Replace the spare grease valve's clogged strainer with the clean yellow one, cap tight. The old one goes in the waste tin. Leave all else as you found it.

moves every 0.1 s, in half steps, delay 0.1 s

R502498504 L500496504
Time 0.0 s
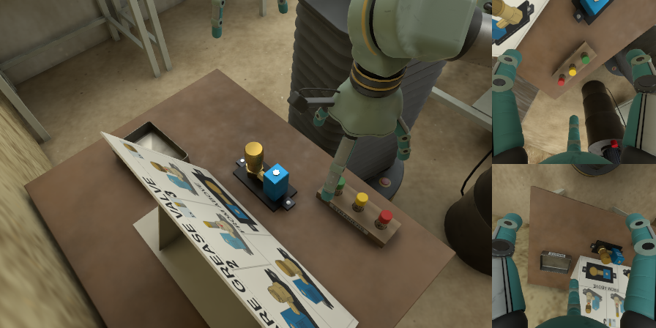C556 R493600408500600500547500412142t500418647i571541647m429541647e480555476 L536616331500600500453500588142t500582647i571459647m429459647e604575330

B503504505
B511515518
L502498500 B520528533
B525536541
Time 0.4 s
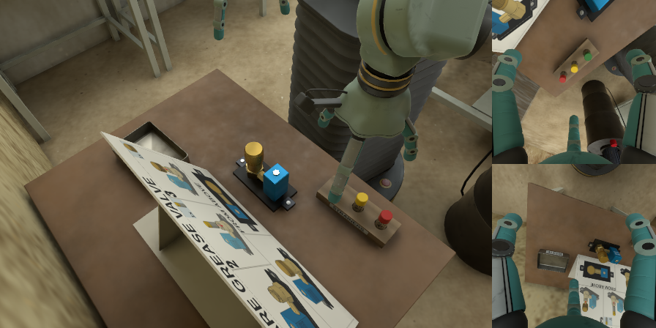C556 R494600404500600499550499413142t500418647i571541647m429541647e480555472 L539615328500600499450501587142t500582647i571459647m429459647e606575328

B524534539
B517524527
hold
hold
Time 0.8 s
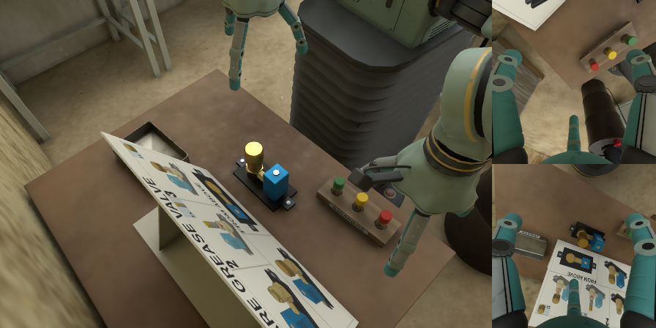C556 R500601375500600502558501418142t500418647i571541647m429541647e479554445 L552618304500600502442499581142t500582647i571459647m429459647e620575315

hold
hold
R501504486
hold
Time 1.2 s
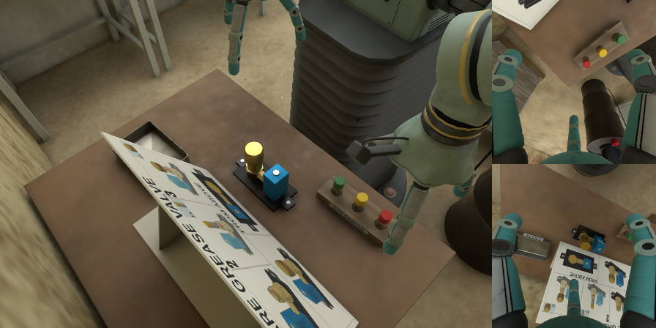C556 R499600381500600500557499418142t500418647i571541647m429541647e479555446 L551615310500600499443501582142t500582647i571459647m429459647e619575316

hold
hold
hold
hold
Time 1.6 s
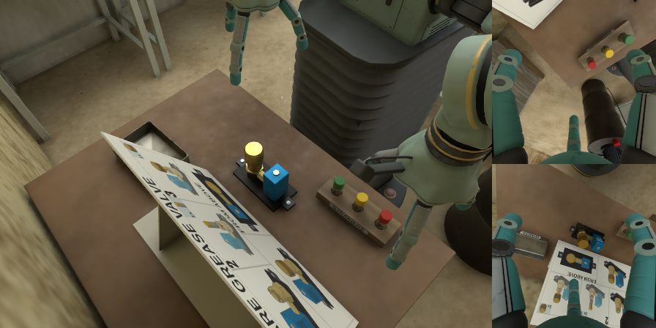C556 R500601379500600501557500418142t500418647i571541647m429541647e479555445 L551616307500600500442500582142t500582647i571459647m429459647e619575315

hold
hold
R490506507t500503500i497498500m503498500 L490500509500510500500t500497500i497502500m503502500
R477516519t500512500i490494500m510494500 L477500521500520500500t500488500i490506500m510506500
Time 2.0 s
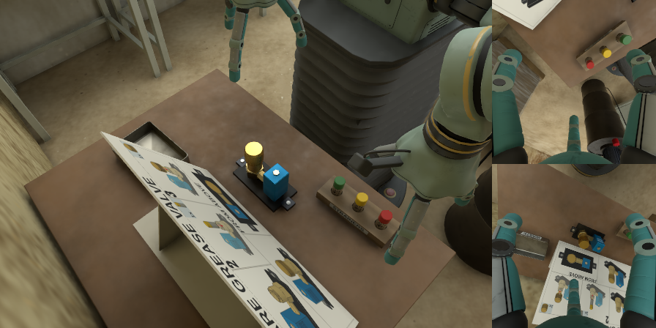C556 R499600379500600500557500418142t500418647i571541647m429541647e479555446 L551616308500600500443500582142t500582647i571459647m429459647e619575315

R456532537i490494500m510494500 L458502540500534500500t500488500i490506500m510506500
R441546549t500510499i491495499m509495499 L447504549500542500500t500490500i491505500m509505500
R427556556t500507500i491495500m509495500 L441506553500548500500t500494500i490505500m510505500
R421564559t500505500i490495500m510494500 L441506551500548500500t500495500i490505500m510505500
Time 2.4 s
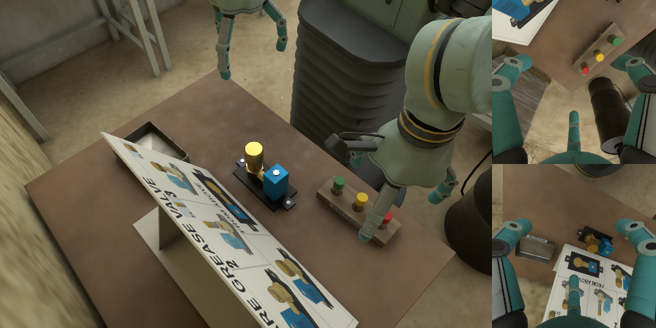C556 R492606385500600500557500418119t500432647i558534647m442534647e474558451 L544617314500600500459500591120t500568647i559466647m441466647e614574315

R419566559t500505500i490494500m510494500 L443506551500548500500t500495500i491506500m509506500
R419566561t500506500i490494500m510494500 L443506551500548502500t500494500i491506500m509506500
R423562559t500508500i490494500m510494500 L443506551500550502500t500493500i490506500m510506500
R429556554t500508500i490494500m510494500 L441506551500550502500t500492500i490506500m510506500
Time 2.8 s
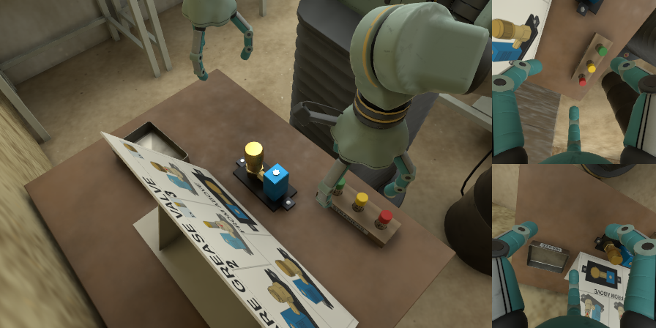C556 R478618394500600500557500418096t500439647i546527647m454527647e465565462 L534619322500600500487500599097t500561647i547473647m453473647e604573315

R444544543t500509500i490494500m510494500 L441506551500550500500t500491500i490506500m510506500
R460530530t500509500i490494500m510495500 L441506551500548500500t500491500i490506500m510506500
R479516517t500509500i496497500m505498500 L441508551500548500500t500492500i495502500m505502500
Rt500511500i496498500m504498500 L443506551500548502500t500491500i495502500m505502500
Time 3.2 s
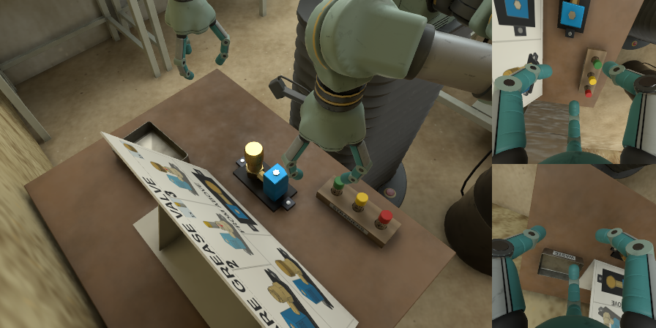C556 R468626401501600500557500418069t500452647i534520647m466520647e460572471 L523620331500600500520500598070t500549647i535480647m465480647e591571317

Rt500508500i499500500m501499500 L443506551500550502500t500488500
Rt500508499i487493497m513492497 L443506551500550500500t500496499i493504498m507504498
Rt500503500i499499500m501499500 L441506551500548500500t500486496i480512493m520512493
Rt500509498i491495497m509495497 L441508551500548500500t500496499i496502499m504502499
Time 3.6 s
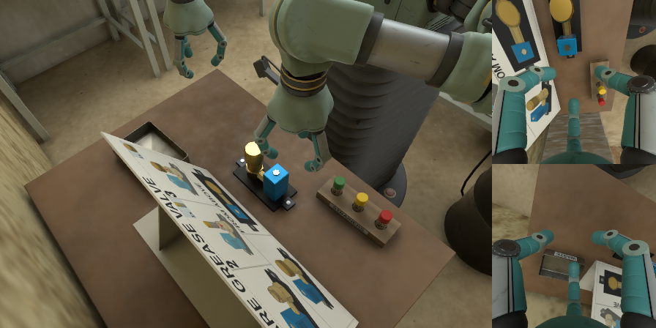C556 R468626401500600500557500418053t500461646i528516646m472516646e460572471 L514622339500600500544500590057t500540646i530483646m470483646e583571320

Rt500501500i505503501m495503501 L441506551500548502500t500499501i506497502m494497502
L443508549500550502500
L449512545500550500500
L454520541500548500500
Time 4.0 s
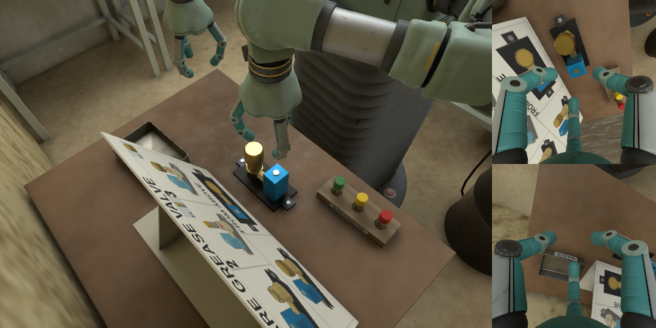C556 R468626402500600500557500418056t500463646i531518646m470518646e460572471 L503623347500600500568500573056t500537647i530482647m470482647e572570324

L466532532500548500500
L477540523500548502500
L491542511500542502500
L498538504500534502500
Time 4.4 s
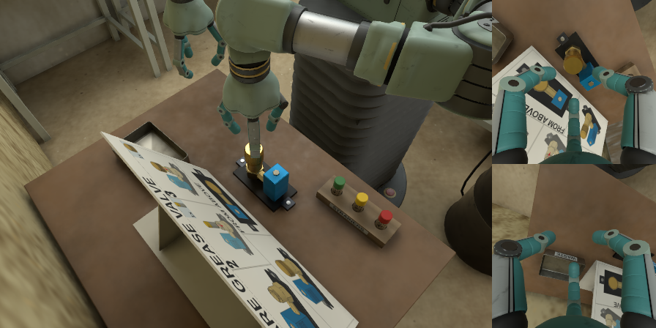C556 R468626402500600500557500418058t500463646i532519647m468518647e460572471 L497630352500600500588500548058t500537647i532482647m468482647e564572327

L502524502500520500500
hold
L502500502
hold
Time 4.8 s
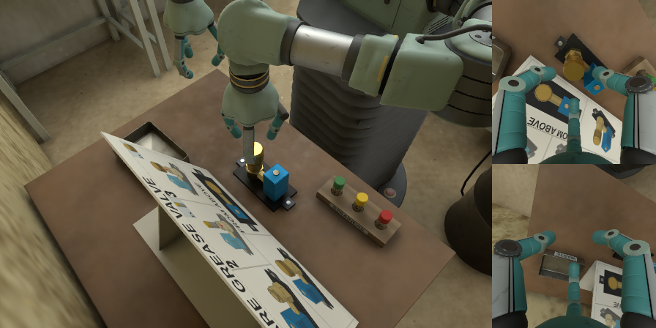C556 R468626402500600500557500418058t500463646i532519647m468518647e460572471 L497633352500600500592500540058t500537647i532482647m468482647e563574327

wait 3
R504496504 L504496502
hold
hold
R502496502
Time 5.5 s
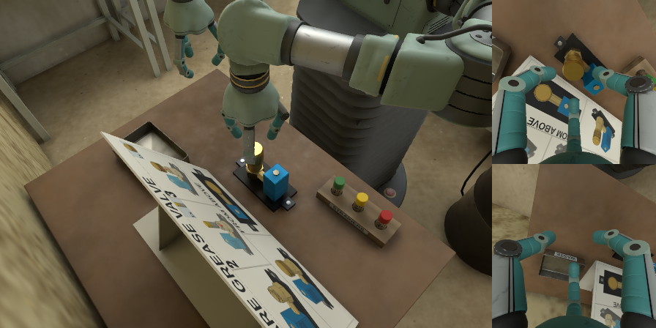C556 R468626402500600500557500418058t500463646i532519647m468518647e460572472 L497633352500600500592500540058t500537647i532482647m468482647e563574327

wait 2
L502508508t500499500i498501500m502501500
L503520512t500490497i488507496m512507496
L503538512t500496500i497502500m503502500e490534497
L500546508t500491498i489506497m511506497e488540497
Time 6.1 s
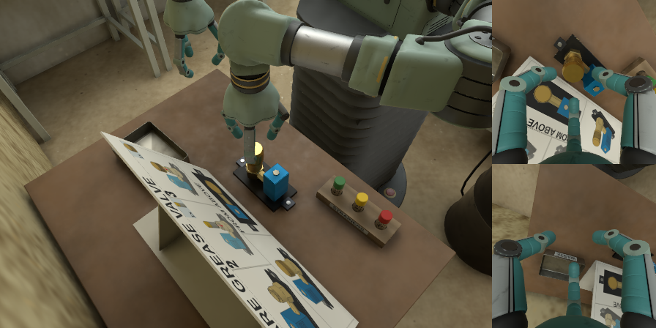C556 R468626402500600500557500418058t500463646i532519647m468518647e460572472 L498635353500600500592500540051t500534646i529484646m472484646e563575327

L502546504t500502501i503498501m497498501
L502536504t500502501i503498501m497498501
L502522502m494497502
L502508502
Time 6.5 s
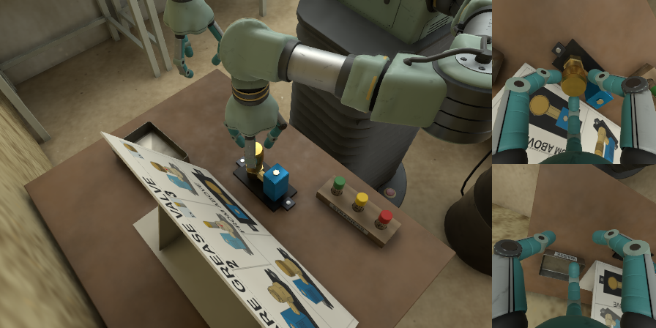C556 R468626402500600500557500418058t500463646i532519647m468518647e460572472 L498643354500600500592500540044t500531646i525485646m475485646e562580326

hold
hold
hold
Lt500492500i493504500m508504500
Lt500496499i496503499m505503499
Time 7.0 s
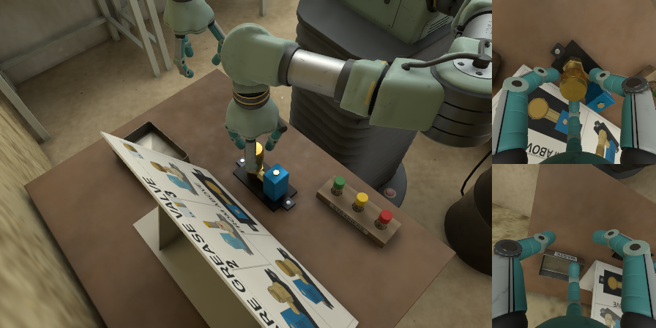C556 R468626402500600500557500418058t500463646i532519647m468518647e460572472 L498644354500600500592500540048t500532647i527484646m472484647e562581326

Lt500485495i482510493m519511492
Lt500495500i496502500m505503500
Lt500501501i499500500m502501500
L502496502500498500500t500488495i483510492m518510491
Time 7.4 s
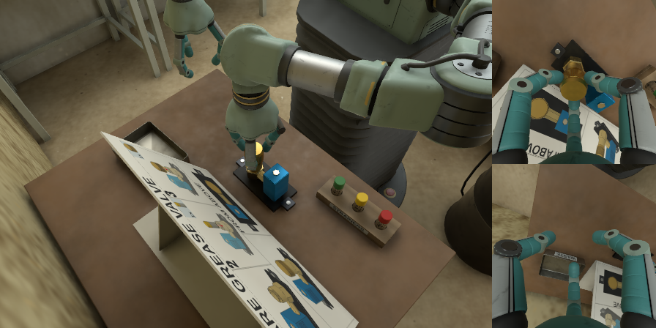C556 R468626402500600500557500418058t500463646i532519647m468518647e460572472 L497644354500600500592500540035t500525646i522487646m477487647e562581326

L502498502500488500500t500476487i469518479m532518478
L502498502500478500500t500470482i463521471m538522470
L502496502500468500500t500471483i463520472m537522471
L502496502500462500500t500472484m536522472
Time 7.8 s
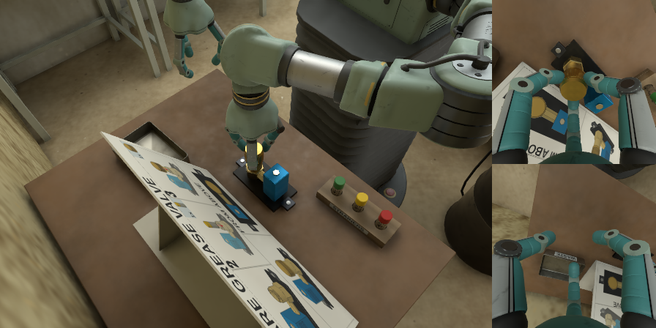C556 R468626402500600500557500418058t500463646i532519647m468518647e460572472 L498644354500600500588500547032t500523645i522489645m480487645e562582326

L500496502498460500500
L500496502498458500500i461516472m534524473
L500496502498456500500
L500496502500448502500i458512472m531527473
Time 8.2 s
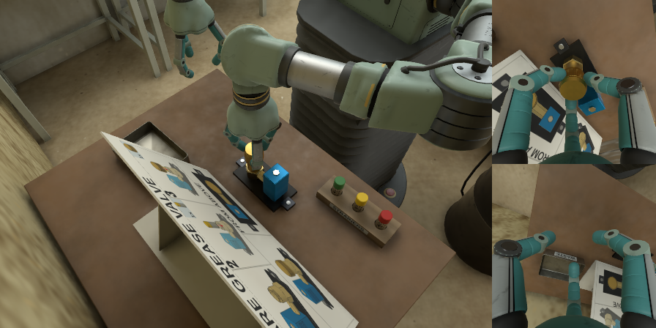C556 R468626402500600500557500418058t500463646i532519647m468518647e460572472 L498644354500600500575500566032t500523645i524494645m483484645e562582326

L500496502500434502500i457510472m529529473
L500496502500416502500
L500496502500396500500i457509472m528530473e492524500
L500496502500380500500
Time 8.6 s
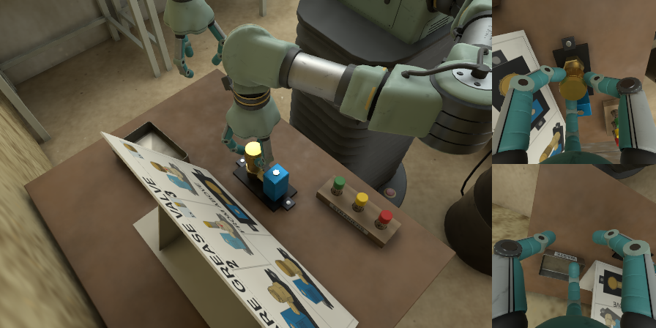C556 R468626402500600500557500418058t500463646i532519647m468518647e460572472 L498644354500600500544500590031t500523645i523492645m482486645e562584325

L502496502500370500500
L504496500500366500500i463515474m536524472
L506496502500366500500m539519472
L508496502500366500500i467518475m542516472e494534500
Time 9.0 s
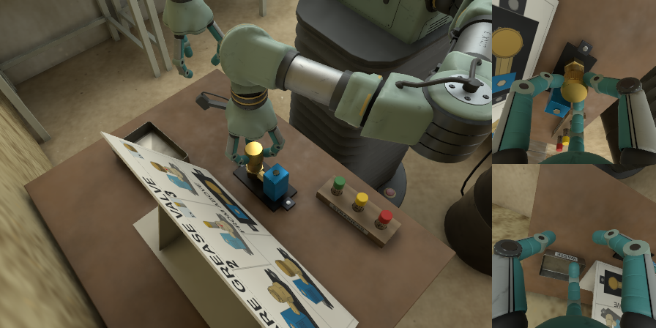C556 R468626402500600500557500418058t500463646i532519647m468518647e460571472 L497644354500600500472500596031t500523645i517486644m474494645e562588325

L508496504500366500500
L508496504500366498500i467519475m541515472
L506496504500366498500m542516471
L506496504500366498500
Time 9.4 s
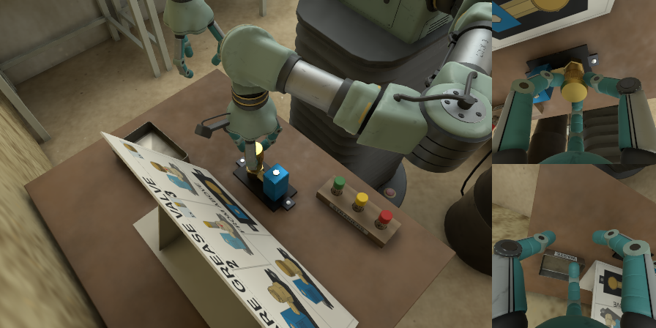C556 R468626402500600500558500418058t500463646i532519647m468518647e460571472 L497644353500600500408500539031t500523645i519488645m476492645e561594325

Re502504494 L506496504500368500500e492536504
L506496504500368500500
L504498506500368500500i465517474m541516471
L504498506500366500500e490524507
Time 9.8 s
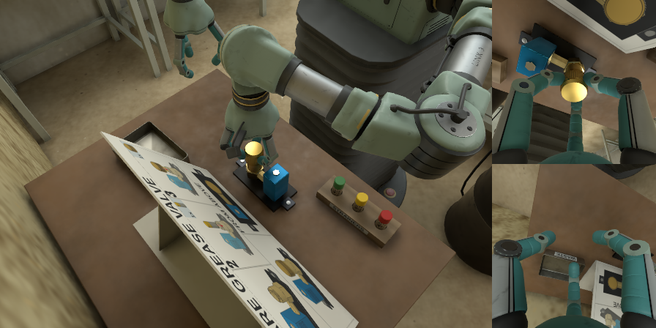C556 R468626402500600500557500418058t500463646i532519647m468518647e460571472 L497644353500600500404500473031t500523645i519488645m476491645e561598325

L504498506500366500500e492506504
L502496506500366500500
L502498506500368500500m541516471e492502504
L502498506500368500500e492500504
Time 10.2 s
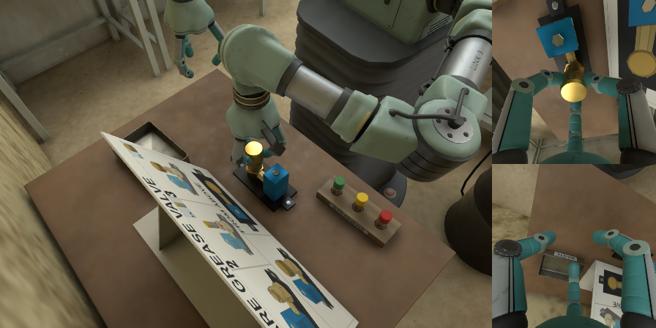C556 R468626402500600500557500418058t500463646i532519647m468518647e460571472 L498644353500600500451500413031t500522644i520488645m477490645e560601325

L502498504500368500500e496498502
L502498504500366500500
L500498504500366500500e492502504
L500498504500366500500t500474485i463517473m541517470e492500504
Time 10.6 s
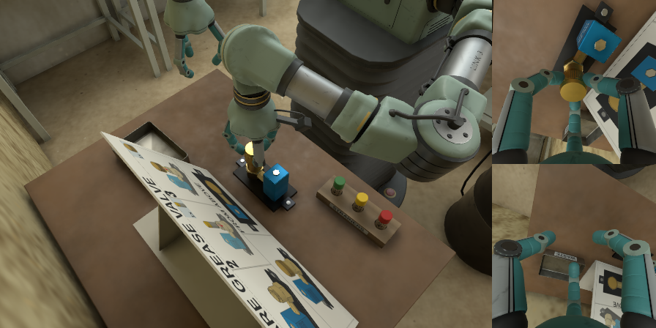C556 R468626402500600500557500418058t500463646i532519647m468518647e460572472 L498644353500600500536500407031t500522644i520489645m477489645e560602326

L500498504500368500500e496496502
L500498504500368500500e496498502
L500498502500368500500
L500498502500374500500
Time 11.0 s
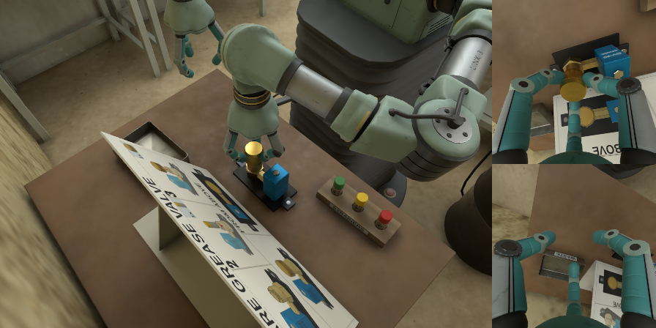C556 R468626402500600500557500418058t500463646i532519647m468518647e460571472 L498644354500600500587500450031t500522644i521489645m478488645e560601326

L500498502500410500500
L500498502500452500500
Lt500475486i462516473m541518470
hold
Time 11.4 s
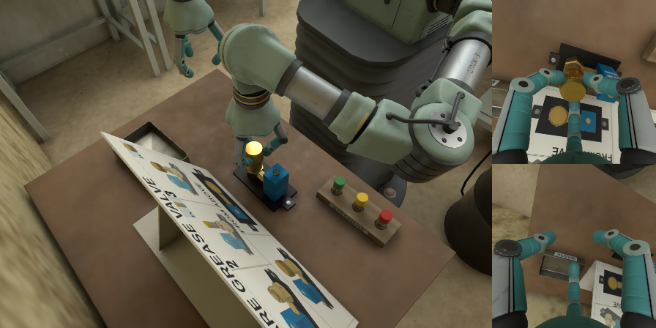C556 R468626402500600500557500418058t500463646i532519647m468518647e460572472 L498644354500600500600500497031t500522644i521489645m478488645e560603326

hold
L500496500t500487494i478509489m523510488
L498496500500508500500t500499500i499500500m501500500
L498496500500544500500t500501500i501499500m499499500
L500496502500588500500t500502500i501499500m498499500
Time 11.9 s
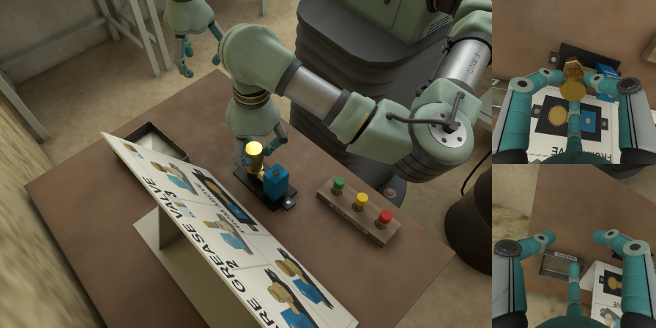C556 R468626402500600500557500418058t500463646i532519647m468518647e460572472 L498644354500600500600500496034t500524645i523489646m477488646e560603326

L500498500500624500500t500502499i502498500m498498500
L502498502500638500500i502499500
L502498502500640500500
L502496502500638502500
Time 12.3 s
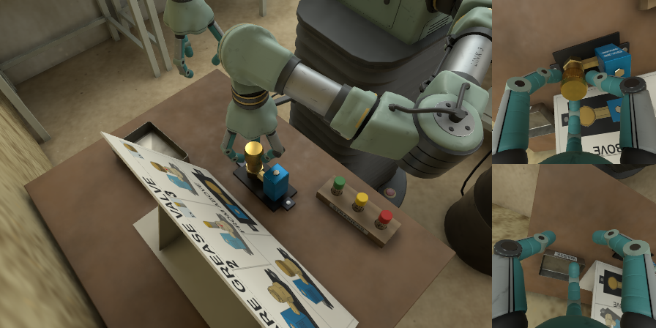C556 R468626402500600500557500418058t500463646i532519647m468518647e460572472 L497644354500600500575500433040t500527645i525487646m475486646e560599325

L502496502500638500500
L502496502500638500500
L502498502500638500500
L502498502500638500500e498482502
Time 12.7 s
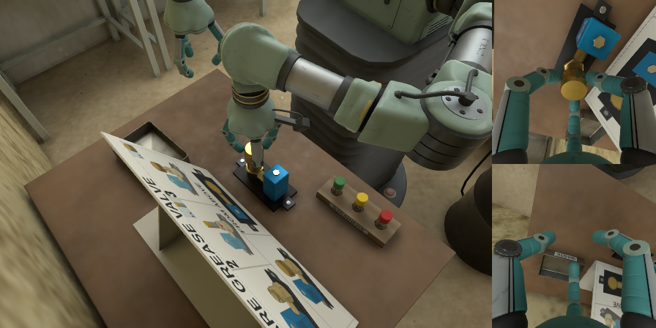C556 R468626402500600500557500418058t500463646i532519647m468518647e460572472 L497644354500600500503500400040t500527644i525487646m475486646e561592325

L502498502500638500500
L502496502500640500500
L502496502500640500500
L502496502500640500500
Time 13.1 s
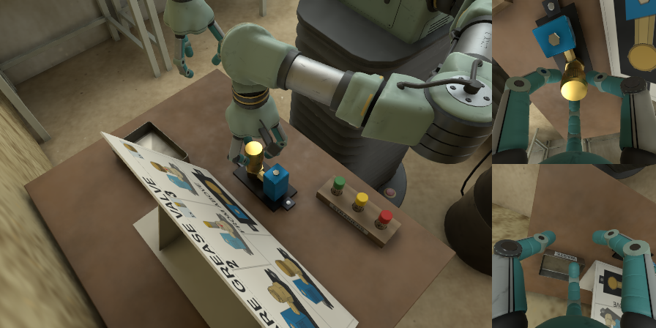C556 R468626402500600500558500418058t500463646i532519647m468518647e460571472 L497644354500600500429500429040t500527644i525487646m474486646e562589325

L502498502500638500500
L502498502500638500500
L502498502500638500500
L502496502500638500500
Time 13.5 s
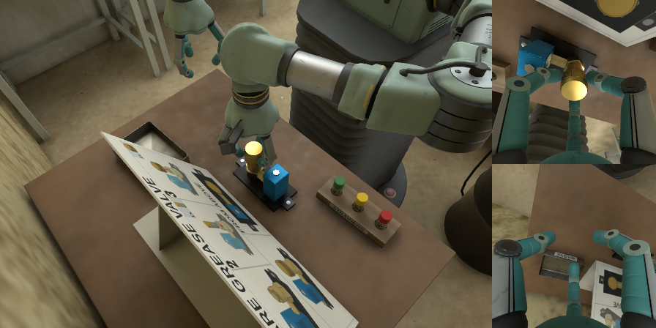C556 R468626402500600500557500418058t500463646i532519647m468518647e460571472 L497644354500600500400500503040t500527644i525487646m474486646e562584326

L502496502500638500500
L502498500500638500500
L502498502502640500500
L502498502502640500500
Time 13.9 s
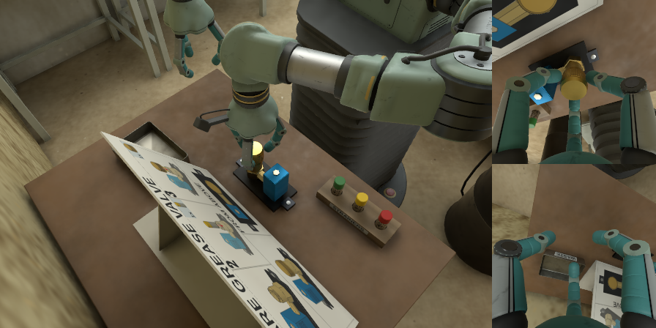C556 R468626402500600500557500418058t500463646i532519647m468518647e460571472 L497644354500600499433501574040t500527644i525487646m474486646e562579326

L502496502500640500500
L502496500500638500500i501500500
L502498502500638500500t500502501i502499500m499499500
L502498500500630500500
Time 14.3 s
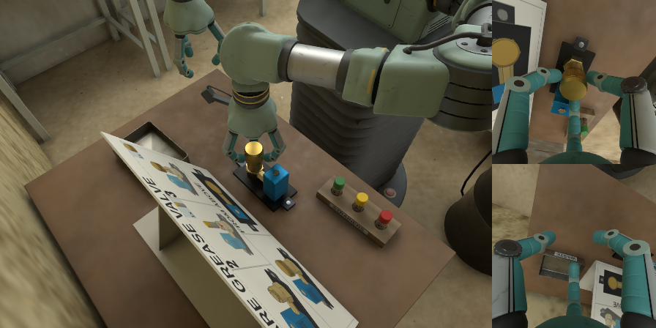C556 R468626402500600500557500418058t500463646i532519647m468518647e460571472 L497644354500600500509500600040t500527644i525487646m474486646e562576327

L500498502500594500500t500503501i501498500m499499500
L502498502500550500500t500503501m499499500
Li501498501m499499501
L502496502t500502501i501499501
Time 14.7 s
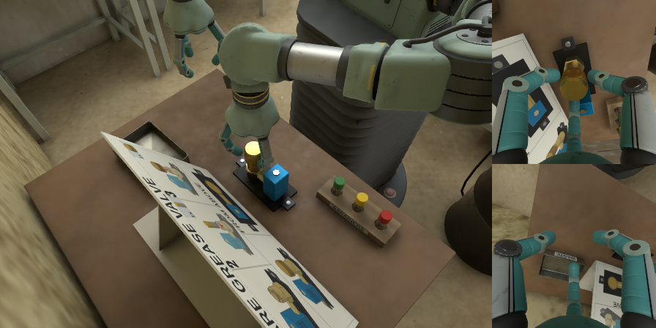C556 R468626402500600500557500418058t500463646i532519647m468518647e460571472 L497644354500600500557500582045t500530646i527485646m473485646e562574328

hold
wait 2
Lt500492500i493504500m505503500
Lt500490500i491505500
Lt500495500i495503500m505503500
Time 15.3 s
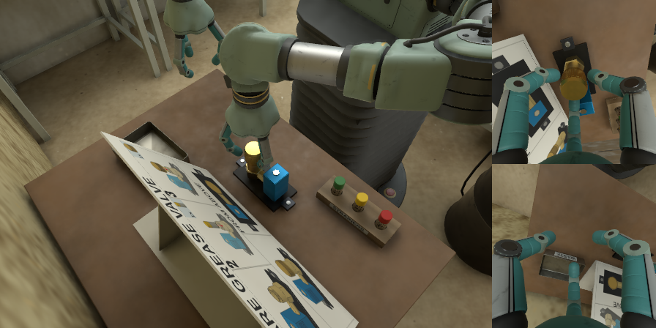C556 R468626402500600500557500418058t500463646i532519647m468518647e460571472 L497644354500600500557500582041t500528647i525486647m475486647e562574328

L502498502500492500500t500500499m505503500
L502498500500456500500t500493498i492505497m508504497
L502498500500412500500t500482492i478513488m521512489
L502498502500378500500t500476489i471516482m527516483e496524496
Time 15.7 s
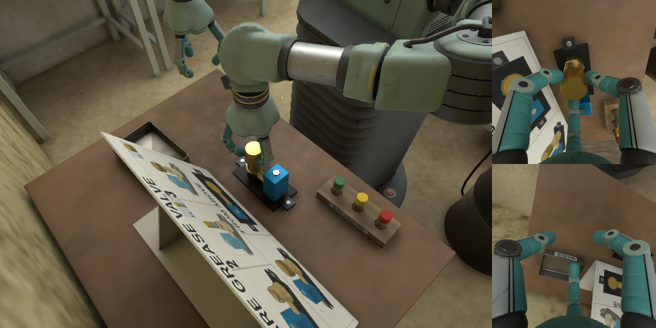C556 R468626402500600500557500418058t500463646i532519647m468518647e460571472 L497644354500600500546500589034t500525646i522488647m478487647e562574328

L502498502500364500500t500478490i472514484m525515485
L502496502500360500500t500479490i473513485m523515486
L502496500498360500500t500480491
L502496500498360500500
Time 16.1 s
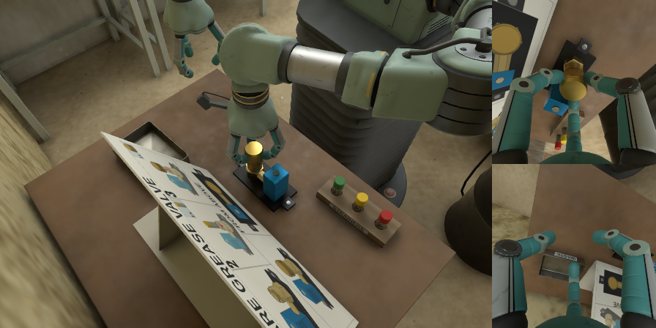C556 R468626402500600500557500418058t500463646i532519647m468518647e460572472 L497644354500600500470500595032t500523646i522489646m479487646e562577327

L502496500498362500500
L502498500500362500500t500478489i471514483m526516484
L502498500500360500500t500481491i475513486m523514487
L504498502500360500500
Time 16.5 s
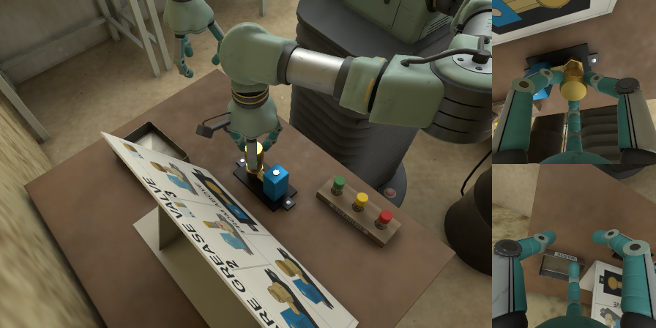C556 R468626402500600500557500418058t500463646i532519647m468518647e460571472 L497644354500600500410500544032t500523646i521488646m479488646e562580326

L504498502500360500500
L504498502500362500500e498532496
L502498502500362500500t500479490i473513484m524515485
L502498502500362500500t500477489i470515482m527517483
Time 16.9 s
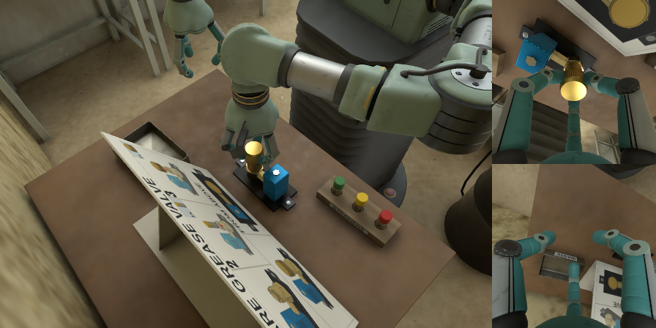C556 R468626402500600500557500418058t500463646i532519647m468518647e460571472 L497644354500600500406500465032t500523646i522489646m479488646e562584325

L502498502500360500500t500479490i473513484m524515485
L502498502500360500500t500481491i474513486m523515486
L502498502500360498500i474512486
L502498502500362498500
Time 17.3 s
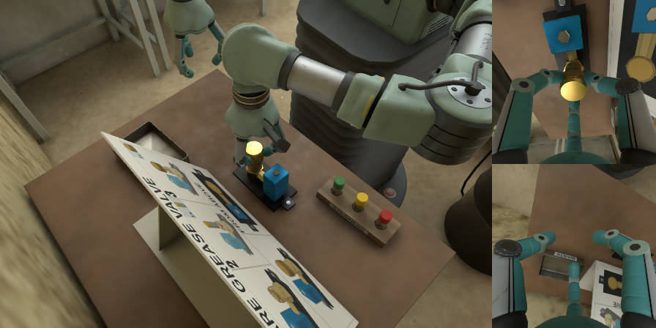C556 R468626402500600500557500418058t500463646i532519647m468518647e460571472 L497644354500600500471500404032t500523646i521488646m478488646e562590325

L502498502500362500500t500479490i473513484m525515485
L502498502500362500500t500481491i474513486m523514486e492540502
L502498502500360500500t500479490i473514484m525515485
L502498502500360500500t500481491i474513485m523515486
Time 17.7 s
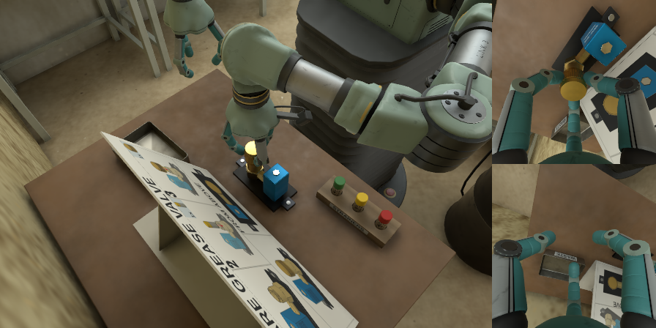C556 R468626402500600500557500418058t500463646i532519647m468518647e460571472 L497644354500600500540500409032t500523646i521488646m478488646e561594325

L502498502500360500500i474513486
L502498502500362500500
L500498502500368500500
L500498502500406500500
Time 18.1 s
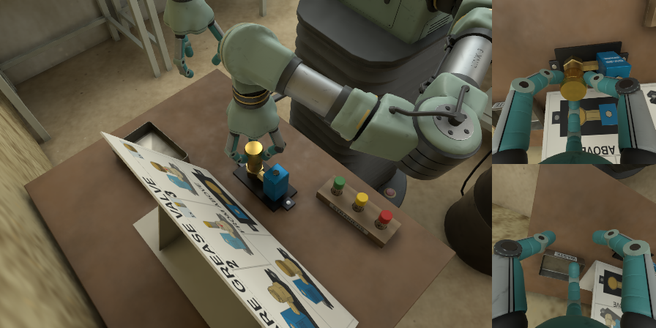C556 R468626402500600500557500418058t500463646i532519647m468518647e460571472 L498643354500600500594500467032t500523646i521488646m478488646e560600325

Lt500479490i473514484m525515485
Lt500476488i470515481m528517482
Lt500479490i473514484m525515485
Lt500477488i470515481m528517482
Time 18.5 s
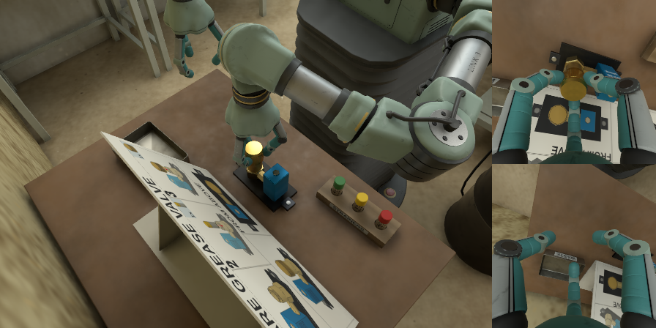C556 R468626402500600500557500418058t500463646i532519647m468518647e460571472 L497643354500600500600500498032t500523646i521488646m478488646e560602326

L502498502500500500500t500481492i475513487m523514487
Lt500493498i491505497m508505497
L500496502500506500500t500501500i501500500m499500500
L500496502500544500500t500502500i502499500m498499500
L502498502500588500500t500503500i502498500m498499500
L502498502500624500500t500503500i503498500m497498500
L502496500500636502500t500505500i504497500m496497500
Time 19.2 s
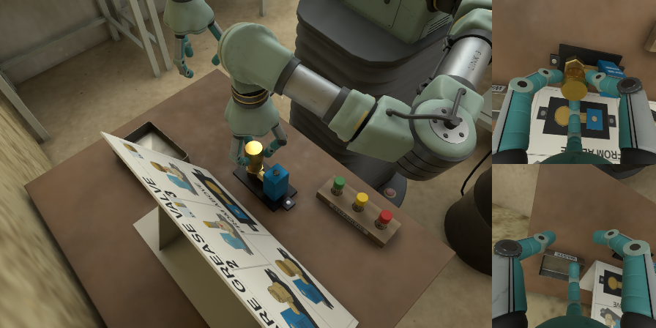C556 R468626402500600500557500418058t500463646i532519647m468518647e460571472 L497643354500600500595500468039t500527647i524487647m476487647e560599326

L502496502500638500500
L502496500500638500500
L502498502500638500500
L502498500500638500500
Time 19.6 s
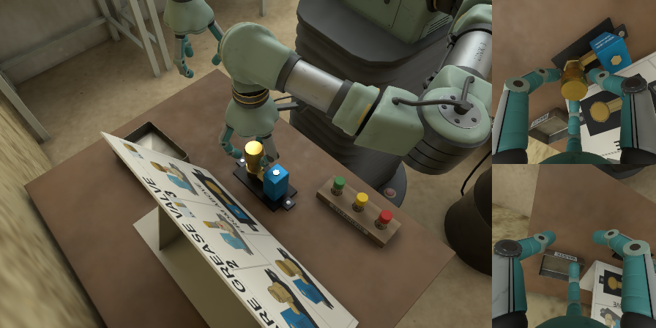C556 R468626402500600500557500418058t500463646i532519647m468518647e460571472 L497643354500600500551500414047t500532647i527484647m472484647e561595325

L502496502500638500500e500476502
L502496502500638500500
L502496502500638500500
L502496502500640500500
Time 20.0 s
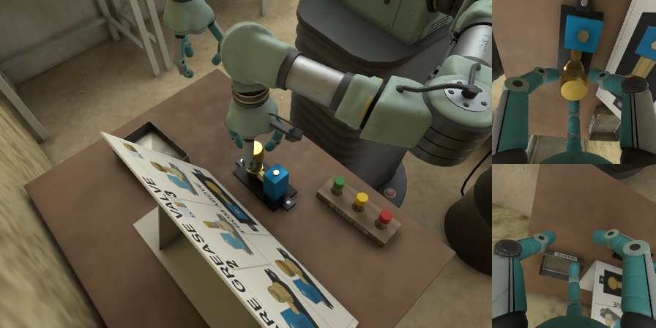C556 R468626402500600500557500418058t500463646i532519647m468518647e460572472 L497643354500600500473500404048t500532647i527484647m472484647e561590325

L502498502500640500500
L502498502500640500500
L502498502500638500500
L500496502500638500500
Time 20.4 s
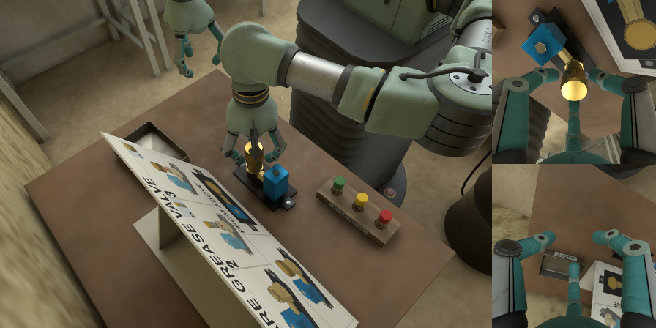C556 R468626402500600500557500418058t500463646i532519647m468518647e460572472 L497643354500600500411500454048t500532647i527484647m472484647e562585325

L502498502502638500500
L502498502500638500500
L502498500500638500500
L502496502500638502500
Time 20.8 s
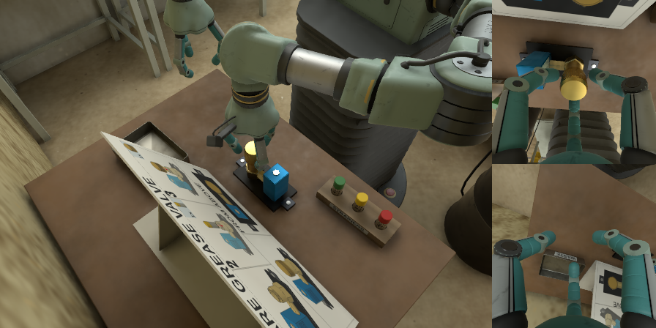C556 R468626402500600500557500418058t500463646i532519647m468518647e460572472 L497643354500600500405500532048t500532647i527484647m472484647e562581326

L502496502500640500500
L502496502500640500500
L502496502500640500500
L502498500500638500500
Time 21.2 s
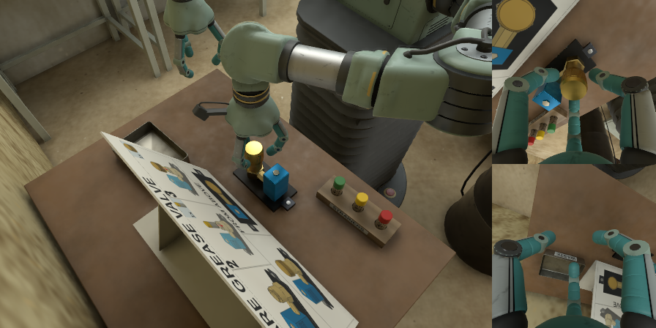C556 R468626402500600500557500418058t500463646i532519647m468518647e460572472 L497643354500600500468500595048t500532647i527484647m472484647e562576327

L502498502500638500500
L502498502500630500500
L502498502500594500500
L500496502500550500500
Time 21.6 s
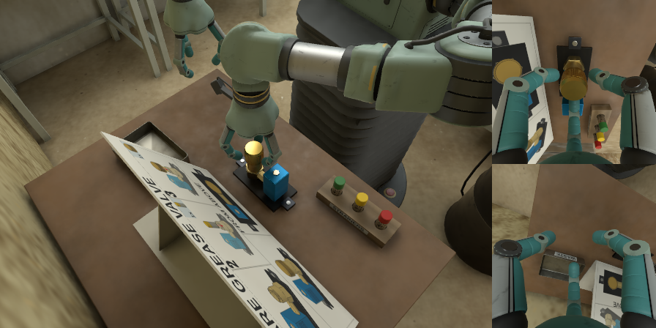C556 R468626402500600500557500418058t500463646i532519647m468518647e460572472 L497643354500600500545500589048t500532647i527484647m472484647e563574328

L500498502
hold
hold
Lt500496500i496502500m504502500
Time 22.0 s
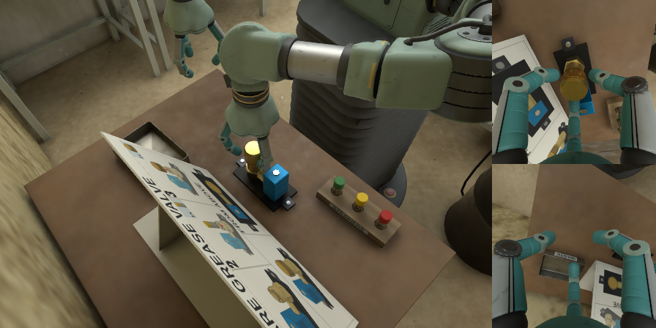C556 R468626402500600500557500418058t500463646i532519647m468518647e460572472 L497643354500600500557500582048t500532647i527484647m472484647e562573328

Lt500490500m509505500
Lt500495500i496503500m506503500
L502496502500492500500t500495500i496503500m505502500
L502496502500454500500t500500499i496503500m500500499
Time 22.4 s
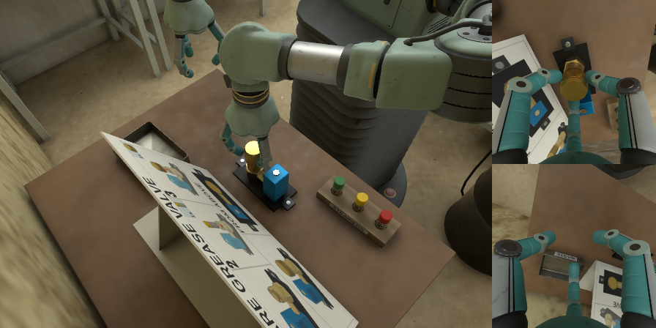C556 R468626402500600500557500418058t500463646i532519647m468518647e460572472 L497643354500600500556500583037t500526647i523487647m477487647e562573328

L502498500500412500500t500498499i498501499m502502499e496520496
L502498500500378500500t500486494i484508492m517511492
L502498502500364500500t500477489i473514484m528518483
L502496502500360500500t500476489i471514483m529518482
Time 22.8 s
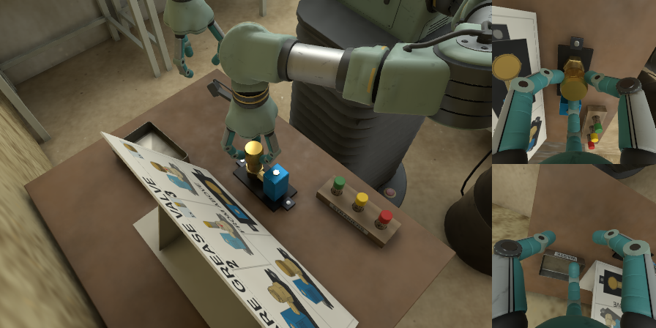C556 R468626402500600500557500418058t500463646i532519647m468518647e460572472 L497643354500600500500500600033t500524646i522489646m479487646e562576327

L502496502500360500500
L502496500500362500500
L502496500498362500500t500479490i472513484m527518483
L504496502498360500500
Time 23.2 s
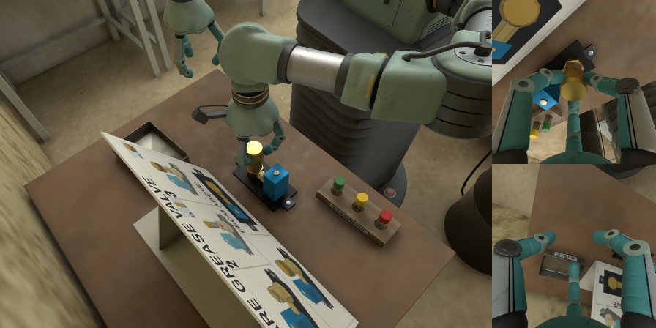C556 R468626402500600500557500418058t500463646i532519647m468518647e460572472 L497643354500600500435500576032t500523646i522489646m479487646e562578327

L504496502498360500500m527517483
L504496502500360500500i473512485m527517484
L504496502500362500500t500478489i472513483m528518482
L504496502500362500500t500475487i469515480m531519479e496534496
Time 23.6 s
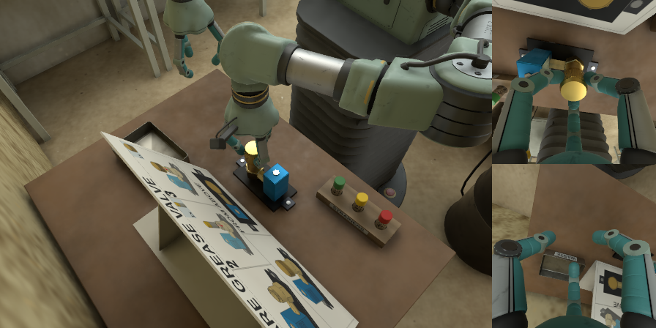C556 R468626402500600500557500418058t500463646i532519647m468518647e460572472 L497643354500600500400500504032t500523646i521489646m479487646e562581326

L502498502500362500500t500473485i466516477m534521475
L502498502500360500500t500472484i464517475m535522473
L502496504500360500500m535522474
L502496504500360500500t500477489i470514482m530519481
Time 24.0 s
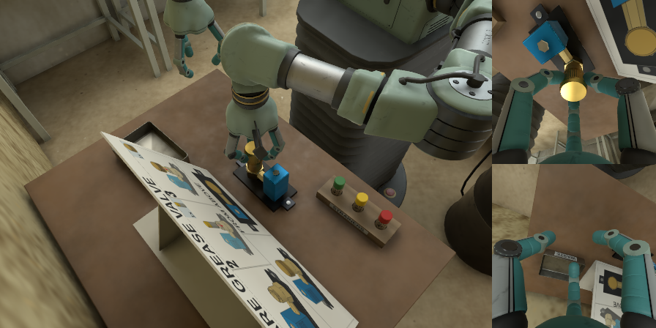C556 R468626402500600500557500418058t500463646i532519647m468518647e460571472 L497643353500600500428500430031t500523645i521489646m479488646e562587325

L502496504500362500500t500480490i473512484m527517483
L502498504500362500500t500477488i469514481m531519479
L502498504500362500500t500474486i466516478m534521476
L502498504500360500500t500476488i469514481m531519479
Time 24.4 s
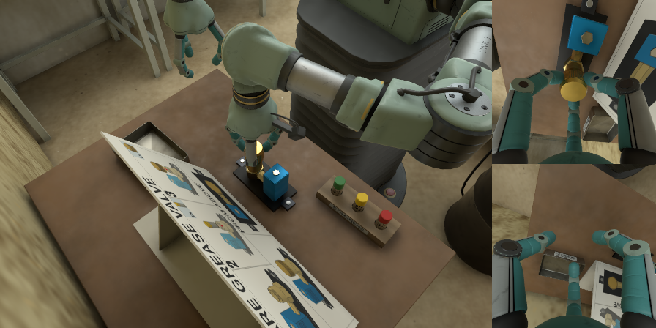C556 R468626402500600500557500418058t500463646i532519647m468518647e460571472 L497643354500600500501500400032t500523646i521488646m479488646e562591325

L500498504500360500500t500478489i470513482m530518481
L500498504500360498500
L500498502500362498500t500475487i467515479m533520477
L500498502500362500500t500472485i464517476m536521474
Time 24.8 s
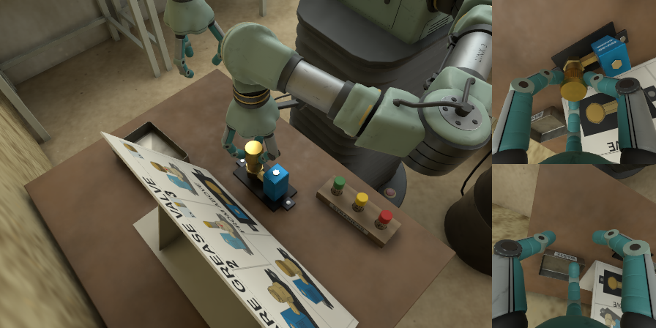C556 R468626402500600500557500418058t500463646i532519647m468518647e460571472 L498643354500600500580500441032t500523646i521488646m479488646e561597325

L500498502500370500500t500471484i463518474m537522472
L500498502500406500500
L500498502500450500500i463517474
Lt500474487i466515478m534520476
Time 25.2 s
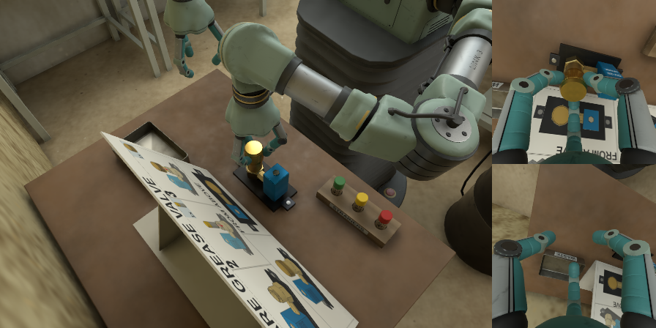C556 R468626402500600500557500418058t500463646i532519647m468518647e460571472 L498643354500600500600500495031t500523646i521488646m479488646e560601326

Lt500472485i464517475m537522473
hold
Lt500478490i471514483m529517482
L500496500t500492497i489505496m511506496
L500496500500506500500t500501500i501500500m499500500
L500496500500544500500t500502500i502499500m498499500e496498502
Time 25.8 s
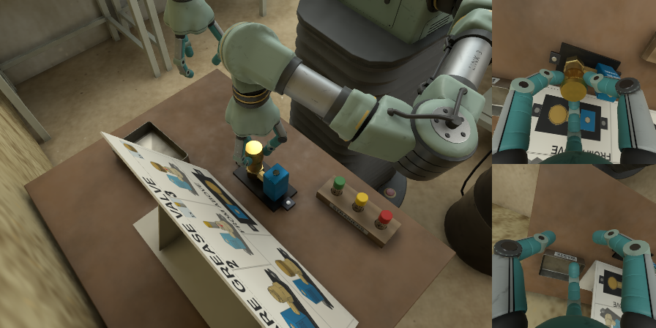C556 R468626402500600500557500418058t500463646i532519647m468518647e460571472 L497643354500600500600500498032t500523646i521488646m478488646e560601326

L502498500500588500500t500502500i502498500m498498500
L502498502500624500500t500503500i503498500m497498500
L502496502500636500500t500505500i504498500m496497500
L502496502500638500500i504498500m497498500
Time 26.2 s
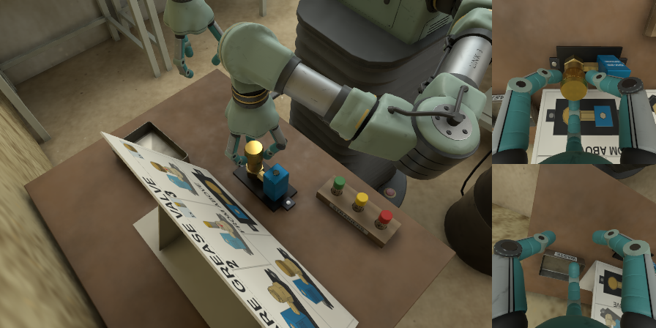C556 R468626402500600500557500418058t500463646i532519647m468518647e460572472 L497643354500600500591500460039t500527646i524486646m475486647e560599326

L502496502500638500500
L502498502500638500500
L502498502500638500500
L502498502500638500500
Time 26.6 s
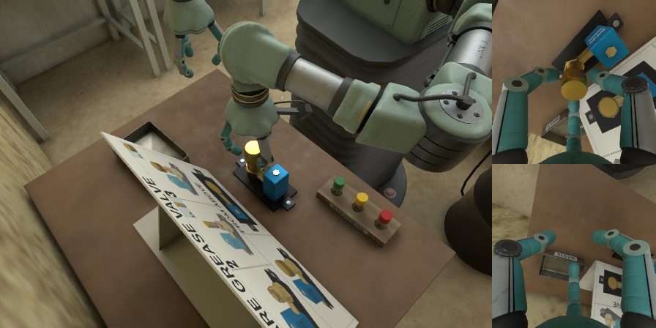C556 R468626402500600500557500418058t500463646i532519647m468518647e460571472 L497643354500600500524500403047t500531646i528484646m473484647e561592325

L502496502500640500500
L502496502500640500500
L502496502500640500500
L502498502500638500500
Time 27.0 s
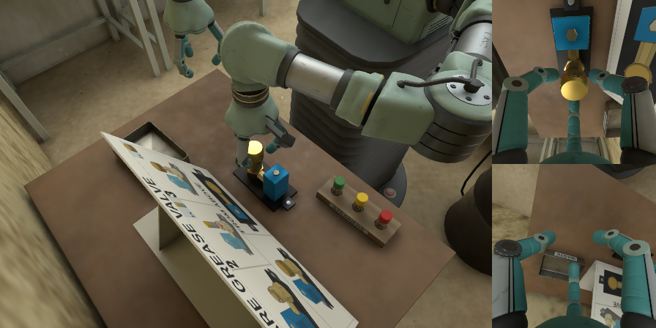C556 R468626402500600500557500418058t500463646i532519647m468518647e460571472 L497643354500600500454500411047t500531646i528484646m473484647e562588325

L502498502500638500500
L502498502500638500500
L502496502500638500500
L502496502500638500500
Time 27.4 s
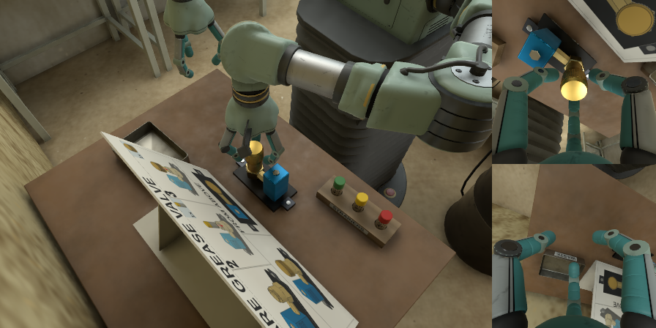C556 R468626402500600500557500418058t500463646i532519647m468518647e460572472 L497643354500600500404500472047t500531646i528484646m473484647e562583326

L502496502502638500500
L502498500500640500500
L502498500500640500500e496490504
L502498502500640500500
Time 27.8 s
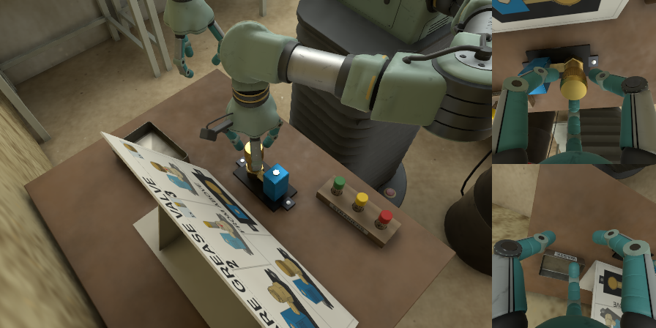C556 R468626402500600500557500418058t500463646i532519647m468518647e460572472 L497643354500600500414500550047t500531646i528484646m473484647e562579326

L502498502500638500500
L502496502500638500500
L502496502500638500500
L502496502500638500500
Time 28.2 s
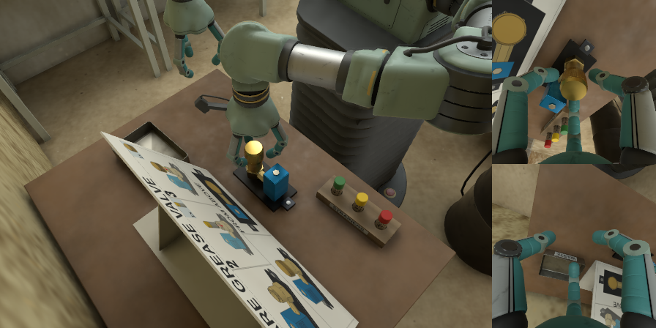C556 R468626402500600500557500418058t500463646i532519647m468518647e460571472 L497643354500600500478500597047t500531646i528484646m473484647e562576327

L502498502500632500500
L502498502500594500500
L502498502500550500500
hold
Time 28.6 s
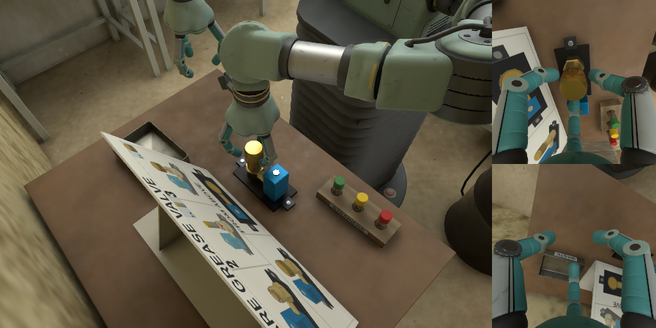C556 R468626402500600500557500418058t500463646i532519647m468518647e460571472 L498643354500600500551500586047t500531646i528484646m473484647e562574328

hold
hold
Lt500496500i497502500m504502500
Lt500490500i491505500m509505500
Lt500492498i490506497m511506497
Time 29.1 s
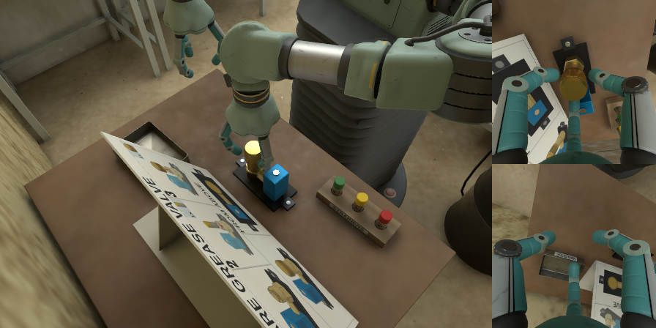C556 R468626402500600500557500418058t500463646i532519647m468518647e460571472 L497643354500600500556500583046t500531646i527484646m473485647e562573328

L500498500500492500500t500498500i498501500m502501500
L500498500500456500500t500492497i491505496m510506495
L502496502500412500500t500479491i476514487m525515486
L502496502500378500500t500469483i463520474m537522473
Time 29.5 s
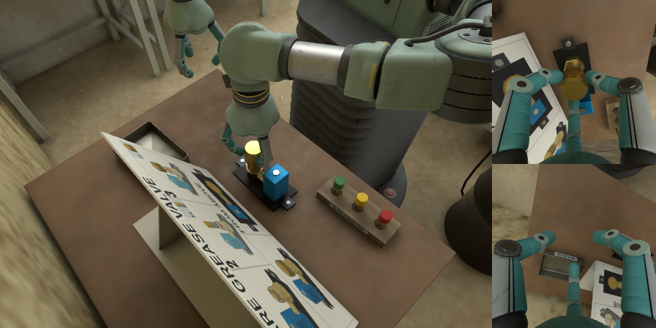C556 R468626402500600500557500418058t500463646i532519647m468518647e460571472 L497643354500600500551500586035t500525646i523488646m478487646e562574328

L502496502500364500500t500468481i462520472m538523470
L502496502500360500500
L502496502500360500500m536524471
L502496502498360500500
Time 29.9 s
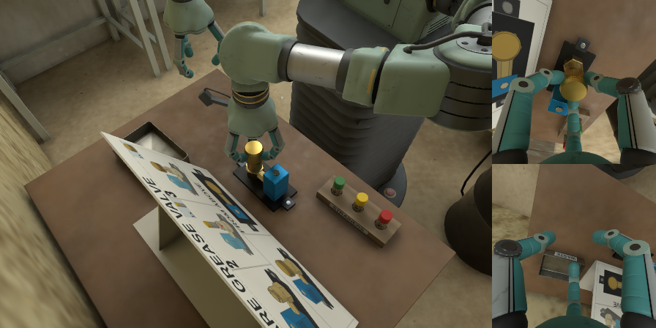C556 R468626402500600500557500418058t500463646i532519647m468518647e460571472 L497643354500600500480500598031t500523645i521489645m480487646e562576327

L502496500500360500500e496526496
L502496502500360500500
L502496502500362500500
L502496502500362500500
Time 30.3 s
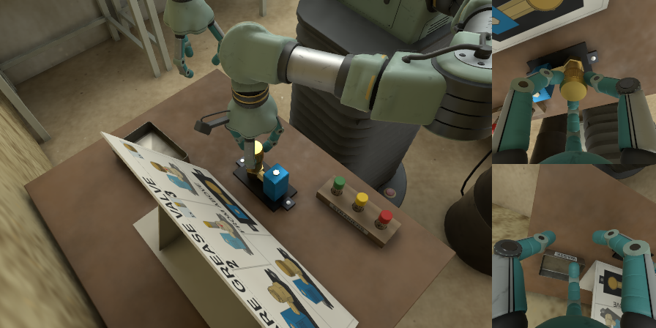C556 R468626402500600500557500418058t500463646i532519647m468518647e460571472 L497643354500600500415500552031t500523645i521489645m480487646e562580326

L502496502498362500500
L502496502500360500500
L502496502500360500500
L502496502500360500500m535525471
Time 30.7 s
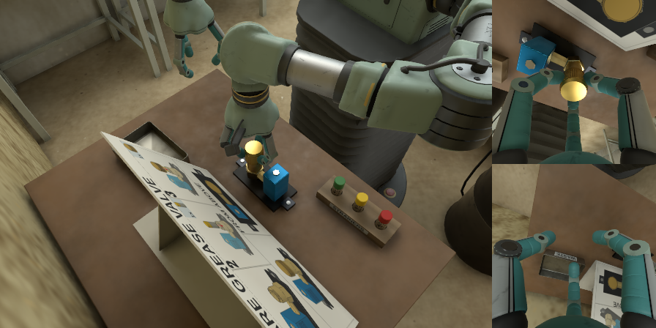C556 R468626402500600500557500418058t500463646i532519647m468518647e460571472 L497643354500600500403500474031t500523645i521489645m480487646e562583326

L502496502500362500500e496530498
L502496502498362500500
L502496502500362500500
L502496502500360500500
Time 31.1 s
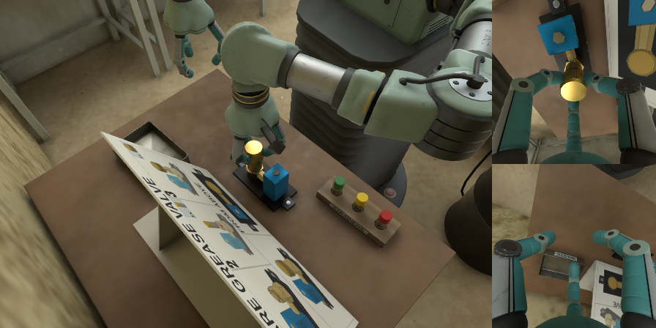C556 R468626402500600500557500418058t500463646i532519647m468518647e460571472 L497643354500600500453500412031t500523645i521489645m480487646e562588325

L502496502500360500500
L502496502500360500500
L502496502500362500500e488536505
L502498502500362500500
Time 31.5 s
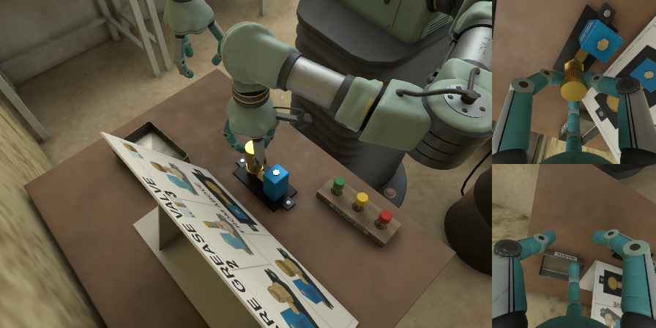C556 R468626402500600500557500418058t500463646i532519647m468518647e460571472 L497643354500600500532500405031t500523645i521488645m479487646e561592325

L502498502500362500500
L502498502500360500500
L502498502500368500500
L502498502500406500500i463519473m535526471
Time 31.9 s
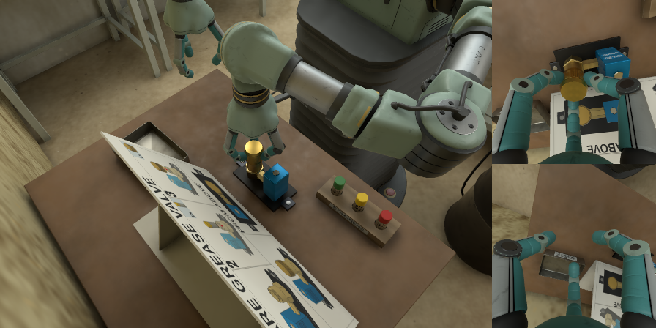C556 R468626402500600500557500418058t500463646i532519647m468518647e460571472 L497643354500600500591500458031t500523645i521488645m480487646e560598325

L502498502500450500500
hold
hold
hold
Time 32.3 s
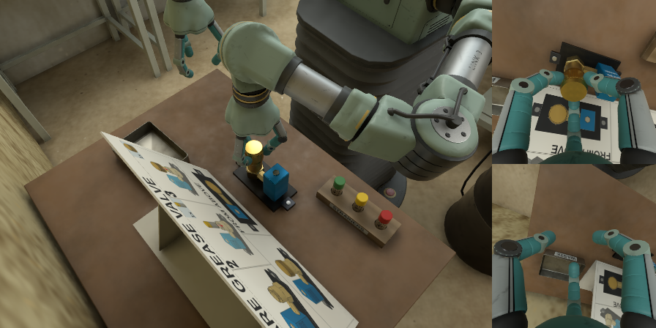C556 R468626402500600500557500418058t500463646i532519647m468518647e460571472 L497643354500600500600500499031t500523645i520488645m479488646e560601326

Lt500476487i471516481m529520480
L502500500500508500500t500491497i489506496m511508496
L502500500500546500500t500501500i501500500m499500500
L502500500500592500500t500502500i502499500m499499500
L502502500500626500500t500503500i503499500m498498500
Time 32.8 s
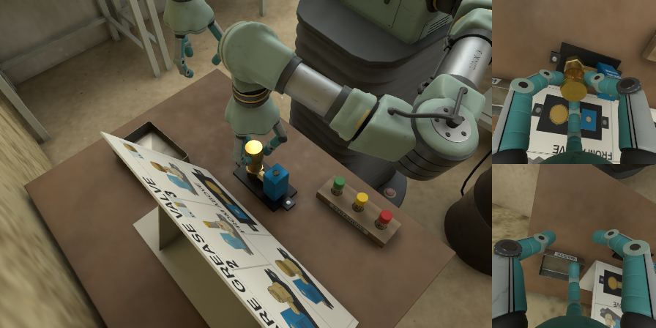C556 R468626402500600500557500418058t500463646i532519647m468518647e460571472 L497643354500600500600500493034t500525646i521487646m477488646e560601326

L500500500500640500500t500503500i503499500m498498500
L502498502500642500500t500505500i504498500m496497500
L502496502500642500500
L502496502500642500500
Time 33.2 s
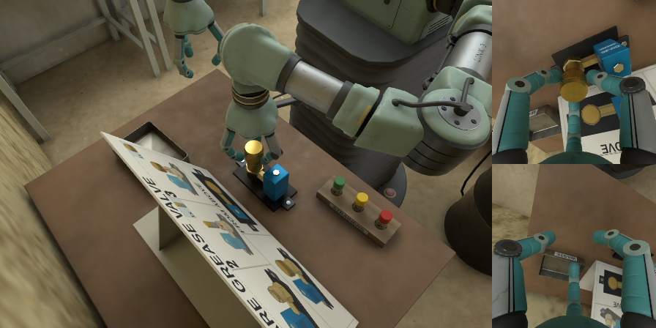C556 R468626402500600500557500418058t500463646i532519647m468518647e460572472 L497644354500600500567500425042t500529646i525485646m475486646e561595325

L502496502500642500500i502499501e500474502
L502498502500642500500t500501501
L502498502500642500500
L500496502500642500500
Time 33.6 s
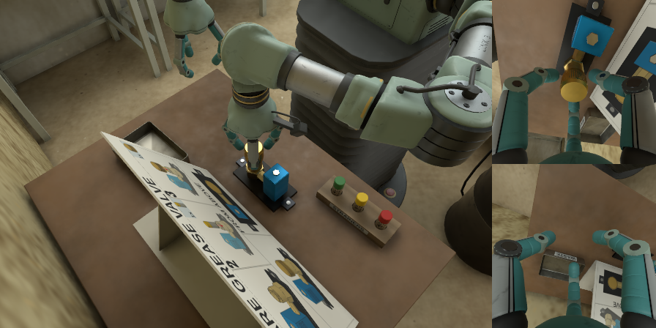C556 R468626402500600500557500418058t500463646i532519647m468518647e460572472 L497644354500600500490500401048t500532646i527484647m472484647e562590325

L502496502500642500500
L502496502500642500500
L502498502500644500500
L502498502500644502500
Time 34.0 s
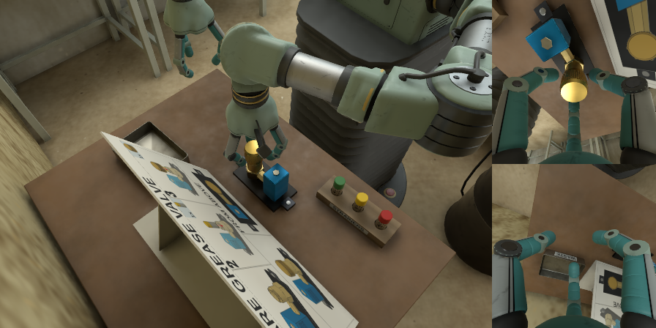C556 R468626402500600500557500418058t500463646i532519647m468518647e460572472 L497643354500600500419500441048t500532647i528484647m472484647e562585325

L502498502500642500500
L502496502500642500500
L502496502500642500500
L500496502500642500500
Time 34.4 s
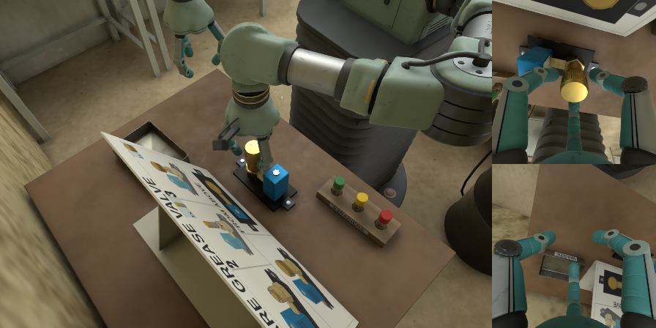C556 R468626402500600500557500418058t500463646i532519647m468518647e460572472 L497644354500600500402500520048t500532647i528484647m472484647e562580326

L502498502500642500500
L502498500500642500500
L502498500500642500500
L502498502500642500500
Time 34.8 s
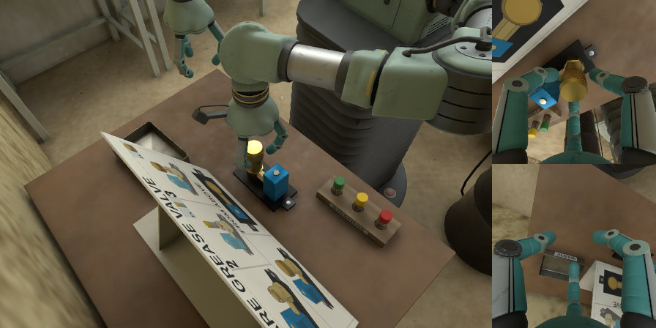C556 R468626402500600500557500418058t500463646i532519647m468518647e460572472 L497643354500600500449500586048t500532647i528484647m472484647e562577327

L502496502500644500500
L502498502500644500500
L502498502500636500500
L502498502500596500500
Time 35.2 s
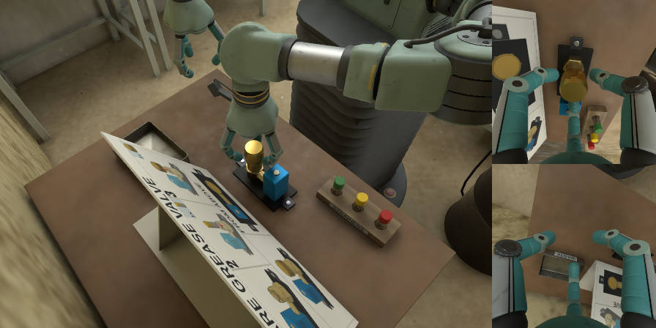C556 R468626402500600500557500418058t500463646i532519647m468518647e460572472 L497643354500600500531500595048t500532647i528484647m472484647e562574328

hold
L502496502500516500500
hold
hold
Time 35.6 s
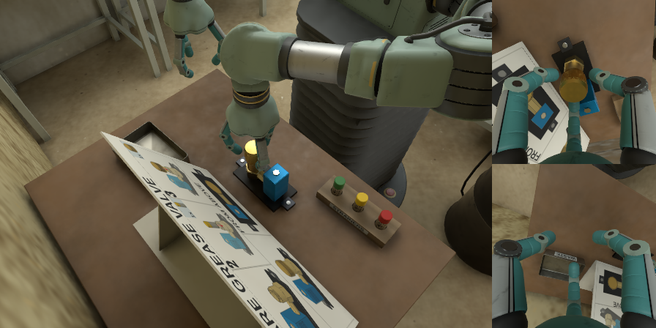C556 R468626402500600500557500418058t500463646i532519647m468518647e460572472 L497644354500600500567500574048t500532647i528484647m472484647e562573328

Lt500495500i496503500m503502500
L502498502500498500500t500491500i493504500m507504500
Lt500491497i488507496m511506496
L502498500500492500500t500497500i497502500m502501500
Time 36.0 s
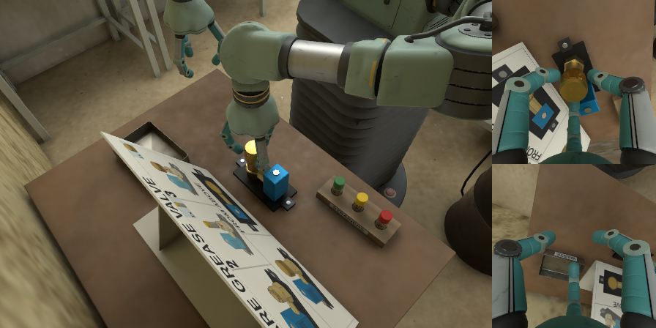C556 R468626402500600500557500418058t500463646i532519647m468518647e460572472 L497643354500600500567500574041t500528647i525486647m475486647e562573328

L502498500500456500500t500494498i493504497m506503498
L502496502500414500500t500481493i478512489m521512490e496518496
L502498502500380500500t500470484i464519475m534520477
L502498500500368500500t500468481i461521470m537522472
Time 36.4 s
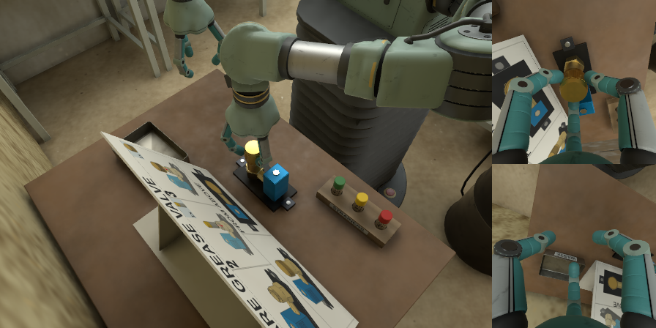C556 R468626402500600500557500418058t500463646i532519647m468518647e460572472 L497643354500600500551500586033t500524646i522488646m479487646e562573328

L500498500500364500500t500470482i462521472m535521474
L502496500500364500500t500471483i464520474m534520475
L502496500500364500500t500472484
L502496500500364500500i464519475m533520476
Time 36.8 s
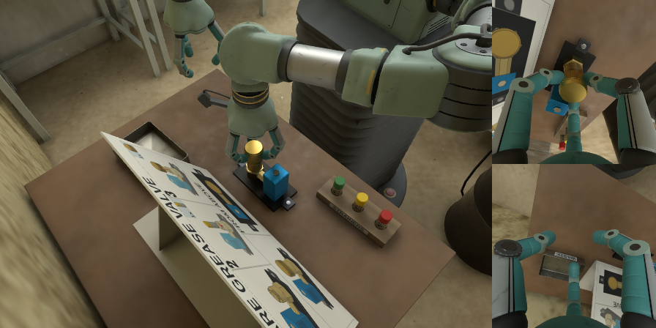C556 R468626402500600500557500418058t500463646i532519647m468518647e460571472 L497644354500600500475500597031t500522646i522488646m479488646e562577327

L502498500500364500500
L504496500498364500500
L504498500498364500500
L504498502500364500500t500475486i467517478m531519479
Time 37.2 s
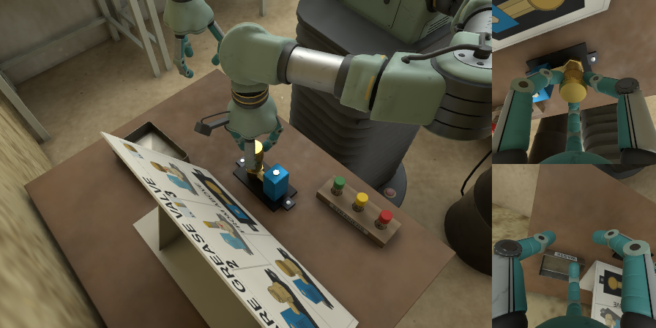C556 R468626402500600500557500418058t500463646i532519647m468518647e460571472 L497643354500600500414500550032t500523646i521488646m479488646e562579326

L504498502500364500500t500474486i466518477m532519478
L504498502500364500500t500473484i465519475m533520476
L504498502500364500500t500472484i464519475m534520476e492534498
L504498502500364500500
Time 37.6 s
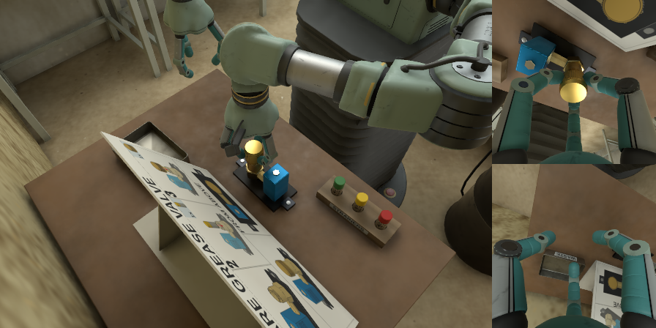C556 R468626402500600500557500418058t500463646i532519647m468518647e460571472 L497643354500600500407500464032t500523646i521488646m479488645e562584325

L504498502500364500500
L502498504500364500500
L502498504500364500500t500474486i467517478m532518479
L502498504500364500500t500473485i466518476m533519477
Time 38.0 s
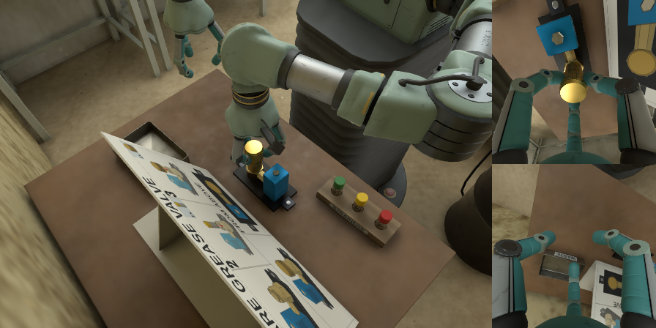C556 R468626402500600500557500418058t500463646i532519647m468518647e460571472 L497643353500600500452500412031t500523646i521488646m479488646e562588325

L502498504500364500500t500472484i464518475m534519476
L502498504500364500500
L502498504500364500500
L500498502500364500500
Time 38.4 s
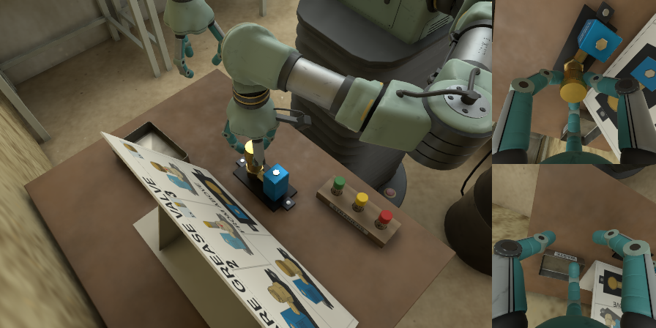C556 R468626402500600500557500418058t500463646i532519647m468518647e460571472 L497643354500600500529500404031t500522646i521488646m479488646e562592325

L500498502500364500500
L500498502500370500500
L500492502500396500500
L500488502500428500500
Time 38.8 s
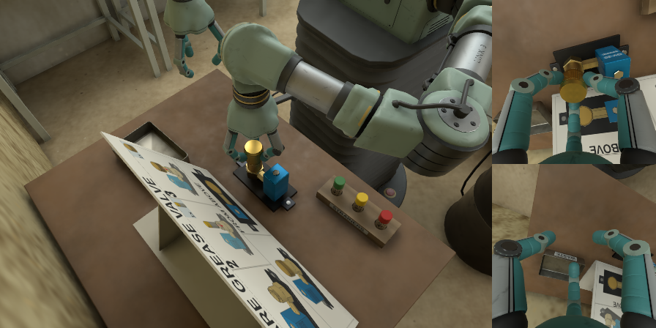C556 R468626402500600500557500418058t500463646i532519647m468518647e460571472 L498643354500600500592500462031t500522646i521487646m479488646e560598325

L500488502500462500500i464520474m535519475
hold
Lt500475486i467518477m533518478
Lt500480490i473514484m527514484
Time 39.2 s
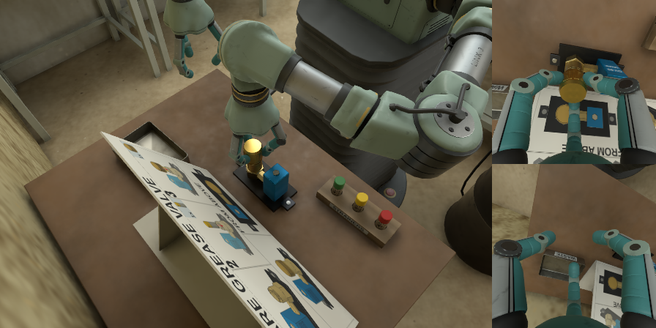C556 R468626402500600500557500418058t500463646i532519647m468518647e460571472 L497642354500600500599500485031t500522646i521487646m479488646e560599326

Lm526514485
L502494502m527514484
L502482502i473515484
L502468502
L502452502
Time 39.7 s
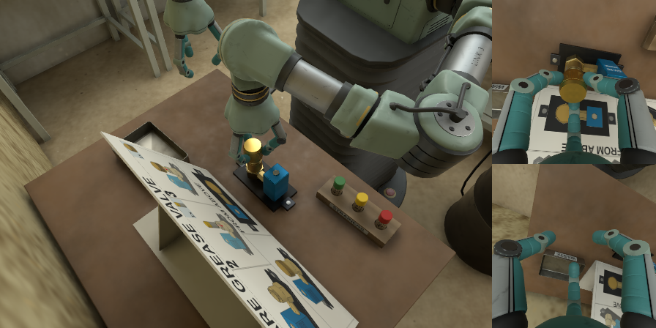C556 R468626402500600500557500418058t500463646i532519647m468518647e460571472 L497641354500600500599500485032t500522646i521487646m478488646e560598326

L506444502
L522448507500504500500t500477488i469517480m531516480
L545456513500510500500t500474486i466519477m534518477
L575472522500520500500t500472484i464521473m537519473
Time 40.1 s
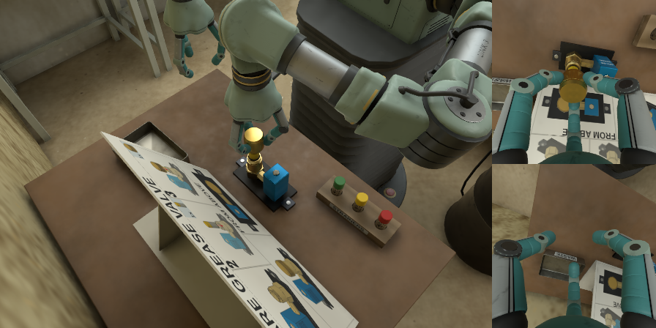C556 R468626402500600500557500418058t500463646i532519647m468518647e460571472 L499633354500600500599500483032t500522646i521487646m478488646e560593326

L602486526500526500500
L616506531500530500500
L616526531500530500500i464520473e562536470
Re500504496 L590560525500524498500e549560477
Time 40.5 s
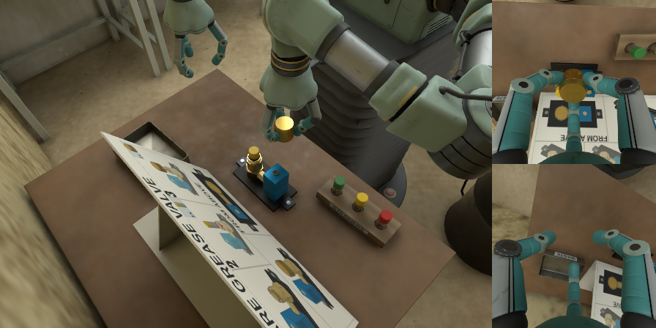C556 R468626402500600500557500418058t500463646i532519647m468518647e460571472 L515632358499600500595501469031t500522645i521488646m479487646e569592321

L559588517500516498500
L527608508
L510610505
L504594502
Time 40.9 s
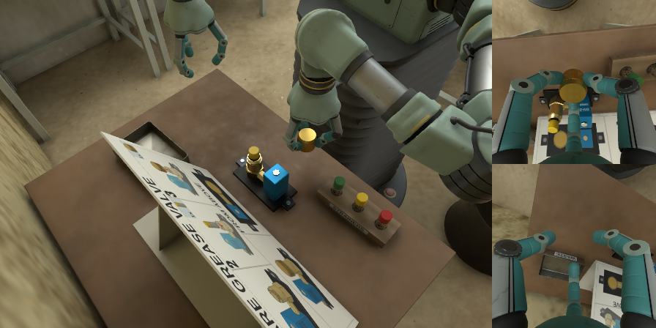C556 R468626402500600500557500418058t500463646i532519647m468518647e460572472 L525647361500600500592500460031t500522645i521487646m479487646e577603318

L502570502
L502544502
L500528502
L500514502
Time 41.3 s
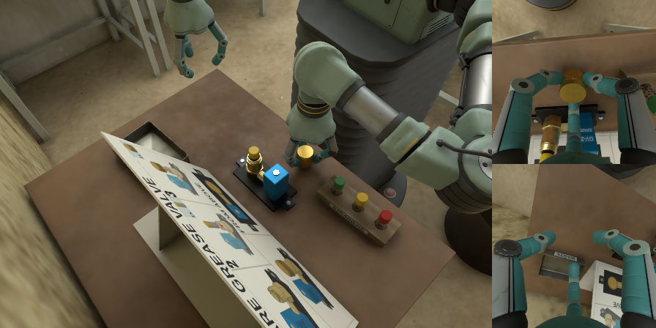C556 R468626402500600500557500418058t500463646i532519647m468518647e460572472 L525660361500600500592500460031t500522645i521487646m479487646e579613318

hold
hold
Rt500503500i496498500m504498500 Lt500478489i470516482m530515482
Rt500504500i496497500 L502498502t500492497i489506496m511506496
Rt500504500i496497500m504497500 Lt500501500i501500500m499500500
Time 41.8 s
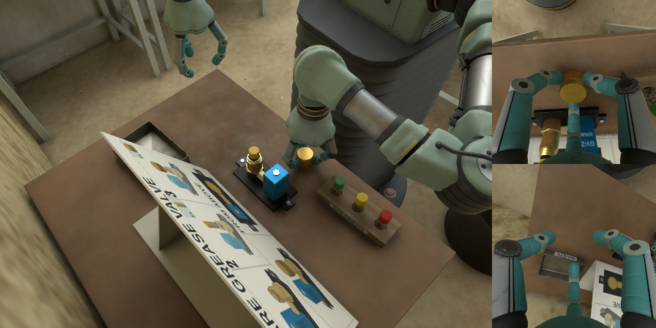C556 R468626402500600500557500418057t500463646i532518647m469518647e460572472 L525660361500600500592500460032t500522645i521487646m479488645e579614318

R504498500t500504500i496497500m504497500 L502494502t500502500i501499500m499499500
R511498489t500504500m503498500 L502480502t500503500i502499500m498499500
R520500473i495498499m505498499 L500460502t500503500i503498500m497498500
R535502446t500511497i485492494m515492494 L500428502t500505500i504498500m496498500
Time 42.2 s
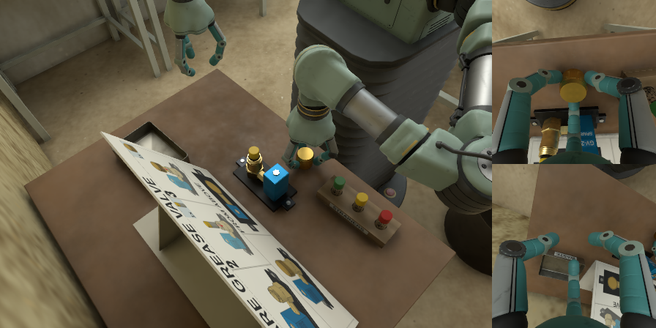C556 R469626401500600500557500418045t500469646i526515647m474515647e460572471 L525660361500600500592500460037t500525646i523486646m476486646e579613318

R548504425t500502500i496498499m504498499 L504404498m498498500
R561504406t500499501i504502502m496502502 L517392481t500503500
R566506398 L534396460
R570508394 L554424435m499500500
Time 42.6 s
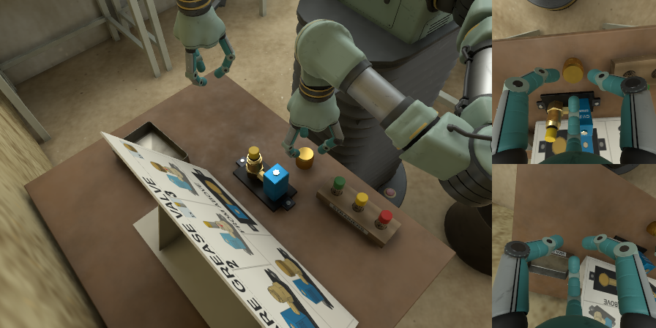C556 R475627390500600500558500418033t500473646i520512645m480512645e464572459 L525646360500600500592500460046t500530646i527484646m473484646e578604317

R570508394t500499500i502501500m498501500 L569454414
R570508394 L576480401
R568506394 L578492397
R562508400 L575498404
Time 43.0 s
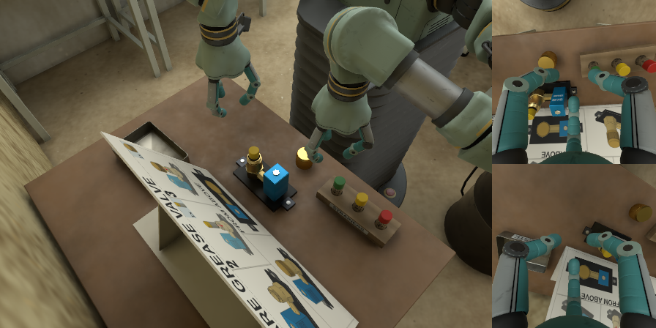C556 R487628371500600501557500418042t500471646i525514647m475514647e474573440 L536636347500600500592500460047t500531646i527484646m473484646e594596313

R555512413 L569506412
R539520440 L549516439
R522528467 L528526466
R507522490 L509522489
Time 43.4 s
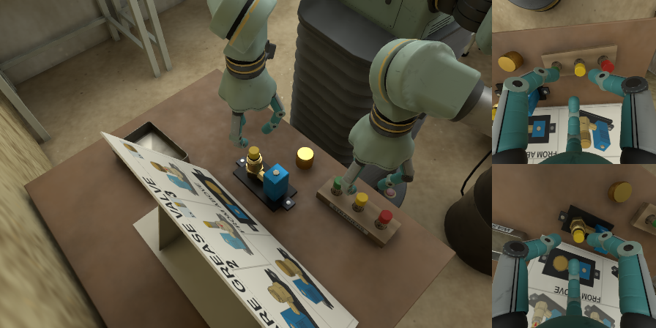C556 R497631355500600501557500418042t500471646i525514646m475514646e487575425 L548637331500600500592500460047t500531646i527484646m473484646e613596312

hold
hold
hold
hold
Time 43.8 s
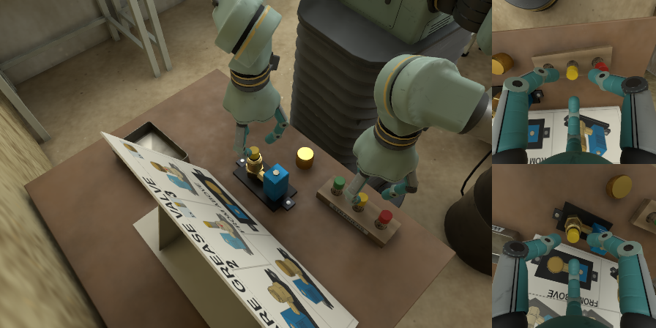C556 R497634353500600500557500418042t500471646i525514646m475514646e488577424 L548640329500600500592500460047t500531646i527484646m473484646e615597312

R502498504
hold
L498496504
L498496506
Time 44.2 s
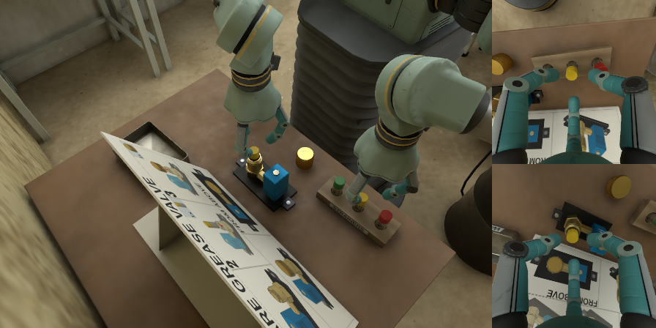C556 R498634353500600500558500418042t500471646i525514646m475514646e488577424 L549640329500600500592500460047t500531646i527484646m473484646e615597312

hold
hold
hold
R500508506t500503500i497499500m502499500 L498508504t500497500i497502500m503501500
R498520506t500506498i492495497m508495497 L496520504i496503500m503502500
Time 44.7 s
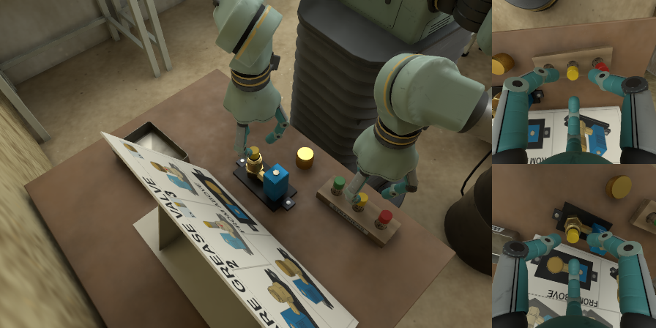C556 R498634353500600500557500418042t500471646i525514646m475514646e488577424 L549640329500600500592500460047t500531646i527484646m473484646e615597312

R498536506t500502500i498499500m502499500 L496536504t500496500m503502500
R498544504t500507498i491495497m509495497 L496544504t500500501i499500500m501501500
R500542504t500498501i502501501m498501501 L498544504t500494498i491505496m509505497
R500534504t500498501 L500534504t500499500i499500500m502501500
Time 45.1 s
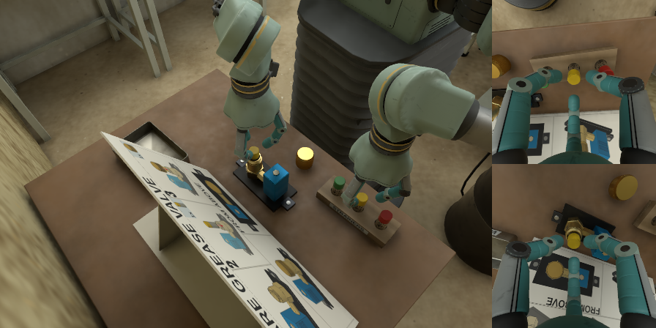C556 R497639354500600500557500418031t500476646i520512645m480512645e487581424 L548646330500600500592500460039t500527646i524487646m476486646e614600312

R502520504 L502520504t500493498i492505497m507504498
Lt500502501i503499502m497498502
Ri501501501 Lt500502501
R500496504 Li504497502m497498502
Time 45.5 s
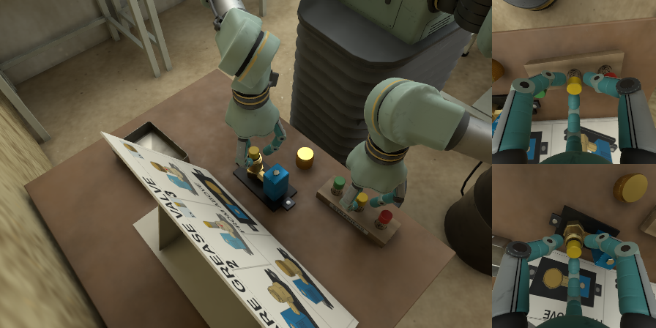C556 R497644354500600500558500418035t500474646i522513646m478513646e486584424 L548651330500600500592500460028t500523645i518490645m481489645e615603312

hold
hold
hold
R500496506
hold
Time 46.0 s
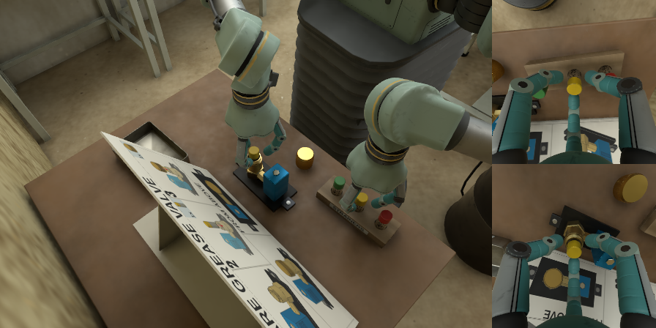C556 R497644354500600500557500418036t500474646i523513647m478513646e486584424 L548651330500600500592500460036t500526646i522487647m478487647e615603312

hold
hold
R500498504t500504500i496497500m502499501 Lt500496500i497502500m504503500
Rt500512500i489494500m509495501 Lt500489500i490506500m511506500
Rt500512500i489494500m510494500 Lt500489500i490506500m511506500
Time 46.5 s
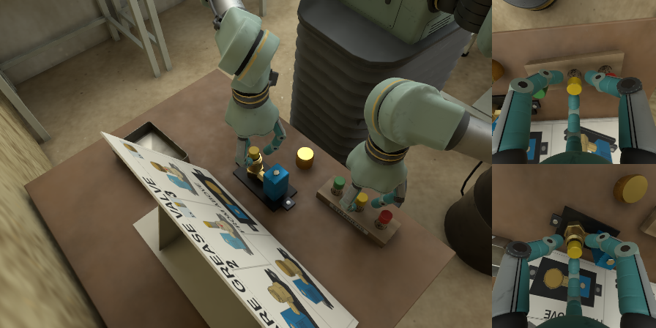C556 R497644354500600500557500418035t500475646i522513647m478513646e486584424 L548651330500600500592500460034t500525646i522487647m478487647e615603312

Rt500504500i497498499m504498499 Lt500498500i498502499m503502499
Rt500504498i493496496m507496496 Lt500494497i492505496m509505495
Rt500510495i486492492m514492492 Lt500489495i486508492m515509491
Rt500515492i479488488m520488488 Lt500485493i482510490m518510489
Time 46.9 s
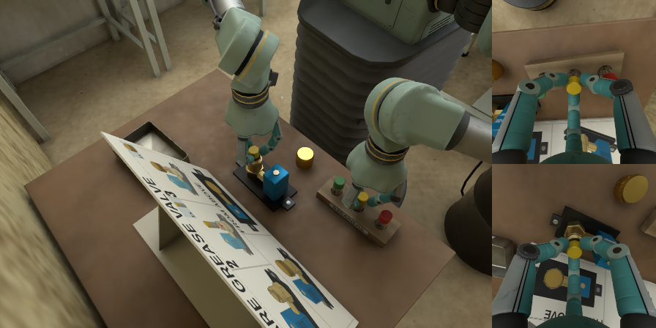C556 R497644354500600500557500418018t500484647i515508647m484509646e486584424 L548651330500600500592500460018t500517646i515492646m486492647e615603312

R500494504i480489488 L500494502m517510490
R500478504 L500478502m517510489
R500456504m519490489 L500458502t500486493i483510490m518511489
R500430504 L500432504
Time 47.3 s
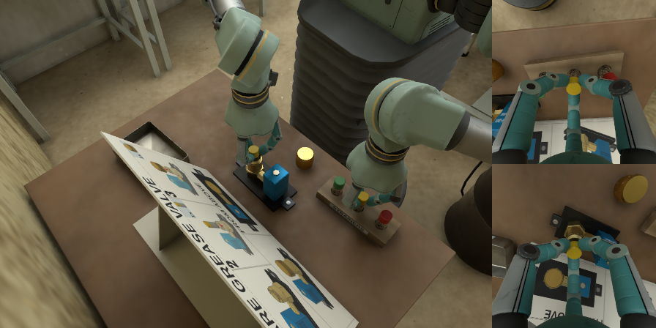C556 R497643354500600500558500418015t500485646i513507646m485508646e486583424 L548650330500600500592500460015t500516646i514492646m487492646e615602312

R492414506498502502500 L500416504i482510489
R463426512492508506500 L496404506t500485492
R425450520485512513500 L488406509
R389478526479518519500 L459426522i482511489
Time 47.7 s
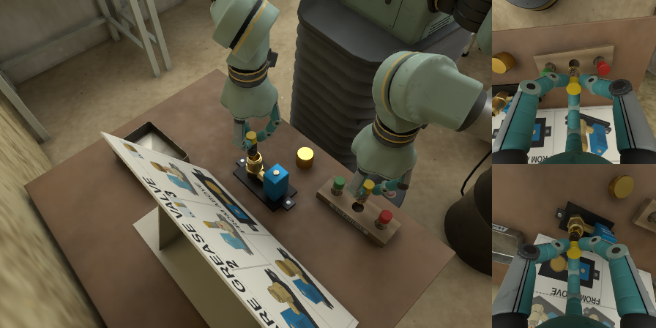C556 R496631354499600499557500418015t500485646i513507646m486508646e487575425 L548638330500600500592500460015t500516646i514492646m487492646e613596312

R369494530473522524500 L426452538
R364506532471524524500 L397476552
R364518532469524522500 L383488559
R368528532469524522500e436552576 L377494561
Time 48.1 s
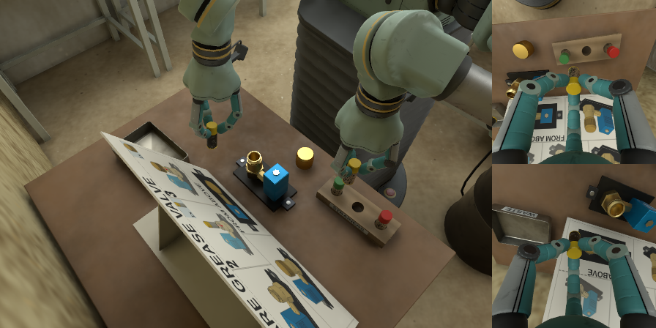C556 R475629358486598486547494412015t500485646i513507646m486508646e476575437 L538628335500600500592500460015t500516646i514492646m487492646e600590313

R371536529469522522500e442564573 L375498561
R379542529469522520500e450568567 L377498561
R389542526471518518500e459562560 L379498561
R411534521477516513500 L387500559
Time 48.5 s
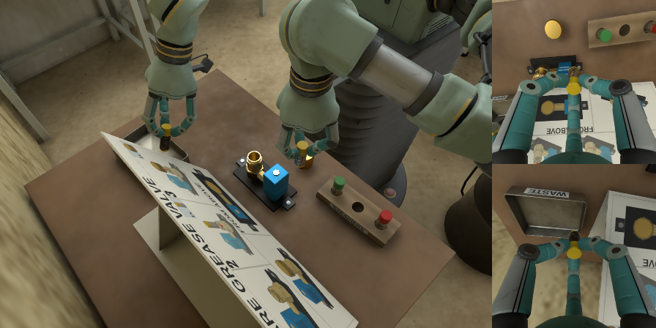C556 R452635362472592472536483408015t500485646i513507646m486508646e465584450 L516628344501600500592499460015t500516646i514492646m487492646e578589318

R437524516482510509500 L403506550
R467510510490506507500 L434518536
L465528520
L490524507
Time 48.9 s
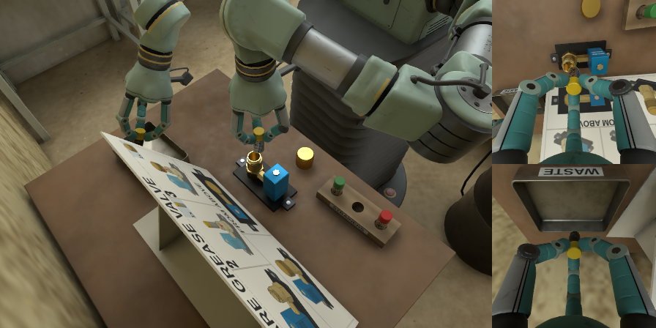C556 R439640365464586464530474408015t500485646i513507646m486508646e461590457 L499629353501600500592499460015t500516646i514492646m487492646e561589326

hold
hold
L502498502
hold
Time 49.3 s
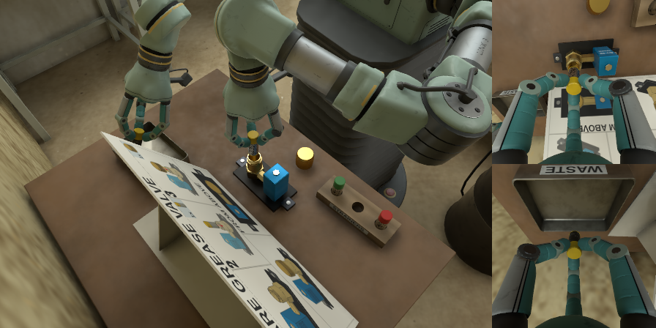C556 R438640365463585464530474408015t500485646i513507646m486508646e461591457 L497632354500600500592500460015t500516646i514492646m487492646e559591326

R502500504
R506512506498498500500 L502506504
R509528510 L502516504
R509544512 L502526504
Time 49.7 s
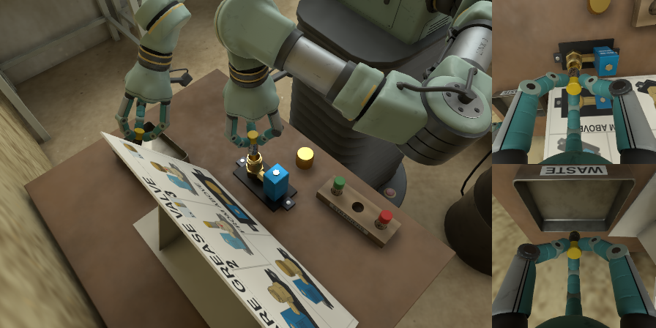C556 R438641365463585464530474408015t500485646i513507646m486508646e461591458 L497632354500600500592500460015t500516646i514492646m487492646e559591326

R507552510500498500500 L502530502
R504548506 L502540502
R504536504 L502546502
R502518502t500514492i481491488 L502546502
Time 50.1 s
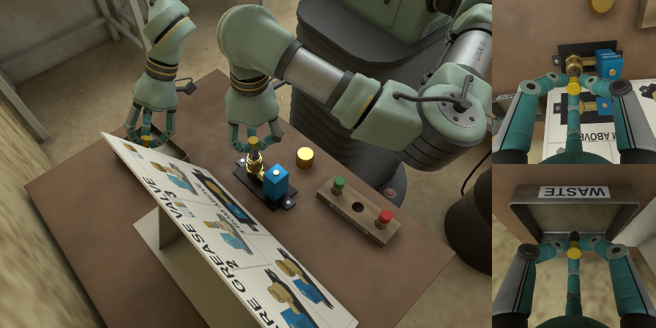C556 R440649367463585463532474409015t500485646i513507646m486508646e460596459 L497638354500600500592500460015t500516646i514492646m487492646e560595326

L502534502
hold
hold
hold
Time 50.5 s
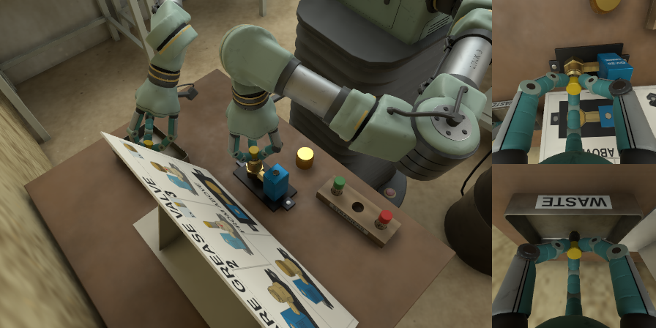C556 R440652366463585463532474409015t500486645i513508646m485508646e460598459 L497645354500600500592500460015t500516646i513492646m487492646e560600326

Rt500510495i485492492m514492492 Lt500489494i487509492m513509492
R500498502t500504499i495497498m505497498 Lt500496498i495503498m505503498
Rt500499500i501500500m499500500 L500498502t500501500i501500500m499500500
Rt500498500i502501500m498501500 L502494502t500502500i502499500m498499500
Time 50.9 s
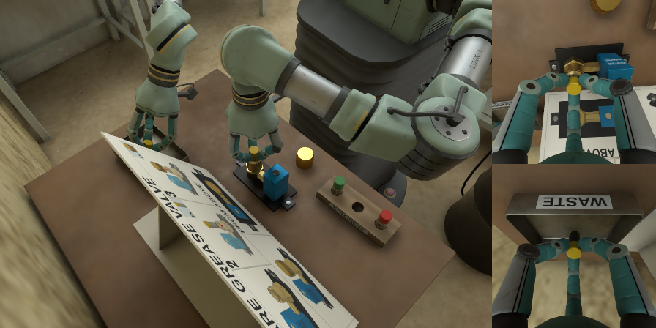C556 R440652367463585463532474409017t500485646i514508646m485508646e460598459 L497645354500600500592500460016t500517646i514492646m486492646e560600326

Rt500497499i502502499m498502499 L502480502t500503500i503498500m498498500
Rt500496500i503502500m497502500 L504462504t500504500i503498500m497498500
Rt500489500i510506500m491506500 L514436505500498500500t500512500i510494500m489493500
R504494504t500489501 L533422510500496500500t500517500i515491500m484491500
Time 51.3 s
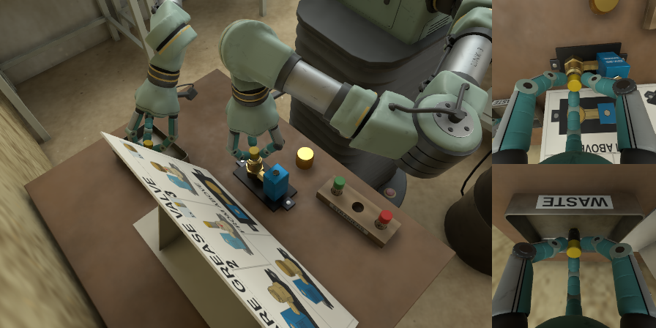C556 R439652367463585463532474409024t500481646i517510646m482510646e460598459 L497641354500600500592500460024t500521646i517490646m483490646e560599326

R506482506 L567436518500492500500
R509468510 L600466528500488500500t500507500
R513452513 L618498533500486500500
R519440519t500499500 L620522531500486500500
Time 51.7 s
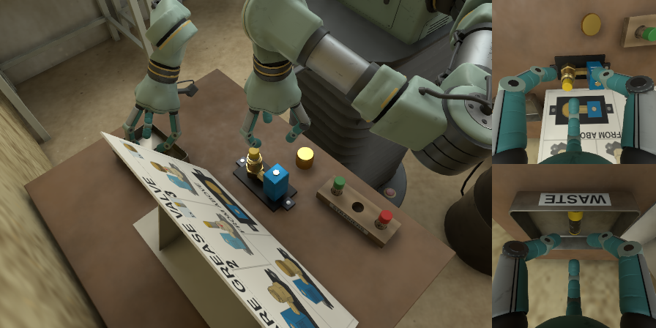C556 R440649367463585463532474409043t500471646i525515646m474515646e460597460 L509632357500600500594500465056t500536646i531482646m469482646e565593323

R528434526 L594550525500490500500
R534432536 L563574518
R543436546 L531576510502496498500
R547442549 L512560505
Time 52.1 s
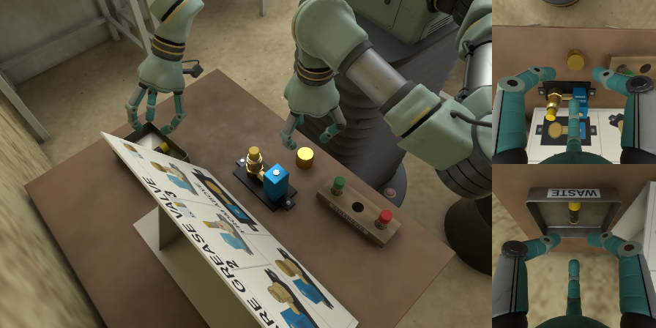C556 R445639372463585463532474409044t500470646i526515646m474515646e459591463 L524641361499600499595501470057t500537646i532481646m468482646e575601318

R543454546 L502532502
R532464534e499470518
R519480521
hold
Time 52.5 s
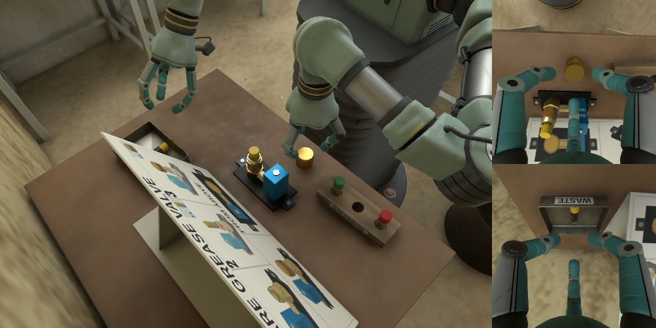C556 R451631379463585463532474409044t500470646i526515646m474515646e458584469 L525647361500600500596500471057t500537646i532481646m468482646e577607318

hold
L500498502
hold
hold
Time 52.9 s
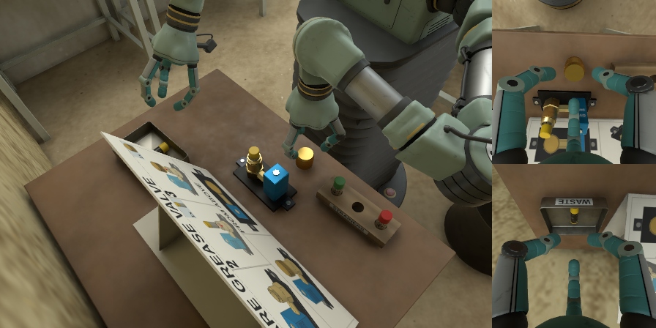C556 R452631379463585463532474409044t500470646i526515646m474515646e458583470 L524647361500600500596500471057t500537646i532481646m468482646e577607318

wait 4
L502512502i499501500m502501500
L504528502t500494499i492505498m508505498
L504546502t500499500i499501500m502501500
L504554500t500493499i492505498m509505498
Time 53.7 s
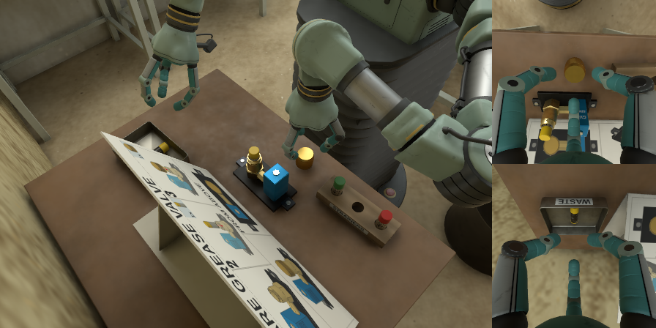C556 R452631379463585463532474409044t500470646i526515646m474515646e458583470 L525649361500600500596500471053t500535646i530483646m470483646e577608318

L502552502t500502501i502499501m499499501
L502544502t500501501m498499501
L502526502
R502496502 L502512502i502499501
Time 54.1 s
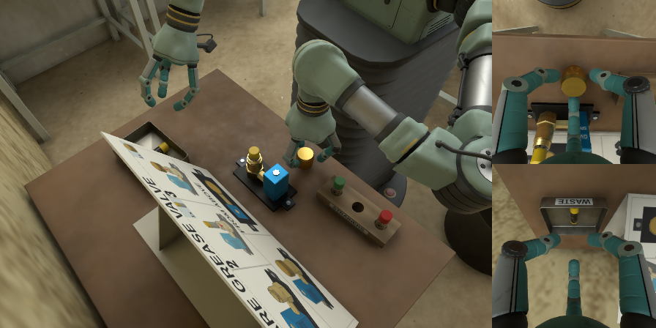C556 R452631379463585463532474409044t500470646i526515646m474515646e458583470 L525658361500600500596500471048t500534646i528484646m473484646e578614319

hold
hold
hold
Lt500496500i496502500m503502500
Lt500488500i490506500m510506500
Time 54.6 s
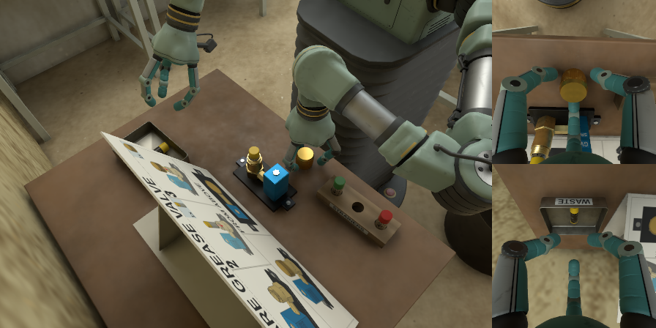C556 R452631379463585463532474409044t500470646i526515646m474515646e458583470 L525660361500600500596500471052t500534647i530483647m471483647e579615319

Lt500488500i490506500
Lt500492497i489506496m511506496
Lt500482491i476514486m524514486
Lt500475486i469518479m532518478
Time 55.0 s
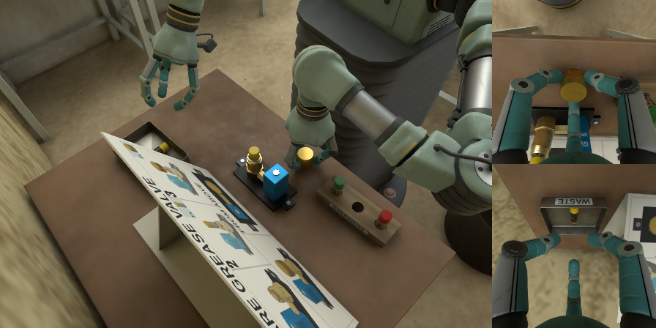C556 R452631379463585463532474409044t500470646i526515646m474515646e458583470 L525660361500600500596500471035t500525647i522487647m478487647e579615319

Lt500479490i474515484m526515484
L500494502t500478490i473516484m527515484
L500480502
L500460502t500478489i473516483
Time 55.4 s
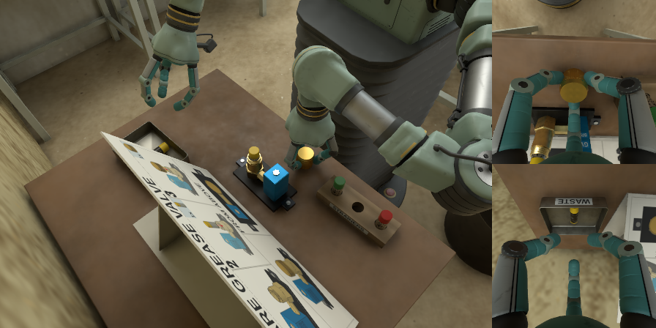C556 R452631379463585463532474409044t500470646i526515646m474515646e458583470 L525660361500600500596500471032t500524646i521488646m479488646e579616319

L500430502
L500404502
L496384502500498500500t500475487i470518480m530517480
L488380499500494500500t500472485i466520476m534519476
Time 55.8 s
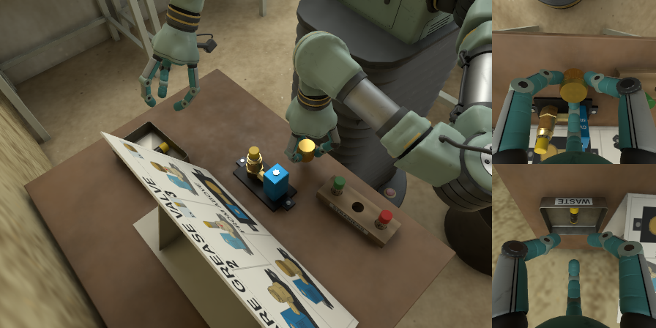C556 R452631379463585463532474409044t500470646i526515646m474515646e458583470 L525651361500600500596500471032t500524646i521488646m479488646e577609318

L459400492500482500500t500470482i464522471m536521472
L433428484500470500500
L409462479498462500500i464522472
L400482476498458500500
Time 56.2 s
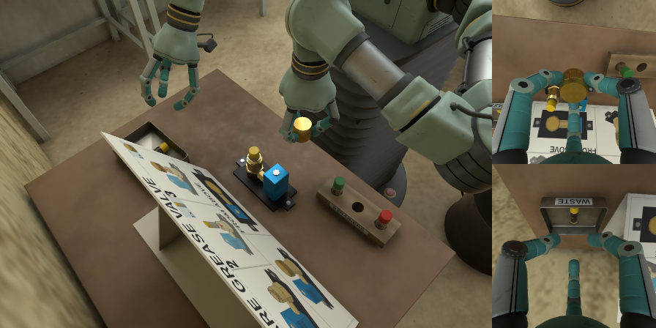C556 R452630379463585463532474409044t500470646i526515646m474515646e458583470 L519634360500600500598500479031t500523645i521488645m480488645e572597319

L403494478498458500500
R502498502 L411498479500460502500
L437508486500472502500
L461518490500482502500
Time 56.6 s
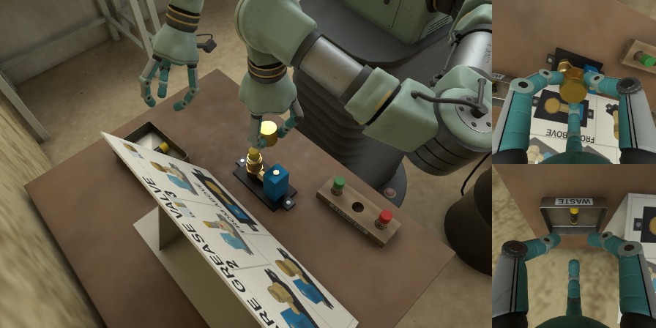C556 R452631379463585463532474409044t500470646i526515646m474515646e458583470 L502632355501600500600499504031t500523645i521487646m480488645e562594325

L486518497
hold
hold
L502496502
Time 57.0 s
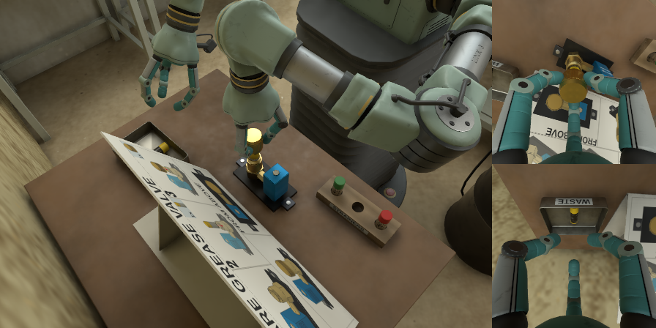C556 R452631379463585463532474409044t500470646i526515646m474515646e458583470 L497635354500600500599500512031t500523645i521487646m480488645e559596326

hold
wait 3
L504496500
hold
hold
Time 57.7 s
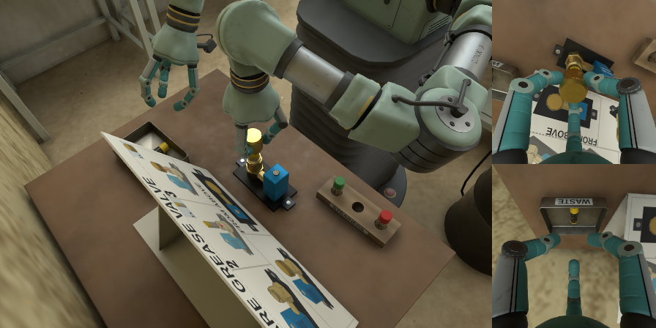C556 R452631379463585463532474409044t500470646i526515646m474515646e458583470 L497635354500600500599500512031t500523645i521487646m480488645e559596326

Lt500471483i464523471
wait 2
L502510504
L500524504
L500538504
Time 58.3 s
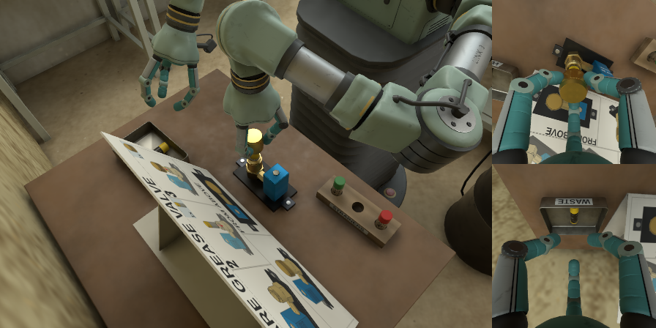C556 R452631379463585463532474409044t500470646i526515646m474515646e458583470 L497635354500600500599500512031t500523645i521487645m480488645e559597326

L500540502
L502534502
L502526500498504500500
L502512502498528500500
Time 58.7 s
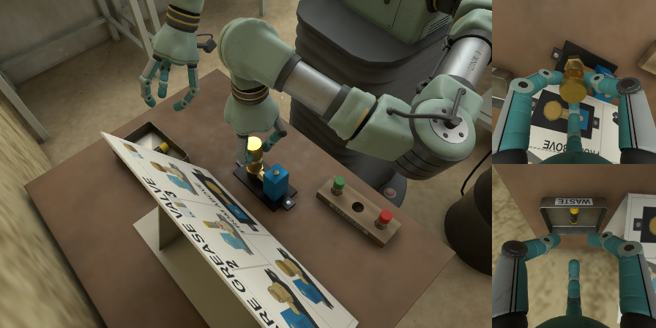C556 R452631379463585463532474409044t500470646i526515646m474515646e458583470 L497643354500600500599500511031t500523645i521487645m480488645e560602326

L502504502500558500500i465524471m537520472
L502500502500594500500
L502500502500618500500
L502500502500634500500
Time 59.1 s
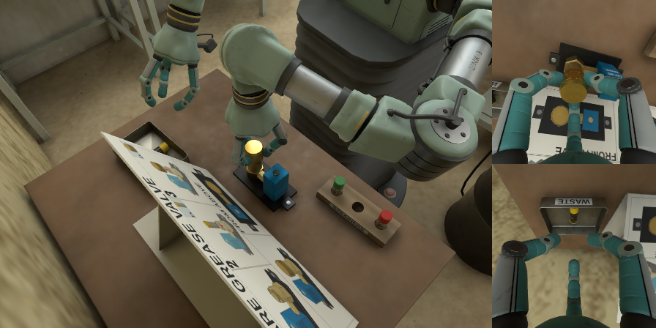C556 R452631379463585463532474409044t500470646i526515646m474515646e458583469 L497644354500600500599500485031t500523645i521488645m479489645e560601326

L502500504500638500500
L502500504500640500500
L502500504500640500500e502478500
L502500502500640500500
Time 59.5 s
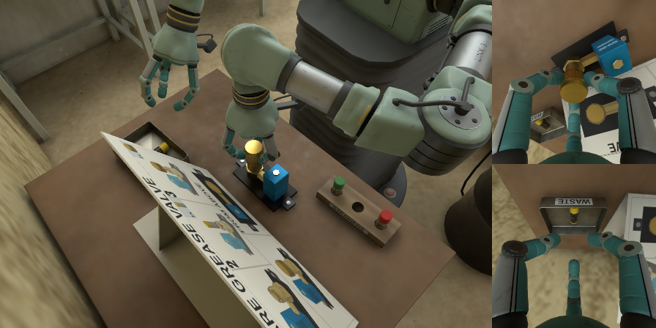C556 R452631379463585463532474409044t500470646i526515646m474515646e458583469 L497644354500600500559500419031t500524645i521488645m480489645e561595325

L502500502500640500500
L502500502500638500500
L502500502500640500500
L502500502500640500500
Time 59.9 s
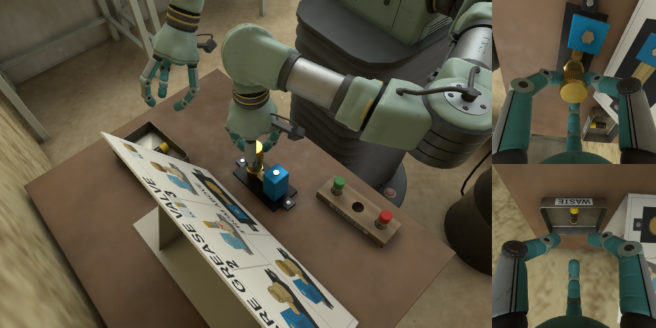C556 R452631379463585463532474409044t500470646i526515646m474515646e458583469 L497644354500600500481500402031t500524645i521488645m480489645e562590325

L502500502500640500500
L502500502500638500500
L502500502500638500500
L502500502500640500500
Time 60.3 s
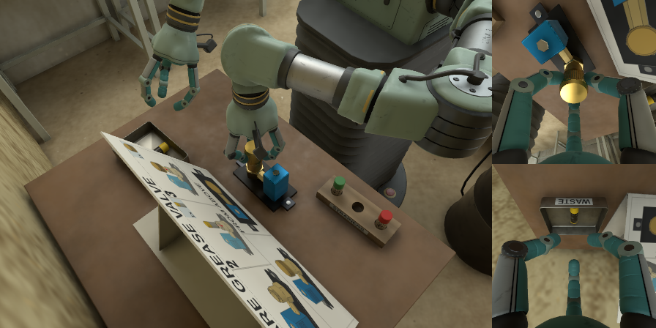C556 R452631379463585463532474409044t500470646i526515646m474515646e458583469 L497644354500600500416500447031t500524645i521488645m480489645e562585325

L502500502500640500500
L502500502500640500500
L502500502500640500500
L502498502500640500500
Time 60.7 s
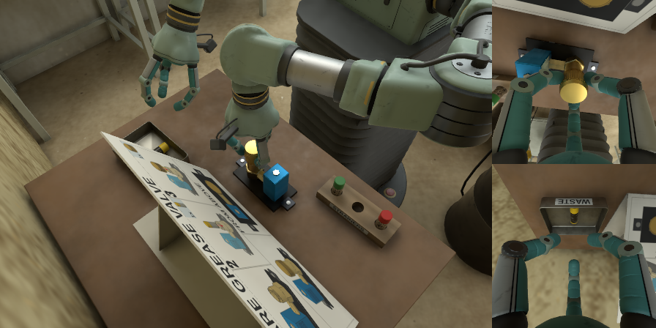C556 R452631379463585463532474409044t500470646i526515646m474515646e458583469 L497644354500600500403500525031t500524645i521488645m480488645e562581326

L502498502500640500500
L502498502500638500500
L502498502500638500500
L502498502500640500500
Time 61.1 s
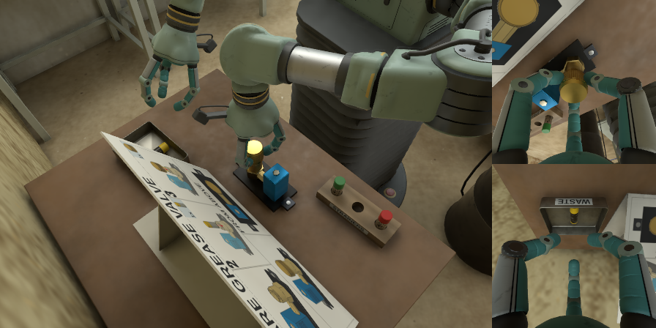C556 R452631379463585463532474409044t500470646i526515646m474515646e458583469 L497644354500600500452500588031t500524645i521488645m480488645e562577327

L500498502500640500500
L500498502500640500500
L500498502500640500500
L500498502500640500500
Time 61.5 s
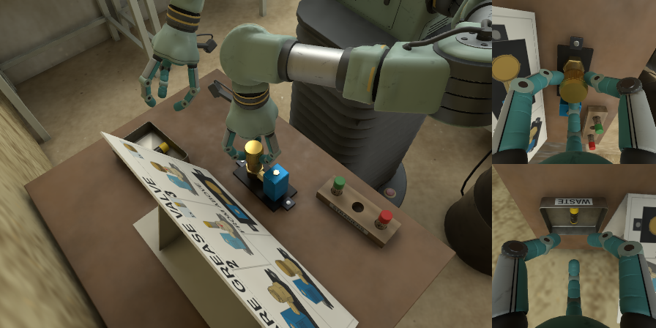C556 R452631379463585463532474409044t500470646i526515646m474515646e458583469 L497644354500600500540500592031t500524645i521488645m480488645e562574328

L500498502500632500500
L500498502500594500500i465524472
L502498502500550500500
hold
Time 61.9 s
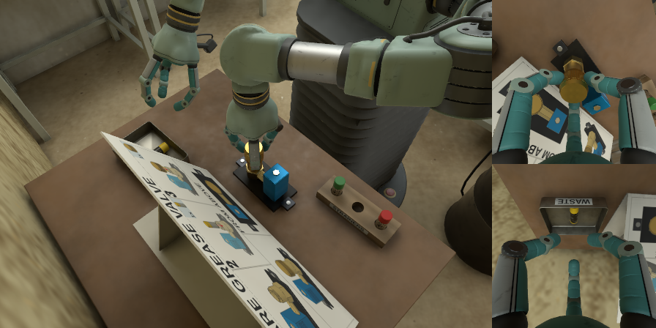C556 R452631379463585463532474409044t500470646i526515646m474515646e458583469 L497644354500600500588500548031t500524645i521488645m480489645e562572328

hold
L502498504500500500500
Lt500477489i472519481m529517481
L500492504t500492497i490508495m511506495
L500488502500492500500t500501500i501500500m499500500
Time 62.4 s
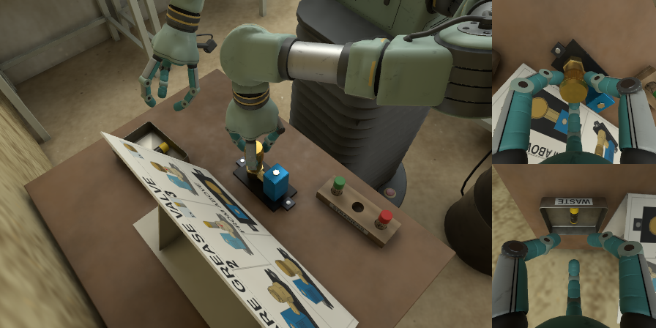C556 R452631379463585463532474409044t500470646i526515646m474515646e458583469 L497644354500600500591500542032t500524645i521488645m479489645e562572329

L500488504500456500500t500502500i501499500m499499500
L500488502500414500500t500503500i502499500m498499500
L502492502500382500500t500502500i502498500m498499500
L502496502500370500500e496522494
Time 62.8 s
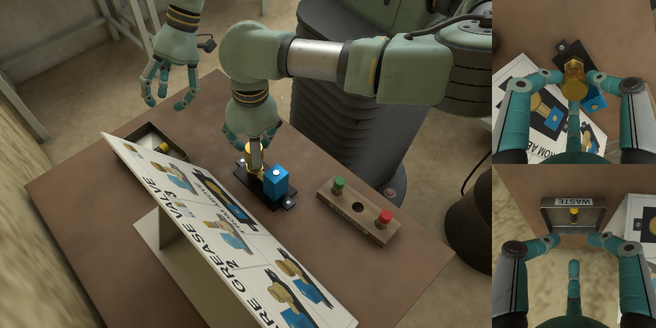C556 R452631379463585463532474409044t500470646i526515646m474515646e458583469 L497643354500600500575500566038t500527646i523487646m476486646e562572329

L502498502500368500500
L502500502500366500500i501500500
L502500502500366500500t500501500i502499500m498499500
L502498502500366500500
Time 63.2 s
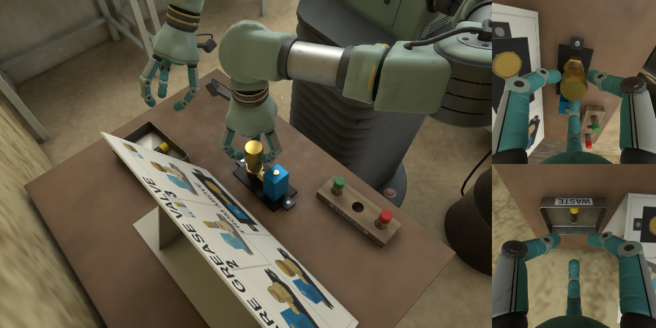C556 R452631379463585463532474409044t500470646i526515646m474515646e458583470 L497643354500600500507500600041t500528646i525486646m475486646e562575328

L502498502500368500500t500502500m498498500
L502496500498368500500t500502500i501499500
L502498502498368500500t500502501i501499501
L502498502500366500500m499500501
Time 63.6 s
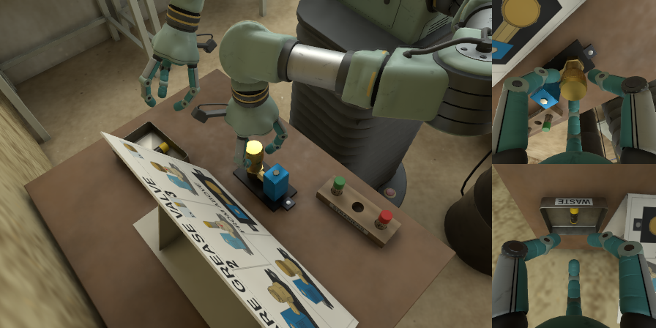C556 R452631379463585463532474409044t500470646i526515646m474515646e458583470 L497643354500600500435500576045t500530646i527484646m473484646e562577327

L502498502500366500500
L502498500500366500500m499500500
L502498502500368500500
L502498502500368500500
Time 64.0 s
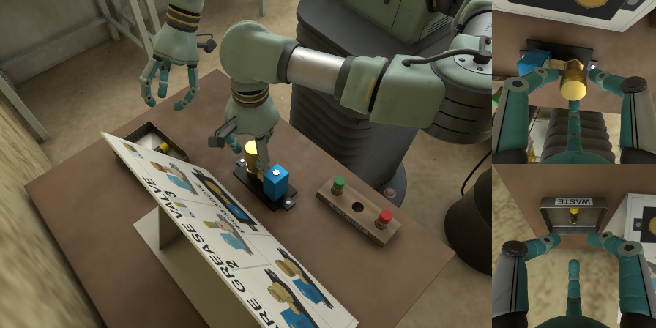C556 R452631379463585463532474409044t500470646i526515646m474515646e458583470 L497643354500600500400500508047t500531647i527484647m472484647e562580326

L502496502500368500500
L502496502500366500500e494530498
L502498502500366500500
L500498502500366500500
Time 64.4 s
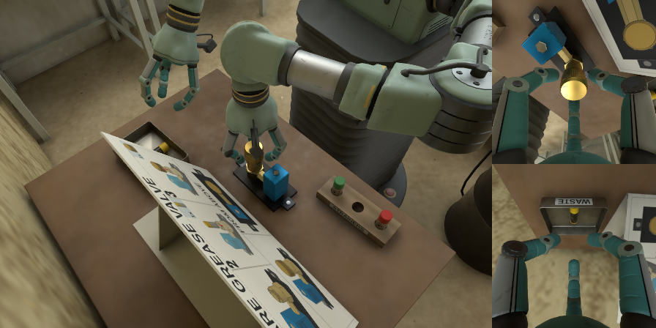C556 R452631379463585463532474409044t500470646i526515646m474515646e458583470 L497643354500600500423500436048t500531647i527484647m472484646e562584325

L500498502500368500500
L500498502500368500500
L502498502498368500500
L502498502500366498500
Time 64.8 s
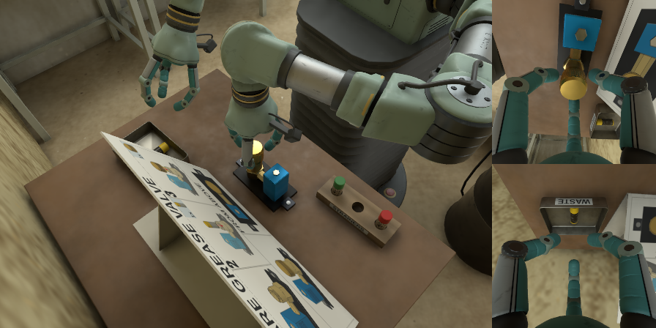C556 R452631379463585463532474409044t500470646i526515646m474515646e458583470 L497643354500600500500500400048t500531647i527484647m472484646e562590325

L502496502500366500500
L502498502500374500500
L502498502500412500500
L502498502500454500500
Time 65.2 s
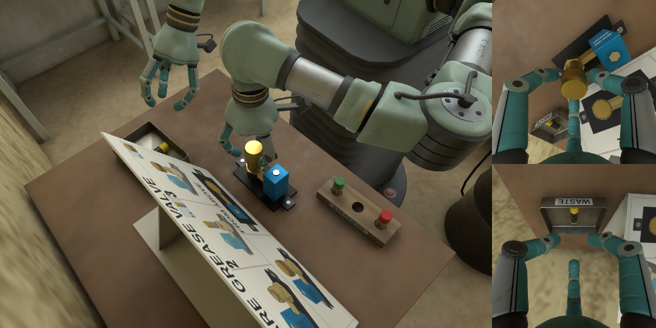C556 R452631379463585463532474409044t500470646i526515646m474515646e458583470 L497643354500600500562500422048t500531647i527484647m472484646e561593325

hold
hold
L502498502500500500500
Lt500495500i496503500m503502500
Li495503500m509505500
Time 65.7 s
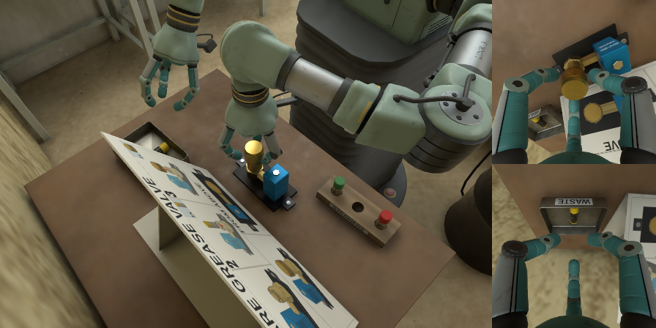C556 R452631379463585463532474409044t500470646i526515646m474515646e458583470 L497643354500600500571500430047t500531647i527484647m472484646e561594325

Lt500495500i495503500
L502496502t500495500i495503500m504502500
L502496502500506500500t500499500i498502500
L502496502500542500500t500487494i484509492m516509492
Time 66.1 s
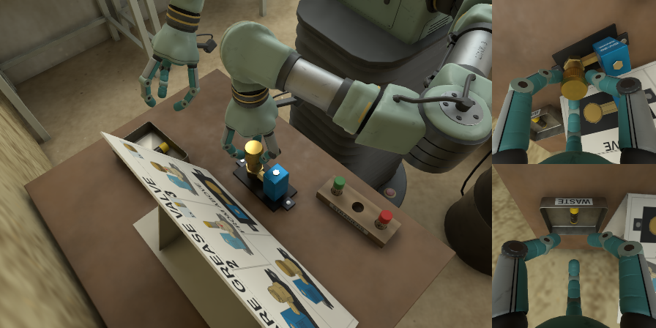C556 R452631379463585463532474409044t500470646i526515646m474515646e458583470 L497643354500600500571500430036t500526647i523487647m478487647e561594325

L502498502500586500500t500478489i473515484m528516483e498488502
L502496502500618500500i475515485m527515484
L502496502500630500500i476516485
L502494502500632500500
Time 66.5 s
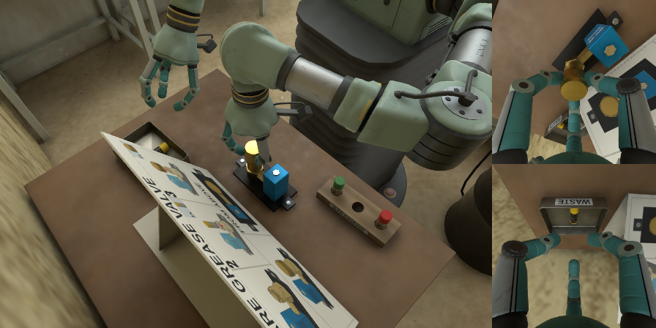C556 R452631379463585463532474409044t500470646i526515646m474515646e458583470 L497643354500600500522500402032t500524646i520487646m479489646e561591325

L502496502500634500500t500479490i475517484m527515484
L502494502500634502500
L502494502500634502500
L502494502500634502500
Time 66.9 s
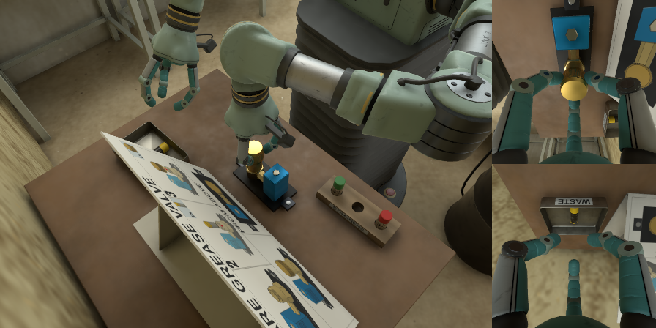C556 R452631379463585463532474409044t500470646i526515646m474515646e458583470 L497643354500600500455500411032t500524646i520487646m479489646e562587325

L500494502500632500500
L500494502500632500500
L500494502500632500500
L500494502500634502500
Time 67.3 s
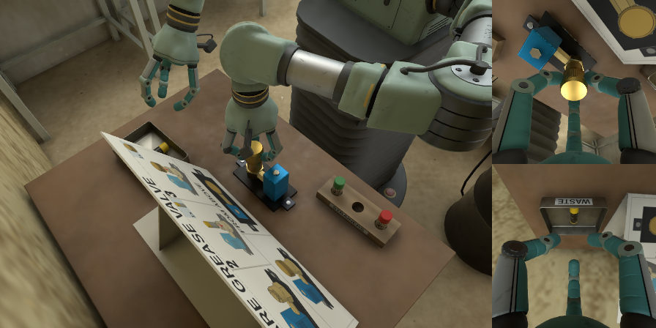C556 R452631379463585463532474409044t500470646i526515646m474515646e458583469 L497643354501600500403501477032t500524646i520487646m480489646e562582326

L500494502500634502500m527514484
L500494502500634502500t500477488i472519481m530516480
L500494502500634500500t500474486i469521477m533518477
L500494502500634500500t500471484i466523474m536520473
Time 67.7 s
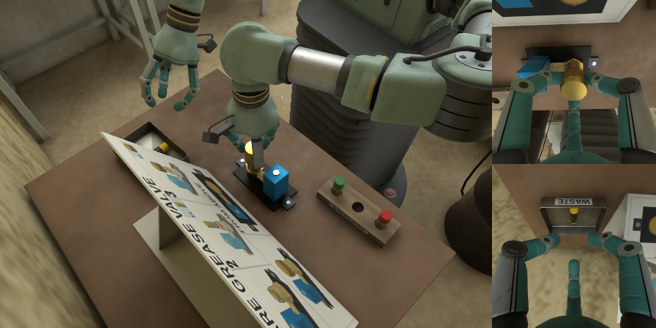C556 R452631379463585463532474409044t500470646i526515646m474515646e458583469 L497643354500600500410500544032t500524646i520487646m480488646e562579326

L500494502500634500500
L500494502500632502500
L500494502500632502500
L500494502500632502500
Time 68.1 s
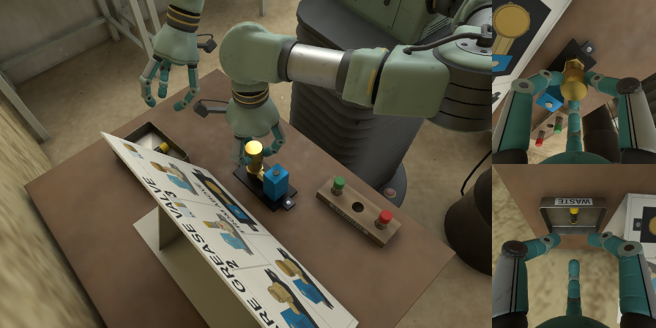C556 R452631379463585463532474409044t500470646i526515646m474515646e458583469 L497643354500600500467500594032t500524646i520487646m480488646e562576327

L500494502500634500500
L500494504500634500500
L500494504500634500500
L500494504500634500500
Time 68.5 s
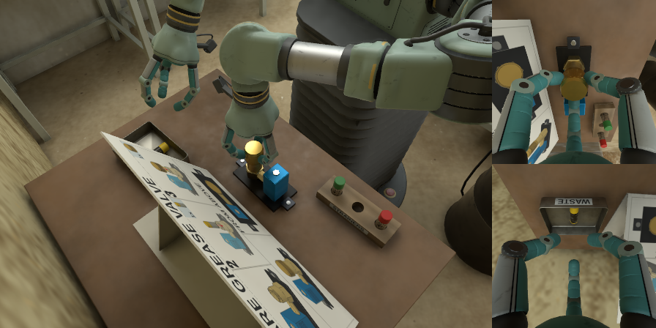C556 R452631379463585463532474409044t500470646i526515646m474515646e458583469 L497643354500600500543500590032t500524646i520487646m480489646e562574328

L500494504500626500500
L500492504500590500500
L500492504500548500500t500475486i470521478m533517477
Lt500472485i467523475m536519474
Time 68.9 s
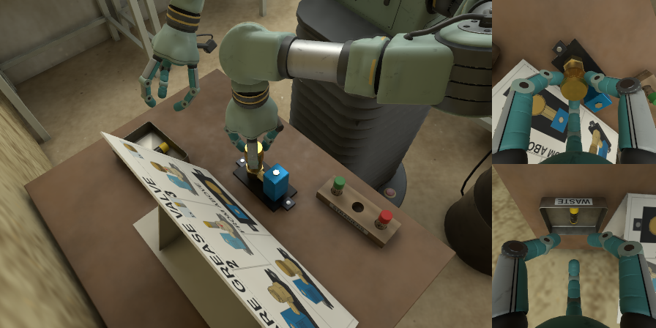C556 R452631379463585463532474409044t500470646i526515646m474515646e458583469 L497643354500600500590500543032t500524646i520487646m480489646e562571329

hold
Lt500471484i467523474m536519473
Lt500477489i473518482m529515482
L502494504t500492497i490507496m511506496
L502496504500492500500t500501500i501500500m499500500
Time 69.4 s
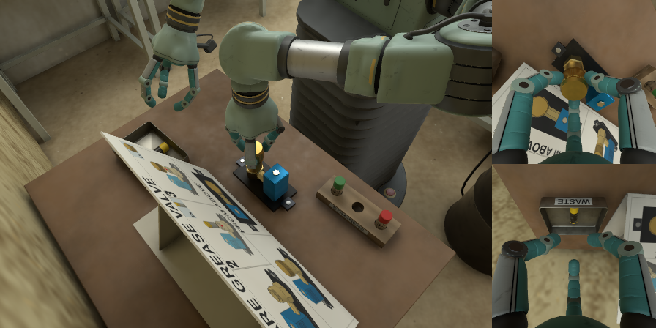C556 R452631379463585463532474409044t500470646i526515646m474515646e458583470 L497643354500600500591500541032t500524646i521487646m480489646e562571329

L502496504500454500500t500502500i502499500m498499500
L502498504500412500500t500503500i502498500m498499500
L502498502500380500500t500503499i503498499m498499499
L502498502500370500500t500504500i505498500m495498499
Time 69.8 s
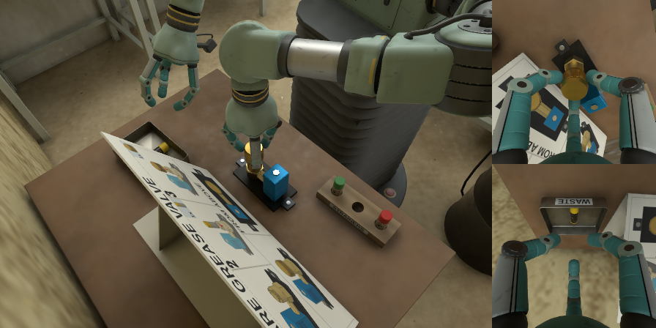C556 R452631379463585463532474409044t500470646i526515646m474515646e458583470 L497643354500600500575500566039t500528646i523486646m476486647e562572329

L502498502500368500500m495497499e496522494
L502498502500368500500m497498500
L502500500500366500500
L502498500500366500500t500501500
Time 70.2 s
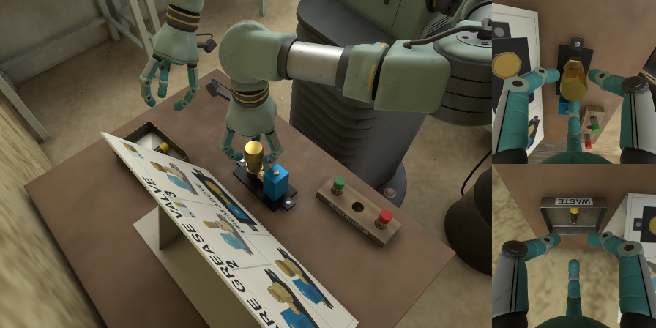C556 R452631379463585463532474409044t500470646i526515646m474515646e458583470 L497643354500600500507500600047t500531646i527484646m472484646e562574328

L502498502500366500500
L502496502500368500500
L502498502498368500500
L504498502500368500500
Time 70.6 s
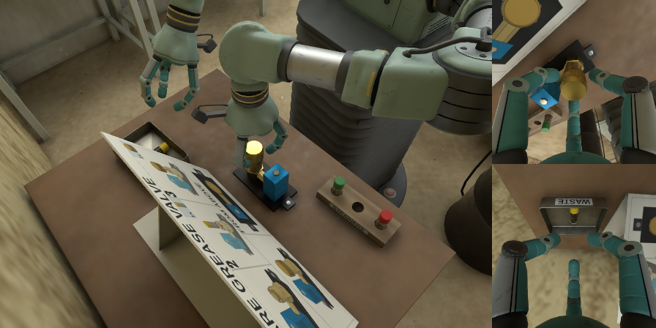C556 R452631379463585463532474409044t500470646i526515646m474515646e458583469 L497643354500600500435500576048t500532646i527484646m472484646e562577327

L502498502500366500500
L502496502500366500500
L502498502500366500500
L502498502498368500500e492530498
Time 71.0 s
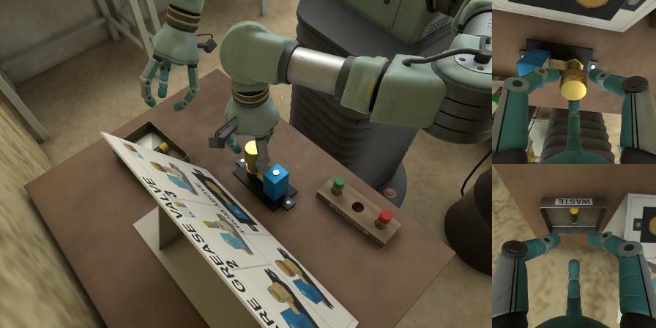C556 R452631379463585463532474409044t500470646i526515646m474515646e458583470 L497643354500600500400500508048t500532646i527484646m472484646e562580326

L502498502498368500500
L502498502500368500500
L502498502500366500500
L502498502500366500500
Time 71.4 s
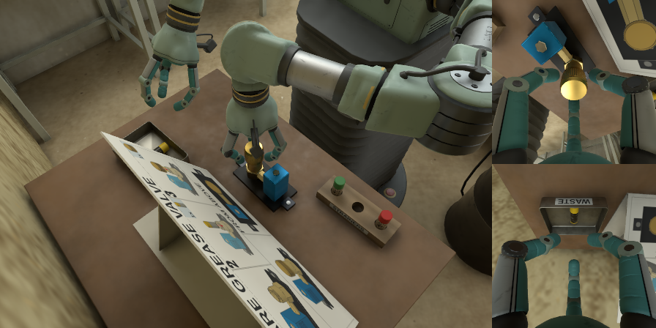C556 R452631379463585463532474409044t500470646i526515646m474515646e458583469 L497643354500600500423500436048t500532646i527484646m472484646e562585325

L500496502500368500500
L500498502500368500500
L502498502500368500500
L502498502500366500500
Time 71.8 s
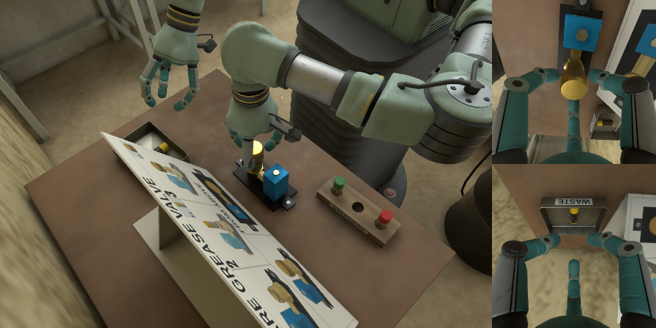C556 R452631379463585463532474409044t500470646i526515646m474515646e458583469 L497643354500600500491500400048t500532646i527484646m472484646e562589325

L502496502500368500500
L502498502500374500500
L502498502500410500500
hold
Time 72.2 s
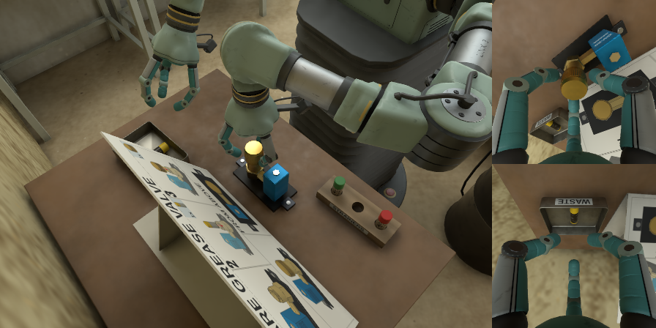C556 R452631379463585463532474409044t500470646i526515646m474515646e458583470 L497643354500600500562500422048t500532646i527484646m472484646e561593325

hold
hold
hold
L502498502500500500500t500493500i493504500m506504500
Lt500497499i496502499m503502499
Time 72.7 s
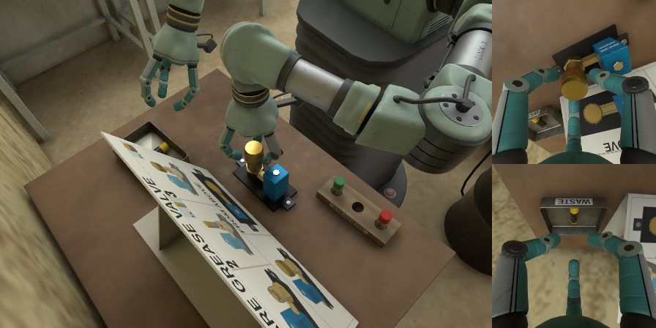C556 R452631379463585463532474409044t500470646i526515646m474515646e458583470 L497643354500600500571500430047t500532646i527484646m472484646e561595325

Lt500487496i483510493m517510494
L502496502500508500500t500496500i496502500m503502500
L502496502500544500500t500501501i499500500m500500501
L502496500500586500500t500488495i483510492m516508493
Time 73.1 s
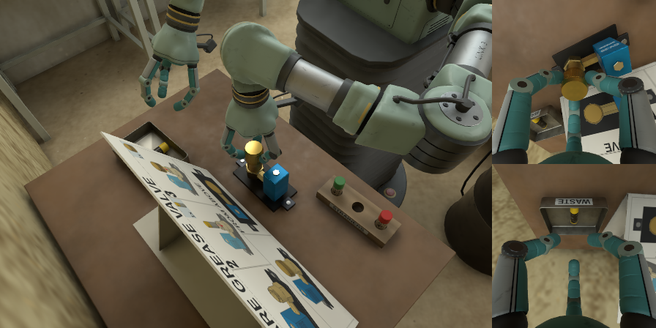C556 R452631379463585463532474409044t500470646i526515646m474515646e458583469 L497643354500600500567500426036t500527646i522487646m477488646e561594325

L502498500500618500500t500475487i470519479m531516480
L500498500500630500500t500470483i464522472m537520472
L500496502500632500500t500472484m536519473
L500494502500632502500
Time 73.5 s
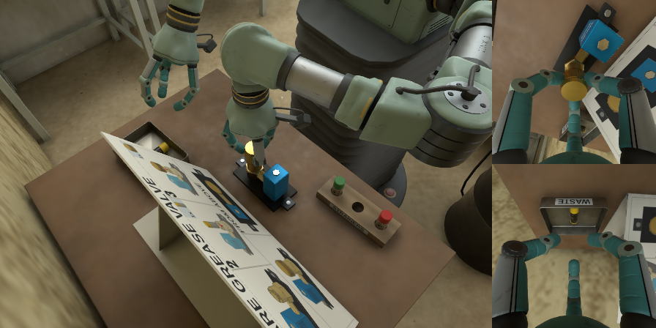C556 R452631379463585463532474409044t500470646i526515646m474515646e458583469 L497643354500600500512500401032t500524645i520488645m479489645e561591325

L500494502500632502500m536518474
L500494502500634502500
L500494502498634500500
L502494502500634500500
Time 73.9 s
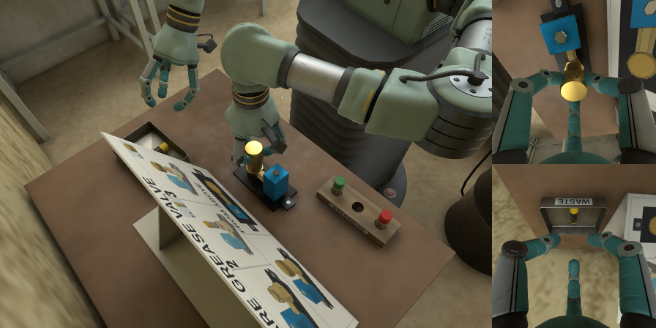C556 R452631379463585463532474409044t500470646i526515646m474515646e458583469 L497643354500600500439500421032t500523644i520488645m479489645e562586325

L502494502500632500500
L502494502500632502500e496486504
L502494504500634502500
L502494502500634502500
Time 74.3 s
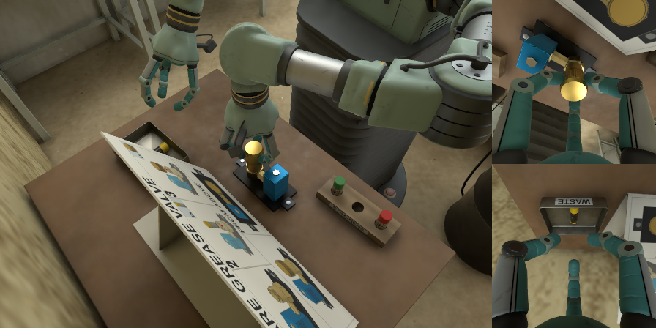C556 R452631379463585463532474409044t500470646i526515646m474515646e458583469 L497643354500600500401500487032t500523644i520488645m479489645e562582326

L502494502500634500500
L502494502500632500500
L502494502500632500500
L502494502500634500500
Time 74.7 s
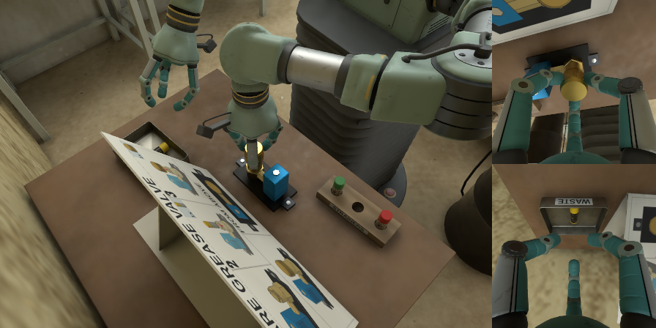C556 R452631379463585463532474409044t500470646i526515646m474515646e458583470 L497644354500600500420500560032t500524644i520488645m479489645e562579326

L502494502500634500500
L502494502500634500500
L502494502500632500500t500473485m537517473
L502494502500632500500
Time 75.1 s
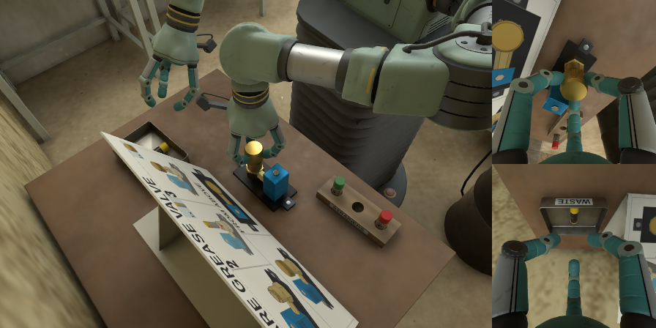C556 R452631379463585463532474409044t500470646i526515646m474515646e458583470 L497644354500600500486500599032t500524644i520488645m479489645e562576327

L502494502500634500500
L502494502500634500500
L502494502500634500500
L502494502500626500500
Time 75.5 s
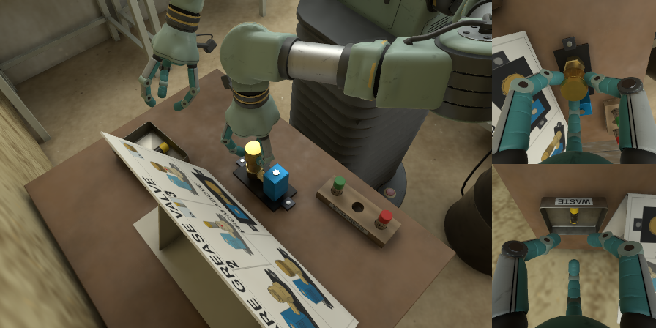C556 R452631379463585463532474409044t500470646i526515646m474515646e458583470 L497644354500600500560501580032t500524644i520488645m479488645e562573328

L500494502500590500500
L500492502500548500500
hold
hold
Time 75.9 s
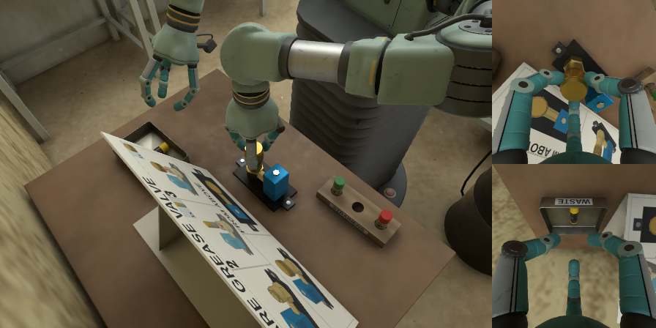C556 R452631379463585463532474409044t500470646i526515646m474515646e458583470 L497644354500600500591500542032t500524644i520488645m479488645e562572328

hold
L502494502t500479490i471517481m529514482
L502496502500492500500t500493497i489506495m511505495
L502496502500456500500t500501500i501500500m499500500
L502496502500414498500t500502500i501499500m498499500
L502496502500382498500t500502500i502498500m498499500
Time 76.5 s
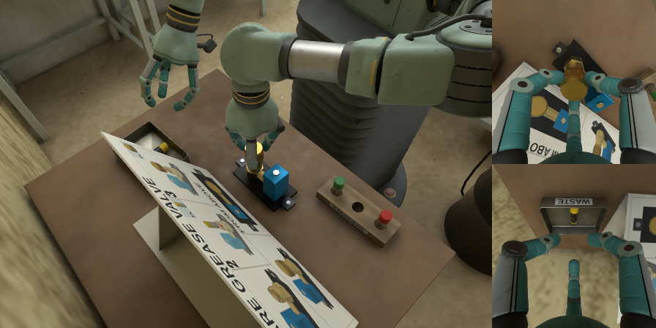C556 R452631379463585463532474409044t500470646i526515646m474515646e458583470 L497643354499600500588500547034t500525645i522488646m478488645e562572328

L502498502500370500500t500502500
L502500502500368500500m499499500
L502500502500366500500t500500499e498526494
L502498502500366500500t500499500
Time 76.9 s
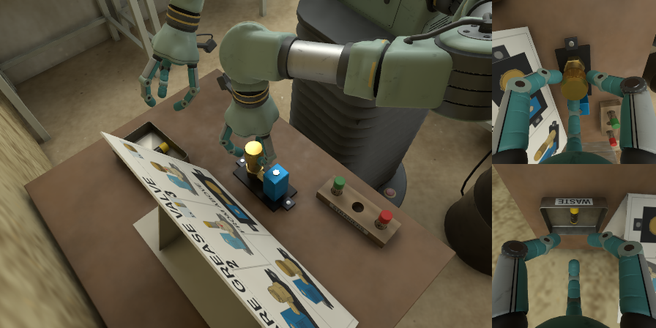C556 R452631379463585463532474409044t500470646i526515646m474515646e458583470 L497643354500600500526500596040t500528645i524486646m476486645e562574328

L502496502500366500500t500501500i502499500m499499500
L502498502500368500500t500503502i503498501m498499501
L502498502500368500500m498499501
L502498502500368500500t500503501i502499501m498499501
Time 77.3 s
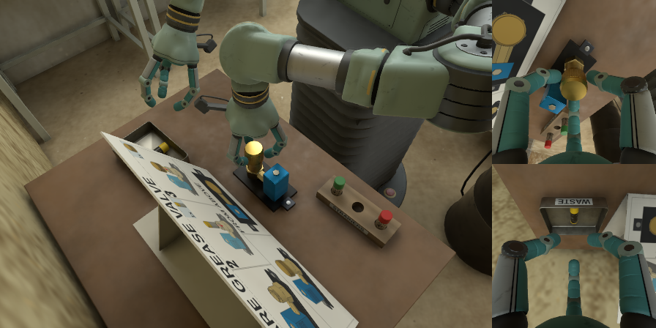C556 R452631379463585463532474409044t500470646i526515646m474515646e458583470 L497643354500600500459500591042t500529645i525486646m475485645e562577327

L502498502500366500500
L502498502500366500500
L502498502500366500500m499499500
L502498502500368500500
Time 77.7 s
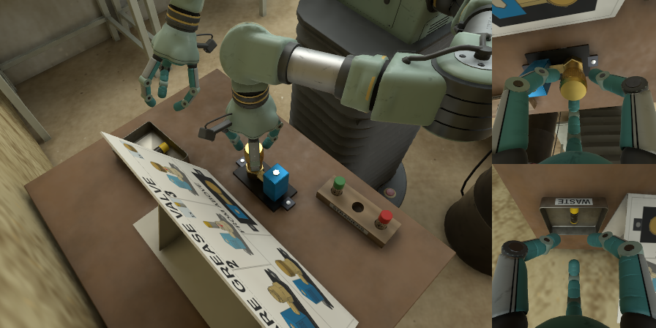C556 R452631379463585463532474409044t500470646i526515646m474515646e458583469 L497643354500600500407500536046t500532646i527485647m473485646e562580326

L502498502500368500500i501499500
L502496502498368500500
L502498502500366500500
L502496502500366500500
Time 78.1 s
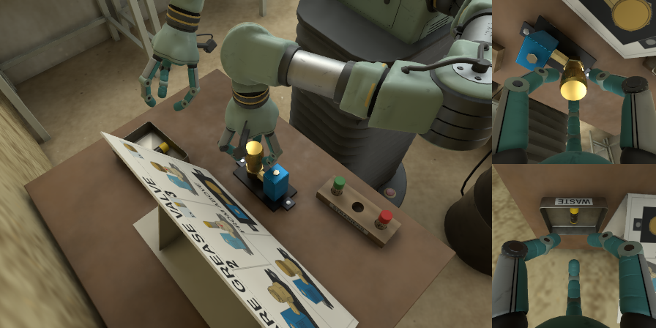C556 R452631379463585463532474409044t500470646i526515646m474515646e458583469 L497643354500600500413500452048t500532646i528484647m473484646e562584325

L502498502500366500500e490532501
L502498502500368500500
L502498502500368500500
L502498502500368500500
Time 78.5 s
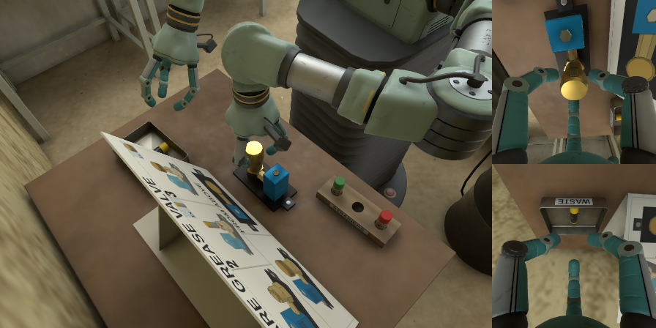C556 R452631379463585463532474409044t500470646i526515646m474515646e458583469 L497643354500600500463500407048t500532646i528484647m473484646e562587325

L502498502500366500500
L500496502500366500500
L502498502500374500500
L502496502500410500500
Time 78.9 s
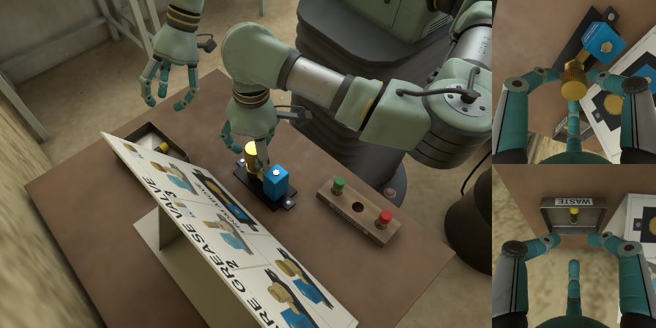C556 R452631379463585463532474409044t500470646i526515646m474515646e458583469 L497643354500600500539500408048t500532646i528484647m473484646e561592325

L502498502
hold
hold
hold
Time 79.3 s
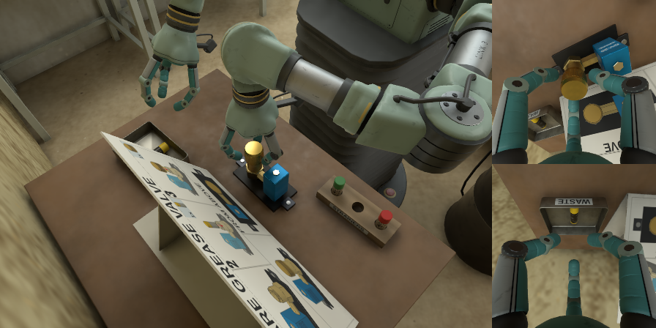C556 R452631379463585463532474409044t500470646i526515646m474515646e458583469 L497643354500600500572500430048t500532646i528484647m473484646e561594325

L502498502500500500500t500492500i493505500m507504500
Lt500497500i495503499m504503499
Lt500486495i482511492m518510493
L502496502500508500500t500501500i496502500m504502500
L502496502500544500500t500495499i494503498m506503498
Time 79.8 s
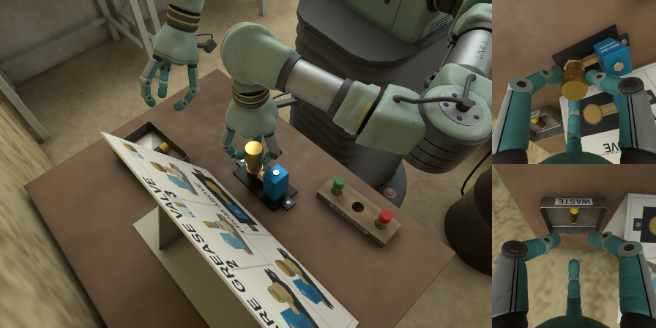C556 R452631379463585463532474409044t500470646i526515646m474515646e458583470 L497644354500600500572500430034t500526645i521488645m479487645e561594325

L502496502500586500500t500483493i479512489m521512489
L502498500500618500500t500470484i466520475m534519475
L502496500500630500500t500469482i464522472m537520472
L502496500500632500500m536520473
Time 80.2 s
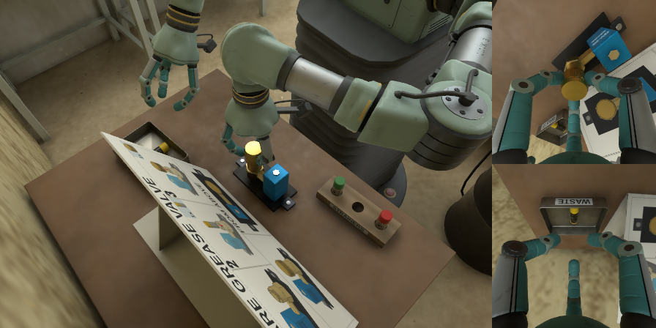C556 R452631379463585463532474409044t500470646i526515646m474515646e458583470 L497644354500600500540500408032t500525645i520487645m479488645e561592325

L502496502500632500500
L502494502500632500500i466523472
L500494502500634500500t500471484i466524472
L500494502500634502500
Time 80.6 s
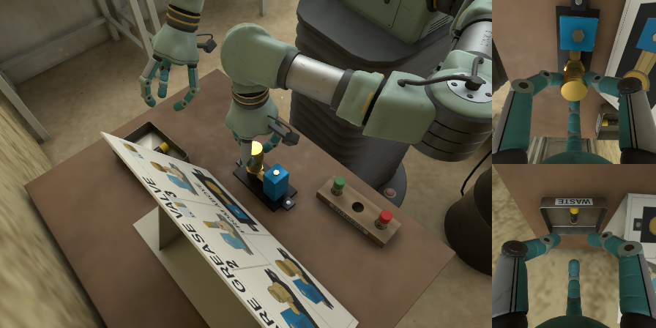C556 R452631379463585463532474409044t500470646i526515646m474515646e458583470 L497644354500600500465500406031t500524645i519487645m479489645e562587325

L500494502500634502500
L502494502500634502500
L502494502500634500500e498486504
L500494502500632500500
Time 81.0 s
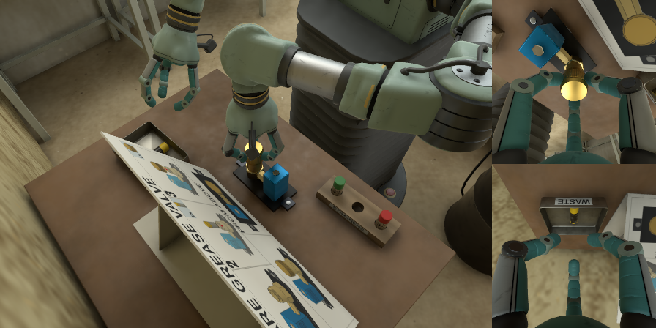C556 R452631379463585463532474409044t500470646i526515646m474515646e458583469 L497644354500600500409500459031t500524645i520487645m479489645e562583326

L500494502500632500500
L502494502500632502500
L502494502500634502500i466525472m536519473
L502494502500634500500
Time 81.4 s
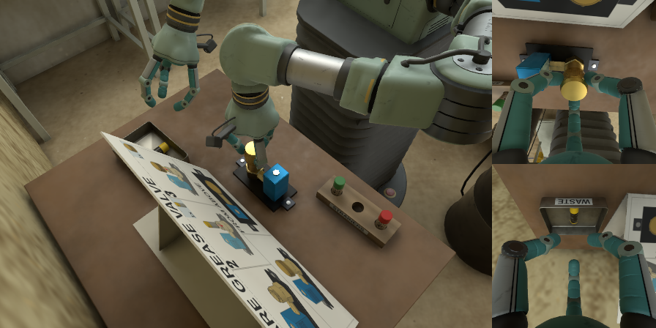C556 R452631379463585463532474409044t500470646i526515646m474515646e458583469 L497644354500600500406500534031t500524645i520487645m479489645e562580326

L500494502500634500500
L500494502500634500500
L500494502500634500500
L502494502500632500500
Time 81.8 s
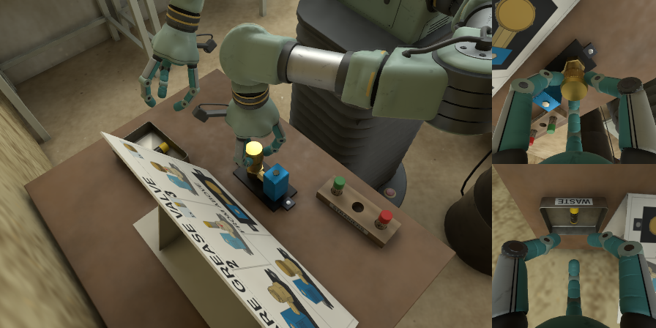C556 R452631379463585463532474409044t500470646i526515646m474515646e458583470 L497644354500600500467500594031t500524645i520487645m480488645e562576327

L500494502500632500500
L502494502500632500500
L502494502500634500500
L502494502500634500500
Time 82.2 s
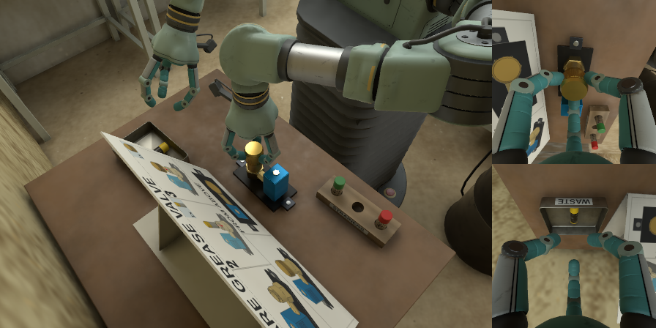C556 R452631379463585463532474409044t500470646i526515646m474515646e458583470 L497644354500600500533500594031t500524645i520488645m480488645e562574328

L502494504500626500500
L502494504500590500500
L502494504500548500500
hold
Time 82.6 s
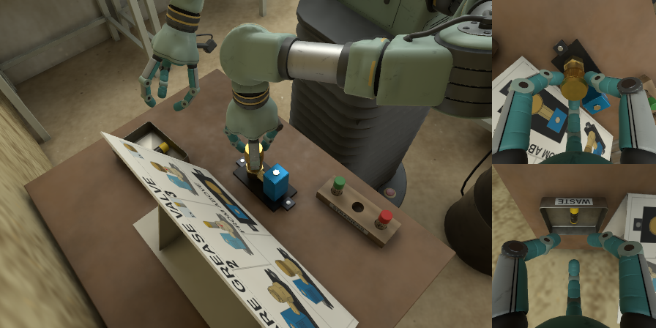C556 R452631379463585463532474409044t500470646i526515646m474515646e458583470 L497644354500600500587500548031t500524645i520488645m480488645e562572328

hold
Li466525472m536518473
Lt500477489i472519481m529514482
Lt500492497i490508495m511506495
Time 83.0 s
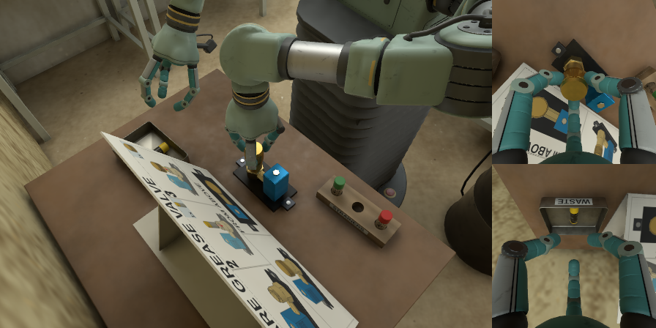C556 R452631379463585463532474409044t500470646i526515646m474515646e458583470 L497644354500600500591500542031t500524645i520488645m480488645e562572328

L502496502500492500500t500501500i500499500m499501500
L502496502500454500500t500502500i501498500m498501500
L502498502500412500500t500503500i502498500m497500500
L502498502500378500500i502498500
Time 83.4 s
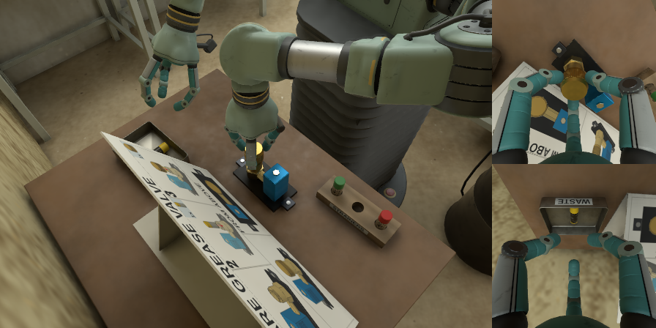C556 R452631379463585463532474409044t500470646i526515646m474515646e458583470 L497644354500600500588500548036t500526646i522487646m478486646e562572328

L502500502500366500500t500502500
L502498502500362500500t500500499
L502498500500360500500
L502498502500360500500t500499500
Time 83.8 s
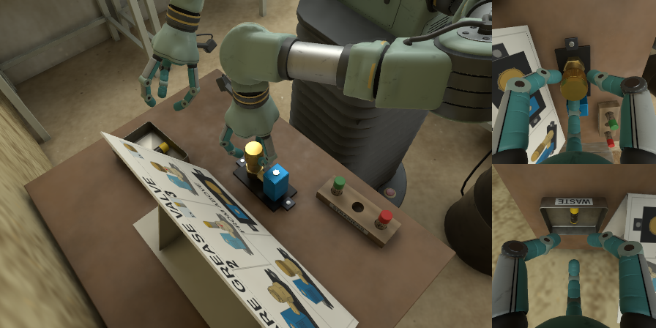C556 R452631379463585463532474409044t500470646i526515646m474515646e458583470 L497644354500600500533500595040t500529645i524486646m476486646e562574328

L502498502500362500500t500501501i502499500m498499500
L502498502500362500500t500502501e494526496
L502498502500362500500t500502501m498498501
L502498500500362500500t500502501i502499501m498499501
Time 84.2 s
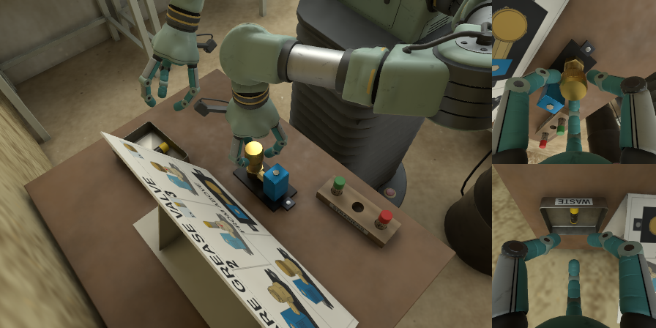C556 R452631379463585463532474409044t500470646i526515646m474515646e458583470 L497644354500600500454500589042t500529646i525485646m475486646e562576327

L502498502500362500500t500502501m498499501
L502496502500362500500
L502496502498362500500
L502498502500362500500
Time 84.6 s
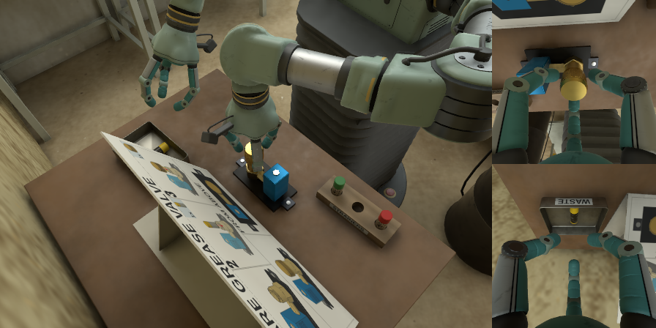C556 R452631379463585463532474409044t500470646i526515646m474515646e458583469 L497644354500600500402500517047t500531647i527484647m473484647e562581326

L502498502498362500500
L502498502500362500500
L502498502500362500500
L502498502500362500500
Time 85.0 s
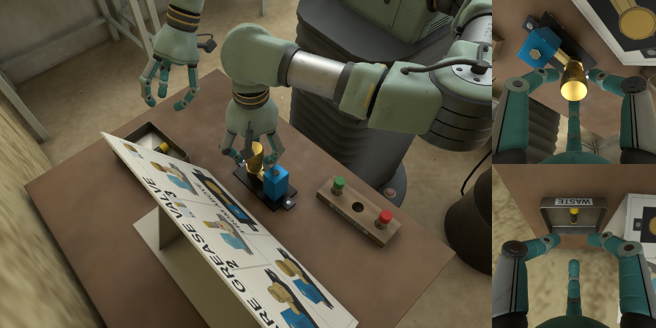C556 R452631379463585463532474409044t500470646i526515646m474515646e458583469 L497644354500600500414500449047t500531647i527484647m473484647e562583326

L502498502500362500500
L502496502500362500500e492534500
L502498502500362500500
L502498502500362500500
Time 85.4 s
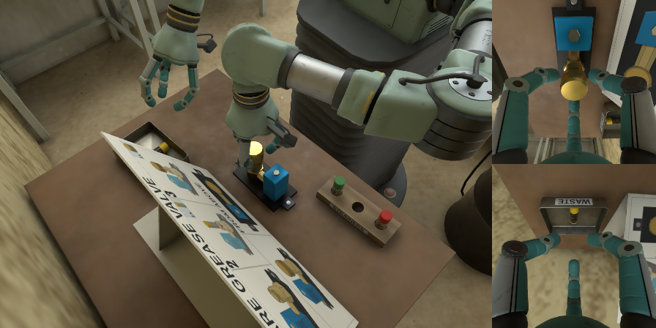C556 R452631379463585463532474409044t500470646i526515646m474515646e458583469 L497644354500600500477500403047t500531647i527484647m473484647e562588325

L502498502500362500500
L500496502500362500500
L500498502500362500500
L500498502500362500500
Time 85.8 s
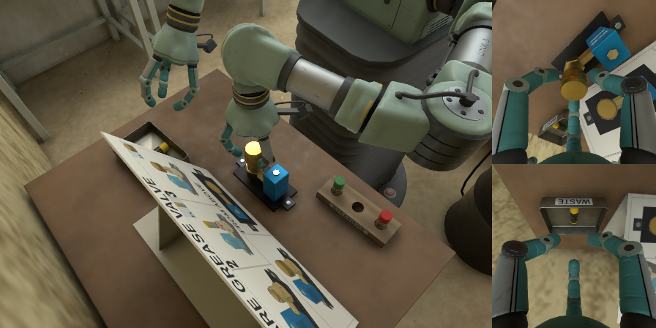C556 R452631379463585463532474409044t500470646i526515646m474515646e458583469 L497644354500600500555500417047t500531647i527484647m473484647e561593325

L502498502500370500500
L502498502500406500500
hold
hold
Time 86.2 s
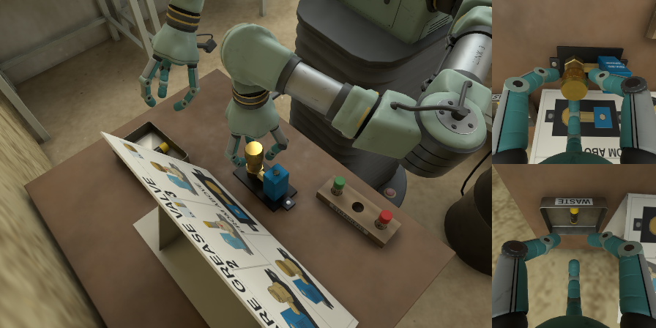C556 R452631379463585463532474409044t500470646i526515646m474515646e458583469 L497644354500600500598500480047t500531647i527484647m473484647e560598325

hold
hold
L502496502500500500500t500495500i495503500m505502500
hold
Lt500495500i495503500m505503500
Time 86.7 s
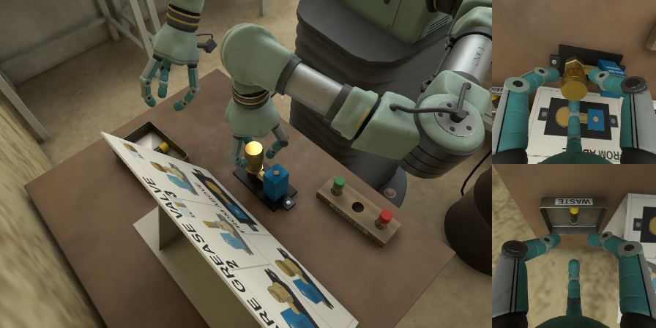C556 R452631379463585463532474409044t500470646i526515646m474515646e458583469 L497644354500600500599500483045t500530647i526484647m473485647e560598325

L502498500500508500500t500495500i495503500m505503500
L502498500500544500500t500499500i499501500m501501500
L502498500500586500500t500487495i484510492m516509492
L502498502498618500500t500476488i470518481m530517481
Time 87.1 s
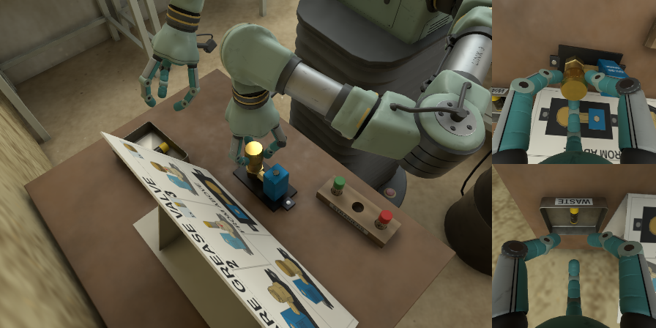C556 R452631379463585463532474409044t500470646i526515646m474515646e458583469 L497644354500600500597500477036t500526647i522487647m477487647e561598325

L502496502500630500500i472517482m529515483
L502496502500632500500t500481491i476515486m525513486
L502496502500632500500i477515486
L502496502500632502500
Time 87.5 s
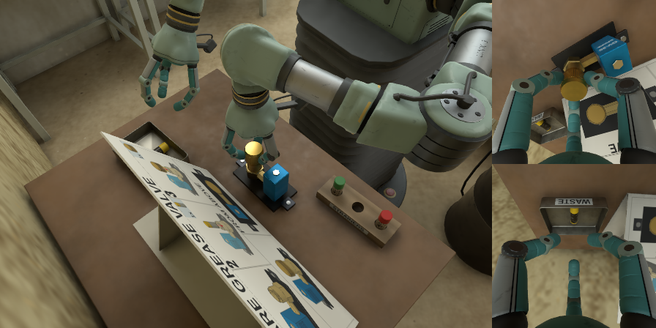C556 R452631379463585463532474409044t500470646i526515646m474515646e458583469 L497644354500600500559500419032t500524646i520487646m479488646e561593325

L502496502500632502500
L500496502500632500500
L500496502500634500500
L500494502500634500500
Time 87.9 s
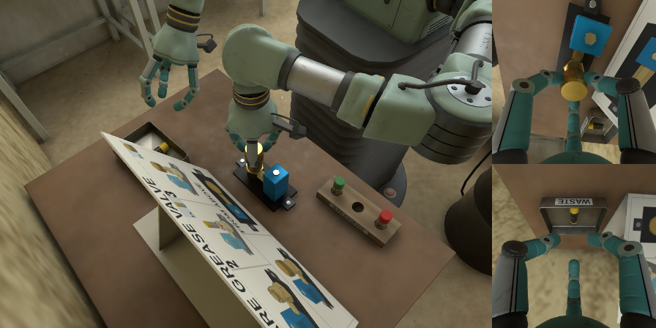C556 R452631379463585463532474409044t500470646i526515646m474515646e458583469 L497644354500600500486500401032t500524646i520487646m479488646e562588325

L502494502500634500500e496486504
L502494502500632500500
L502496502500632500500
L502494502500632500500
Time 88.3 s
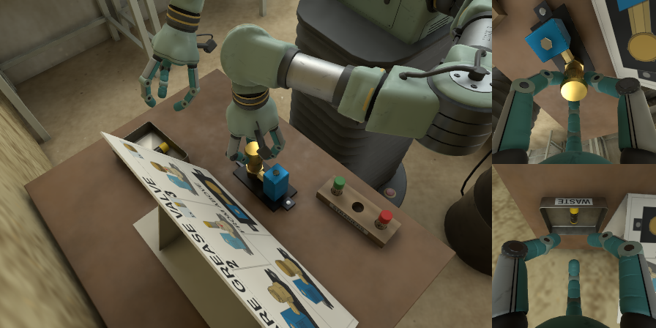C556 R452631379463585463532474409044t500470646i526515646m474515646e458583469 L497644354500600500415500448032t500524646i520487646m479488646e562584326

L502494502500634502500
L502494502500634502500
L502494502500634500500
L502494502500632500500
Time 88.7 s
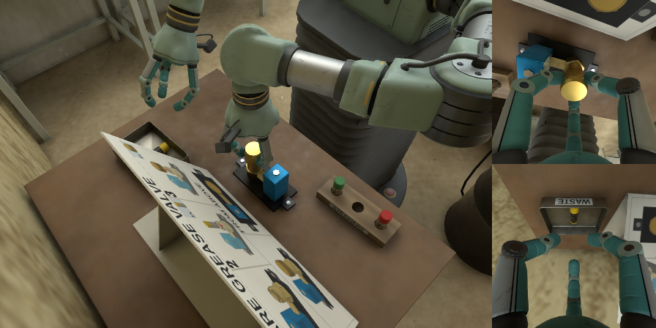C556 R452631379463585463532474409044t500470646i526515646m474515646e458583470 L497644354500600500403500523032t500524646i520488646m479488646e562580326

L502494502500630500500
L502494502500618500500
L502494502500604500500
L502494502500582500500
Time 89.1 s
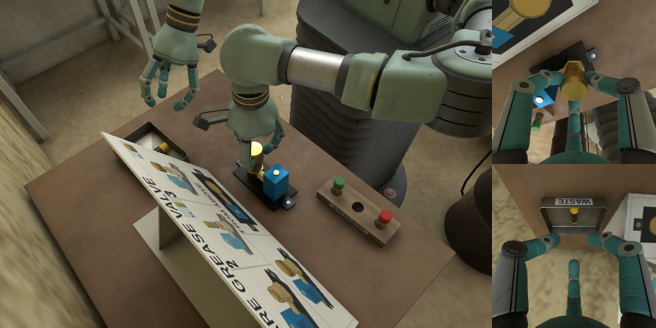C556 R452631379463585463532474409044t500470646i526515646m474515646e458583470 L497644354500600500437500578032t500524646i520487646m479488646e562577327

L502494502500564500500t500479490i476517484m528513484
L504494502500550500500t500477488i474520481m531513481
L504494502500546500500t500474486i472523478m535514478
L502494502500544500500t500473485i471525477m536513477
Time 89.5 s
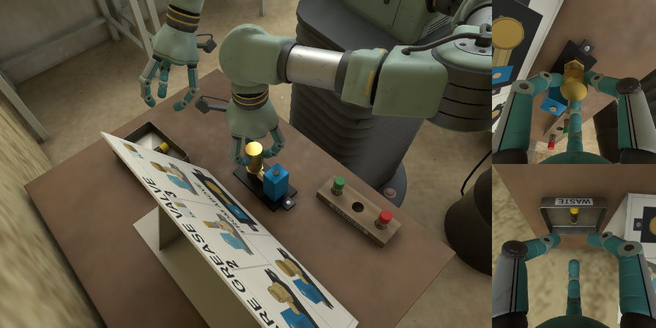C556 R452631379463585463532474409044t500470646i526515646m474515646e458583470 L497644354500600500475500597032t500524646i518485646m477491646e562576327

L502494502500544500500i472527476m537512477
L502494502500544500500i472528476m537510477
L502494502500546500500
L502494502500546500500i473530475m538509476
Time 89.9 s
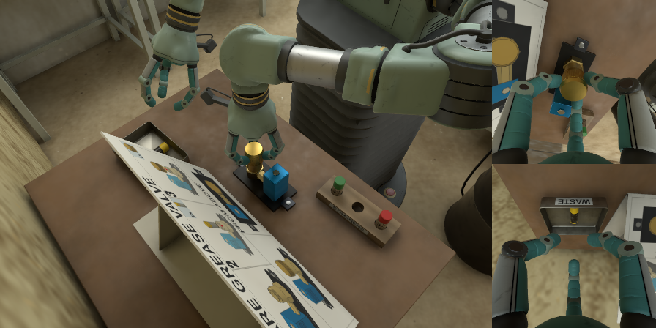C556 R452631379463585463532474409044t500470646i526515646m474515646e458583470 L497644354500600500500500600032t500523646i517483646m477492646e562575327

L502494502500546500500
L502494502500546502500i474532475m539507476
L500494502500548502500i475534475m539505477
L500494500498548500500t499473485i477536475m540503477
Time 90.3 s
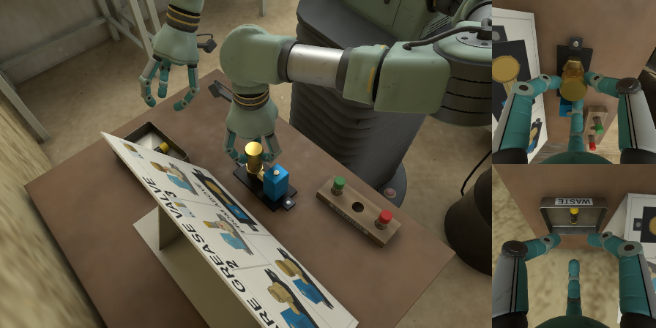C556 R452631379463585463532474409044t500470646i526515646m474515646e458583470 L497644354500600500525500597032t500523646i516481645m477494645e562574328

L498492502498546500500t499473485i477538475m538501479
L496492504498532500500t499474485i478539475m536499480
Lt499474486i480541475m536497481
Lt499474486i482543475m535494482
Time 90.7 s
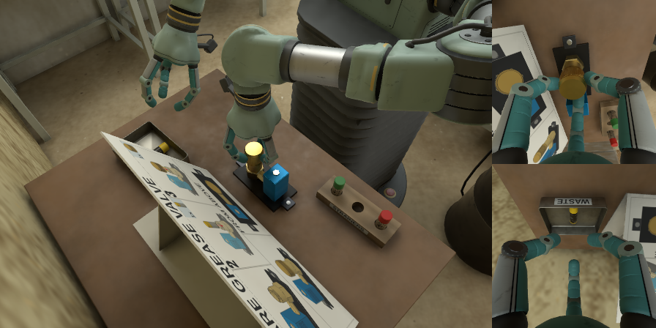C556 R452631379463585463532474409044t500470646i526515646m474515646e458583469 L498644353500600500547500588030t500523646i515479645m480497644e562574328

L496492504500506502500t499474486m535493483
Lt499474486m535491483
hold
Lt499480490i480534480m528494488
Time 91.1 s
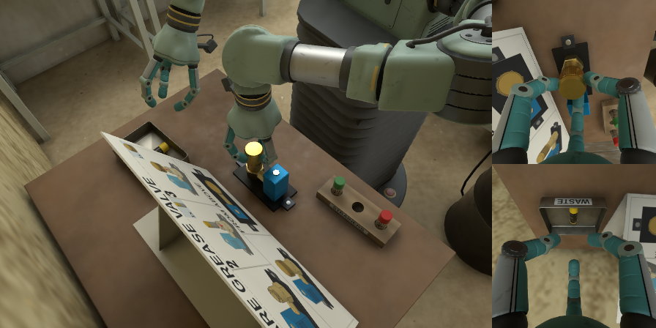C556 R452631379463585463532474409044t500470646i526515646m474515646e458583469 L498644353500600500549500587030t500523646i514478645m480496644e563574328

Lt500493497i492511496m510499497
Lt500501500i501500500m499500500
Lt500502500i502499500m499498500
L496492504t500503500i504499500m499497500
L498482502t500503500i505499500m500496500
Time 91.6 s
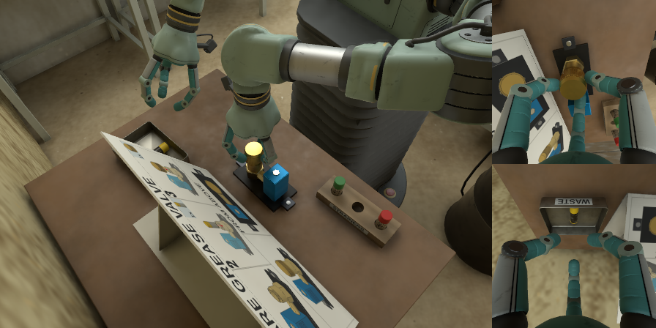C556 R452631379463585463532474409044t500470646i526515646m474515646e458583470 L498644354500600500550500586036t500526646i515477645m476497645e563573328

L500468502t500512500i514499501m490490500
L502446502t500515500i518499501m484485500
L506426506t500512500i516501501m487484500
L513410511m495491500
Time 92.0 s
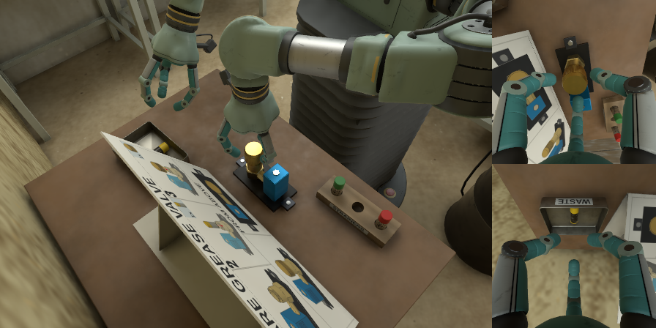C556 R452631379463585463532474409044t500470646i526515646m474515646e458583470 L497640354500600500551500586056t500537646i527476646m467488646e563571328

L521404521i505502500
L530408526m502500501
L534416530
L529434524
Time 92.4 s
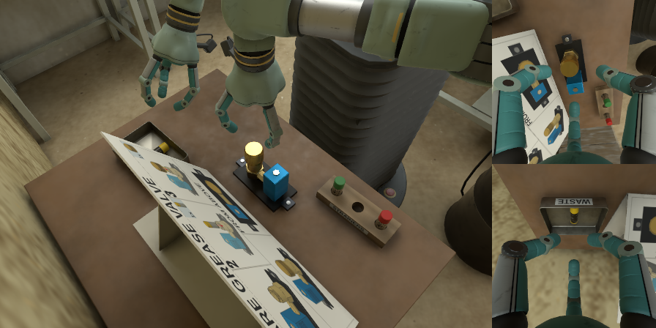C556 R452631379463585463532474409044t500470646i526515646m474515646e458583470 L500624356499600500551500586070t500542646i537478647m462479646e566562330

L521452521
L513474511
hold
hold
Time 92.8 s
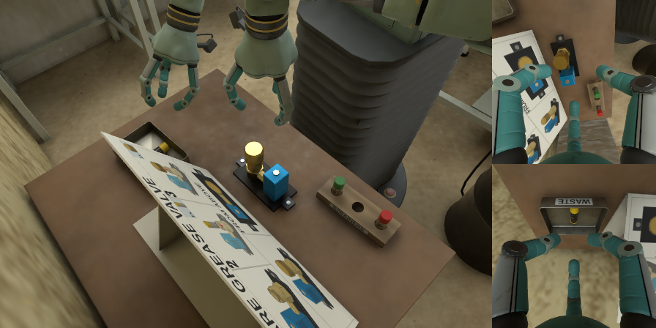C556 R452631379463585463532474409044t500470646i526515646m474515646e458583469 L504615360499600500551500586069t500542646i537478647m463479647e569556332

hold
hold
hold
L502496502
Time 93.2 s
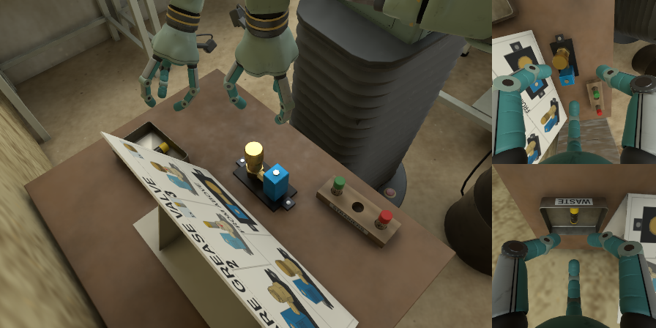C556 R452631379463585463532474409044t500470646i526515646m474515646e458583469 L504615360500600500551500586069t500542646i537478647m463479647e569556332

hold
hold
L502498502
hold
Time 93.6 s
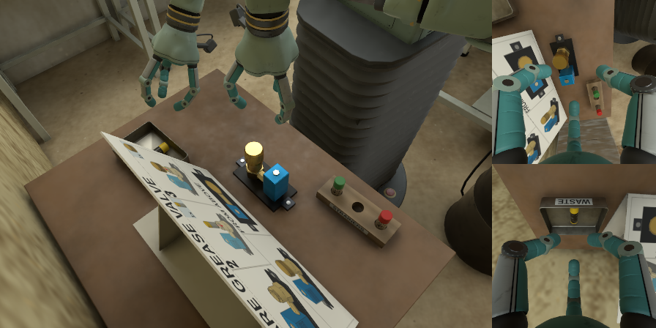C556 R452631379463585463532474409044t500470646i526515646m474515646e458583469 L504615360500600500551500586069t500542646i537478647m463479647e569556332

done
